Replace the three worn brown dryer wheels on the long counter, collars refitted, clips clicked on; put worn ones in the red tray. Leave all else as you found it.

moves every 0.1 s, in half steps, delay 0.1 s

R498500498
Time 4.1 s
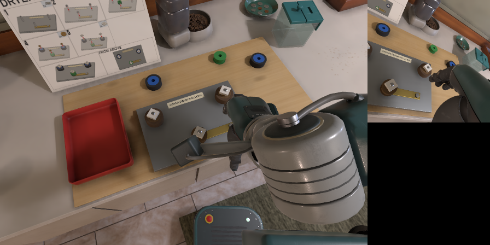C564 R524592282501600499501501600096t515488623i521606624m504606625r487607622l472604602e601535283

B499501505
B496503516
B492505533
B488508550
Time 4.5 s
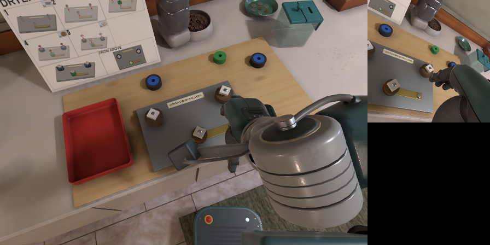C564 R522592280500600499499501600096t515488623i521606624m504606625r487607622l472604602e600535284

B484510563
B482511572
B481511576
B482511576
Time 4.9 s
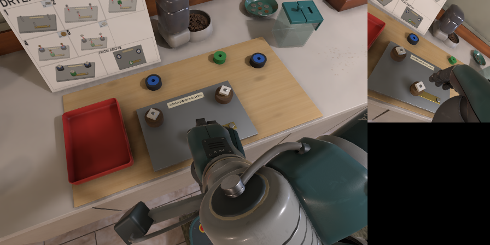C564 R506592266501600499481501598096t515488623i521606624m504606625r487607622l472604602e584535283

B483510570
B485509562
B488508549
B492506534
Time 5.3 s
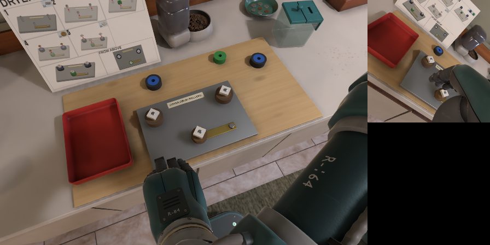C564 R493592249501600500463501593096t515488623i521606624m504606625r487607622l472604602e565535280

B496503516
hold
hold
hold
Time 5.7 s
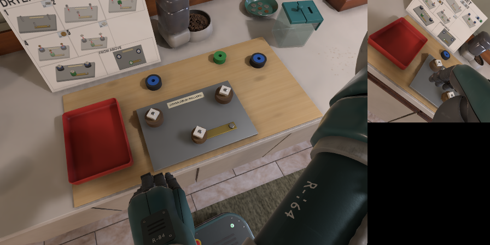C564 R490592244501600500459501591096t515488623i521606624m504606625r487607622l472604602e559535279

hold
hold
hold
Ri498500500m500487500r500495501
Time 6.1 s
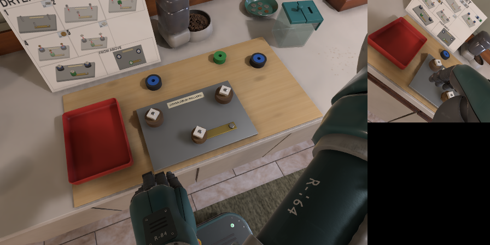C564 R490592244501600500459501591096t515488623i521606624m504606625r487607622l472604602e560535279

Ri496500500m500461491r500472499l501485506
Ri495500500m501444468r501440477l505454502
Rm502455454r502442452l507437477
Ri498500500m502478461r505468448l506454454
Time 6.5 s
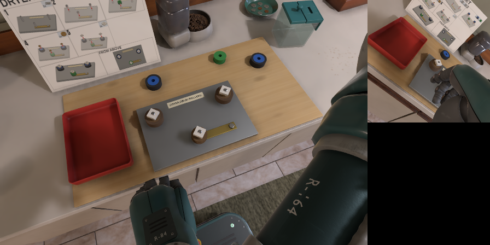C564 R490592244501600500459501591077t515488623i517605624m505555604r485557610l473570608e560535279

Rm501495480r502494469l504483458
Rr500500490l501500481
Rm500500498r500500498l500502495
R503504507500498500500t500504501i500496501r500500498l501501497
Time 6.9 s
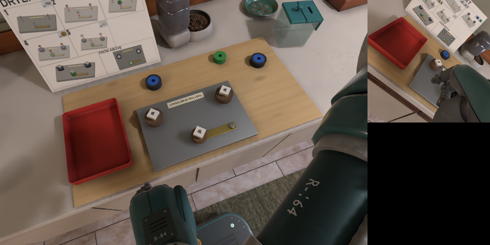C564 R490592244501600500459501591072t515488623i515605624m506544575r490540568l478539562e560535279

R510514526500490500500t500510501i500490501
R519524552500480500500t500512501i500489501r500500499
R528536576500472500500t500511500i500487496
R533542591500468500500t500510494i500487488
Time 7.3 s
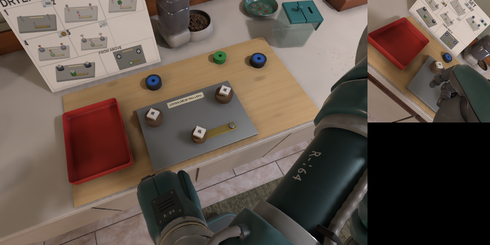C564 R492595252501600500451501587055t515499624i515594625m506544574r490540566l479539559e564539284

R536546596502464500500t500512487i501486483
R536546596502464500500t501512483i501490487
R534546595502464502500t501510488i500497494
R532546597502464500500t500505494i500498499
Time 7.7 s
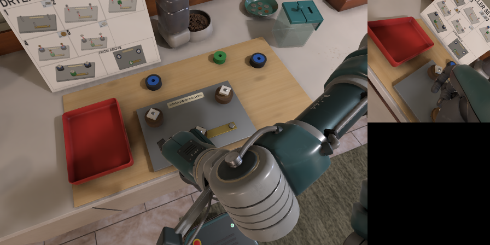C564 R500604271501600500431501572031t516514610i516576608m506544574r490540566l479539559e582555299

R534546597502464500500t500503498e608588521
R534546595502466500500i501496499m500500499
R533548593502466500500t499500500i500499500m500499500
R529550582502470500500t500501500m500500501
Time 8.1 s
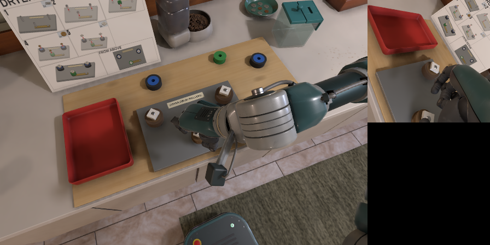C564 R507614291500600500415500553025t516518607i517574607m506544574r490540566l479539559e604572304

R520548558502478500500m500500501
R513536533500486500500
R504518511
Rt500499500
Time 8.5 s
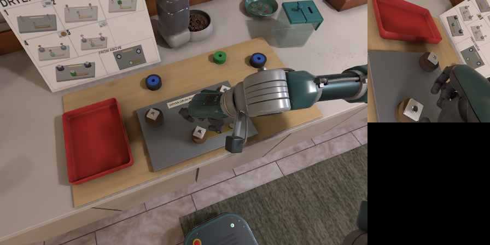C564 R511622302500600500409500541025t516519607i516575608m506544575r490540566l479539559e614583303

hold
hold
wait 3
R497498495
hold
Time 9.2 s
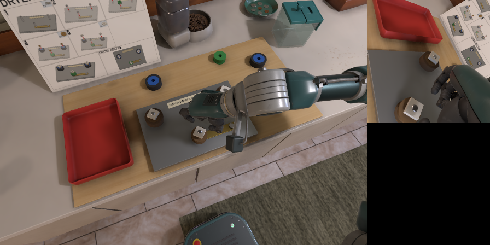C564 R511622302500600500409500541025t516519607i516575608m506544575r490540566l479539559e614584303

hold
hold
R499528494
R497554491502502500500
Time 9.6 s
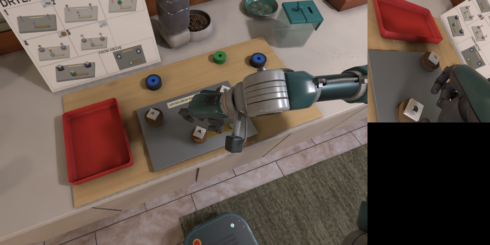C564 R511622302500600500409500541025t516518607i516575608m506544575r490540566l479539559e614584303

R497562493
R496542497e504512501
R499522496e506504499
hold
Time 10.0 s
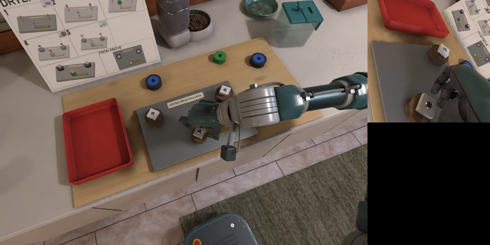C564 R510633301500600500409500542025t516518607i516575608m506544575r490540566l479539559e614588304

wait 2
Rt500503500i500497500
R498500498t501505500i501495500
Ri501495500
R498500498i500495500
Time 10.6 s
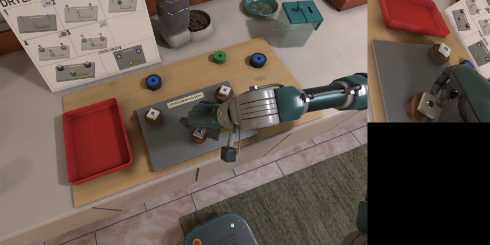C564 R510633301500600501409500542022t516521607i517572608m506544575r490540566l479539559e614588304

Rt500501500i500495500
Rt500502500i501495500
Rt500503500i500499500
Rt500504500i500501500
hold
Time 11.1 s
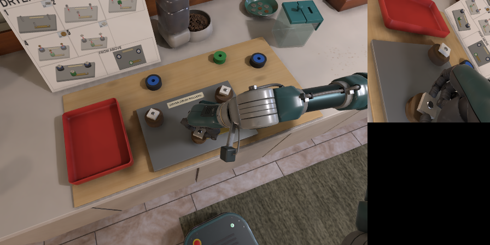C564 R510633301500600500409500542015t517525607i517567608m506543575r490540566l479539559e614588304

Rt500505498i501492497m500500498r500500499l500500499
Rt501512495i503484493m500500497r500500497l500500497
Rt502517492i504480489m500500497
Ri504481490m500500497r500500497l501500497
R499490496t502519492m500500497r500500497
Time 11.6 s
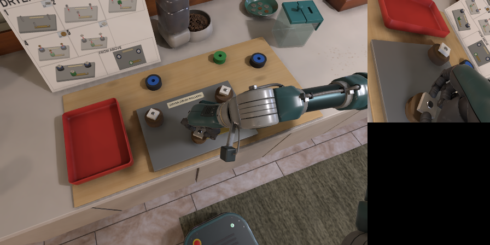C564 R510633301500600500409500542013t517527606i518566608m506544572r490540563l479540557e614588304

R499482496m500500497l500500498
R499474496t502518491i504480489m500500497r500500497l500500498
R498474500
R488472520m500500497r500501497l500501498
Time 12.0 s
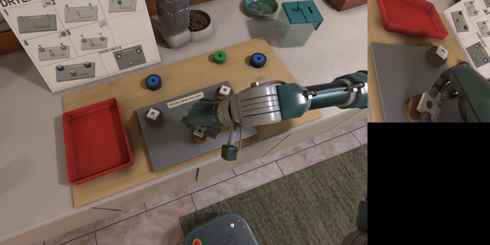C564 R510630301500600501409500542013t518527607i517565608m506544568r491540560l479540554e614587304

R480476543
R470498568t500519490m500500497l500501498
R466526577500498500500i504481489r499501499
R473560560e478528510
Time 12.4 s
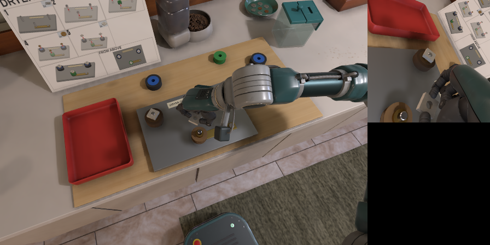C564 R506628311500600500409500541013t518527607i517565608m506544564r491541557l479541552e611586305

R484580534m500501499r499501499l500501499
R494574509
R500552500
R501524496r500502499
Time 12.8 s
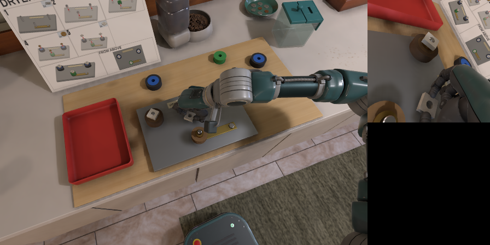C564 R503641318500600500409500541013t518527607i518565608m506545563r490542556l478542551e608592307

hold
R498500498
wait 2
Rt500510496i501489495
Rt500499500i500499500
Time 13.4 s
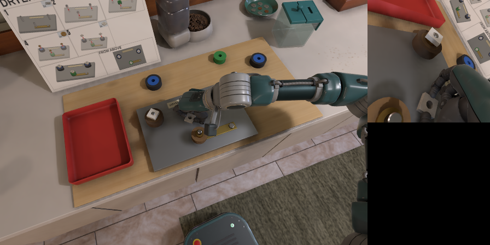C564 R503644318500600500409500541013t518527607i518565608m506545563r490543556l478542551e608594307

Ri500501500
Rt500498500i500502500
Rt500498500i500502500
Rt500497500i500503499
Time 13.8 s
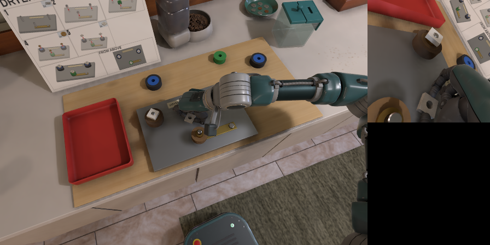C564 R503644318500600500409500541016t518525607i518567609m506545563r490543556l478542551e608594307

Rt499492500i499508499m500499504r500498504l500499503
Rt499495500m500500506
Rm500500506r500498507l501498506
Rt499500499i499501500m500500506r500500504l500499503
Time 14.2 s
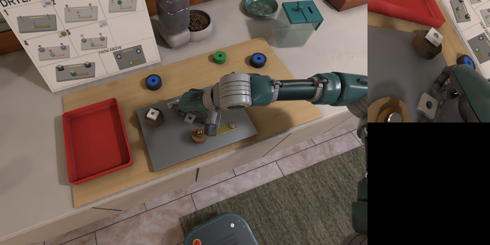C564 R503644318500600500409500541026t517519607i517575608m506544568r490541559l478541554e608594307

R498492498m500499505r500500504l500500503
R498478498l500500502
R506452503m500500502r500500502
R520424512r500500502
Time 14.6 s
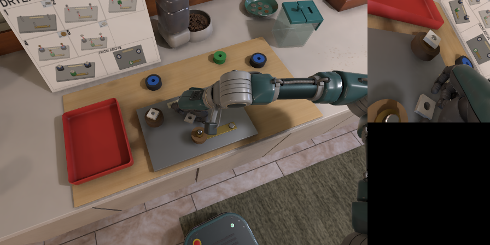C564 R503641318500600500409500541025t516519606i516575608m506543573r490541564l478540558e608594307

R546420528l501500501e540470482
R571440547r500499501e561482474
R589468560e570502469
R596486567l500499501e569510467
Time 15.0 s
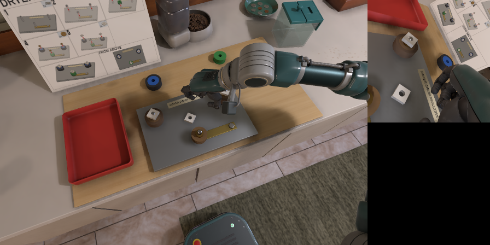C564 R514628325500600500409500541025t516519606i516575608m506544574r490541566l479540559e615588304

R585496559
R567498546
R540500525
R518500511
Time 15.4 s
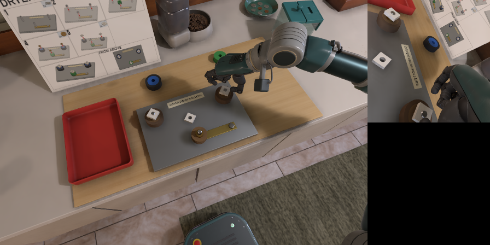C564 R530627336499600500409499541025t516519606i516575608m506544574r490540566l478539560e627591298

hold
hold
hold
R499514496
R497530493
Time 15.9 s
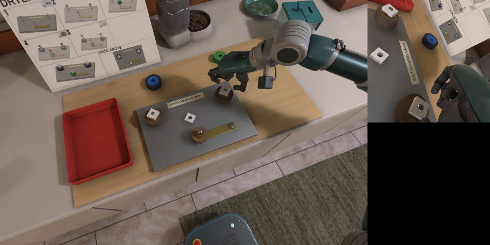C564 R531627337500600500409500541025t516519606i516575608m506544574r490540566l478539560e628591297

R499534494500502500500
R499526496
R498514498
hold
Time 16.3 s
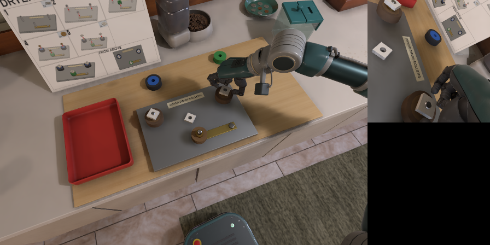C564 R531633337500600500409500541025t516519606i516575608m506544574r490540566l478539560e629593297

hold
hold
Rt501504500i501495500
hold
Ri501495500
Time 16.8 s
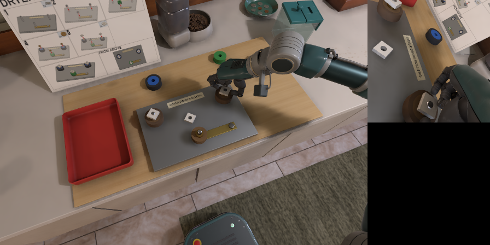C564 R531633337500600500409500541022t516521606i517572608m506544574r490540566l478539560e629593297

Rt500502500i500495500
Ri500495500
Rt500503500i500495500
Rt501503500i501495500
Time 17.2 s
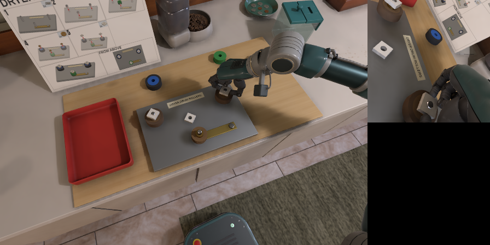C564 R531633337500600500409500541016t517524606i517567608m506544574r490540566l478539560e629593297

Rt501504500i500500499
Rt500502499i500496498
Rt501509497i502489495m500500497r500500498l501501498
Rt501516493i503483491r500500497
Rt502518493i504481490m500500497r500500497l501500497
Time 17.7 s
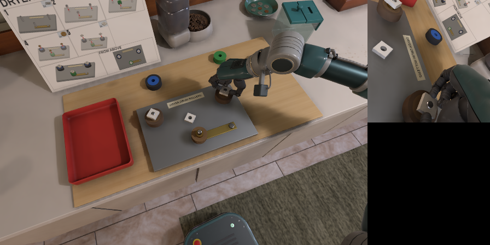C564 R531633337500600500409500541013t517526606i517565608m506544573r490540565l479539559e629593297

R499494496t502519492i504480489m500500497r500500497l501500497
R499486496m500500497r500500497
R499478496m500500497r500500497l500500498
R499470496502500500500m500500497r500500497l500500498
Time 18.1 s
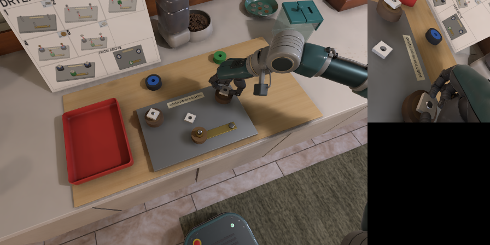C564 R531632337500600500409500541013t518527607i518565609m506544569r490540561l479540555e629593297

R488472490
R465474482m500500497r500501497l500501498
R438486469e462486522
R420508458e449490528
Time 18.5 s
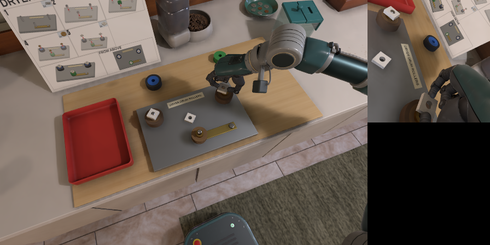C564 R527627335500600500409500541013t518527607i519565609m506544565r490540558l479540553e627591298

R426542459m500501498r500501499l500501499e453500524
R450574471
R478580486
R493564493r499501499l500501499
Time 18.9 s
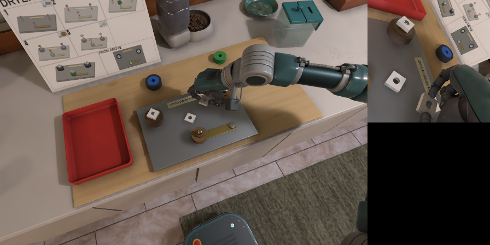C564 R515637328500600500409500541013t518527607i519565609m506545563r490541557l478541552e618591303

R499536496
R499516496500498500500
hold
hold
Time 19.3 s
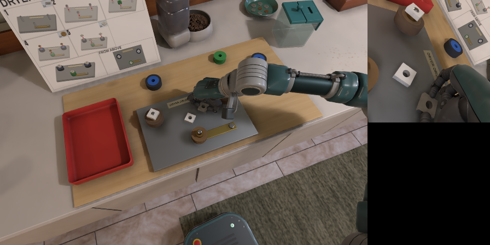C564 R514644328500600500409500541013t518527607i519565609m506545563r490542556l478542551e617595303

hold
Rt501510496i501489495
Rt499500500i500499500
Rt500499500i500501500
Rt500498500i500502500
Rt500497500i500502500
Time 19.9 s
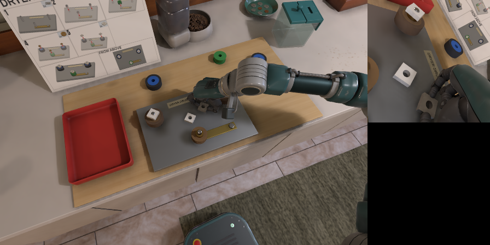C564 R514644328500600500409500541015t517526607i519566609m506545563r490542556l478542551e617595303

Rt500497500i500503499
Rt499492500i499509499m500499504r500500503l501498502
Rt499495499i498508499m500498507r500499503l500499502
Ri498505499m500498507r500498507l500499504
Rm500500506r500499505l500499503
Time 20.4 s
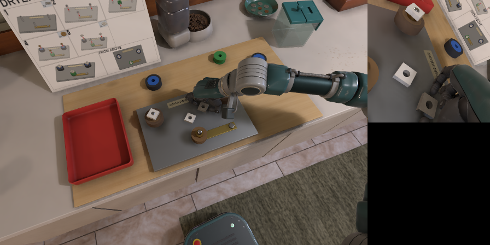C564 R514644328500600500409500541025t517518607i517574608m506543567r490542558l478541552e617595303

R498490498m500501504l501498504
R498476498m500501503r500500502l501499503
R491454494r500500502l501499504
R477430490m500500501r500500502l500500502
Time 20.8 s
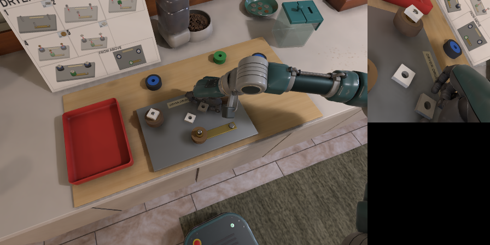C564 R514642328500600500409500541026t516518606i516576607m506543573r490540563l478539557e617595303

R454424482i500499500r500500502l500500502e459462513
R425438473e438464520
R404464465e415472524
R395484464e405482522
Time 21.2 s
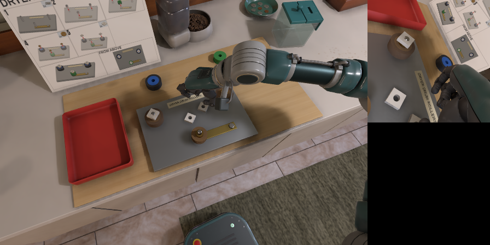C564 R506629326500600500409500541026t516518606i516575607m506543574r490540566l478539560e610588306

R395494462e406484516
R397498462
R410498466
R429500474
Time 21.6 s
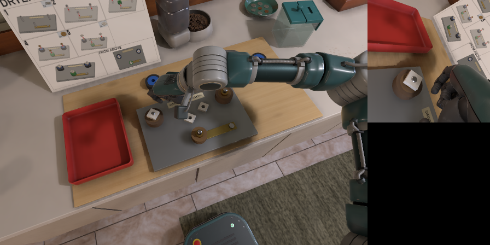C564 R485627319501600500409501541026t516518606i516575607m506543574r490540566l478539560e590584310

R456500482
R481500491
hold
hold
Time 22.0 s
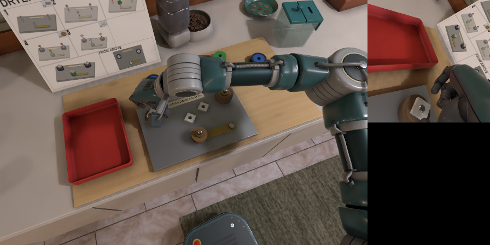C564 R475627315501600500409501541026t516518606i516575607m506543574r490540566l478539560e580584310

hold
R498514498
R500530500500502502500
R502534500
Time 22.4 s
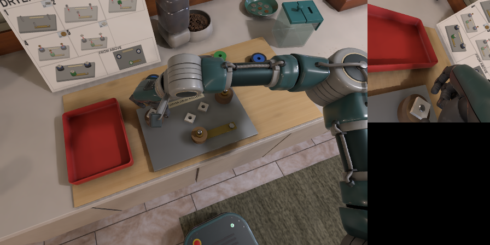C564 R475628316500600500409500541026t516518606i516575607m506543574r490540566l478539560e580584310

R500526498
R499514496
R499506496
hold
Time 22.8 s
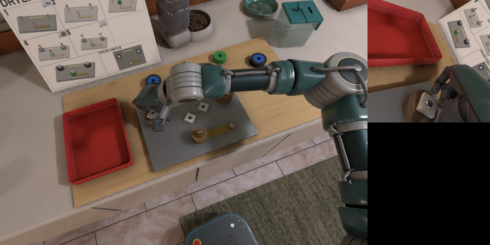C564 R475633316499600500409500542026t516518606i516575607m506543574r490540566l478539560e581588310

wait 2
Rt500502500i500497500
Rt500505500i500495500
hold
Ri501495500
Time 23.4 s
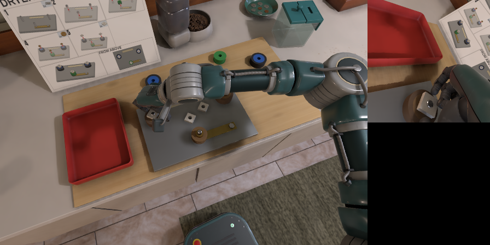C564 R476633316499600500409500542022t516520606i517572607m506543574r490540566l478539560e581588311

Ri500495500
Ri500495500
Rt501503500i500501500
Rt501504500i500501500
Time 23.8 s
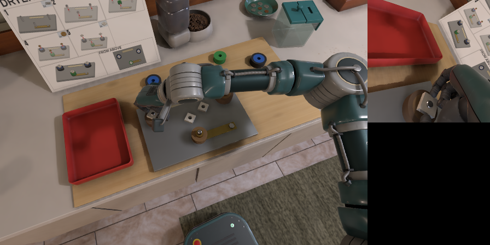C564 R475633316499600500409499542016t516524606i517567608m506543574r490540566l478539560e581588310

Rt501504500
Rt500504500
Rt500502499i501496499l501500499
Rt501509496i502489495m500500497r500500497l501500498
Rt501516493i503483492l501500497
Rt502518492i503483491m500500497r500500497
R499498496t502519492i503482491m500500497r500500497l501500497
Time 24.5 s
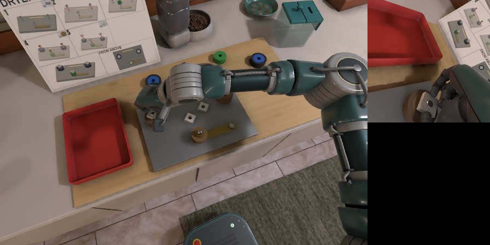C564 R476633316499600500409500542012t517527606i518567607m506544572r490540564l479539558e581588310

R498490498t502519491m500500497r500500497
R498482498m500500497r500500497l500500498e500484498
R498474498i504481490m500500497r500501497l500500498e498482498
R499472494
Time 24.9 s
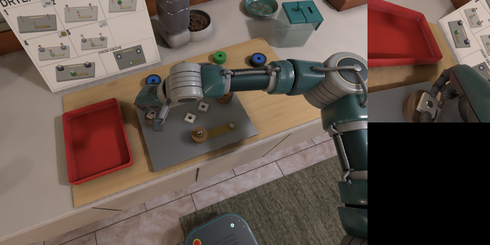C564 R475632316500600500409500541012t517528607i517566608m506544568r490540561l479539555e581587310

R502476478m500500497r500501497l500501498
R505476458
R510482431
R513494411m500501498r500501499l500501499
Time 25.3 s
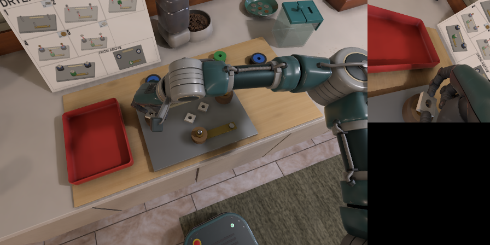C564 R476627312499600500409499542012t518528607i521566608m506544565r490541557l479540552e581583310

R512518407500498498500e496496499
R510542417e492504501
R506566442r500501499l500501499e493524505
R504574466e495538507
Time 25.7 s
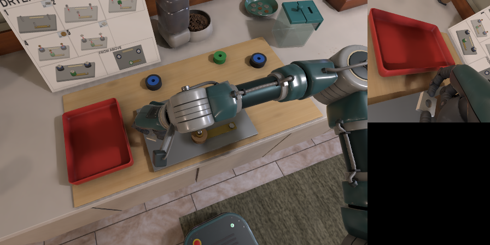C564 R478630296500600501409500541012t518528607i521566608m506545563r490542557l478541552e580582310

R502566486e497534506
R501548494
R499526496
Rt503519490
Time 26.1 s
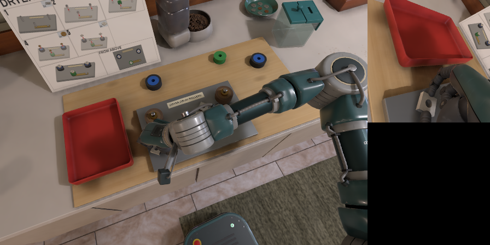C564 R479642292500600500409500541012t518528607i521566608m506545563r490543556l478542551e579588311

R498500498
hold
hold
R500500498
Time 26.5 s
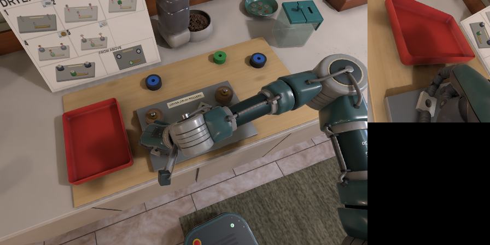C564 R479643292500600500409500541012t519528607i521566608m506545563r490543556l478542551e579589311

hold
R500502498
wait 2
Rt501510496i499489495
Rt500499500i500499500
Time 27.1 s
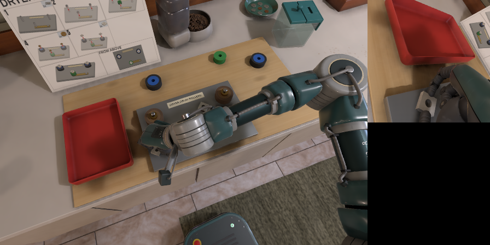C564 R479644292500600500409500541012t519528607i521566608m506545563r490543556l478542551e579589311

Ri500501500
R500500498t500498500i501502500
Rt500498500i501502500
Rt499497500i500503500
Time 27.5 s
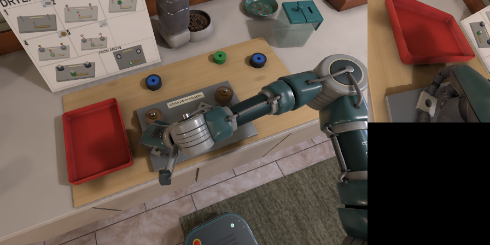C564 R479644292500600500409500541015t519526607i521568608m506545563r490543556l478542551e579589311

Rt498493500i498508500m500499504r500500503l500499503
Ri497506500m500498507r500499504
Ri497504499m500498507r500498507l501498506
Ri497501499m500500506l501499503
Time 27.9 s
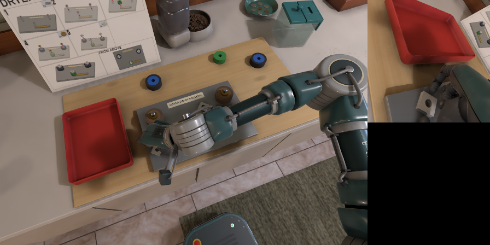C564 R479644292500600500409500541024t517519607i519575608m506543568r490542559l478541553e579589311

R498492498m500501505r500500503l500500503
R498478498r500500502l500500502
R508454501r500500502
R524428504
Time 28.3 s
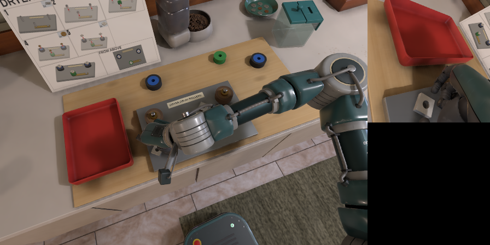C564 R479641292500600500409500541026t517519607i517575608m506543574r490541564l478540558e579588311

R551424513r500500502l500500501
R579442522e591474489
R600468529t499500500
R606486530500502500500l501499501
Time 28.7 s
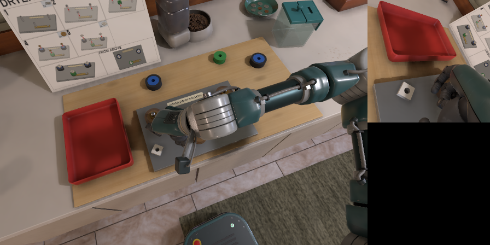C564 R491628295500600501409500541026t517519607i517575608m506543574r490541566l478540559e590582309

R595498526
R574500519
R545500510
R518500503
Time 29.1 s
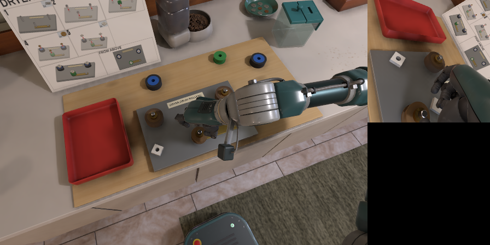C564 R509627300499600501409499542026t516519607i517575608m506543574r490541566l479539560e612585305

hold
R498500498
hold
R500502498t501502499i500497500
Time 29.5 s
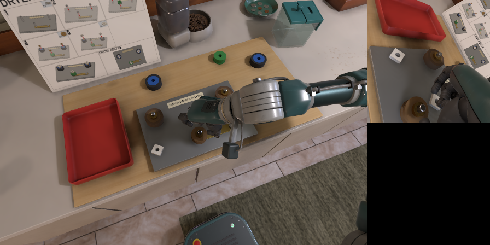C564 R510628301500600500409500542026t516519607i517575608m506543574r490541566l479539560e614585304

R498520498i500498499r500500499
R498538498t500506499i500494499m500500498r500500497l500501498
R498542498t499500500i500499500m500500501r500499500l500501500e504514501
R498534498t500503499i500496499m500500499r500500499l500500499
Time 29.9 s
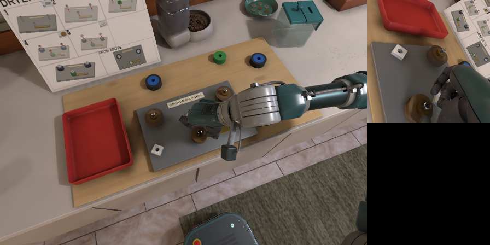C564 R510633301500600500409500542020t516522606i517571607m506544573r490541565l479539559e614587304

R498520498500500500500t501498501i500502501m500500501r500500501l500499501
Rt501500500i500499500
Rt500498501i499502501l500500501
Ri500502501
Ri500503501
Rt500504501i500496501
Ri500496501
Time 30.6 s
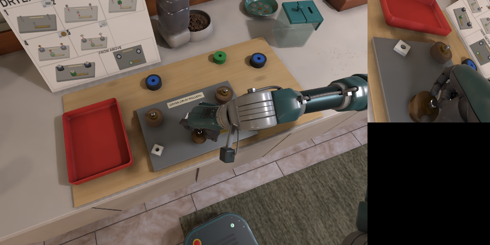C564 R510636301500600500409500542021t517522606i517572607m506543574r490540566l479539560e614588304

hold
Rt501503500i501495500
hold
Rt501502500i501495500
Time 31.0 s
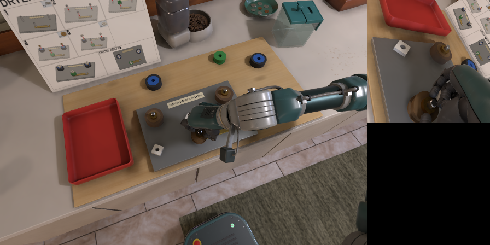C564 R510636301500600500409500542014t517526607i517567607m506543574r490540566l479539560e614588304

Rt500503500i500496500
Rt500499500i499500500
Rt500501499i500498499m500500499r500500499l500500499
Rt501503498i501496498m500500497r500500497l501500497
R501494496t501505498i501495498
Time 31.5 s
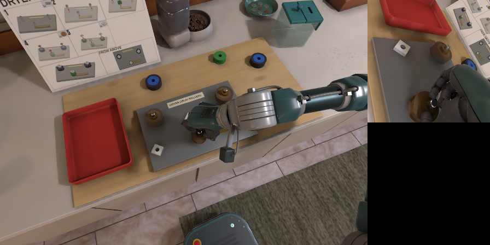C564 R510636301500600500409500542012t517527606i518563607m506543574r490540566l479539560e614588304

R501480496t500505499i501494498m500500497r500500497l501501497
R499468496i501493498m500500497r500500497l501500497
R499462496m500500497l500500498
R485464491t500504498m500500497r499500497l500500498
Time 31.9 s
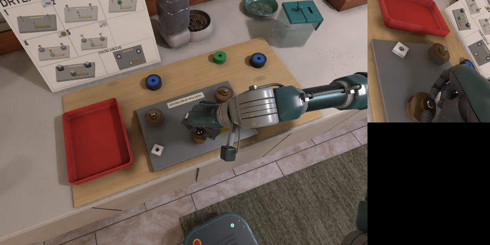C564 R510633301500600500409500542009t518529606i518563608m506544570r491540562l479540556e614587304

R465466482
R440484471500498500500t500503498i501494497m500500497r500501497l500501498
R423514464t500501499i501496498m500500497r500501498l500501498e419492523
R430548468t499500499m500501498r500502499l500501499e426508520
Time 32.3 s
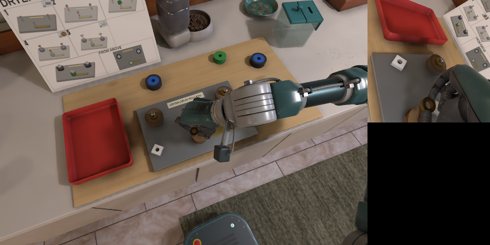C564 R504627298500600500409500541009t518529606i518563608m506544567r490540559l479540553e607584306

R457574478m500501500e453528514
R484578489t499501499r500501501l500500501
R497562495t500503499
R498538498t500501499i500497499
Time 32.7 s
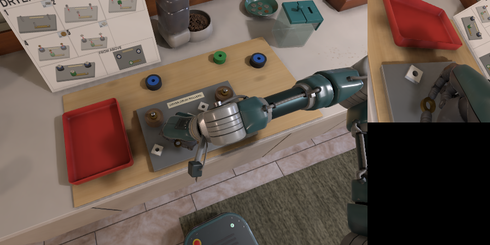C564 R495639294500600500409500541010t517528606i518563607m506545565r490542558l478541553e596587309

Rm500500501
hold
Rr500500501
hold
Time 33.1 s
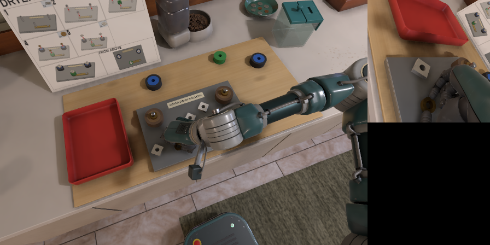C564 R494644294500600500409500541010t517528606i518563608m506545566r490542558l478541553e596591310

Rt500501500
Ri500499500r500500499
Rt500499500i500501500
Rt500498500
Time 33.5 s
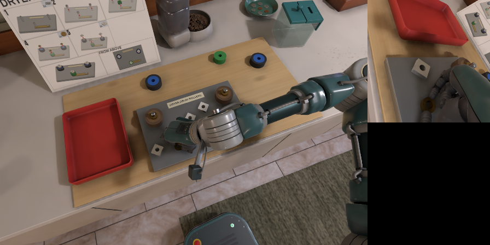C564 R494644294500600500409500541011t518528607i518563608m506545566r490542559l478541553e596591310

Rt500497500i500502499
Rt500497500i500502499
Rt499495500i499507500m500500501r500500501l500500501
Rm500499504r500498503l500500502
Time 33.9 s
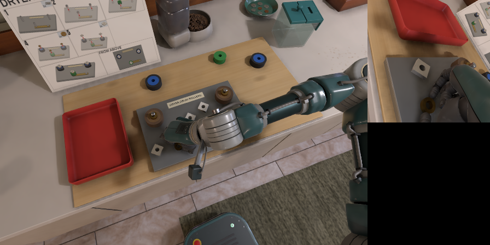C564 R494644294500600500409500541015t518525607i518566607m506545566r490542558l478541553e596590310

Rm500499505r500498504l500500503
Ri500502500m500500505r500498504l500500503
R499498496m500500504
R499484496r500500502l500500502
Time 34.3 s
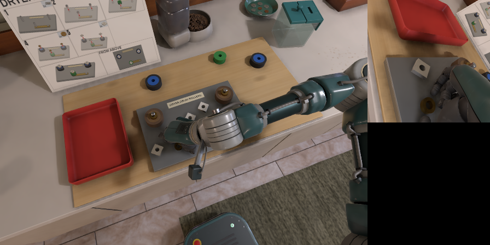C564 R494644294500600500409500541021t517521607i517572608m506544571r490540562l478541556e596590310

R498466498m500500502r500501503l501498503
R490440509
R478426523l501499501
R458432544e472462497
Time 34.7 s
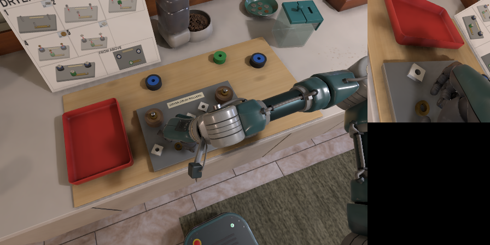C564 R494638295500600500409500541022t517521607i517572608m506544574r490540566l479539559e596588309

R443452561
R435476572
R435490572
R447498558
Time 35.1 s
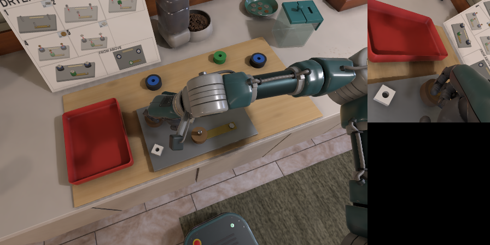C564 R484627306500600500409500541022t517521607i517572608m506544574r490540566l479539559e588582309

R461498540502502500500
R481500519
R493500505
hold
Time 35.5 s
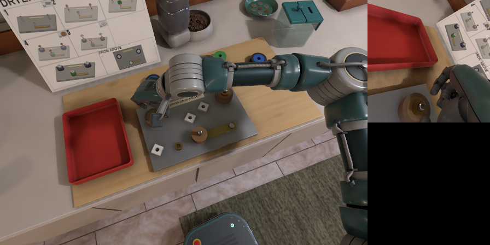C564 R476627316500600500409500542022t517521607i517572608m506544574r490540566l479539559e580584310

hold
hold
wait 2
R497500495
hold
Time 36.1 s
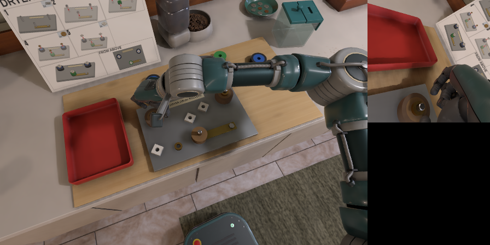C564 R476627316500600500409500542022t517521607i517572608m506544574r490540566l479539559e581584310

hold
hold
R500520498
R498538498
R498546498e497520504
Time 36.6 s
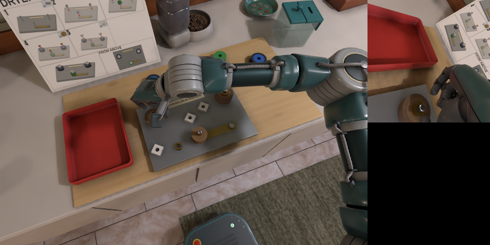C564 R475628316500600500409500542022t517521607i517572608m506544574r490540566l479539559e580584310

R498534498e500512502
R499520496
hold
hold
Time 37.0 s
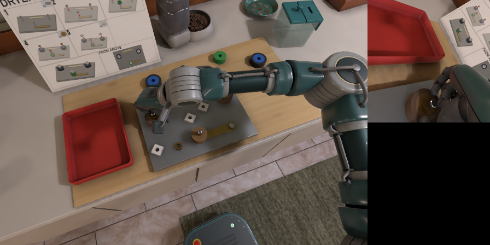C564 R475636316500600500409500542022t517521606i517572607m506544574r490540566l479539559e580587310

Rt500503500i500498500
Rt500505500i500495500
hold
Rt501503500i501496501
Ri501496501
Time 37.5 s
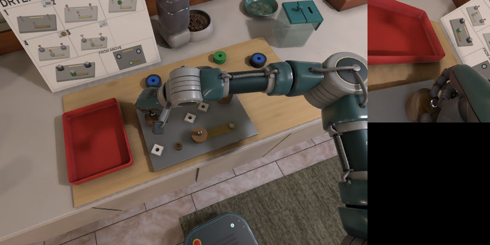C564 R475636316500600500409500542015t517525606i517568607m506544574r490540566l479539559e580587310

Rt501502500i501496500
Rt500502500i500495500
Rt500503500i500495500
Rt500500499i500499500
Rt500502499i500498499m500500499r500500499l500500499
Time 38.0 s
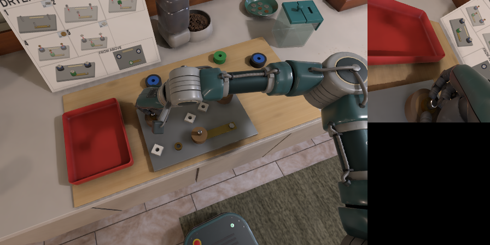C564 R475636316500600500409500542011t517528607i518564608m506544574r490540566l479539559e580587310

Rt500505498i501496498m500500497r500500497l500500497
Ri501495497
R498498498t500506498i501493498m500500497r500500497l501500497
R498486498t501504499i501494499m500500497r500500497l501501498
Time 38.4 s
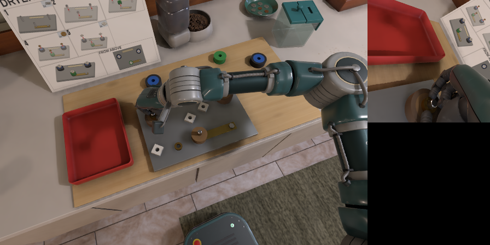C564 R475636316500600500409500542010t517529606i518564607m506544572r491540564l479539557e580587310

R498474498t500502499i500496499m500500497l501501498
R498464498m500500497r499500497l500500498
R500464500m500500497r499501498l500501498
R507464517t500501499
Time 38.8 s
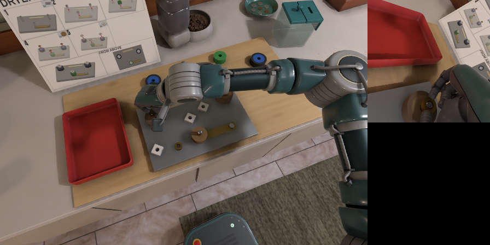C564 R475632316500600500409500542009t518529606i518564608m506544568r490540561l479540554e580586310

R516472537500498500500l500501500
R523500555
R523534555
R517564542e513532504
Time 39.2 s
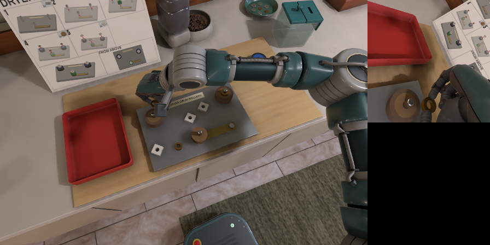C564 R478627322500600500409500541010t518529606i518564608m507544566r490541559l479541554e583585310

R509578520
R502568502t499502499i501496498m500500501
R500550498t499501499
R498524498
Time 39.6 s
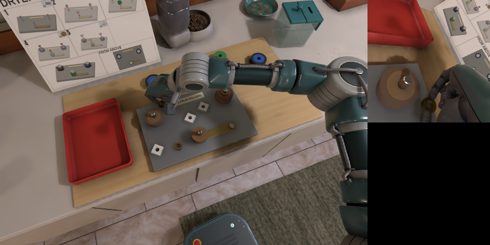C564 R480641328500600499409500541010t518529606i518564608m507544566r490541559l478541554e585592311

hold
R499498496
hold
hold
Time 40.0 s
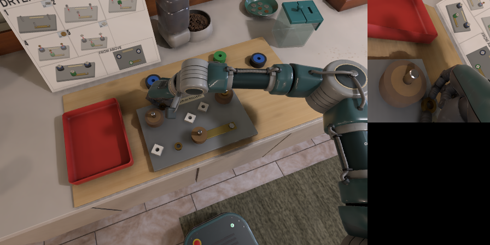C564 R480644328500600500409500541010t517529606i518564608m506544567r490541559l478541554e585594311

Rt500501500i500498500
Rt500501500i500499500
Rt500499500i500501500
Rt500498500i500502499
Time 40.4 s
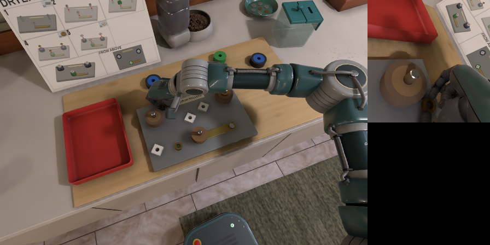C564 R480644328500600500409500541010t517529607i518564608m506544567r490541559l478541554e585594311

Rt500497500i500502499
Rt500496501i500503500
Rt499494500i499506500m500500503r500500502l500500502
Rm500500505l500499504
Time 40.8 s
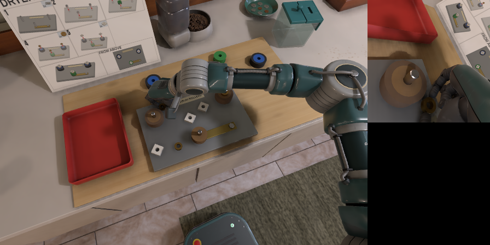C564 R480644328500600500409500541016t517525607i518567608m506544567r490541559l478541554e585594311

Ri499504500m500500505
Rm500500504r500500502l501499503
R498492498r500500502l501499502
R498478498r500500502
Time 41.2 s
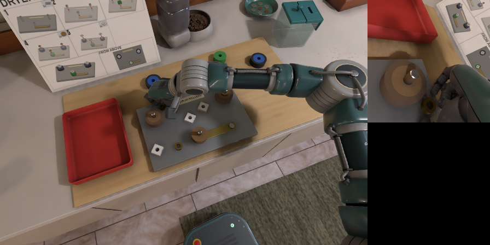C564 R480644328500600500409500541022t516521607i517572608m506544573r490541562l479540558e585594311

R506452499r500500502l500500501
R522428500r500500502l500500501
R548424506e544464493
R575440511r500499501
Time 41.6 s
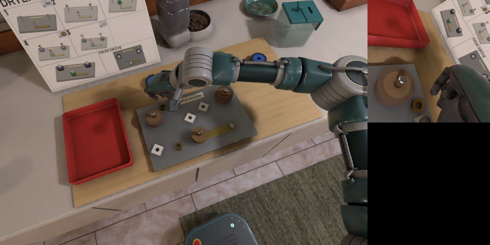C564 R483634329500600500409500541022t516521607i517573608m506544574r490541565l478539559e587590311

R595466514
R605484516
R605496516
R607500516e592512471
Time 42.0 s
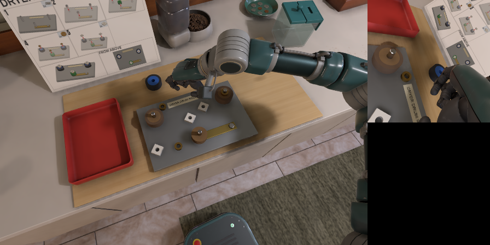C564 R502627332499600500409499541022t516521607i517573608m506544574r490540566l479539560e603588308

R605500514e591508465
R605498516
R591500514
R569500510
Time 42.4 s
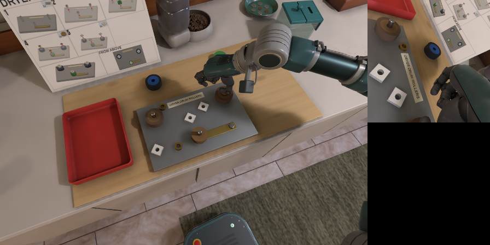C564 R524627335499600500409499541022t516521607i517573608m506544574r490540566l479539560e621590301

R542500505
R518498501
hold
hold
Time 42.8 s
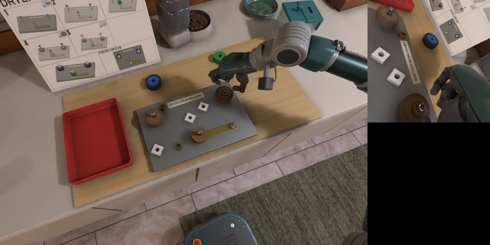C564 R532627337500600500409500541022t516521607i517573608m506544574r490540566l479539560e629592297

hold
R498520498
R496540497500502498500
R497546495
R497536495
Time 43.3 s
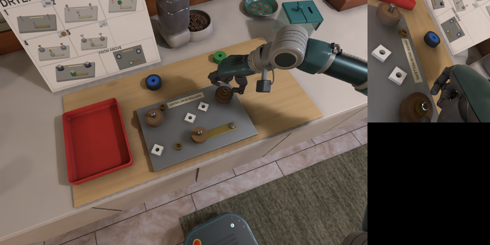C564 R531631337500600500409500541022t516521607i517573608m506544574r490540566l479539560e629593297

R499520496
hold
hold
Rt501505500i501495501
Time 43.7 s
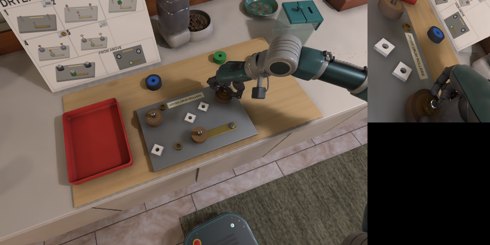C564 R531636337500600500409500541022t516521607i517572607m506544574r490540566l479539560e629594297

hold
hold
Rt500502500i500495500
Ri500495500
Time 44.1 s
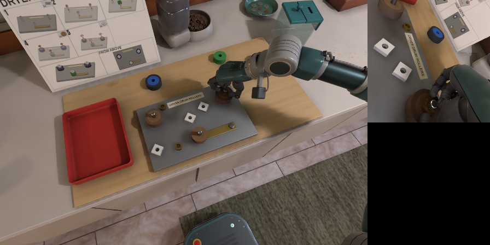C564 R531636337500600500409500542015t517526607i518567608m506544574r490540566l479539560e629594297

Rt500502500i500495500
Rt500503500i500495500
Rt500500499i500500501
Rt500501499i500498499l500500499
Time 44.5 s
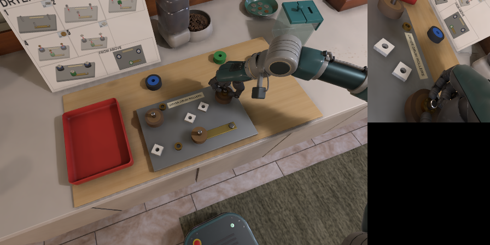C564 R531636337500600500409500542011t517527607i518563608m507544574r490540566l479539560e629594297

Rt501504498i501496498m500500497r500500497l501500497
Rt501506498i501495497
Ri501495498m500500497r500500497l501501497
R498492498i501493498m500500497r500500497l501500497
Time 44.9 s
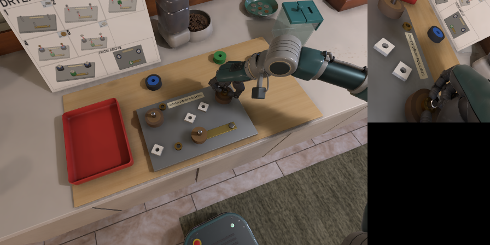C564 R531636337500600500409500542010t518529606i518563607m507544571r490540563l479539557e629594297

R498480498i501493498m500500497l500500498
R498468498t500503499i501494498m500500497r500500497l500500498e502486498
R499462496t499501499i501496498m500500497r500501497l500500498e498482500
R504462489i501496499m500500497r500501498l500501498
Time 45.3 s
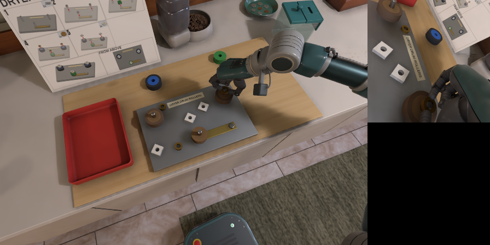C564 R531632337500600500409501541009t518529606i518563608m507544567r490540560l479540554e629593297

R515468472m500500499r500502499l500501499
R530476452l500501500
R544486432m500500501r500501501l500500501
R549508425
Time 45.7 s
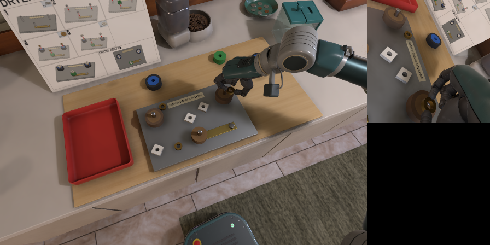C564 R535626330500600500409500541010t517529606i518564608m507544566r490542558l478541553e632591294

R547534429
R533558447t500502499i501495497m500500499r500500499
R520572467t500503499i501494497m500501498r499501498l500501499
R509570483500498500500t500501499i500496498
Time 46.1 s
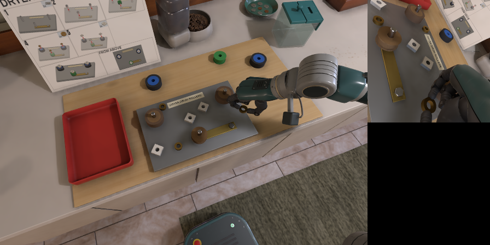C564 R544634318500600500409500542010t517529606i518563608m507544566r490542559l478540554e643594285

R501556492m500500501r499500500
R498534498r500499501l501499501
R498514498
hold
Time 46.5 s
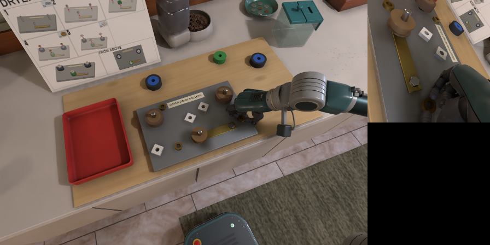C564 R544644317500600500409500541010t518529606i518563608m507544566r490542558l478541553e645598284

hold
hold
Rt500501500i501497499
Rt500501500i500499500
Rt500499500i500501500
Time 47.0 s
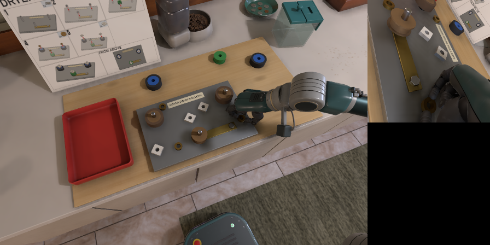C564 R544644317500600500409500541010t518529607i518563608m507544566r490541559l479540554e645598283

Rt500498500
Rt500497499i500502499
Ri500502500
Rt499495500i499506500m500500501r500500501l500500501
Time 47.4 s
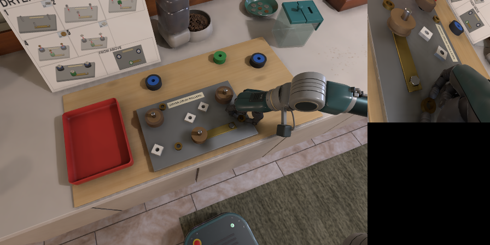C564 R544644317500600500409500541014t518526606i518565607m507544566r490541559l479540554e645598283

Rt497491501i498511500m500499504r500499504l500499502
Rt498492501m500500506r500499505l501498503
Ri499506500m500500506r500499505l501498503
Rr500500502l500500502
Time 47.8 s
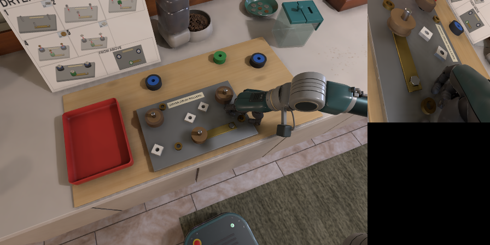C564 R544644317500600500409500541027t515517607i516576607m507544571r490540563l479539556e645598283

Rt500499500i500501500r500500502l500500501
R498498498l500500501
R498486498m500500501l501500502
R498466498r500500501e503486496
R496434501l500501501
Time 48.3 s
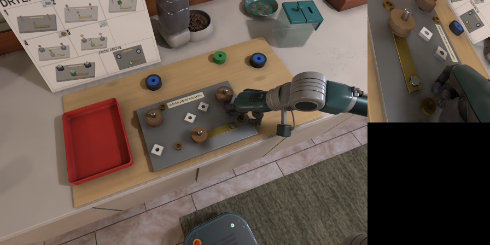C564 R544643317500600500409500541029t516516607i516577607m507544574r490540565l479538559e644598284

R490410509
R477406527
R466418543
R461448548
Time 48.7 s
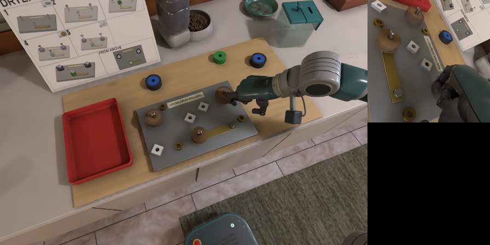C564 R543628320500600500409500541029t516516607i516577607m507544574r490540566l478539560e642593286

R466474543
R480494523
R493498507
hold
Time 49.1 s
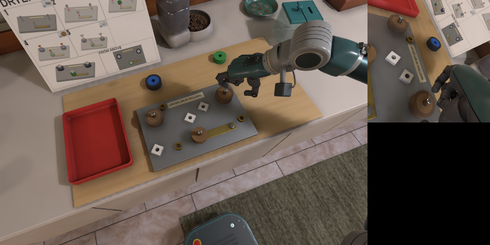C564 R536621329500600500409501541029t516516607i516577607m507544574r490540566l478539560e634590293

hold
hold
Rt501500501i500501502
Rt502496508i500507510m499501511
Rt502487515i502517516m498514534
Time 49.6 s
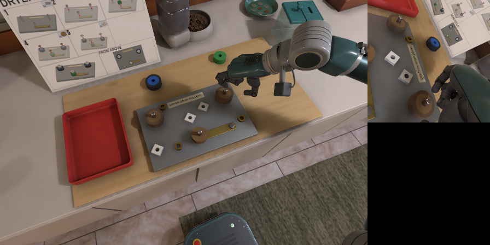C564 R536621329500600500409500541029t516516607i516578608m507544574r490540566l478539560e634590293

Rt498478514i505523513m499536546
Rt498478508i507518506m501557537
Rt499486502m502548516
Rt500495500i503503500
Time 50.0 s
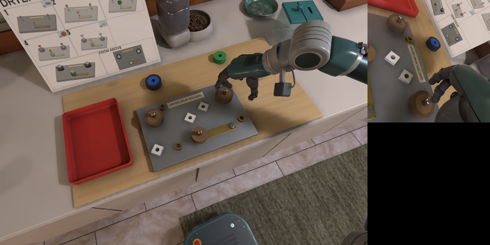C564 R536621329500600500409500541081t515495624i521603625m505578623r490540566l478539560e634590293

Rt500498500m500510499
hold
R493498507t499505501i500495501m500494500
R479496525500502500500t499511501i500489501m500488500e479494515
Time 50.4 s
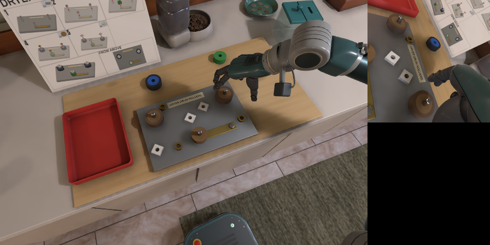C564 R536621329500600500409500541096t516489623i523604625m506606626r490540566l478539560e634590293

R472500536t500514501i500490500m500489500e472494520
R472512534t500505500i501494499m500491500e477496516
R480516521t500504500i501500499
R490510509i500501500m500500499
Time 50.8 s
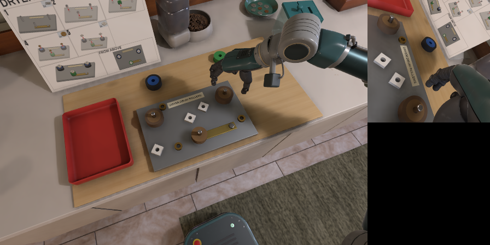C564 R532622335500600500409500541076t515502625i523592626m506593626r490540566l478539560e629589296

R498502500t500508500i500498500m500499499r500500499l501500499
Rt500501500i500499500m500499500r501500500l501500500
Rt500503500i500499500m500497500r500500499
R498502498t500498500i500498500m500499501r500500501
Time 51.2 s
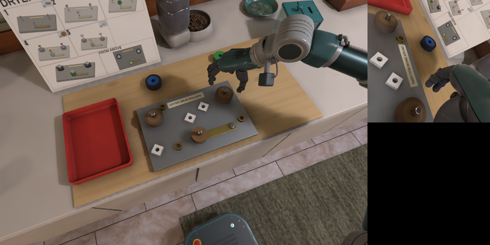C564 R531623336500600500409500541070t515506625i524591626m506591625r490540566l479539559e628589297

R500526498
R501552496i500499500
R501562496
R501552496
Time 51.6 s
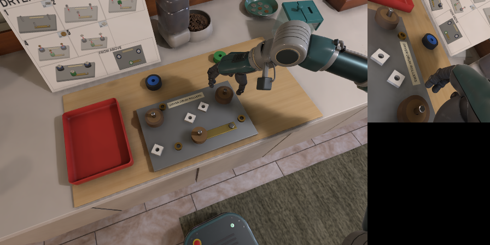C564 R531628336500600500409500542070t515505625i524590626m506590626r490540566l479539560e628591297

R499530496
R499512496
hold
hold
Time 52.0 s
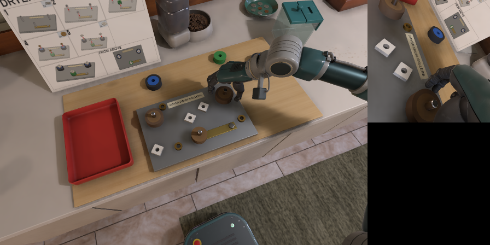C564 R531636336500600500409500542070t515504625i524590626m506590626r490540567l479539560e629594297

hold
Rt500504500i500496500m500495500
hold
Rt500504500m500495500
Rt500504500i500496500m500495500
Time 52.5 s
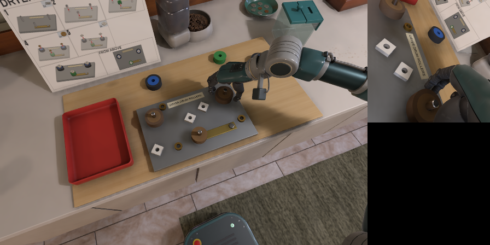C564 R531636336500600500409500542063t515508625i524586626m506586626r490540567l479539560e629594297

Ri500496500m500495500
Rt500504500i500496500m500494500
Rt500504500i500495500m500494500
Rt500504500i500495500m500500499
Rt500499500i500495500m500500499
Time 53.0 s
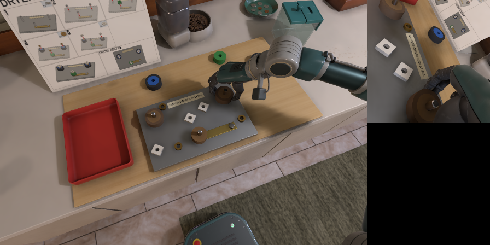C564 R531636336500600500409500542054t515512625i524581626m506580626r490540567l479539560e629594297

Rt500504500i500498500m500496499r500500499
Rt501515498i499494499m500490498r500500497l500500498
Rt502525496i499489498m500486497l500500497
R500486498t502526495i499488498m500486497r500500497
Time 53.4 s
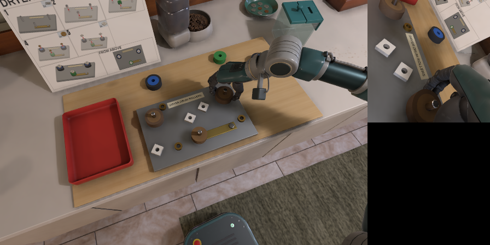C564 R531636336500600500409500542052t515513625i524579626m506579625r490540565l479539559e629594297

R498466498t502527495i499486498m500484497r500500497l501500497
R498446498r500500497
R499438496m500485496r500500497l501501498
R488444490r500500497l500500498
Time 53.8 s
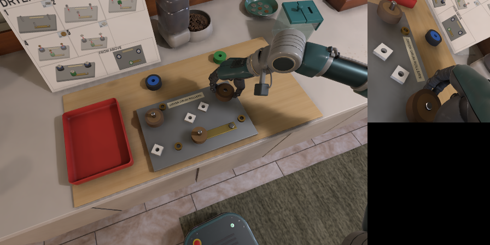C564 R531630336500600500409500542050t515514625i524579625m506578626r490540561l479539555e629592297

R467458480500502500500e476476512
R439472467500504500500t502527494r500501497l500500498e462476520
R414484455500506500500e445476527
R402494447500508500500e428480532
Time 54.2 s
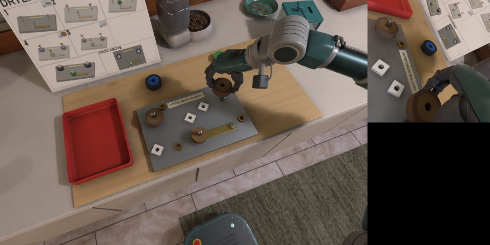C564 R525621333500600500410500543050t515513625i524578625m506578626r491540558l479539553e624588299

R398498444500510500500r499501499l500501499e422480531
R398498444500510500500e416478528
R398498444502508502500e411478523
R398498444502508502500t503527495r500502499l500501499e406478518
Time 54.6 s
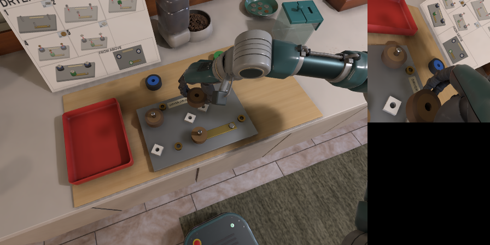C564 R505621323500600500413501548050t515513624i524578625m506578626r490541557l479541552e608583306

R398498444500508500500
R398498444500508500500
R398500444500508500500
R398498444502508502500e392482494
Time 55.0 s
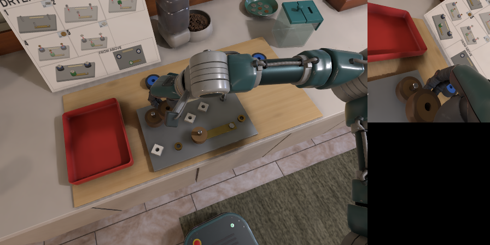C564 R485621313500600500415500553050t516513624i524578625m506578626r490543556l478542551e588579309

R398498444502508500500e391484487
R398498444502508500500e390484479
R398502444500510500500e391490473
R401512449500510502500e396496468
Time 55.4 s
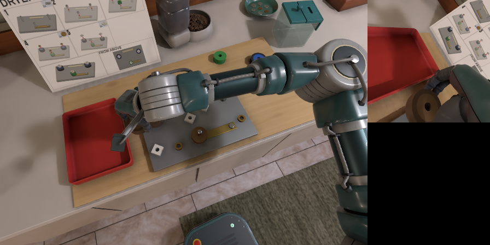C564 R464621302500600500419500558050t516513624i524578625m506578625r490543556l478542551e566576306

R407526450500508502500
R428540459500506500500
R456544474
R482536489
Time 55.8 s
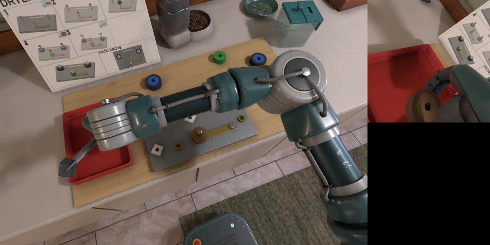C564 R446625293501600500422501563050t516513624i524578625m506578625r490543556l478542551e546576300

R497518495502500502500
R500504498
hold
hold
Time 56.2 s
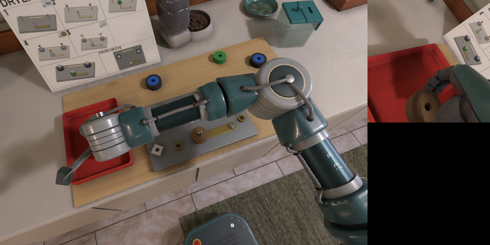C564 R444630292500600500422500563050t516513624i524578625m506578625r490543556l478542551e543579299

hold
hold
R502498498t501527495
hold
R502498498
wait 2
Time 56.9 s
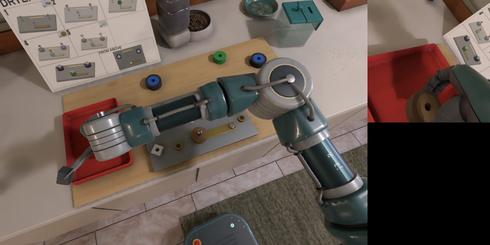C564 R444630292500600500422500563050t515513624i524578625m506578625r490543556l478542551e543579300

R500528500
R500556500
R500566498e497532506
R498546498e496518501
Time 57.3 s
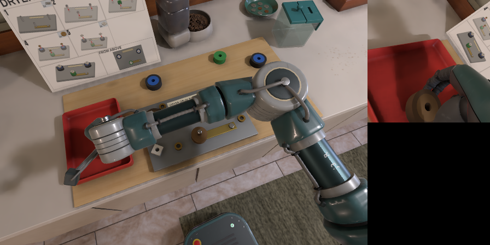C564 R444637292500600500422500563050t515513624i524578625m506578625r490543556l478542551e543582300

R501524496
hold
hold
hold
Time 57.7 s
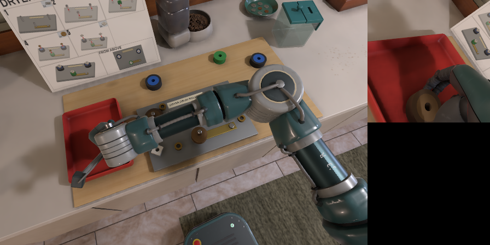C564 R444642292500600500422500563050t515513624i524578625m506578625r490543556l478542551e543584300

Rt501521497i499490499m500490498
Rt500507500i500497500m500496500
Rt500499500i500501500m500501500
Rt500499500i500501500m500501500
Rt500499500i500502500m500502500
Rt500498500i500502500m500502500
Rt500495500i500505500m500506500r500499501l500499501
Rt500492500i499509500m500510500r500499502
Rt500494500r500498506l500499504
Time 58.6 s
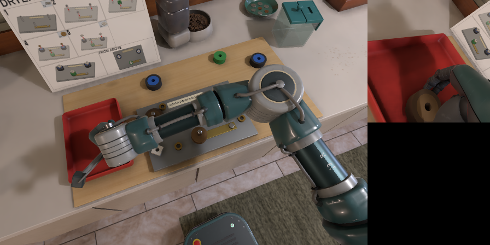C564 R444642292500600500422500563058t515509625i525582626m506582626r490543556l478541551e543584300

Rt500497500r500499504
R500494498l501499506
R500466498t500501500r500498503
R502434500t500501500r500498503l501499504
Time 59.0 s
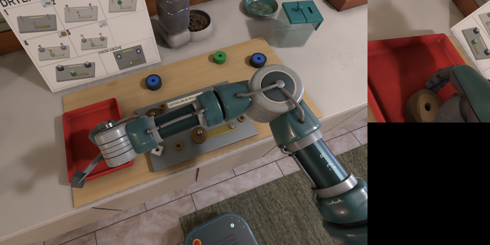C564 R444642292500600500422500563072t515503625i524589626m506590626r490541561l478540556e543584300

R514416511500498500500r500499503
R533422522500492500500r500500502
R556444540500486500500e567476524
R572466553500484500500r500501501
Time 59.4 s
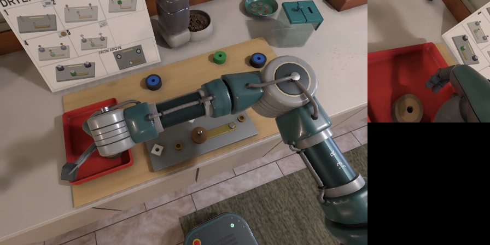C564 R446628294500600500421500561071t515504625i524589626m506590626r490539565l479539559e547578301

R581486559498482500500r500501501
R581494559498482500500
R579498558500482500500
R574500553500482500500
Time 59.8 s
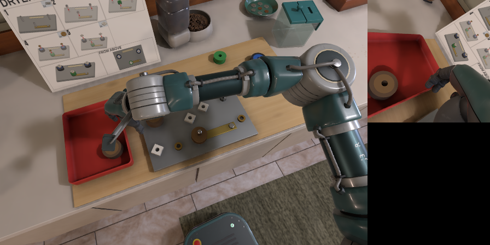C564 R462623306500600500414500551071t515504625i524589626m506590626r490540566l479539560e565578307

R558500542500486500500e565512509
R540500529500490498500
R520498514
hold
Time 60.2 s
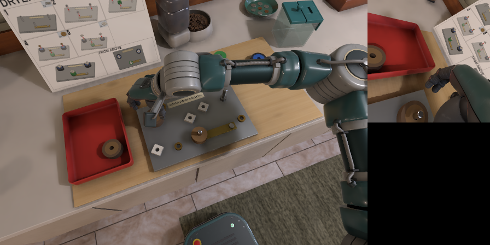C564 R474623315499600500409499542071t515504625i524589626m506590626r490540566l479539560e579581309

R500500498500500500500
hold
hold
R498528498
R497554495
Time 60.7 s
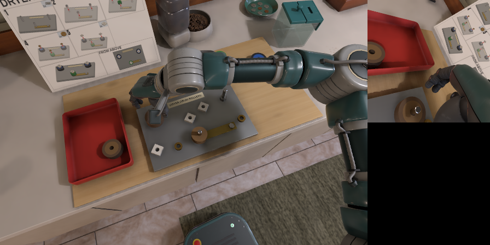C564 R475623316500600500409500542071t515504625i524589626m506590626r490540566l479539560e580581309

R499566496
R499554496
R499532496
hold
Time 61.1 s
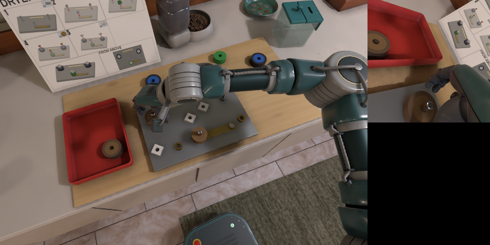C564 R475634316500600500409500542071t515504625i524589626m506590626r490540566l479539560e580587310

R498500498
hold
hold
Rt500504500i500496500m500495500
hold
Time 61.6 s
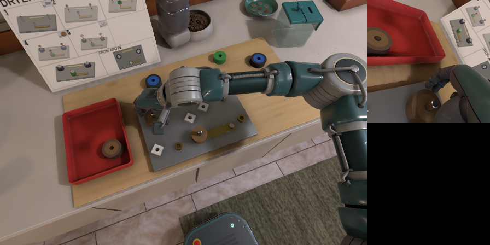C564 R475636315500600500409500542071t515504625i524589626m506590626r490540566l479539560e580588311

Rt500504500i500496500m500495500
Rt500504500i500496500m500495500
Rt500504500i500496500m500495500
Rt500504500i500496500m500494500
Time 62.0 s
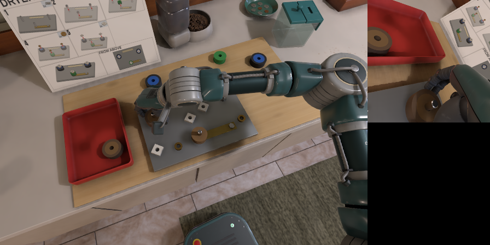C564 R475636315500600500409500542059t515509625i523584626m506583626r490540566l479539560e580588311

Rt500504500i500495500m500494500
Rt500504500i500495500m500494500
Rt500499500i500495500m500499499
Rt500504500i500498500m500497499
Rt501515498i500494499m500492497r500500498l500501498
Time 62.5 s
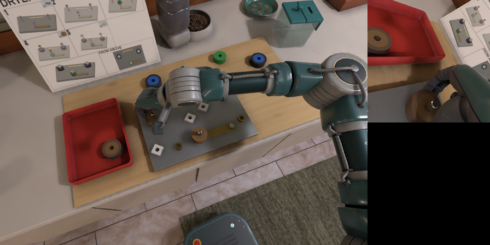C564 R475636316500600500409500542053t515510625i524579626m506579626r490540566l479539560e580588311

Rt502525496i499489498m500487497r500500497l500500497
R499486496t502527495i499488498m500486496l501500497
R499466496t502527495i499486498m499485497r500500497l501500497
R499446496r500500497
R499438496m500485496l500500498e497470495
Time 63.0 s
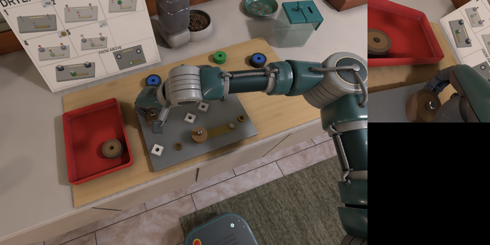C564 R475633315500600500409500542050t515513624i524578625m506578625r490540562l479539556e580587310

R487444496r500500497l500500498e485466493
R465458492500506500500
R437474491500512498500r500501497l500501498
R411486489500518500500
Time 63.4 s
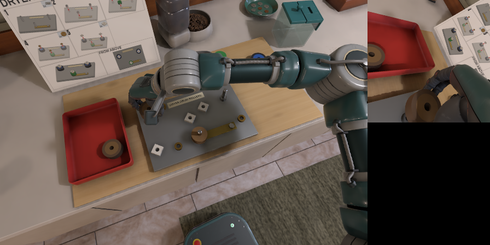C564 R472623315500600500410500543049t515513624i524577625m507577626r491540559l479539553e577581309

R393494486500520500500
R389500485502520500500t502528494m499486496r499501499l500501499
R393510484502520500500e389498461
R401526487502520500500e398506456
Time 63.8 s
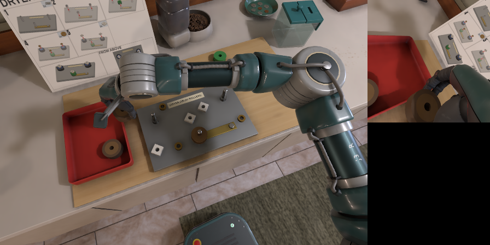C564 R453621313500600499416501554049t515513624i524577625m507577626r490541557l479541552e556579305

R423538489502516502500r500501499l500501499
R453546492502510502500
R482536497
R498518500
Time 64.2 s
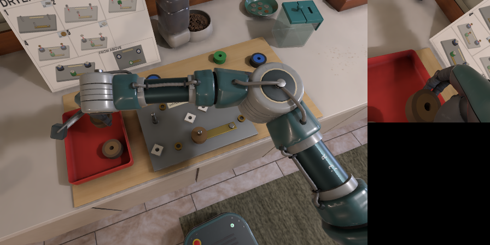C564 R437628311500600500422500563049t515513624i524578626m506577626r490542556l478542551e540581298

R502504500
hold
hold
R500518498
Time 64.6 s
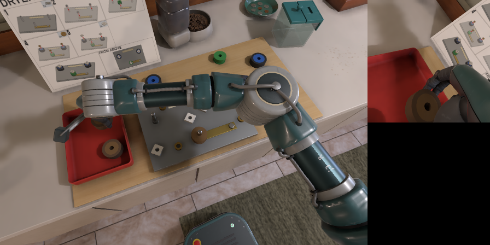C564 R436630312500600500422500563049t515513624i524578626m506577626r490542556l478542551e539583298

R500536498
R500548500e499544506
R500544500e499544506
R502538498
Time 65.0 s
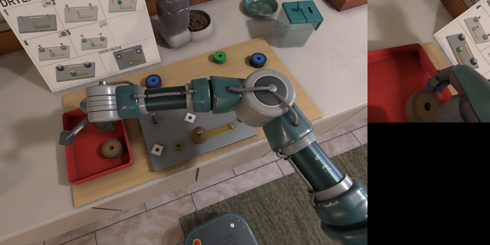C564 R436636312500600500422500563049t515513624i524578626m506577626r490542556l478542551e539587299

R500524498
R500512498
hold
hold
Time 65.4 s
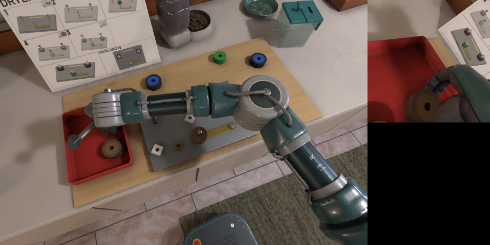C564 R436642312500600500422500563049t515513624i524578626m506577625r490542556l478542551e539591299

Rt501514498i499493499m500493498
Rt500499500i500499500m500499500
Ri500501500m500501500
Rt500499500i500502500m500502500
Rt500499500i500503500m500502500
Rt500498500i500503500m500503500
Rt500493500i500508500m500508500r500500503l500498503
Ri500509500m500510500r500499503l500499503
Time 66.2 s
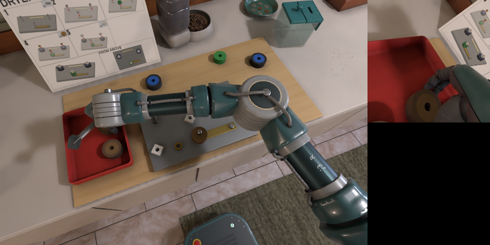C564 R436642312500600500422500563057t515509624i524582626m506581626r490542556l478542551e539591299

Rr500498507l501498506
Rt500499500l500500504
Ri499501500r500500504l500500503
Rr500500502l500500502
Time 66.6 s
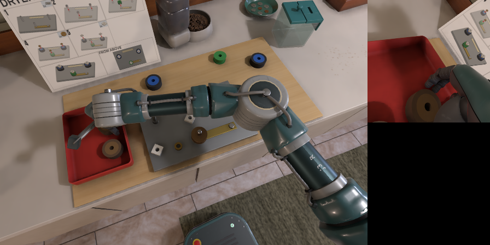C564 R436642312500600500422500563071t515503624i524590626m506590626r490540563l478540557e539591299

R500480498r500500502
R500448498r500500502
R515420494500498500500l501500501
R542412491500496500500r500500501
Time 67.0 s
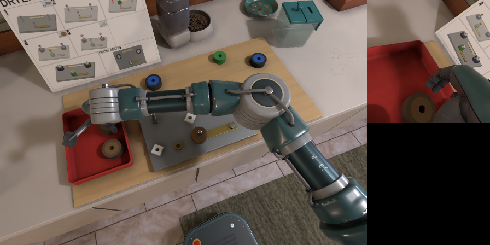C564 R436636312500600500422500563071t515504624i523590626m506590626r490540565l478540558e539589299

R573428488500494500500l500499501e568460528
R600456485500490500500l500499501e595470537
R617482482498488498500
R623494481498488498500
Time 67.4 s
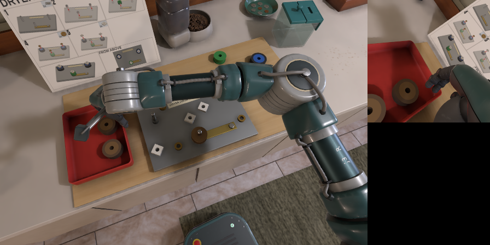C564 R452624309499600501419499559071t515504624i523590626m506590626r490540566l478539560e552581304

R623498481498488498500
R623502479500488500500
R621502478498486498500e622506509
R621502478498486498500
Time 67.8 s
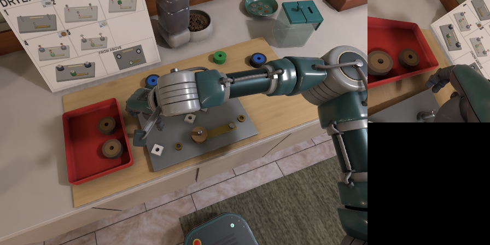C564 R476623306499600501415499552071t515504624i523590626m506590626r490540566l479539560e576582309

R621500480498488498500
R621502480498488498500
R607500482498488498500
R582502484498490498500
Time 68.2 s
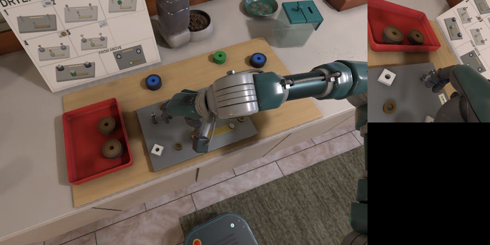C564 R501623302500600500411500545071t515504624i523590626m506590626r490540566l479539560e601584308

R551502488
R523502494
Re511498496
R498500498500500500500
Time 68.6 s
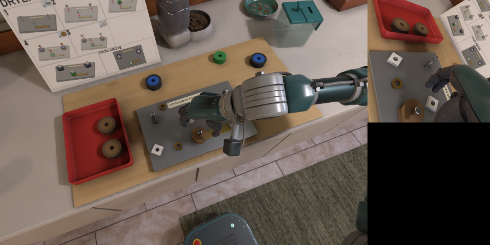C564 R510623301500600500409500542071t515504624i523590626m506590626r490540566l479539560e613586304

hold
hold
R498528498t500503500i500498500m500497500
R498554498t500505500i500496500m500495500
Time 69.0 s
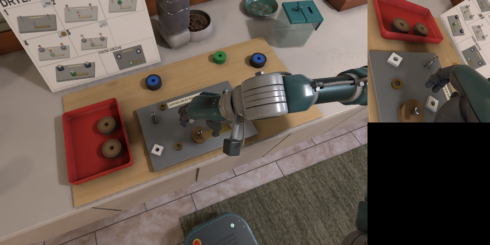C564 R510623301500600500409500542071t515504624i523590626m506590626r490540566l479539560e613586304

R499566496t500505500
R501554496t500501500i500501500m500500499
R499532496t500506500i500498500m500497499r500500499l500500499
Rt500501500m500499500r499500500l501500500
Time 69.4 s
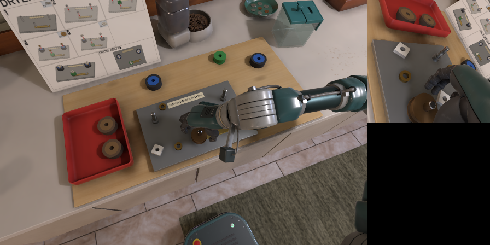C564 R510635300500600500409500542064t515508624i523588626m506586625r490540566l479539560e614591305

R498500498t500504500i500499500m500498500r499500500
Rt500499500i500498500m500500501r500500501
hold
Rt500504500i500496500m500495500
Ri500496500
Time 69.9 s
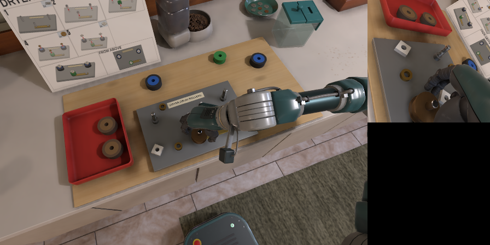C564 R510636301500600500409500542059t515510624i523584626m506584626r490540566l479539560e614592305

Rt500505500i500495500m500495500
Rt500504500i500495500m500495500
Rt500504500i500495500m500495500
Rt500504500i500495500m500495500
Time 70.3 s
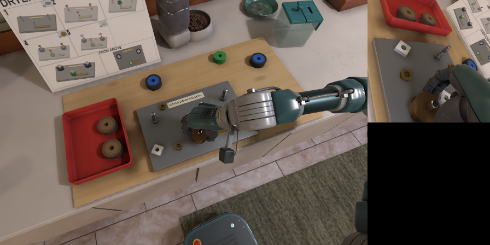C564 R510636301500600500409500542046t515516624i523578626m506577625r490540566l479539560e614592305

Rt500504500i500495500m500495500
Rt500504500i500494500m500495500
Rt500499500i500494500m500495500
Ri500494500m500495500
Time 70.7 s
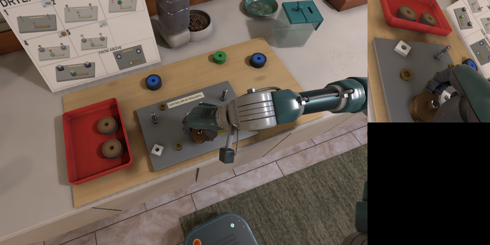C564 R510636301500600500409500542037t515519625i523571626m506571625r490540566l479539560e614592305

Rt500502500i500499500m500499500
Rt501514498i500496499m500497499r500500498l500500499
Rt502524495i499492498m500493497r500500497l500500497
Rt502527492i499487496m500489495r500500497
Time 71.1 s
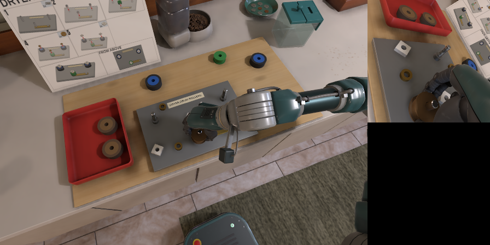C564 R510636301500600500409500542034t515520624i524570626m506569626r490540565l479539559e614592305

R498488498t502525493r500500497l501500497
R498466498t502526493i498485496m500487496r500500497l501501497e503478496
R496446497t501518496i498489497m500491497r500500497
R497438495i498490498r500500497l500500498
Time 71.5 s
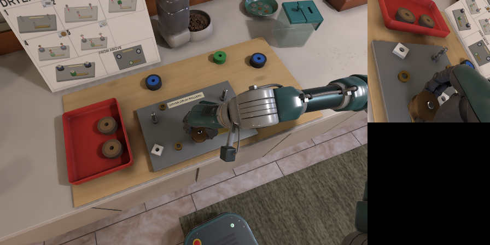C564 R510632301500600500409500542031t515522624i524569625m507568625r490540561l479540555e614591305

R483446493r500501497l500500498
R459458491500502500500t502521495i499488497m499490497l500500498
R425476487500506498500t501518496i499489497m499491497r500501498l500501498
R398486482500510498500r500501498e392474524
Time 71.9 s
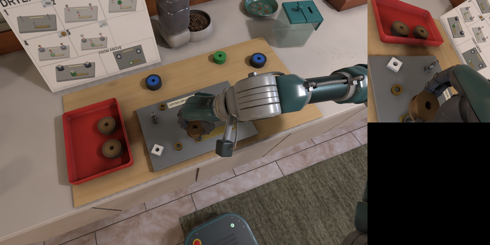C564 R505622300500600500410500543031t515522624i524569626m506568625r490541558l479540553e609585305

R382494478500510500500l500501499e377474517
R378498479502510500500t502520495r499501499l500501499e375478509
R380500479502510502500t502522494i498488497m500490496r499501499e374486499
R378498479502512502500t502525493i498486496m500488495e374490490
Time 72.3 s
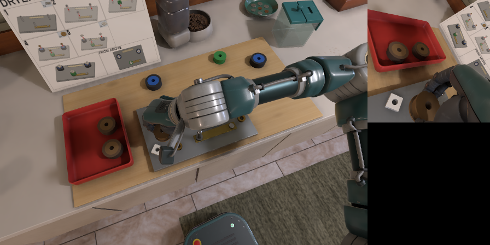C564 R482621297501600500413501549031t515522624i524569625m506568625r490542557l478541551e585580309

R380500479500512502500t502526493r500501499e375490481
R378500479502512500500m500488496
R380500479502512500500
R380500479502512502500
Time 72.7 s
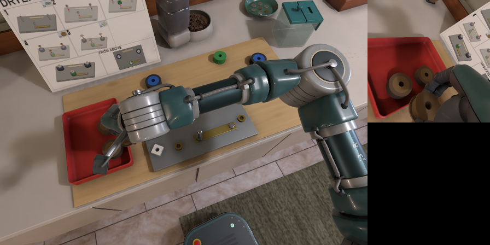C564 R457621293501600500417501556031t515522624i524569625m506568625r490543556l478541551e560577306

R382508480502510502500
R386522480502510502500e390512441
R407536484502508502500
R442546492502506502500
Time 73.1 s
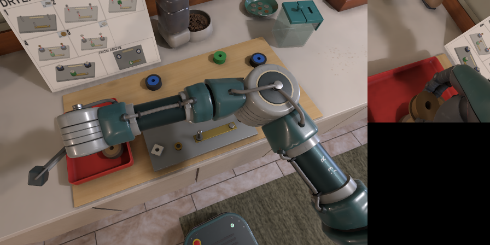C564 R434624290501600500421501562031t515522624i524569625m506568625r490543556l478541551e537579296

R476540498
R496522501
Rt501518496i498489497m500491497
R502500498m500492497
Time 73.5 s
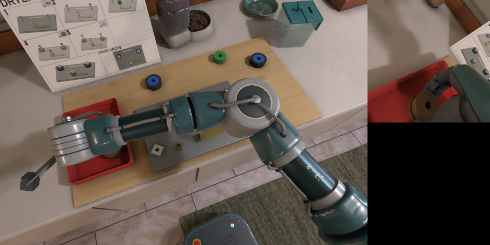C564 R428630289500600500422500563031t515522624i524569625m506568625r490543556l478541551e529583291

hold
R500504498
R502516498
R502534498
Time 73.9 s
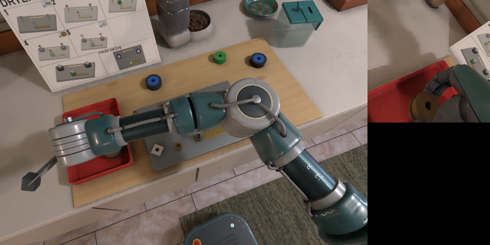C564 R428631289500600500422500563031t515522624i523569625m506568625r490543556l478541551e530583292

R504546499
R504548501
R502538498e501538506
R502526498e497534504
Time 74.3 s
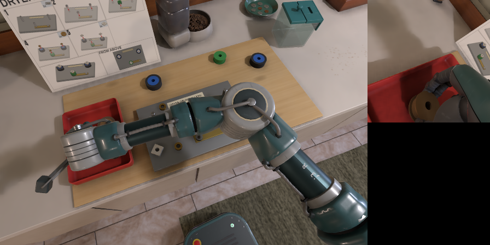C564 R429640289500600500422500563031t515522624i523569625m506568625r490543556l478541551e530587293

Re498522502
hold
Rt501521495m500491497
R500502500t502524494i499487497m500490497
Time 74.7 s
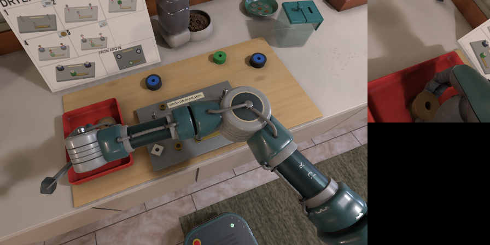C564 R429642289500600500422500563031t515522624i524569625m506567625r490543556l478541551e530592293

Rt502526492i499486496m500488496
hold
Rt501513497i499493498m500494498
Rt500499500i499500500m499500500
Rt500499500i499501500m500501500
Rt500499500i499502500m500502500
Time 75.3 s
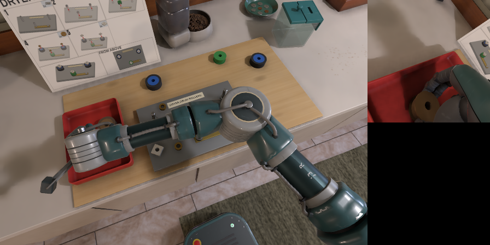C564 R429642289500600500422500563033t515520624i524569625m506568625r490543556l478541551e530592293

Rt500499500i500502500m500503500
Rt500498500i500503500m500504500
Rt500492500i500509500m500512501r500500503l500500502
Rt500488500i500514500m500520501r500499504l500499503
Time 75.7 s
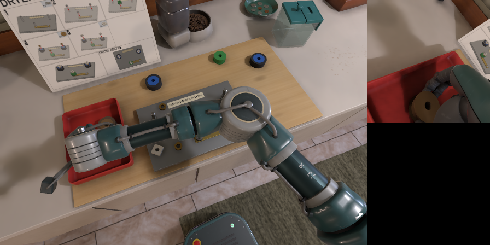C564 R429642289500600500422500563038t515518624i524572625m506570624r490543556l478541551e530592293

Rt500486500i500515500m500521500r500498507l501498506
Ri500510500m500511500
Rt500496500m500502500r500501503l500500503
Rr500500502l500500502
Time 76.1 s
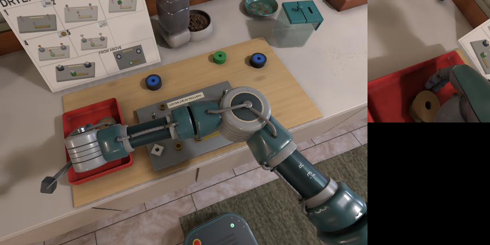C564 R429642289500600500422500563072t515503624i524589625m506592625r490541563l479539557e530592293

R502490498r500500502l500500502
R502476498r500499503
R502460498r500499501
R500452498r500499501
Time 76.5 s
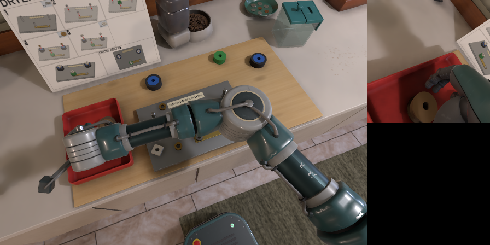C564 R429640289500600500422500563071t515503624i524589625m506590625r490541566l478540559e530591293

R509454510
R520464528500496500500
R537474557500494500500
R552486578498492500500e558498538
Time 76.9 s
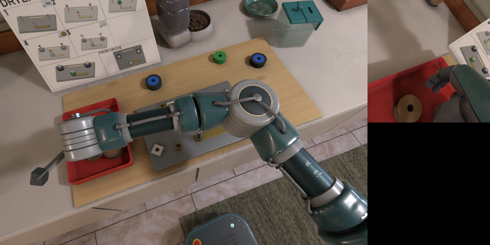C564 R431631293500600500421500562071t515503624i524589625m506590625r490540566l478540559e532587294

R559494593500490500500
R563498596500488500500
R561500596500488500500
R561500596500490500500
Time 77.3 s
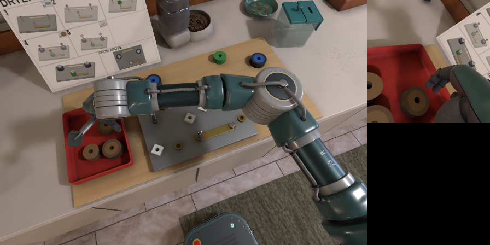C564 R443630312500600500417500556071t515503624i524589625m506590625r490540566l478540559e545588302

R561498596500490500500e559514524
R561498596500490500500e553508519
R561498596500490500500
R561500596500490498500
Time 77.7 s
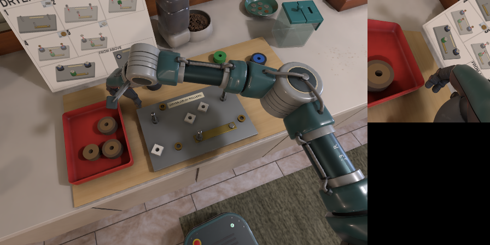C564 R455630331500600500413500550071t515503624i524589625m506590625r490540566l478540559e557591307

R559504593500488498500
R557508591502488500500
R550516578502492500500
R535524555500494500500
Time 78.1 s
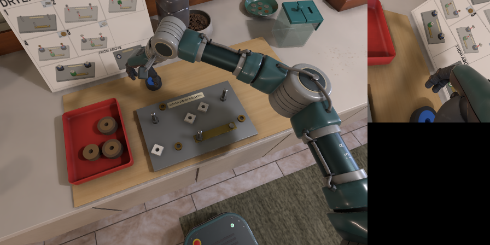C564 R467631350500600500410500543071t515503624i524589625m506590625r490540566l478540559e564594309

R518524527
hold
hold
R501500496
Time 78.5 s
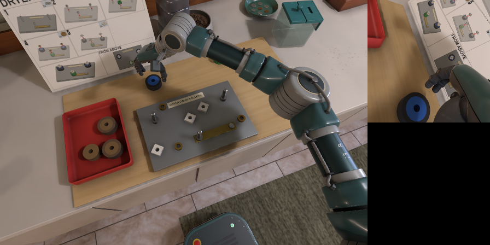C564 R471635356500600499409500541071t515503624i524589625m506590625r490540566l478540559e565597310

hold
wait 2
R499498496
R497498495
hold
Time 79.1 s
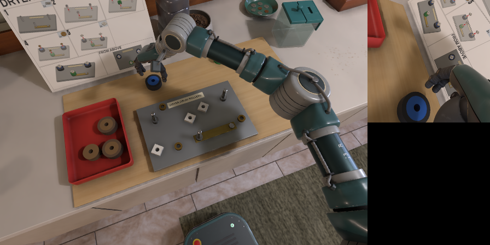C564 R471635356500600499409500541071t515503624i524589625m506590625r490540566l478540559e565597310

hold
hold
R497508493502500500500
R495520491
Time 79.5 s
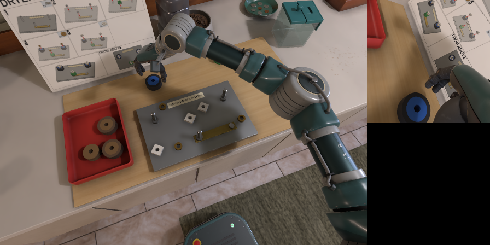C564 R471635356500600500409500541071t515503624i524589625m506590625r490540566l478540559e565597310

R495536491
R499542496e500516500
R498530498
R500512498
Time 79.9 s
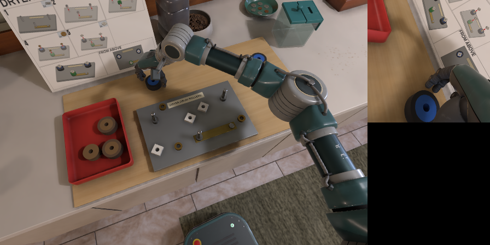C564 R470642355500600500409500541071t515503624i524589625m506590625r490540566l478540559e566600310

hold
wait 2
Rt500506500i500495500m500495500
hold
Rt500505500i500495500m500495500
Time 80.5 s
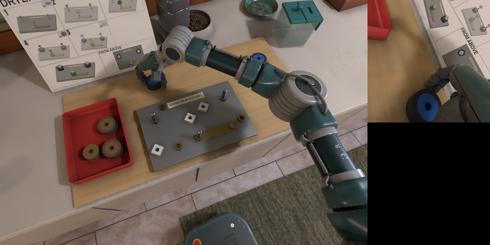C564 R470643355500600500409500541069t515505624i524588625m506589625r490540566l478540559e566601310

Rt500505500i500495500m500495500
Rt500505500i500495500m500495500
Ri500495500m500495500
Rt500499500i500495500m500495500
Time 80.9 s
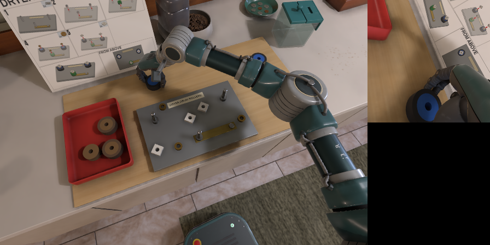C564 R470643355500600500409500541055t515511624i524581625m506582625r490540566l478540559e566601310

Ri500500499m500495500
Rt500510499i500497499m500497499r500500499
Rt501522497i499493499m500495498r500500497l501500498
Rt502529495i499488499m500491498
Rt502526495m500489497r500500497l501500497
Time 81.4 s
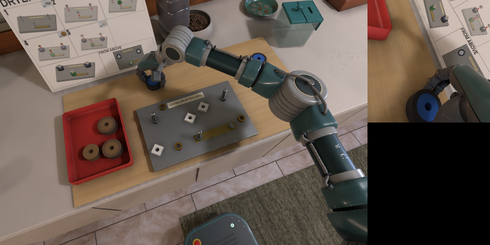C564 R470643355500600500409500541051t515513624i524579625m506579625r490540565l479540559e566600310

R499484496t502526495i499484498m500486497r500500497
R499458496r500500497l500500498
R499428492r500500497l500500498
R500410486
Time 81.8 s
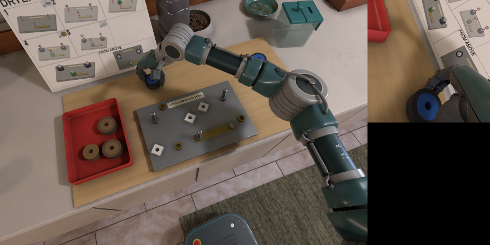C564 R470640355500600500409500541049t515514624i524579625m506578625r490540561l479540555e566599310

R501408468i498486498m500488497r500501497l500501498
R504418444e514456500
R507440422e532466501
R510464406r500501498l500501498e534478504
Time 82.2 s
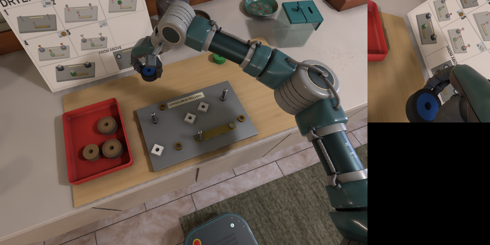C564 R470623350500600500409500541049t515514624i524579625m506578625r490540558l479541553e567591310

R509484398e532488503
R507494398e530488501
R507498410r499502499
R506500430
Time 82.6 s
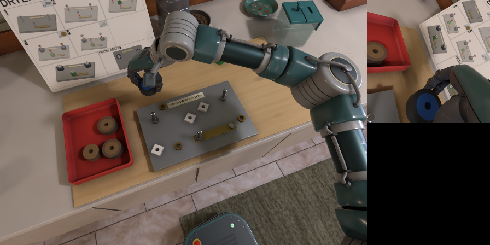C564 R472618331500600501409499541049t515514624i524579625m506578625r490541556l478542551e575587310

R504500456
R499500480
hold
hold
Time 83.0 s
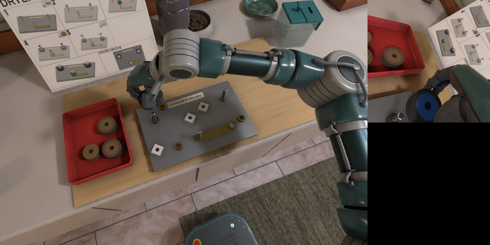C564 R473618321500600501409500541049t515514624i524579625m506578625r490543556l478542551e577586310

R505508483498500502500
R510518467496500501500
R510528465496500501500
R506532475
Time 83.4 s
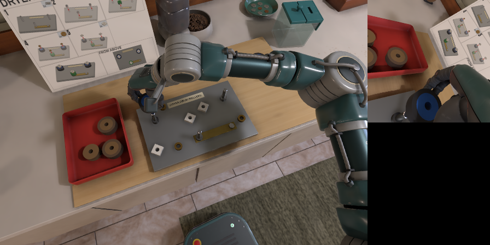C564 R474620318499600499409500541049t515514624i524579625m506578625r490543556l478542551e578587310

R502528486498500500500
R501518494t503527494
R498514498
R498514498
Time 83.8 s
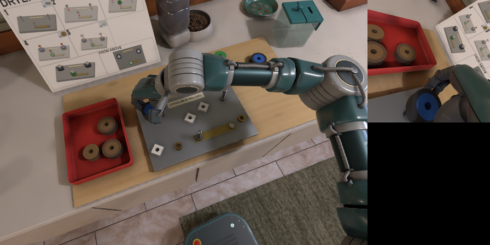C564 R475625315499600498409500541049t515514624i524579625m506578625r490543556l478542551e579590311

hold
R499502496
hold
hold
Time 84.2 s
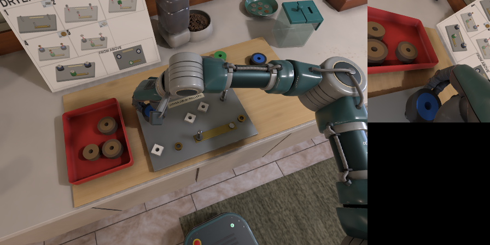C564 R475627315499600498409500541049t515514624i524579625m506578625r490543556l478542551e580591311

R501520496
R501540496
R498548498
R498538498e506518501
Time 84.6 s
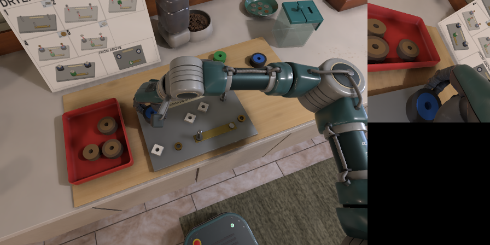C564 R475631315499600498409500541049t516514624i524579625m506578625r490543556l478542551e580593311

R499520496e502508500
Re500500500
hold
hold
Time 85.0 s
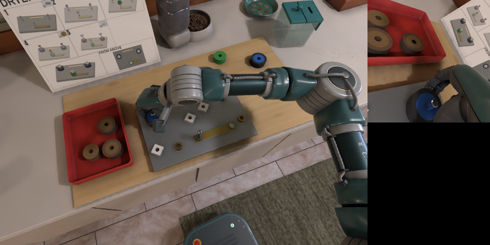C564 R475636315499600498409500541049t516514624i524579625m506578625r490543556l478542551e580595311

hold
Rt501514498i499492499m500494499
Rt501500500i500499500m500499500
Rt500499500i500501500m500501500
Rt500499500i500502500m500502500
Rt500499500i500502500m500502500
Rt500498500i500503500m500503500
Rt500492500i500508500m500508500r500499504l500499503
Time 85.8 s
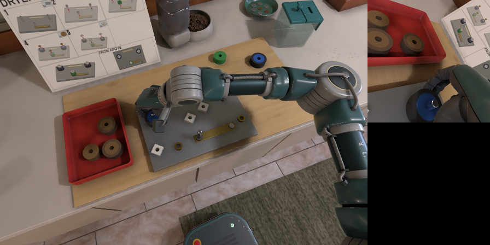C564 R475636315499600498409500541054t515511624i524581625m506581625r490543556l478542551e580595311

Rt500492500i500508500m500509500
Rm500506500r500498507l501498506
Rt500498500
Rr500500503l500500503
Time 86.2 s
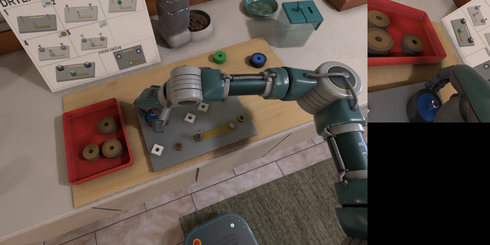C564 R475636315499600498409500541070t515504624i524589625m506590625r490541560l478540555e580595311

Rr500500502l500500502
R500490498r500500502
R500470498
R498450498r500500502l501500501
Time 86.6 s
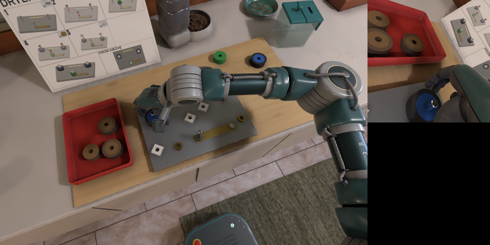C564 R475635315499600498409500541071t515503624i524590625m506590625r490541565l478539559e580595311

R499440496
R510446504
R533460522
R560474543
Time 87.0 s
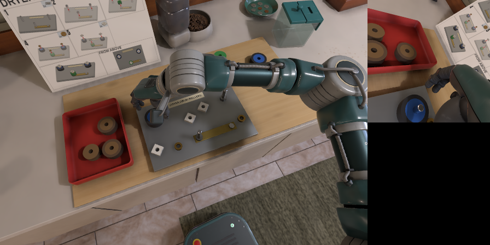C564 R477624316499600498409500541071t515503624i524590625m506590625r490541566l479539560e580590311

R582486557e574502496
R592494565e585506492
R596498567502500500500e581512490
R596500569e575512487
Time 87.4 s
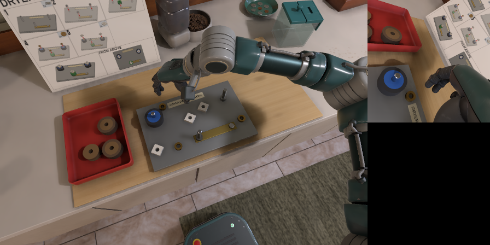C564 R493622328499600498409500541071t515503624i524590625m506590625r490541566l479539560e594590310

R596500569
R598500570500500498500
R598498568
R598498568
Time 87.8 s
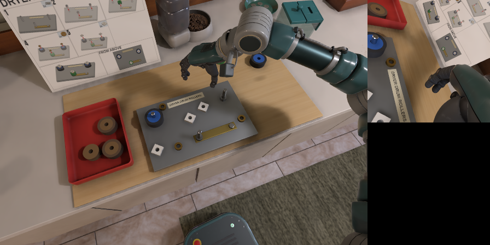C564 R513622342499600498409500541071t515503624i524590625m506590625r490541566l479539560e609593307

R598500568502500498500
R598500568e540502482
R596498567
R596498567
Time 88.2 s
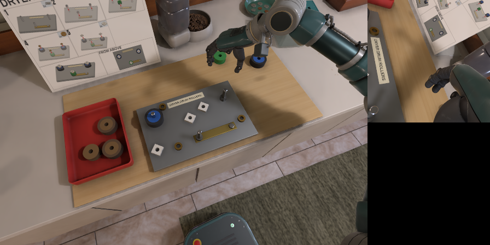C564 R533622356499600499409500541071t515503624i524590625m506590625r490541566l479539560e618595303

R596498567
R598502568500502498500
R596504567e505500497
R591518562502500498500
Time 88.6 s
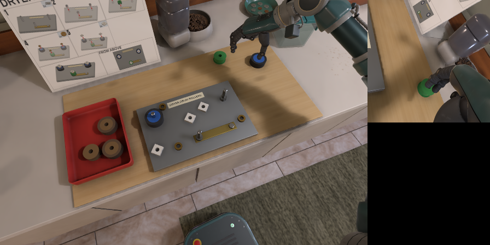C564 R552622370499600499409500541071t515503624i524590625m506590625r490541566l479539560e623596301

R584540557
R564560541
R535560522
R511544506
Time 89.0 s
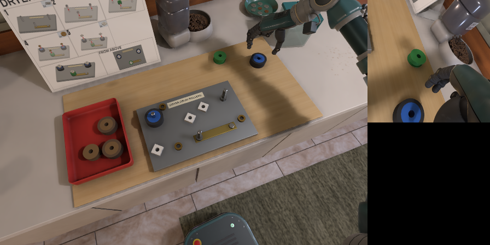C564 R568631381499600499409500541071t515503624i524590625m506590625r490541566l479539560e623598301

R500520498
R498504498500500498500
hold
hold
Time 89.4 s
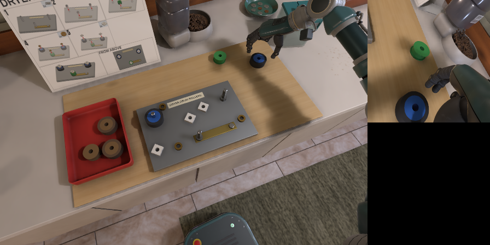C564 R568635382500600499409500541071t515503624i524590625m506590625r490541566l479539560e623600301

R496506489
R493518483
R494534485502500500500
R497540491
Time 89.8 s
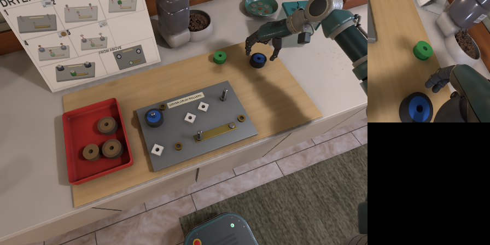C564 R568638380500600500409500541071t515503624i524590625m506590625r490541566l479539560e624601300

R499530496
hold
hold
hold
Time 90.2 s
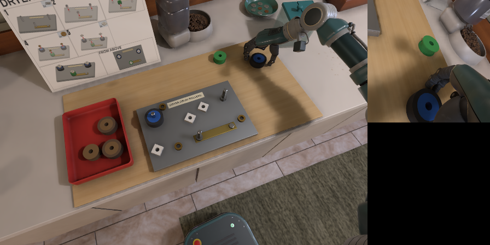C564 R568643380500600500409500541071t515503624i524590625m506590625r490541566l479539560e625604299

hold
R498498498t500503500i500497500m500497500
Rt500506500i500495500m500495500e498492502
Ri500495500m500495500
Rt500505500i500495500m500495500
Rt500505500i500495500m500495500
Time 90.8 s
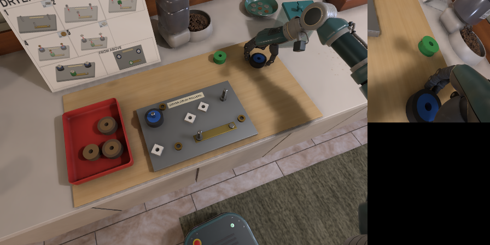C564 R567643380500600500409500541062t515508624i524585625m506585625r490541566l479539560e625602299

Rt500505500i500495500m500495500
Rt500499500i500495500m500495500
Rt500498500i500495500m500495500
Rt500506500i500498500m500498500r500500499
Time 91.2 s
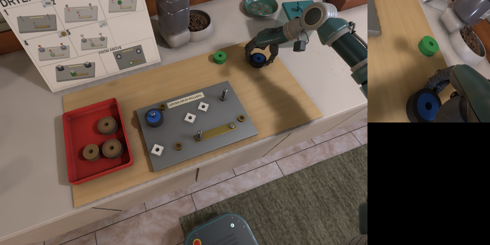C564 R567643380500600500409500541054t515511624i524580625m506580625r490541566l479539560e625602299

Rt501518498i499496499m500496498r500500497l500500498
Rt502528496i499491499m500492498
Rt502527495i499488498m500489497r500500497l501500497
R498492498t502526495i499485498m500486497r500500497
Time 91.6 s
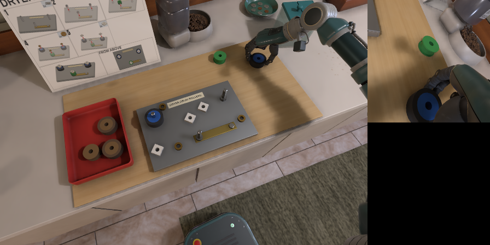C564 R567643380500600500409500541050t515514624i524580625m506579625r490541564l479539558e625602299

R498470498l501501498
R497442495t501526495r500500497l500500498
R492412488l500500498
R481398479
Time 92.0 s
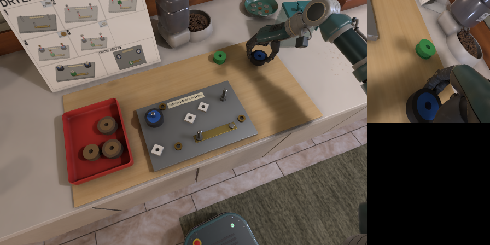C564 R567638380500600500409500541050t515514624i524579625m506579625r490541561l479540555e625601299

R460404459r500501497l500501498
R439428439
R424460422e512488492
R417480417r500501498l500501498e512490492
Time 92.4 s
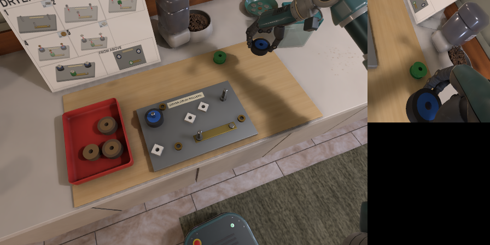C564 R561620373500600500409500541049t515514624i524579625m506579625r490541558l479541553e625595299

R416494412
R413496414
R415500414
R419500417
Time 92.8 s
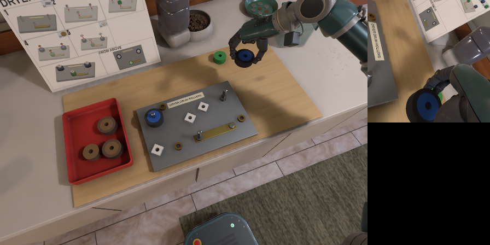C564 R544618356501600501409500541049t515514624i524579625m506579625r490542556l478541551e626594299

R433498430
R450498449
R474498473
R490500488e502494498
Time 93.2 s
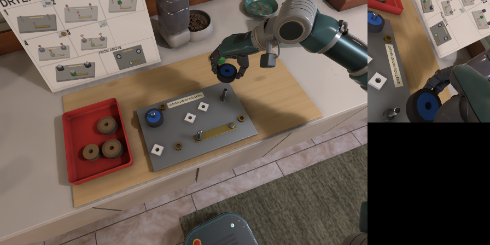C564 R530618343501600501409500541049t515514624i524579625m506579625r490542556l478542551e623594301

R499498496t503527494r499501500
R500496498500500502500
hold
hold
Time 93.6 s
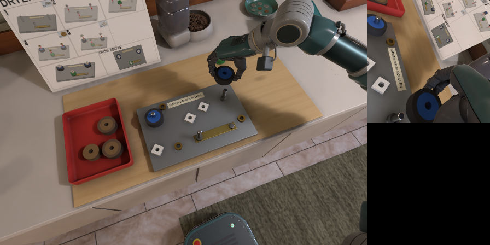C564 R529618342500600500409500541049t516514624i524579625m506579625r490542556l478542551e623592301

R503510480
R510520467
R512528466
R508530475
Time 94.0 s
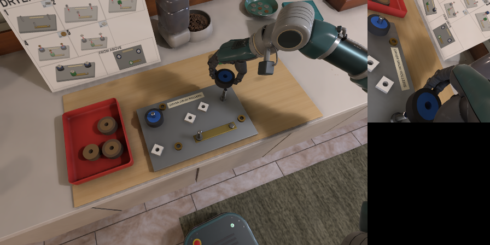C564 R530620339500600500409500541049t516514624i524579625m506579625r489543556l478542551e625594299

R502528486
R499520494
R498514498
R498512498
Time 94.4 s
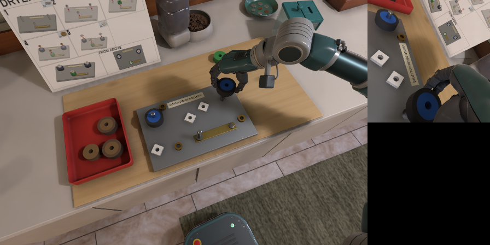C564 R531625336500600500409500541049t516514624i524579625m506579625r489543556l478542551e628596298

R500508498
hold
hold
R499498496
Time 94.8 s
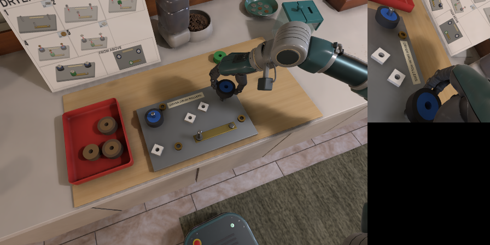C564 R531627336500600500409500541049t516514624i524579625m506579625r489543556l478542551e628596298

hold
R499510496
R498530498t501527495
R498544498
R498542498
R499528496
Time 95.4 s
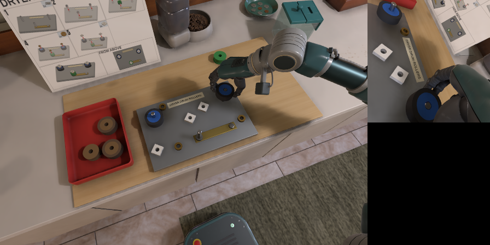C564 R531632336500600500409500541049t516514624i524579625m506578625r489543556l478542551e628598297

R499512496
hold
hold
Rt501521497i498489499m500490498
Rt500507500i499496500m500497500
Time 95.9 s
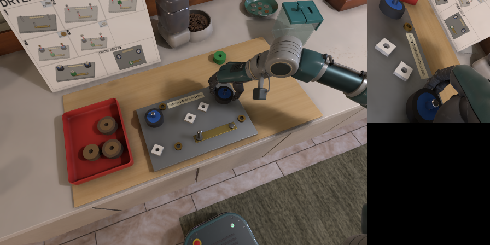C564 R531636336500600500409500541051t515513625i524579626m506579625r489543556l478542551e629600297

Rt500499500i500501500m500501500
Rt500499500i500501500m500501500
Rt500499500i500502500m500502500
Rt500498500i500502500m500502500
Rt500495500i500506500m500505500r500499501l500499501
Rt500491500i500509500m500509500r500499504
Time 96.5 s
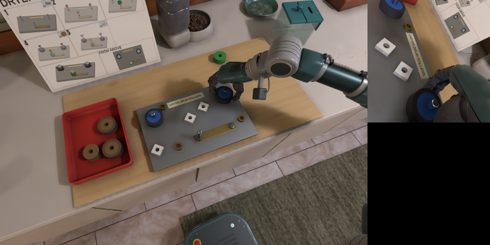C564 R531636336500600500409500541056t515511625i524582626m506582625r489543556l478541551e629600297

Rt500493500i500507500l501498505
Rt500497500r500499507l501499504
R498496498
R498480498r500499505l500500502
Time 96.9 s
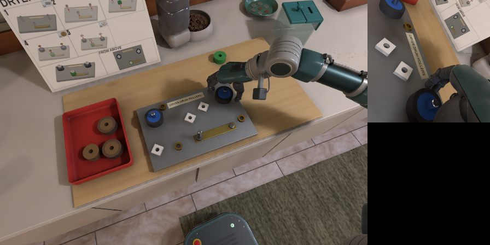C564 R531636336500600500409500541071t515503625i524590626m506590625r490541562l478539555e629600297

R498460498r500500502
R499444496l500500502
R500440500r500500501e493474503
R500450522500504500500l501500502
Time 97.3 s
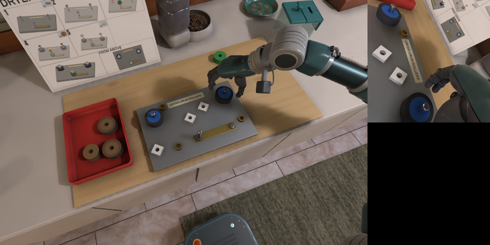C564 R531628336500600500409500541071t515504625i524590626m506590625r490541565l478539557e628598298

R500466549500508498500
R499482577500512498500
R500490597500516500500l500500501
R501496610500518500500
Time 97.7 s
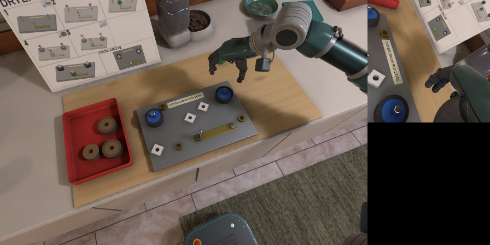C564 R532622348500600500411501546071t515504625i524590626m506590625r490540566l479539559e624594300

R503498612502518500500
R501502610502518500500
R502510608502518500500e437496524
R501534598502516498500e440500520
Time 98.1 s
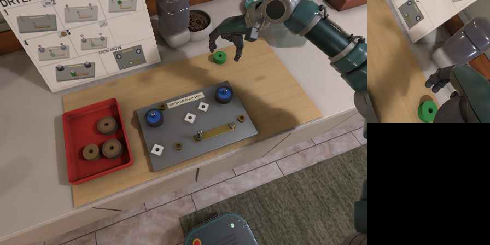C564 R532622371500600499418500557071t515504625i524590626m506590625r490540566l478539560e613594305

R500552581504512499500
R502562549502508498500
R500554522
R501532504
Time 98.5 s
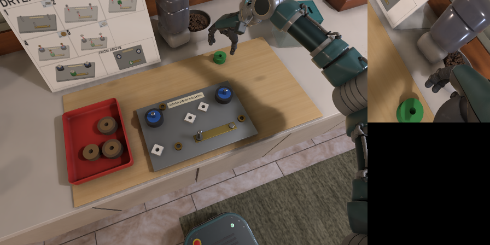C564 R532632385500600499422501563071t515504625i524590626m506590625r490540566l478539560e603596309

hold
hold
hold
hold
R495510491t500503500i499496500m500495500
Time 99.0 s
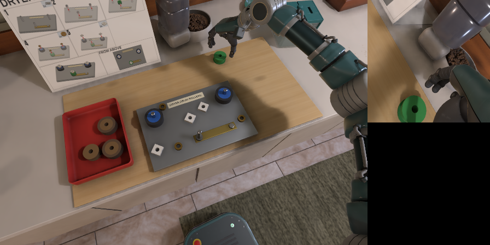C564 R532635386500600500422501563071t515504625i524590626m506590625r490540566l478539560e603598309

R493520485502500500500
R494536485m500495500
R497540491t500503500i500497500
R499532496
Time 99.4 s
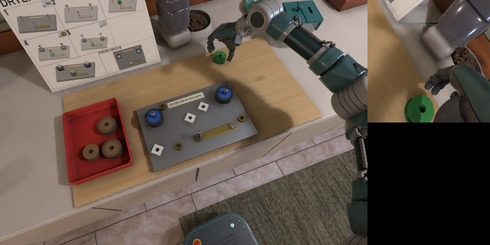C564 R532640384500600500423500563064t515506625i523586626m506585626r490540566l478539560e604600308

Rt500499500i500501500
Rt500504500i500498500m500497500r500500499l501500499
Rt500500499i500499500m500500499l501500500
Rt500502500m500499500
Rm500502500
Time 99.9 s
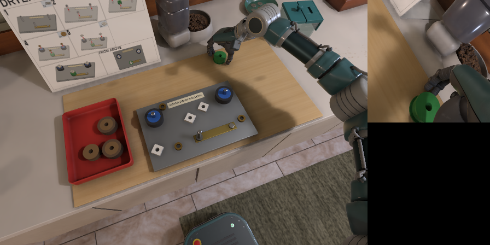C564 R532643384500600500422500563059t515509624i523584626m506583625r490540566l479539559e605602308

Rt500503500i500498500m500497500
Rt500504500i500496500m500495500
Rt500504500i500496500
Rt500504500i500496500m500495500
Rt500504500i500495500m500495500
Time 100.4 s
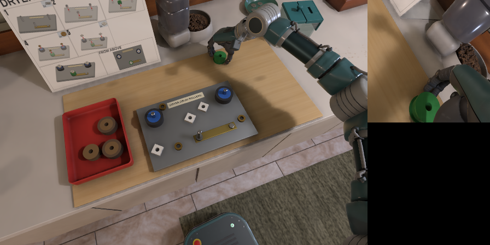C564 R532643384500600500422500563051t515513625i523580626m506579625r490540566l479539559e605602308

Rt500504500i500495500m500495500
Rt500504500i500494500m500495500
Rt500504500i500494500m500495500
Rt500504500i500494500m500495500
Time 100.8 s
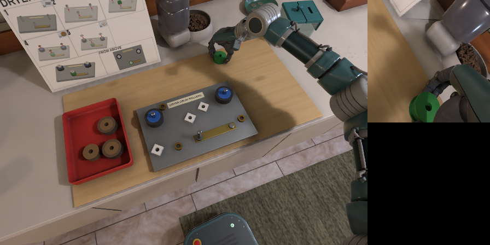C564 R532643384500600500422500563040t515518625i523573626m506572625r490540566l479539559e605602308

Rt500505500i500494500m500495500
Rt499500500i500494500m500501500
Rt500506499i500497499m500497499
Rt501516497i499493498m500493498r500500498l500500498
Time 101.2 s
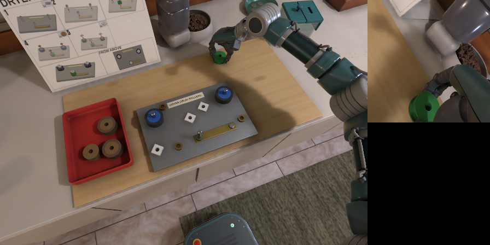C564 R532643384500600500422500563036t515518625i524568626m506570626r490540566l479539559e605602308

Rt502521495i499492497m500491497r500500497
R498494498i499491498r500500497l500500497
R498472498i499490497m500489496r500500497
R497444495i499488497m500491497r500500497l501501498
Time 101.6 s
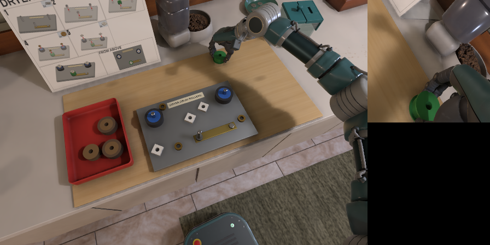C564 R532642384500600500422500563031t515522624i524569626m506568625r490540563l479539557e605602308

R496416487r500500497l501501498
R494404477500498500500e496458501
R488408453500496500500i498489497r500501497l500500498e511458496
R480426428500494500500
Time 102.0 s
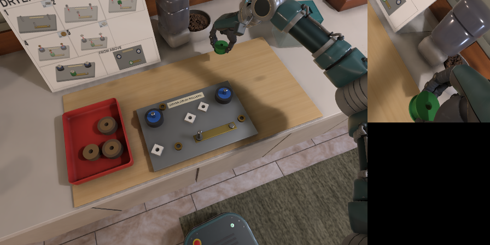C564 R531626381500600500422500563031t515522624i525568625m507568625r490540560l479540554e604596308

R474454406500492500500t502518496r500501497l500500498
R469480395498490500500t502521495i498487497m499491497r500501498l500501498
R468494393498490500500t503523494i498486496m499489496
R468498391498490500500t503526493i498485496m499488496r500501499
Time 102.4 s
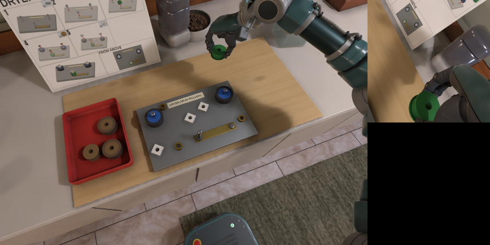C564 R525618363500600500418500558031t515522624i524568626m506568625r490541557l478541552e610592306

R468498391500490500500r500501499e524498490
R468498389500490502500m500489496e520496491
R468498391498490502500e513496494
R468500391498490500500e502494498
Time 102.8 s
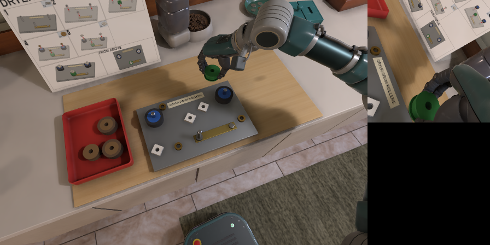C564 R519618342500600501415499553030t516522624i524568626m506567625r490542556l478541551e615591304

R468498391498488500500
R468500391498488500500
R468498393498490500500
R469500397500490500500
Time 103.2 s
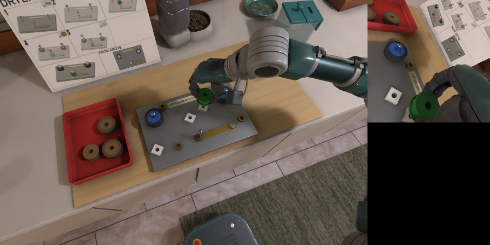C564 R513618320500600500411500546030t516522624i524568626m506567625r490542556l478541551e615590304

R476498415500492500500
R484500438
R491498468498498500500
R494500487
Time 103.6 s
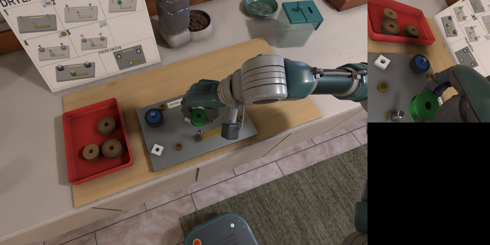C564 R509618305500600501409500542030t516522624i524568626m506567625r490542556l478541551e611589305

hold
hold
hold
R505508485504498503500e515500494
R509518471507498505500
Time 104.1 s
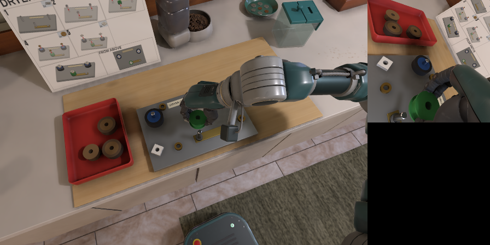C564 R509618305500600500409500542030t516522624i524568626m506567625r490542556l478541551e610589306

R509528469507500505500
R506530479506500503500
R502526490
R499520496
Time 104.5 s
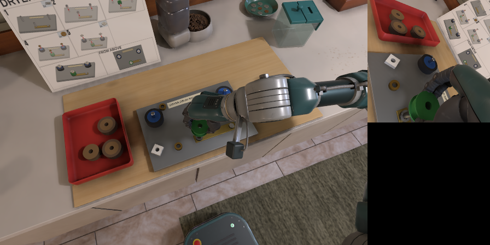C564 R510623301497600504409495541030t516522624i524568626m506567625r490542556l478541551e614590305

R498516498
R498514498
hold
R498502498
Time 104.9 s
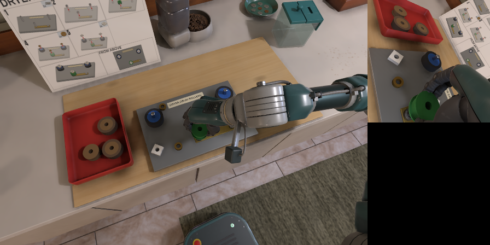C564 R510627301497600504409496541030t516522624i524568626m506567625r490542556l478541551e614592305

hold
hold
R499522496
R501542496
R501548496
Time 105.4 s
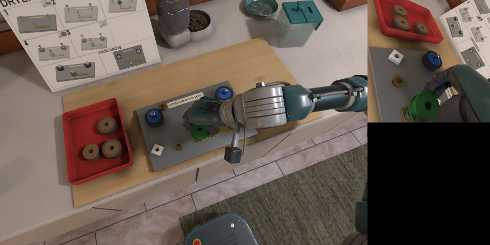C564 R510628301497600505409495541030t516522624i524568626m506567625r490542556l478541551e614593305

R498536498
R498520498i497484495r499501500
hold
hold
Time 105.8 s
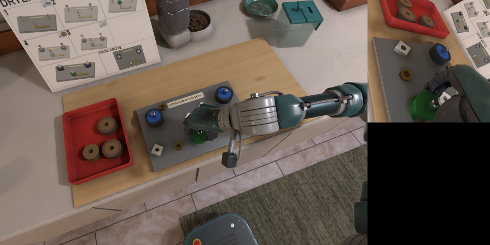C564 R510636301497600504409495541030t516522624i524568626m506567625r490543556l478541551e615597305

hold
Rt501513497i499492498m500495498
Rt499500500i501500500m500499500
Rt500499500i500501500m500501500
Rt500499500i500501500m500502500
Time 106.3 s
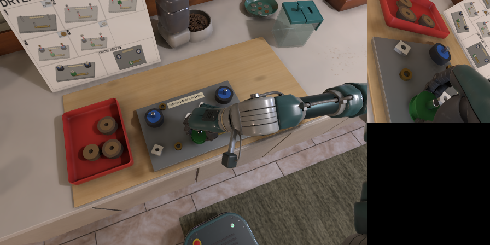C564 R510636301497600504409495541032t516521624i524569626m506568625r490543556l478541551e615597305

Rt500499500i499502500m500502500
Rt500498500i500503500m500503500
Rt500492500i500509500m500511500r500498503l500499502
Rt500486500i500513500m500514500r500499503l501498505
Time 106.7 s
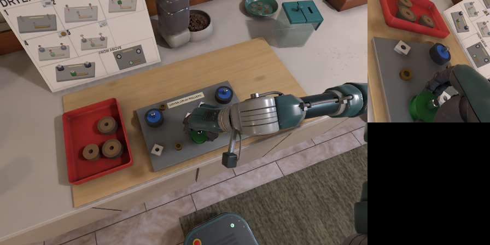C564 R510636301497600504409495541038t516519624i524572626m506571625r490543556l478541551e615597305

Rt500491500r500498506
Rt500497500r500500504l500499502
Rr500500502l500500502
Rr500500502
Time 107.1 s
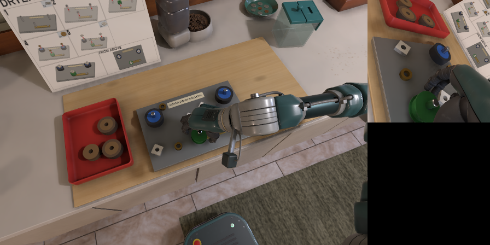C564 R510636301497600504409495541060t516509624i523584626m506584625r490541562l478539556e615597305

R499490496r500500502l501500502
R499474496r500500502
R498454498r500500502l500500502e502470498
R498438498l500500502e500464498
R493438495
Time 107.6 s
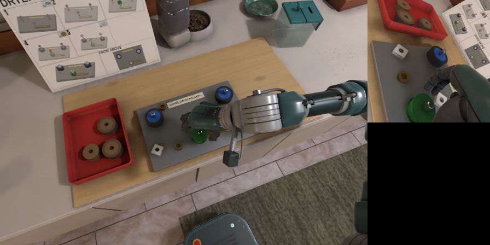C564 R510632301497600504409495541060t516509624i523584626m506584625r490541564l479539558e615594305

R482450489496500497500r500499501
R472468487495500495500
R470484485493500495500
R478494488
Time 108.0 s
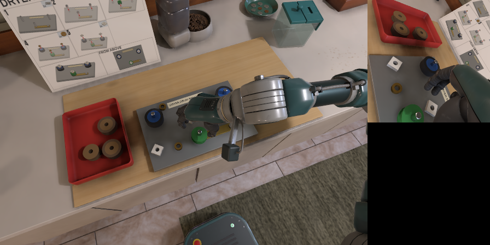C564 R507622299498600503409498541060t516509625i523584626m506584625r490540566l478539560e610589306

R489498492
hold
hold
hold
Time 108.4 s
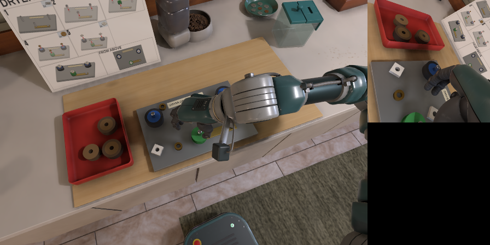C564 R505621298500600501409499541060t516509625i523584626m506584625r490540566l478539560e606588307

hold
Rt499498500i499503500m500495499
Rt500491501i497510501m499482490
Rt499484500i494515500m499464470
Rt500482498i494514498m500467456
Ri495510497m501481462
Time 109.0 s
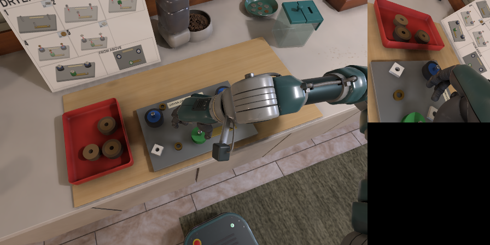C564 R505621298500600501409499541063t515500625i520595627m505562612r490540566l478539560e606588307

Rm501495480
hold
Rt500499500m500500498
R495500495t500508502i500491502
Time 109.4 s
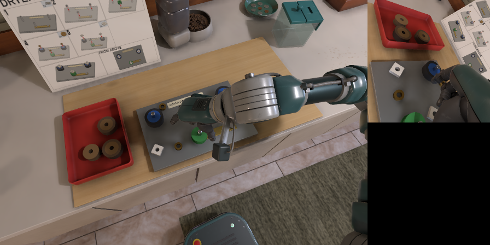C564 R505621298500600501409499541071t515488623i515605624m506543575r490540566l478539560e606588307

R476500488t500514502i500486502
R455502480t500515500i499484496
R448508475498498498500t500510496i500488491
R453512478t500508490i500489484
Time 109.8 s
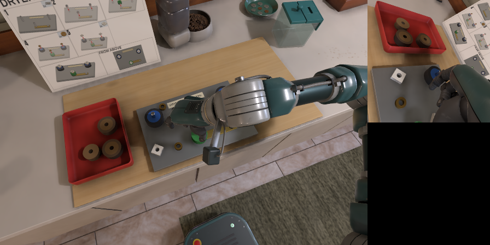C564 R499621296500600500409500541047t515503624i515588623m506543574r490540566l478539560e601587308

R472508485500500500500t501511484i502489487
Rt501510486i502490492
Rt501511491i501497497
Rt500504497i500497500
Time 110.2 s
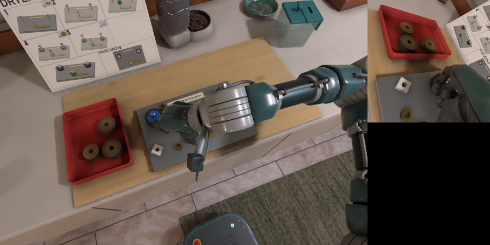C564 R494623294500600500409500541028t516516608i517574608m506543574r490540566l478539560e594587309

Rt500504499i500499500
R498510498t500500499i500498500
R500530498t500504499i500495498m500500498r500500498l501500498
R500550498t500499500i500499500m501500500r501500500l501500500
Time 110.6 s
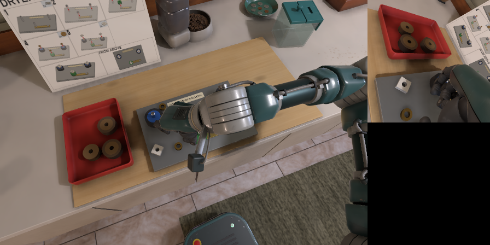C564 R494624294500600500409500541022t517520606i517572608m506543574r490540566l478539560e595587309

R500562500t500502500i500498500m500500499r500500499l500500499e510528502
R500568500t500500501i499503501m500500501r500500501l500500501
R500568498i500502500
R501558496t500499500
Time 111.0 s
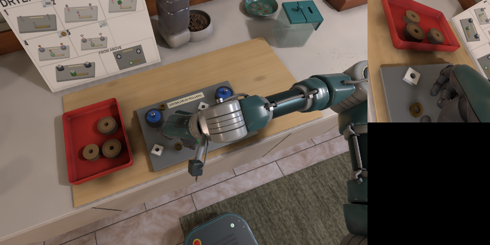C564 R495636294500600500409500541020t516522606i517571607m506543573r490540566l479539559e596593310

R501544496
R498526498
R498512498
hold
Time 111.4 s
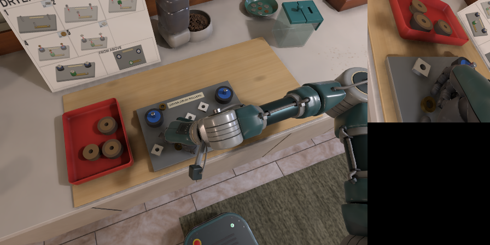C564 R495644294500600500409500541021t516521606i517572607m506543574r490540566l479539560e596598310

hold
Rt501505500i500496501
hold
Ri500496501
Ri500495500
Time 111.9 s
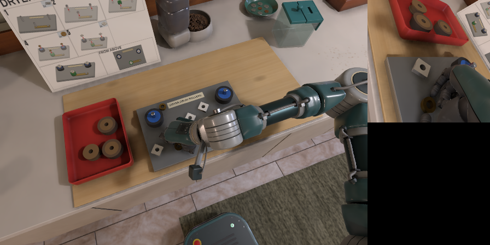C564 R495644294500600500409500541016t517525606i517569607m506543574r490540566l479539560e596599310

Rt500501500
Rt500502500i500496500
Rt500503501i500496501
Rt500504501i500496501
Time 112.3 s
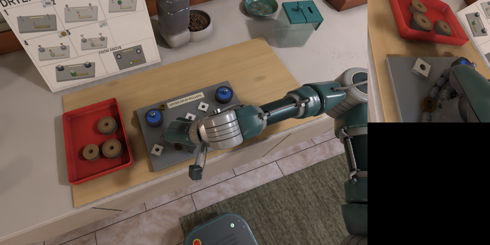C564 R495644294500600500409500541012t517527606i518564607m506543574r490540566l479539560e596599310

Rt500500499i500499500
Rt500502498i500498498m500500499r500500498l500500499
Rt501505497i501496497m500500497r500500497l501500497
Ri501495498
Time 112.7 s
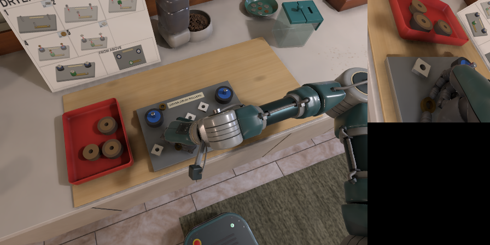C564 R495644294500600500409500541010t517528606i518563607m506543573r490540565l479539559e596599310

R501492496m500500497r500500497l501501497
R498476498t500504499m500500497r500500497l501500497
R504448501i501494498m500500497l500500498
R511420504m500500497r500500497l500500498
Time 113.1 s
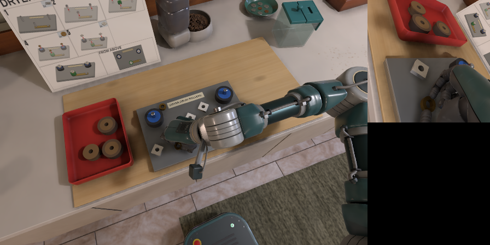C564 R495642294500600500409500541009t518530606i518564607m506544569r490540561l479539555e596598310

R532412514m500500497l500500498e538454490
R556426528m500500497r500501497l500501498e566466483
R569452534e577486479
R562476529m500501497l500501498e567502479
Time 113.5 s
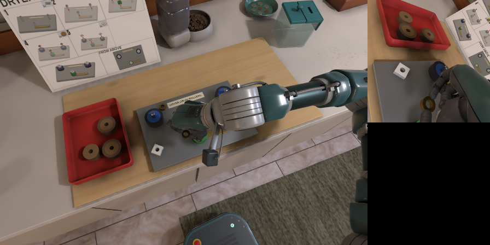C564 R503626298500600500409500541009t518530606i518563607m506544565r490540558l479540553e603590308

R540490517r500501499e545500483
R515498507
hold
Rt499504498r499501499l500501500
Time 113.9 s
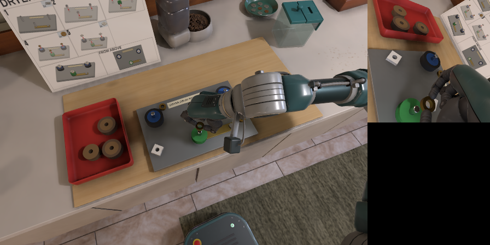C564 R510624302500600500409500541009t518530606i518563607m506545563r490541557l478541551e613590305

hold
R501502496
R501518494t500503498i501495498r500501499
R501536494t500501499i501497499r500501500
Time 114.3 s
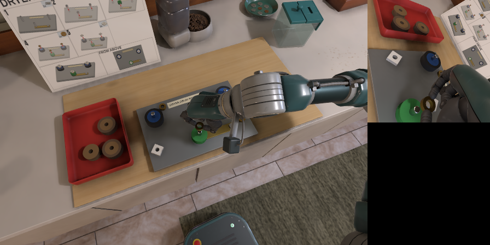C564 R510625302500600500409500541009t518530606i518564607m506545563r490542556l478542551e613590305

R501538494i500497499m500500502r500500501l501500501
R501530496m500500503r500499502l501499502
R499530496r500499502
R498534498
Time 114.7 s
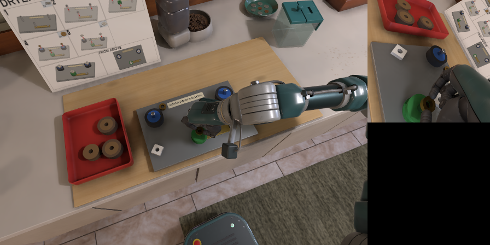C564 R510632301500600500409500541009t518530606i518564608m506544565r490542558l479541552e614593305

R498524498
hold
hold
Rt499500499i500497499m500500501r500500501l500500501
Rt499500500i500499500r500500501l500500501
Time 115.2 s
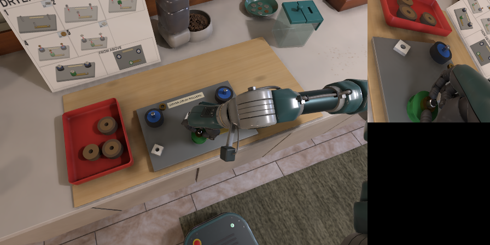C564 R510636301500600500409500541009t518530606i518564608m506545566r490542558l479541553e614596305

Rt500499500i500501500m500500499r500500499l500500499
Rt500499500m500500499r500500499l500500499
Rt500498500i500502500
Rt500497500i500503500
Rt500494501i499507500m500500502r500500501l501500501
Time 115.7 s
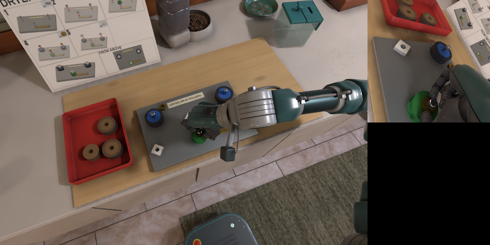C564 R510636301500600500409500541012t517527606i518565607m506545566r490542558l478541553e614596305

Rt499494501i498508500m500499505r500500502l500500503
Rt499495501i499507500m500500506
Rt499497500i499505500m500499505r500500502l500500503
R500496498i500501500m500500504r500500502
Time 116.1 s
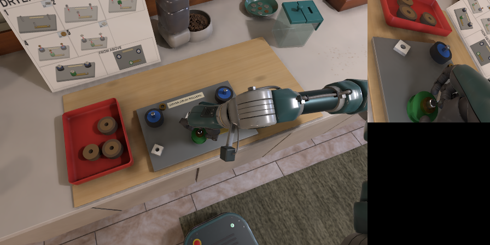C564 R510636301500600500409500541023t517521607i516574607m506544571r490542560l478541555e614596305

R500474498t500499499i500498500l500500502
R502452498r500500502
R519450505t500501500r500500502l500500501
R542464517r500500502
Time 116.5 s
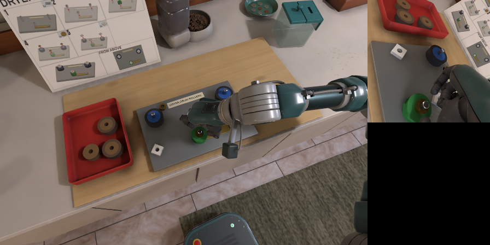C564 R511630301500600500409500541023t517520606i517573607m506544574r490542563l478540558e614594305

R572480533r500500502l501500501
R588490542e592506451
R598500545r500499501l500499501e595508441
R598508545r500499501l500499501
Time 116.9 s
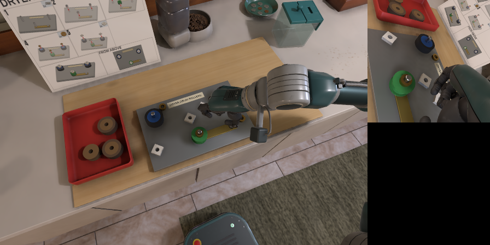C564 R526626309500600500409500541022t516521606i517573607m506544574r490541565l479540559e626593298

R589528540
R575546535
R549554523
R523550510
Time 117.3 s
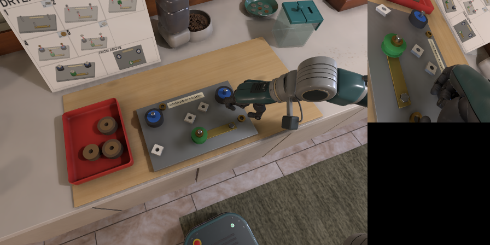C564 R543633316500600500409500541022t516521606i517573607m506544574r490541566l478539559e642597286

R504530499
hold
R499500496
hold
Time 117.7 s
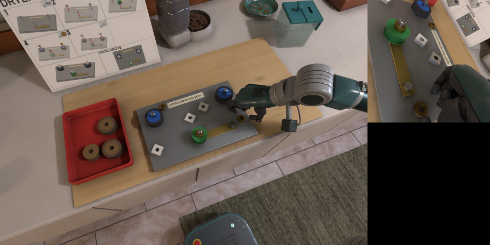C564 R544638317500600500409500540022t516521606i517573607m506544574r490541566l478539559e644598284

hold
R500514500
R500528500
R500534498
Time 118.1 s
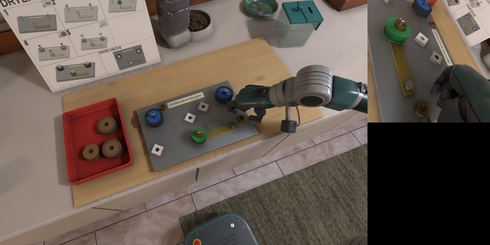C564 R544640317500600500409500541022t516521606i517573607m506544574r490541566l478539559e644599284

R501528496
hold
R499506496
hold
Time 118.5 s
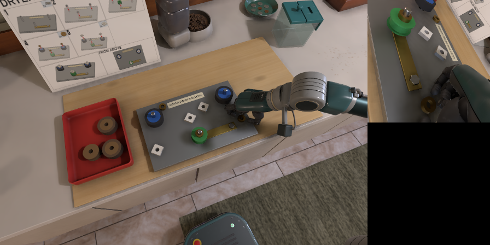C564 R545644317500600500409500541022t516521606i517573607m506544574r490541566l478539559e645600283

Ri500500501
hold
Rt501505500i501496501
hold
Ri501495500
Ri500495500
Rt500501500
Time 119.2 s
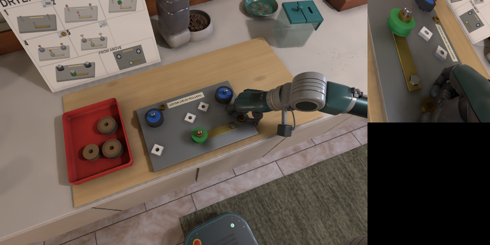C564 R545644317500600500409500541016t517525606i518569607m506544574r490541566l478539559e645600283

Rt500502501i500496501
Rt500503501i500496501
Rt501504501i501496501
Rt500500499i500499500
Rt500502498i500498498m500500499r500500499l501500499
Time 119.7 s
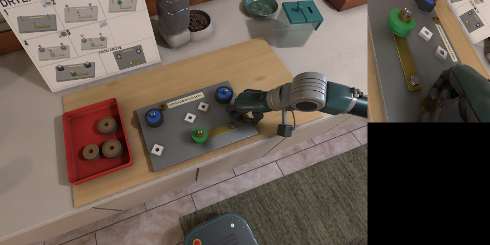C564 R545644317500600500409500541011t517528607i518563608m506544574r490541566l478539559e645600283

Rt501505497i501495497m500500497r500500497l501500497
hold
R500492498t501505499i501494499m500500497r500500497l501500497
R498476498m500500497r500500497l501500498
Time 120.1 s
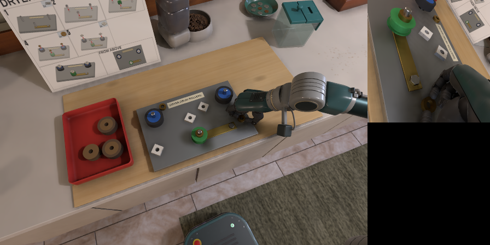C564 R545644317500600500409500541010t518529605i518564607m506544572r490540563l479539557e645600283

R496450501i501494498m500500497l500500498
R491426507i501494497m500500497r500500497l500500498
R480416523502502500500
R466426545t499504498m500500497r500501497l500501498e459476538
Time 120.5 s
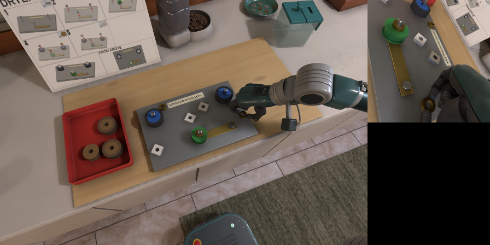C564 R544636318500600500409500541009t518529606i518563608m506544568r490540560l479539554e644598284

R455448563
R449470572m500500497l500501498
R452486565m500501498r499501498
R463496550
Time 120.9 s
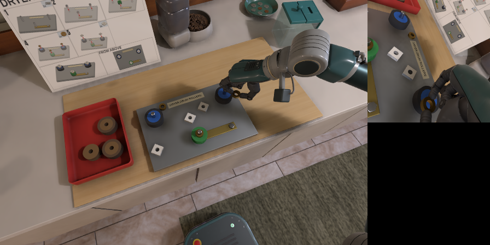C564 R536625330500600500409500541009t518529606i518563608m506544565r490541557l479541552e633595294

R478498531
Rm500500499r500502499l500501499
R498498500
hold
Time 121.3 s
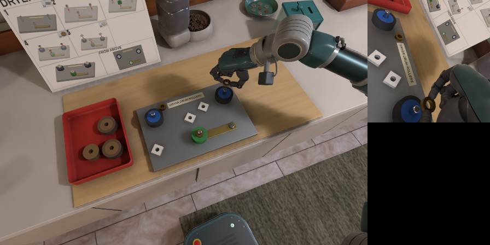C564 R531624338500600500409500541010t518529606i518563608m506545563r490542556l478541551e627595298

hold
R499520494
R499536492
R501540492
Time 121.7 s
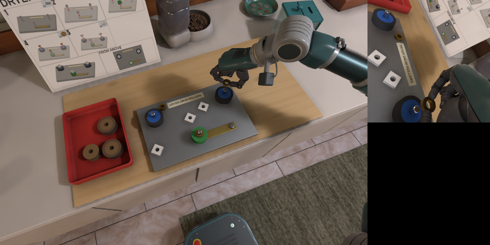C564 R531625338500600500409499541009t518529606i518563608m506545563r490543555l478542550e627595298

R499528496
R498530498
R498532498
R500524498
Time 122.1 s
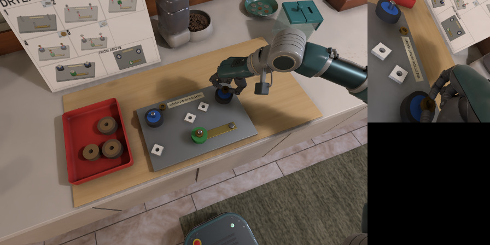C564 R531632337500600500409500541009t518529606i518563608m506545563r490543555l478542550e628598297

hold
R499500496
Re502494500
hold
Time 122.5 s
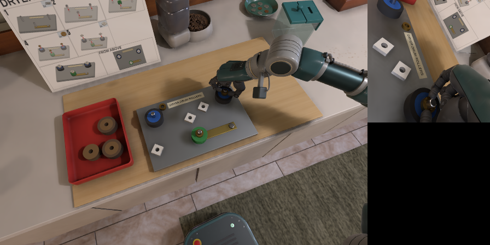C564 R531636337500600500409500541009t518529606i518563608m506545563r490543555l478542550e629599297

hold
hold
Rt499502499i500497499
Rt500499500i500499500
Ri500501500
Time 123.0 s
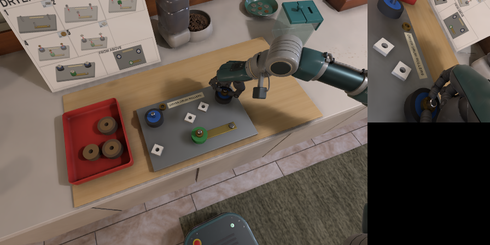C564 R531636337500600500409500541009t518529606i518563608m506545563r490543555l478542550e629598297

Rt500498500i500502500
R498500498t500498500i500502500
Rt500497500i500503500
Rt499492500i499508500m500499504r500498504l500499503
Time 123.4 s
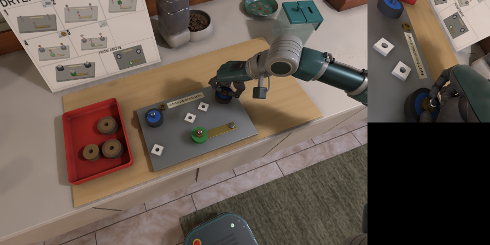C564 R531636337500600500409500541013t518527606i518565608m506545563r490543555l478542550e629598297

Rt499492500i499509500m500499506
Rt498493501i498508500m500500506r500498507l501498506
Rt499496500m500500506r500500504l501499503
R498486498t499500500i499501500m500500506r500499506l501499505
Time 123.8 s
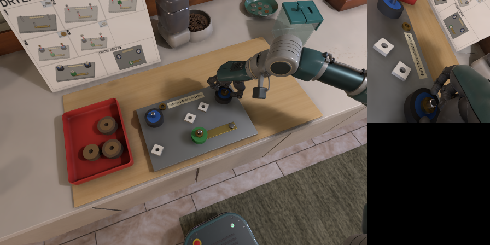C564 R531636337500600500409500541025t517519606i517574607m506544568r490541560l478540554e629598297

R498462498t500503499i500497499
R485446495t501509498i501491498m500500499r500499500l500500501
R461454489t501512497i502488496m500500497r500500497l500500497
R432472484t500498501i500501501m500500501r500500501l500500501
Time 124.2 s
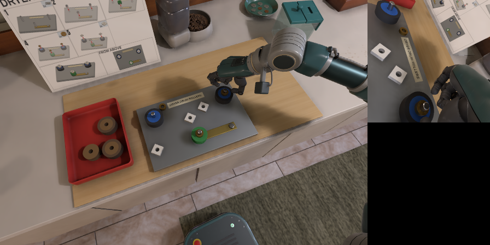C564 R531630337500600500409499541021t516522606i517572606m506544573r490540565l479539559e628596298

R406486482t500495502r500500502e427482536
R388494479l500500502
R384496476r500500501l500500501
R384498476
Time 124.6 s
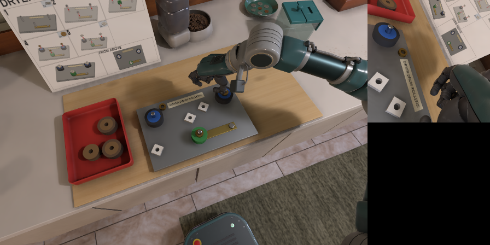C564 R514626334500600500409500541021t517521607i517572607m506544574r490540566l478539559e614593305

R386502476
R390518477500500500500
R400538481e409508513
R423552485e434516507
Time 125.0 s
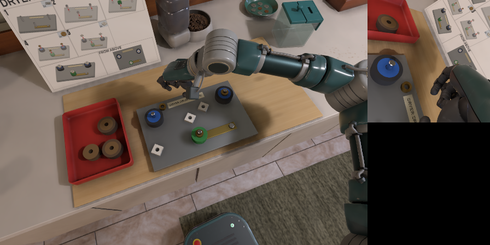C564 R491627330500600500409500541022t517521607i517573607m506544574r490540566l478539560e593592310

R457554489e467520502
R485544493
R498520498
hold
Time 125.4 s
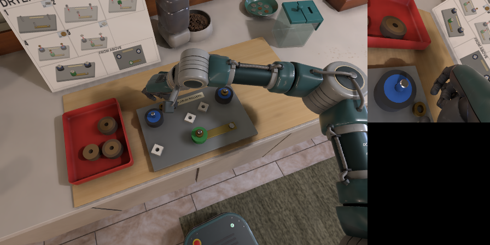C564 R480637328501600500409501541022t517521607i517573607m506544574r490540566l478539560e584595311

hold
hold
R498516498500498500500
R500530498
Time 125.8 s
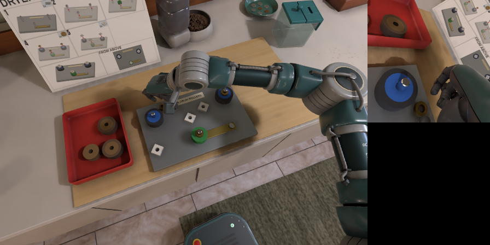C564 R480638328500600500409500541022t517521607i517573607m506544574r490540566l478539560e584596311

R501536496
R501526496
R499516496
hold
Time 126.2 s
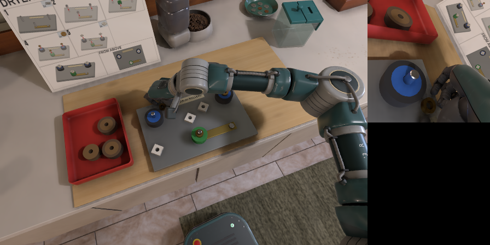C564 R480644328500600500409500541022t517521607i517573607m506544574r490540566l478539560e585599311

hold
Rt500505500i500495501
hold
hold
Ri501495500
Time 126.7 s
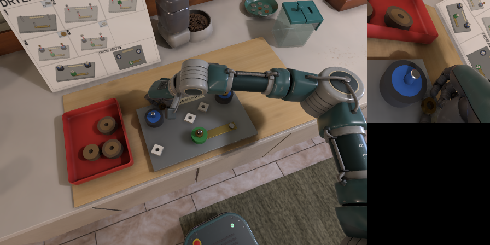C564 R480644328500600500409500541017t517524606i517569608m506544574r490540566l478539560e585599311

Rt501502500i501495500
Ri501495500
Rt501503500i500496500
Rt500499500i499500500
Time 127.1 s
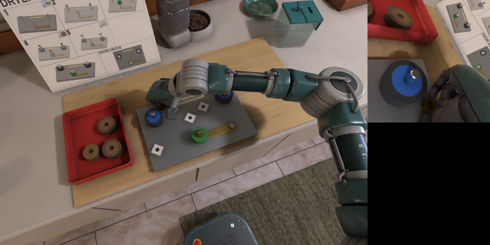C564 R480644328500600500409500541012t517527606i518564607m506544574r490540566l478539560e585599311

Rt500502499i500498499m500500499r500500499l501500499
Rt501504498i501496498m500500497r500500497l501500497
R500492498t501505498i501495498
R500476498t500505498i501494498m500500497r500500497l501500497
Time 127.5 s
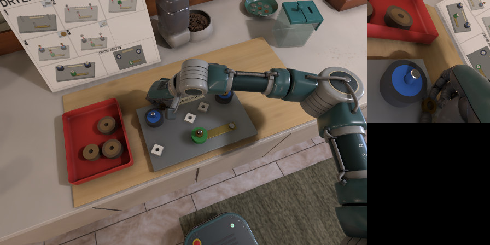C564 R480644328500600500409500541010t517528606i518563607m506544573r490540565l479539559e585599311

R497450493t499505499i501493498m500500497r500500497l501500497
R494426487m500500497r500500497
R488416474m500500497r500500497l500500498e488454498
R480424454m500500497r500500497l500500498
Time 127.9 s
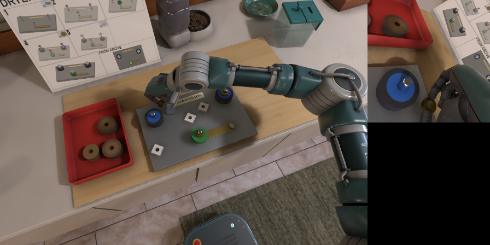C564 R480636328500600500409500541009t518529606i518563608m506544569r490540561l479539555e584596311

R475446443
R475472447i501493496m500500497r500501498l500501498
R484490465500502500500
R493498483
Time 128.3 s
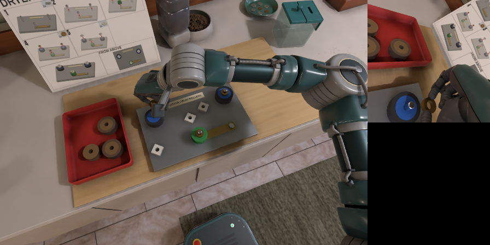C564 R476625319500600500409500541009t517529607i518563608m507544565r490540558l479540553e580588311

Rm500501498r499501499l500501499
hold
hold
R499518492504500501500r500502499l500501500
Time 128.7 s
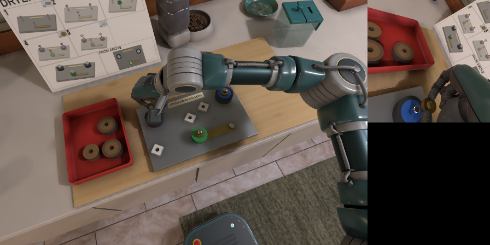C564 R475624317500600500409500541010t517529607i518563608m507545563r490541557l478541551e579588310

R498536487508500503500
R500540490
R499530496
R500530498
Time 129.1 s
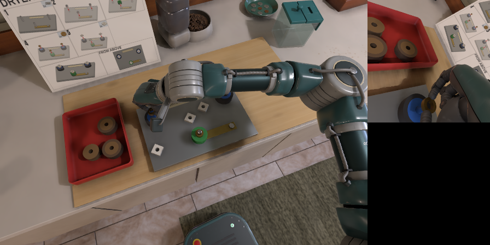C564 R475630316499600503409497541010t517529607i518563608m507545563r490543556l478542551e580591311

R499532496
R499522496
hold
hold
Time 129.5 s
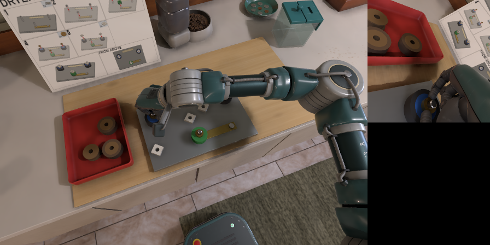C564 R475635316499600503409497542010t517529607i518563608m507545563r490543556l478542551e580594311

Rt499503498i501494497
Rt500501499i500498499
Rt500499500i500501500
Rt500498500i500501500
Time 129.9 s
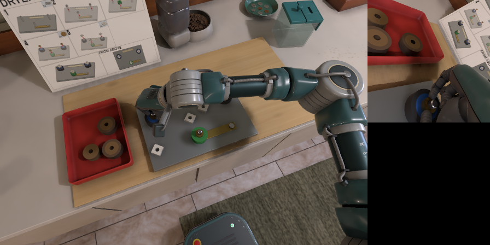C564 R475636316499600503409497541010t517529606i518564608m507545563r490543556l478542551e580594311

R498500498t500497500i500502500
Rt500497501i500502500
Rt499494501i499506500m500500502r500499501l500499501
Rt498490501i499510500m500499506r500498504l500500503
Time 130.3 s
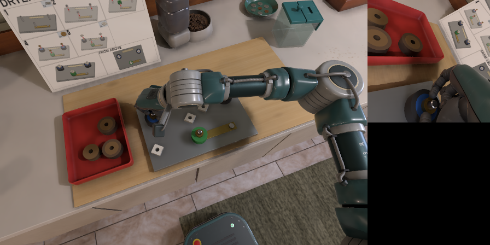C564 R475636316499600503409497541014t517526607i517566608m507545563r490543556l478542551e580594311

Rt498489500m500498507l500499504
Rt498491499m500499507r500499507l501497504
R500498498m500500506l501498504
R500476498t500497499r500500504l501499504
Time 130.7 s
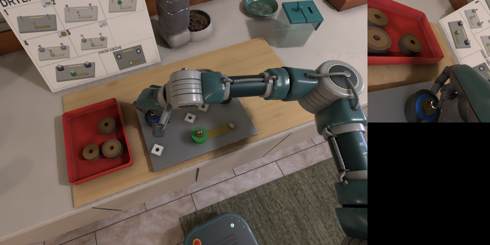C564 R475635316499600503409497541028t515516607i517575608m507543571r490540562l478539556e580594311

R501454494t501501499i500499499r500500503e500472498
R502448474500498500500t501504500i500497499r500500501
R505462448500494500500t501506499i501494498m500500497r500500498l500501498
R508482420498492498500t501502500i500501500m500500501r500500501l500500501
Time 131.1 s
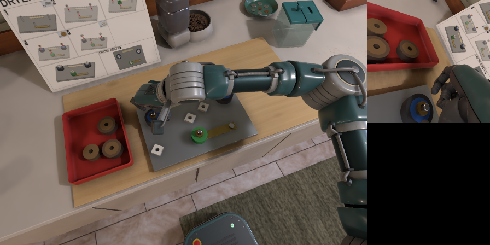C564 R476628313499600503409498541026t516517607i517573607m507544574r490540566l479539559e580589311

R510498404496492497500r500500501
R512524405496492497500l500500501
R510546419496494499500e498516502
R506556450496496499500
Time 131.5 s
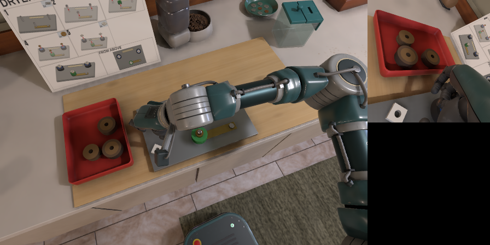C564 R478629296500600501407499536026t517519607i517575607m506543575r490540566l478539559e580589311

R502550476
R499530492
hold
hold
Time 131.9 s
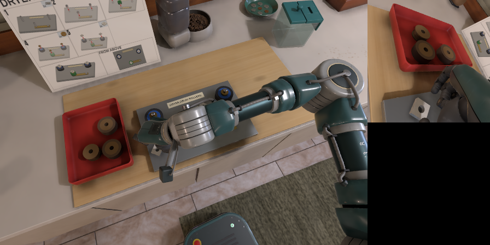C564 R478638291500600500406500535026t517518607i517575607m506543575r490540566l478540559e580593311

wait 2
R502516498
R504530499
R504536499
R500526498
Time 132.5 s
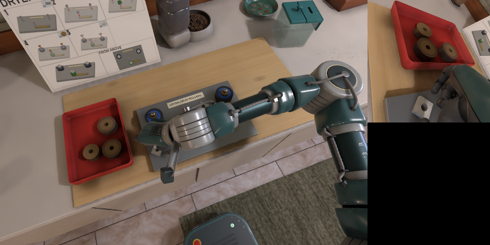C564 R479641291500600500406500535026t517518607i517575607m506543575r490540566l478540559e580595311

R498516498502500498500
hold
hold
hold
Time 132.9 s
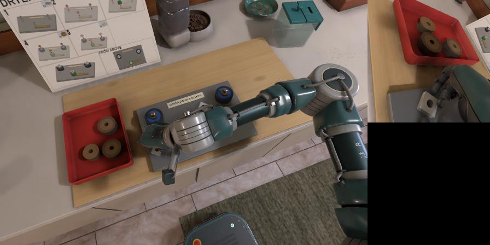C564 R479644291500600500406500535026t517518607i517575607m506543575r490540566l478540559e580597311

hold
Rt500505500i500495501
hold
Ri500495500
Ri500495500
Ri500495500
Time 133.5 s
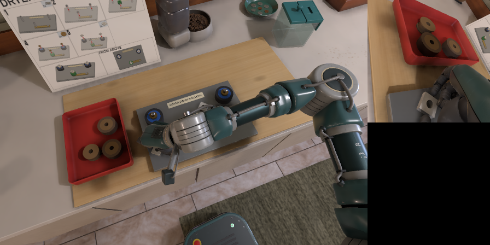C564 R479644291500600501406500535019t517523607i517570608m506543575r490540566l478540559e580596311

R499500496t501502500i501495500
Rt501503500i501495500
Ri500498500
Rt500506497i501494497m500500498r500500499
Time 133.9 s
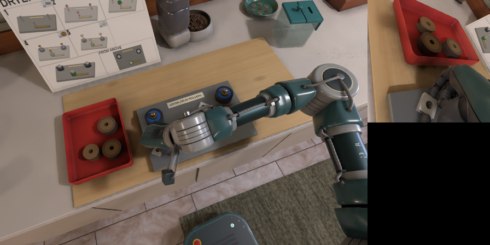C564 R479644291500600501406500535015t517524607i518565608m507543575r490540566l478540559e580597311

Rt501513494i502488493m500500497r500500497l501500498
Rt501519492i503483490m500500497
Rt501518492m500500497r500500497l501500497
R500490498t501519492i504480490m500500497r500500497
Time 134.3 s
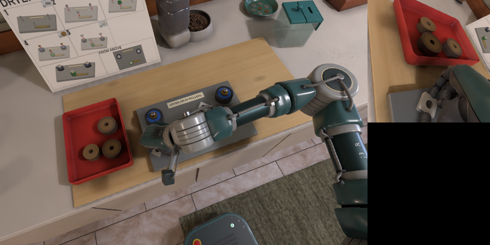C564 R479644291500600501406500535013t518526607i517565608m507544572r490540564l479540558e580597311

R498476498t501519491m500500497r500500497l500500498
R498448502m500500497r500500497l500500498
R496422510e501452496
R495410532500502500500m500500497r500501497l500501498
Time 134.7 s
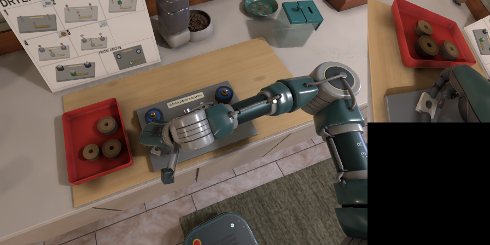C564 R479639291500600501406500534013t518526607i518565608m507544568r490540560l479540555e580594311

R490418559500506500500
R486442583500508500500m500500497r500501498l500501498
R483470597500508500500
R484490591500506500500m500501498r499501498l500501498
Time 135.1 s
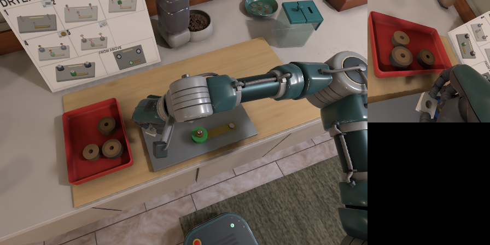C564 R477624302500600500407500538013t518526607i518565608m507544565r490541558l478541553e580586310

R487498573500506500500
R491498543
R495498517
hold
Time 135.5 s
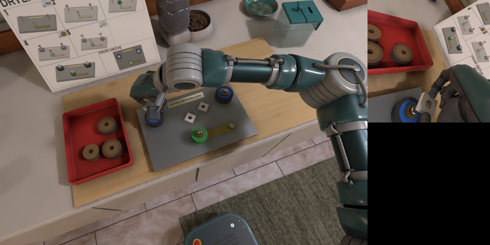C564 R475622318500600500409501541013t518526607i518565608m507545563r490542556l478542551e578588310

hold
hold
R502514490504500501500e506500501
R502528486
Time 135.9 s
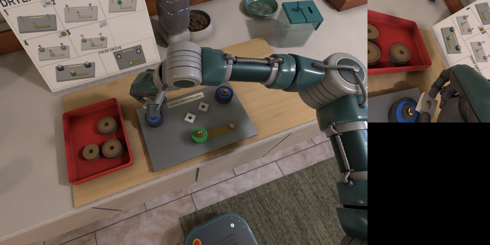C564 R475622318500600500409500541013t518526607i518565609m507545563r490542556l478542551e578588310

R502536486504500501500
R501534492
R501530496
R501526496
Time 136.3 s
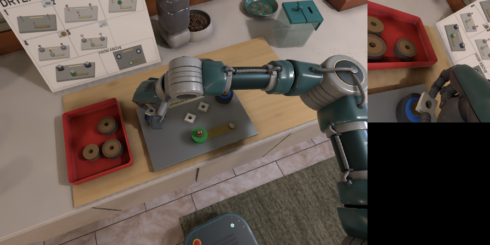C564 R475629317500600502409499541013t518526607i518565609m507545563r490542556l478542551e580590311

R499516496
hold
hold
hold
R500508498
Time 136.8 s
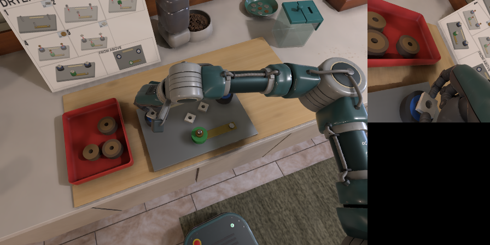C564 R475632316500600502409499541013t518526607i518565609m507545563r490542556l478542551e580592311

R500516498
R500524498
R498526498
R498526498
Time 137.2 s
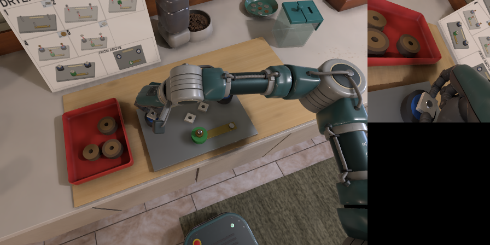C564 R475633316499600503409498541013t518526607i518565608m507545563r490542556l478542551e580593311

R498520498
R500506498
R500494498
R498492498
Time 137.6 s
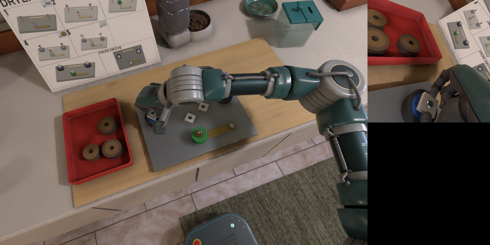C564 R475634317499600503409498541012t517527606i518565608m507545563r490542556l478542551e580593311

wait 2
Rt501510496i502489495
Rt500500499i500499500
Rt500499500i500501500
Rt499498500i499502500
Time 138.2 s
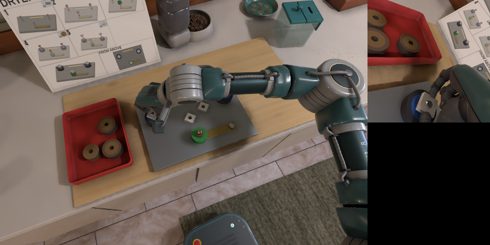C564 R475633317499600503409498541013t518526607i518565609m507545563r490542556l478542551e580593311

Rt500498500i500502500
Rt500497500i500502499
R501500496t499492500i499509499m500499504r500500503l500499503
R501500496t498492499m500499507r500499504
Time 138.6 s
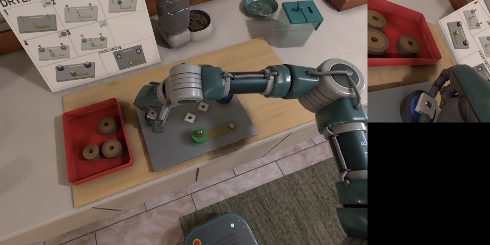C564 R475633317500600502409499541017t517523608i518567608m507545563r490542556l478542551e580593311

Rt499497499m500498507r500498507l501498506
Rt500501499m500500506r500499505
R498492498m500500504r500500504l500500503
R498478498m500501503r500500502l500500502e500482498
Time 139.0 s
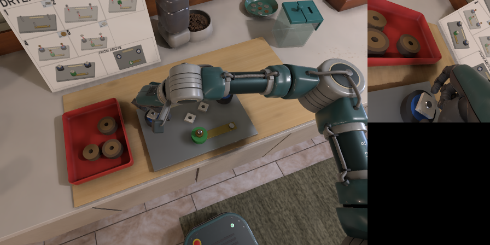C564 R475633317500600502409499541026t516518607i517575608m507543571r490540562l479539557e580593311

R513466498r500500502e513478498
R539466499r500500502
R569474500498500500500l501500501
R595488502
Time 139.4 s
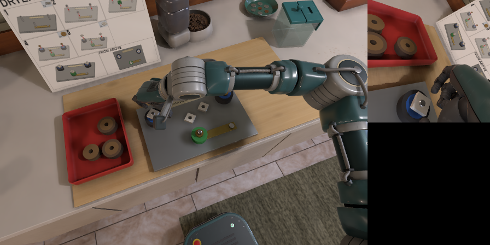C564 R478628317500600502409499541026t517518606i517576608m507544574r490540565l478539558e583589311

R605508504498498500500
R599534503
R573552500498498498500
R541556499e544526489
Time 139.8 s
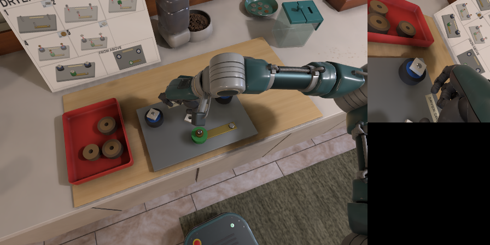C564 R498629317499600501409499540026t516518606i517576608m507544574r490540566l479539559e602592308

R515544496e519516495
Re509504497
R500506498
hold
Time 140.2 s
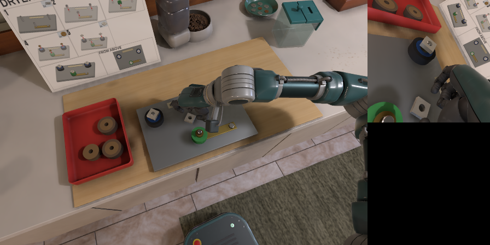C564 R504638317500600501408500540026t516518606i517576608m507544574r490540566l479539559e608596307

hold
hold
hold
R496516497
R496530497
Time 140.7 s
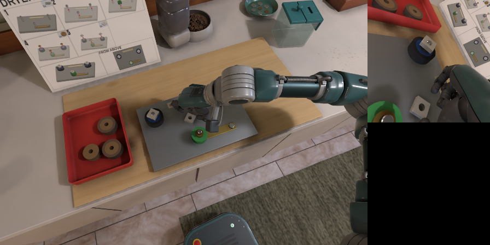C564 R504638318500600501408500540026t516518606i517576608m507544574r490540566l479539559e608596307

R498534498498502500500
R500526498
R500514498
hold
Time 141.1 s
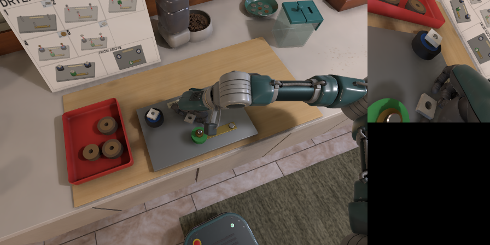C564 R503643318500600500409500541026t516518606i517576608m507544574r490540566l479539559e608598307

hold
R498500498t500503500i500497500
Rt500505500i500495500
Ri500495500
Ri500495500
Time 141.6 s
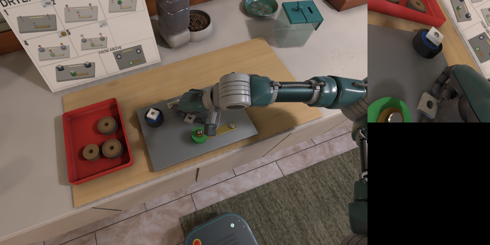C564 R503644318500600500409500541022t517521606i517573608m507544574r490540566l479539559e608599307

Ri500495500
Ri501495500
Rt501503500i501495500
Rt501504500i501495500
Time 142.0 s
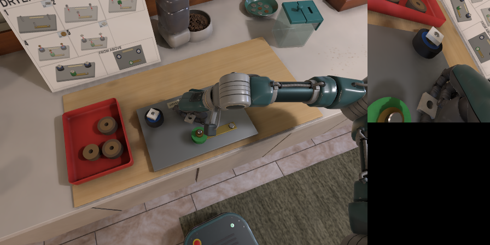C564 R503644318500600500409500541016t516524606i517567608m507544574r490540566l479539559e608599307

Rt500500499i500499500
Rt500507498i501494497m500500499r500500499l500500499
Rt501514495i502487493m500500497r500500497l500500497
Rt502519492i503483490
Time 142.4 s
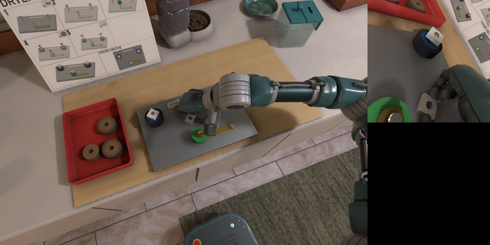C564 R503644318500600500409500541014t517525606i518564608m507544574r490540566l479539559e608599307

R499496496m500500497r500500497
R498484498t502520491i504481489m500500497r500500497l501501498
R499464496m500500497l501501498
R502434490m500500497r500500497l501501498
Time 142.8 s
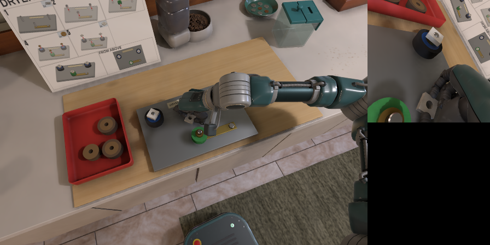C564 R503643318500600500409500541013t518526607i517565608m507544570r490540562l479540556e608598307

R508412479m500500497l500500498
R518410456m500500497r500501497l500500498e515454493
R525428435
R526456431500502500500m500500497r500501498l500501498
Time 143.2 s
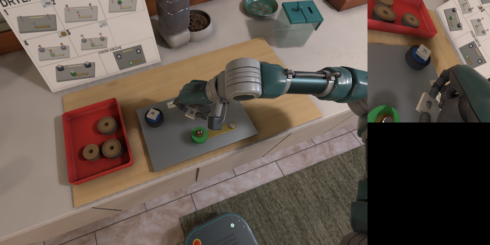C564 R505628314500600500409500541013t518526607i518565608m507544566r490541559l479541553e609592306

R520482443
R511496469
Rm500501499r500501499
R499500496
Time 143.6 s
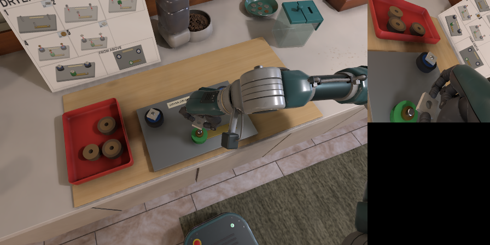C564 R510622303500600500409500542013t518526607i518565608m507544563r490541557l478541551e612588305

hold
hold
hold
R501512492500500498500
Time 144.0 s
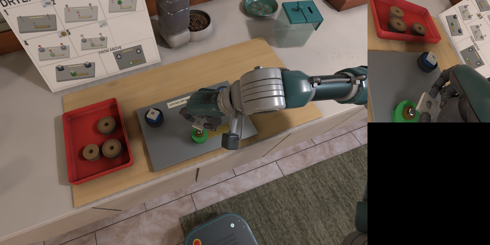C564 R510623303500600500409500542013t518526607i518565608m507545562r490542556l478542551e612588305

R502526488501500496500
R502536488
R501534492
R501530494
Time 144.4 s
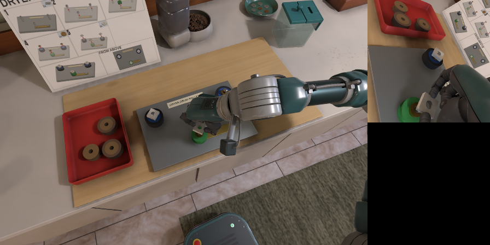C564 R510628302502600500409502542013t518526607i518565608m507545562r490542556l478542551e612590305

R499526496
R499516496t500520490i504480489r499501499
hold
hold
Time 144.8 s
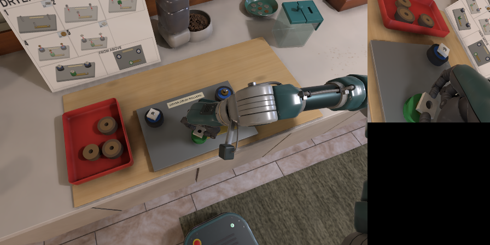C564 R510632301502600500409502542013t518526607i517565608m507545562r490543556l478542551e613592305

hold
R498508498
R498516498
R498522498
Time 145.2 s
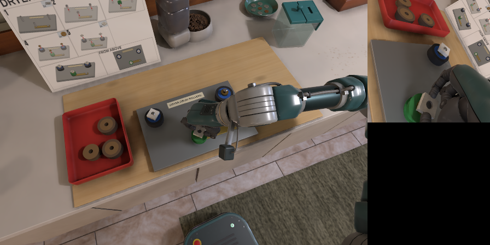C564 R510633301502600500409501542013t517526607i517565608m507545562r489543556l478542551e613593305

R500526498
R500526498
R498522500
R498510500t502519492i504480490
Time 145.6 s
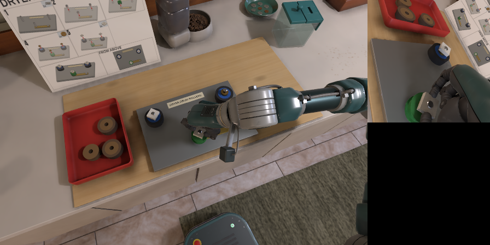C564 R510634301501600501409500542014t517526606i517566607m507545562r489543556l478542551e613594305

R498498500
R498496500
Re500492498
hold
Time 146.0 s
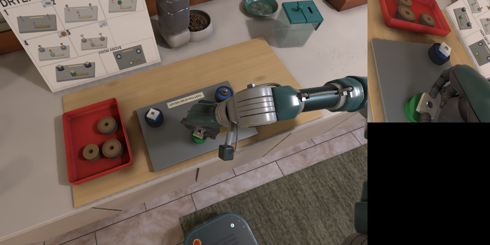C564 R510633301502600500409502541014t517526607i518565608m507545562r489543556l478542551e612593305

Rt502520490
hold
Rt501511495i502490495
Rt499500500i500499500
Rt500499500i500501500
Rt499498500i499502500
Rt500497500i500502500
Rt499497500i499503500
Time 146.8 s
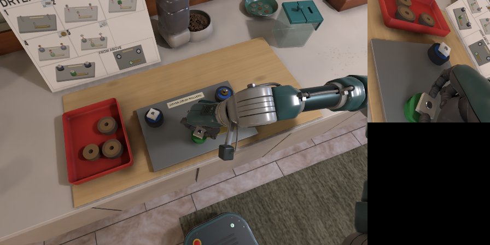C564 R510633301502600500409502542016t517525608i517566608m507545562r489543556l478542551e613592305

Rt499492500i499509500m500499504r500499504l500500502
Rt499494499i499508499m500499506l500499503
Rt500498499m500500507r500498507l501497504
Rm500500506l501498505
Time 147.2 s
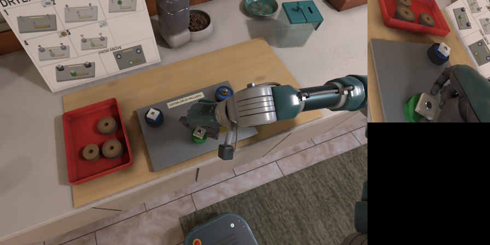C564 R510633302502600500409502542026t516517607i516574608m507544566r490542559l478541553e613592305

R501490496m500500505r500501503l500500503
R501476496m500499504r500500502l500500503
R502466511r500500502
R504466533500498500500r500499502
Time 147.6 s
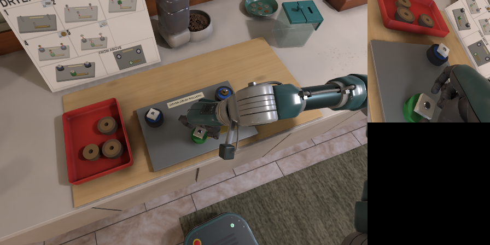C564 R510631301502600500409501542026t517518607i516575608m507544573r490541564l478540557e613592305

R509476564l501500501
R513488589500496502500
R516510598
R515536592502496502500
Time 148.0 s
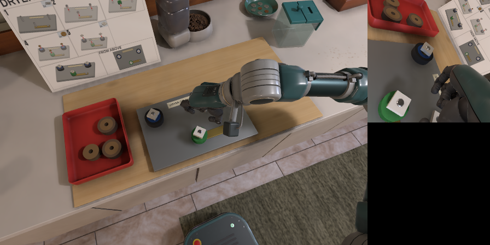C564 R512626313501600500408501540026t517518607i516575608m507543574r490540566l479539559e615591304

R511554567e513524496
R504554535
R500538510
R498520500
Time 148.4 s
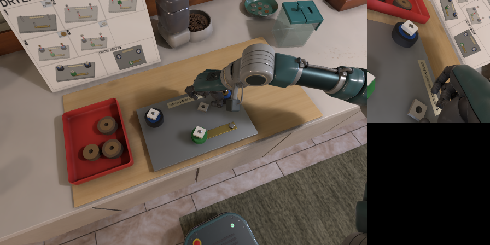C564 R514635327500600500408500538026t517518607i516575608m507543574r490540566l479539559e617596304

hold
hold
R498514498
R498530498
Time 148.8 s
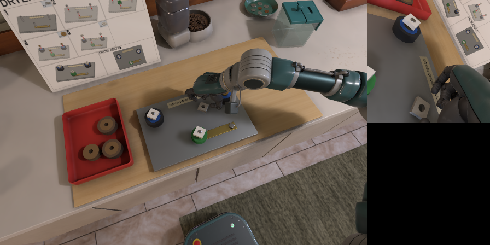C564 R514638328500600500408500538026t517518607i516575608m507543574r490540566l479539559e617597304

R500536498
R500526498
R498514498500502502500
R499506496
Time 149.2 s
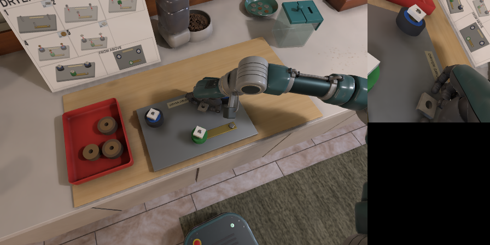C564 R514644328500600500408500539026t517518607i516575608m507543574r490540566l479539559e617599303

R499500496500500500500
hold
hold
Rt500505500i500495500
hold
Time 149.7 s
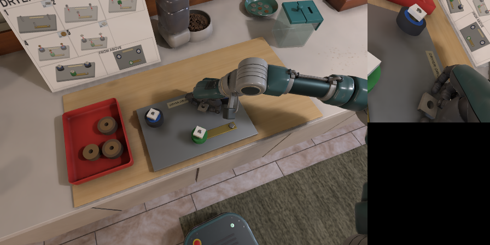C564 R514644328500600500408500539025t516519607i516575607m507543574r490540566l479539559e617600303

Ri500495500
Ri500495500
Ri500495500
Rt501502500i501495500
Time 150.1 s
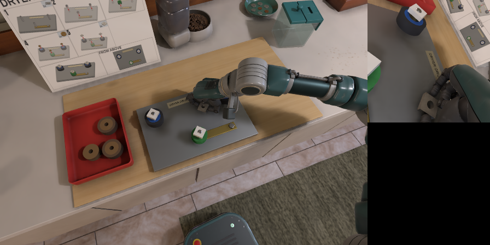C564 R514644328500600500408500539017t516524607i517568607m507543574r490540566l479539559e617600303

Rt501503500i501495500
Ri500498500
Rt500506498i501494498m500500499r500500499l500500499
R500500498t501513495i502488494m500500497r500500497l500500498
Rt502519492i504483490l501500497
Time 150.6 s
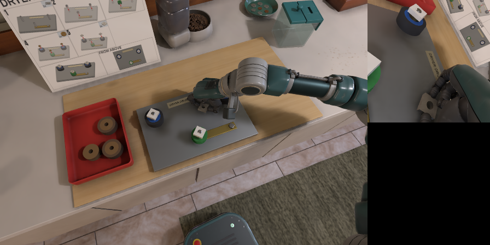C564 R514644328500600500408500539013t517526607i518565608m507543573r490540565l479539559e617600303

Rm500500497r500500497
R498490498t502520491i501480489m500500497r500500497l501501497
R498476498m500500497
R504446501t504520490m500500497r500500497l500500498
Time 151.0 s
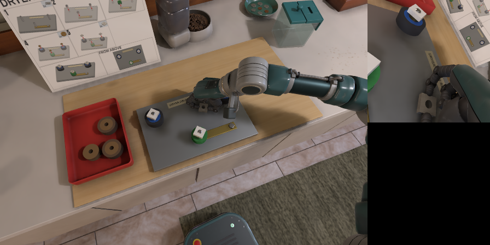C564 R514643328500600500408500539012t516527607i522565608m507543569r490540561l479540555e617600303

R513414506m500500497r500501497l500500498
R533402520500502500500e520460489
R560418539500504500500m500500497r500501498l500501498
R573446547
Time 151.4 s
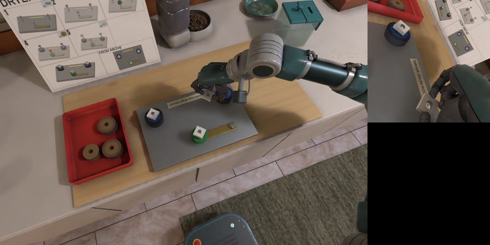C564 R519627331500600500408500539012t518527608i518565608m507543566r490541558l479540553e619594303

R566472542500502500500m500501498r500501498l500501499
R542492528
R518498511
R504500501
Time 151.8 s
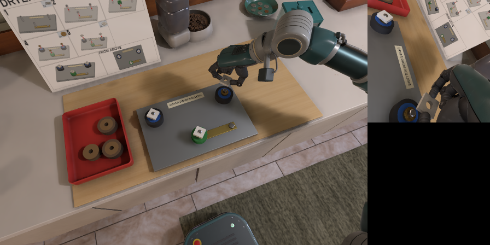C564 R531622339499600500409499541013t518527608i518565608m507544563r490542556l478541551e626593299

hold
hold
R499512492494500499500
R500524486490500500500
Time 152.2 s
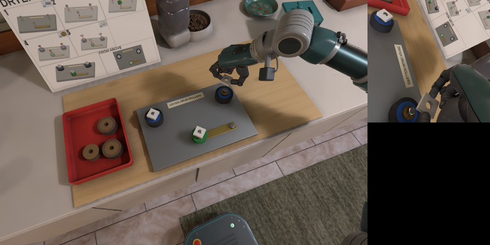C564 R531622339499600500409500541013t518527608i518565608m507544563r490542556l478541551e626593298

R502534486490500500500
R502534490494502501500
R499532494496500501500
R499526496
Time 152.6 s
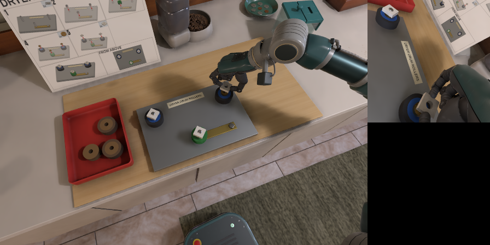C564 R531629337499600493409502541013t518527608i518565608m507544563r490542556l478541551e627595298

R498516498500500500500
hold
hold
hold
R500506498
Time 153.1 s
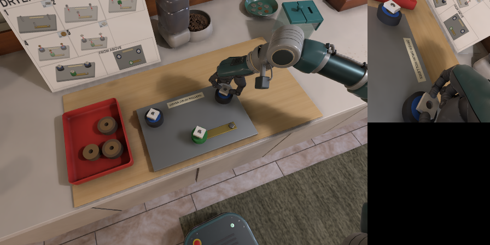C564 R531632337499600493409502541013t518527608i518565608m507544563r490542556l478541551e627597298

R500516498
R500522498t500520490m500501499r500501499l500501499
R499524496
R498526498
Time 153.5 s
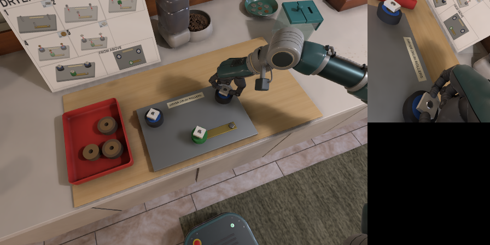C564 R531633337498600494409501541013t518527607i518565608m507545563r490543556l478542551e628598298

R498522498
R498510498
R498498498
R498496498
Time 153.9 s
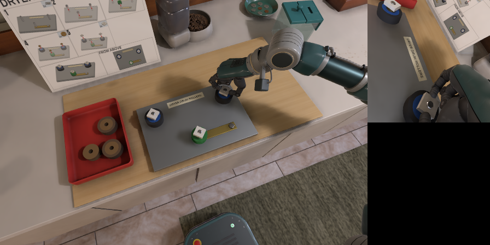C564 R531633337499600493409501541014t518526607i518565608m507545562r490543556l478542550e627598298

R499496496
hold
hold
hold
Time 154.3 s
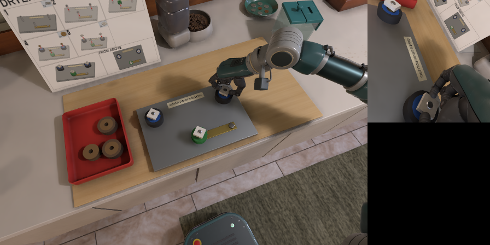C564 R531633337499600493409502541014t518526607i517565608m507545562r490543556l478542550e627598298

Rt501516493i503485492
Rt500506498i501494498
Rt500499500i500501500
Rt500498500
Rt500498500i500502500
Rt500497500i500502500
Rt499495499i499507499m500499502r500499501l500499501
Rt498490501i499511499m500499506r500499502l501497503
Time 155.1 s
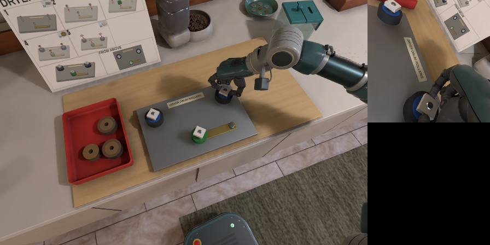C564 R531633336499600493409502541018t518523608i517568609m507545563r490543556l478542550e627598298

Rt497491503i498512502r500498506l500499504
Rt498495502i499507502m500500506r500499504l501498504
Rm500500506l501499505
Rr500500502
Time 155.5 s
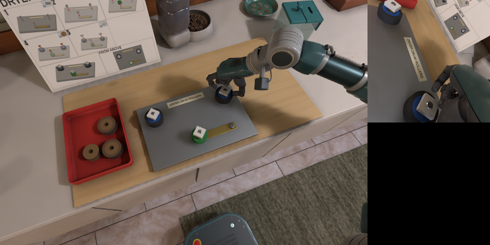C564 R531633336499600493409502541033t515514610i515580610m507544570r490541561l478539555e627598298

R500496498l500501503
R500482498m500500501r500500502l500500502
R498464498r500500502e496480501
R498446498r500500502
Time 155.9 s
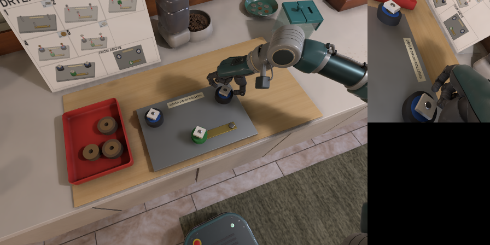C564 R531631337499600493409502541033t515514609i515580610m507544574r490541563l479539559e627597298

R499432496r500500502
R499412496
R495396493r500499502
R483390481
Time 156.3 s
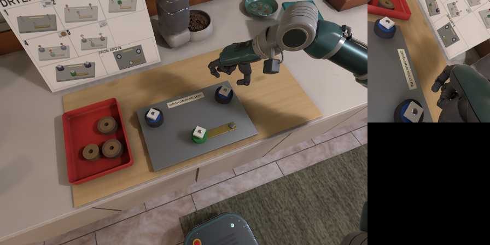C564 R531616337499600493409502541033t515514610i515580610m507544574r490541565l479539559e626592299

R468398464502500498500
R447422444504500499500e463454512
R431450427506500499500
R423476418506500499500
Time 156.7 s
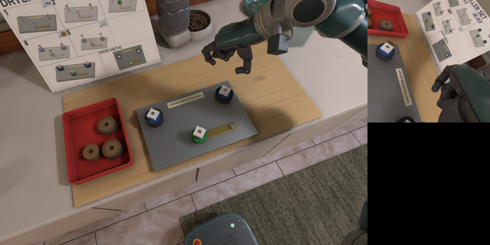C564 R524598329499600495409502541033t515514609i515580610m507544574r490540566l479539559e619584301

R423492418506500499500
R437498430506500499500
R454500447
R476500472502500500500
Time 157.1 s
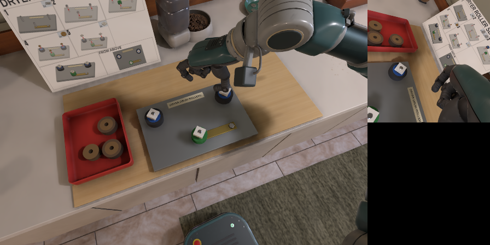C564 R510597315500600500409501541033t515514609i516580610m507544574r490540566l479539559e609578304

R490500488
Re505496497
hold
hold
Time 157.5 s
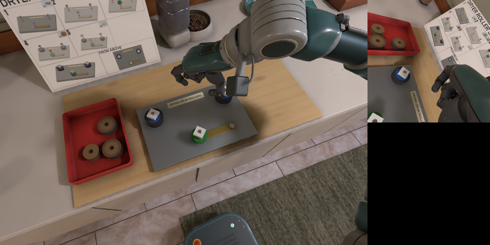C564 R508597313500600500409500541033t515514609i516580610m507544574r490540566l479539559e607577304

hold
hold
hold
hold
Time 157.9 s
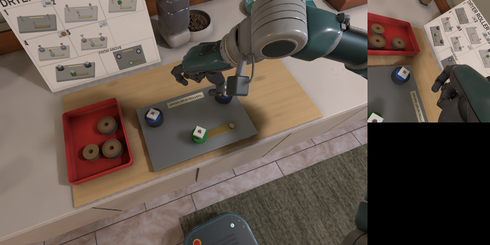C564 R508597313500600500409500541033t515514609i516580610m507544574r490540566l479539559e607576304

hold
hold
hold
hold
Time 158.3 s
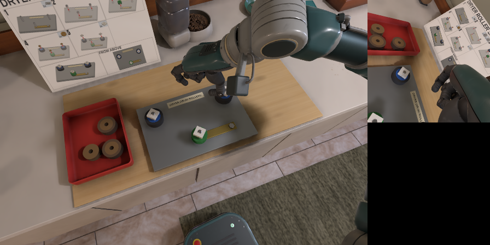C564 R508597313500600500409500541033t515514609i516580610m507544574r490540566l479539559e607576304

done
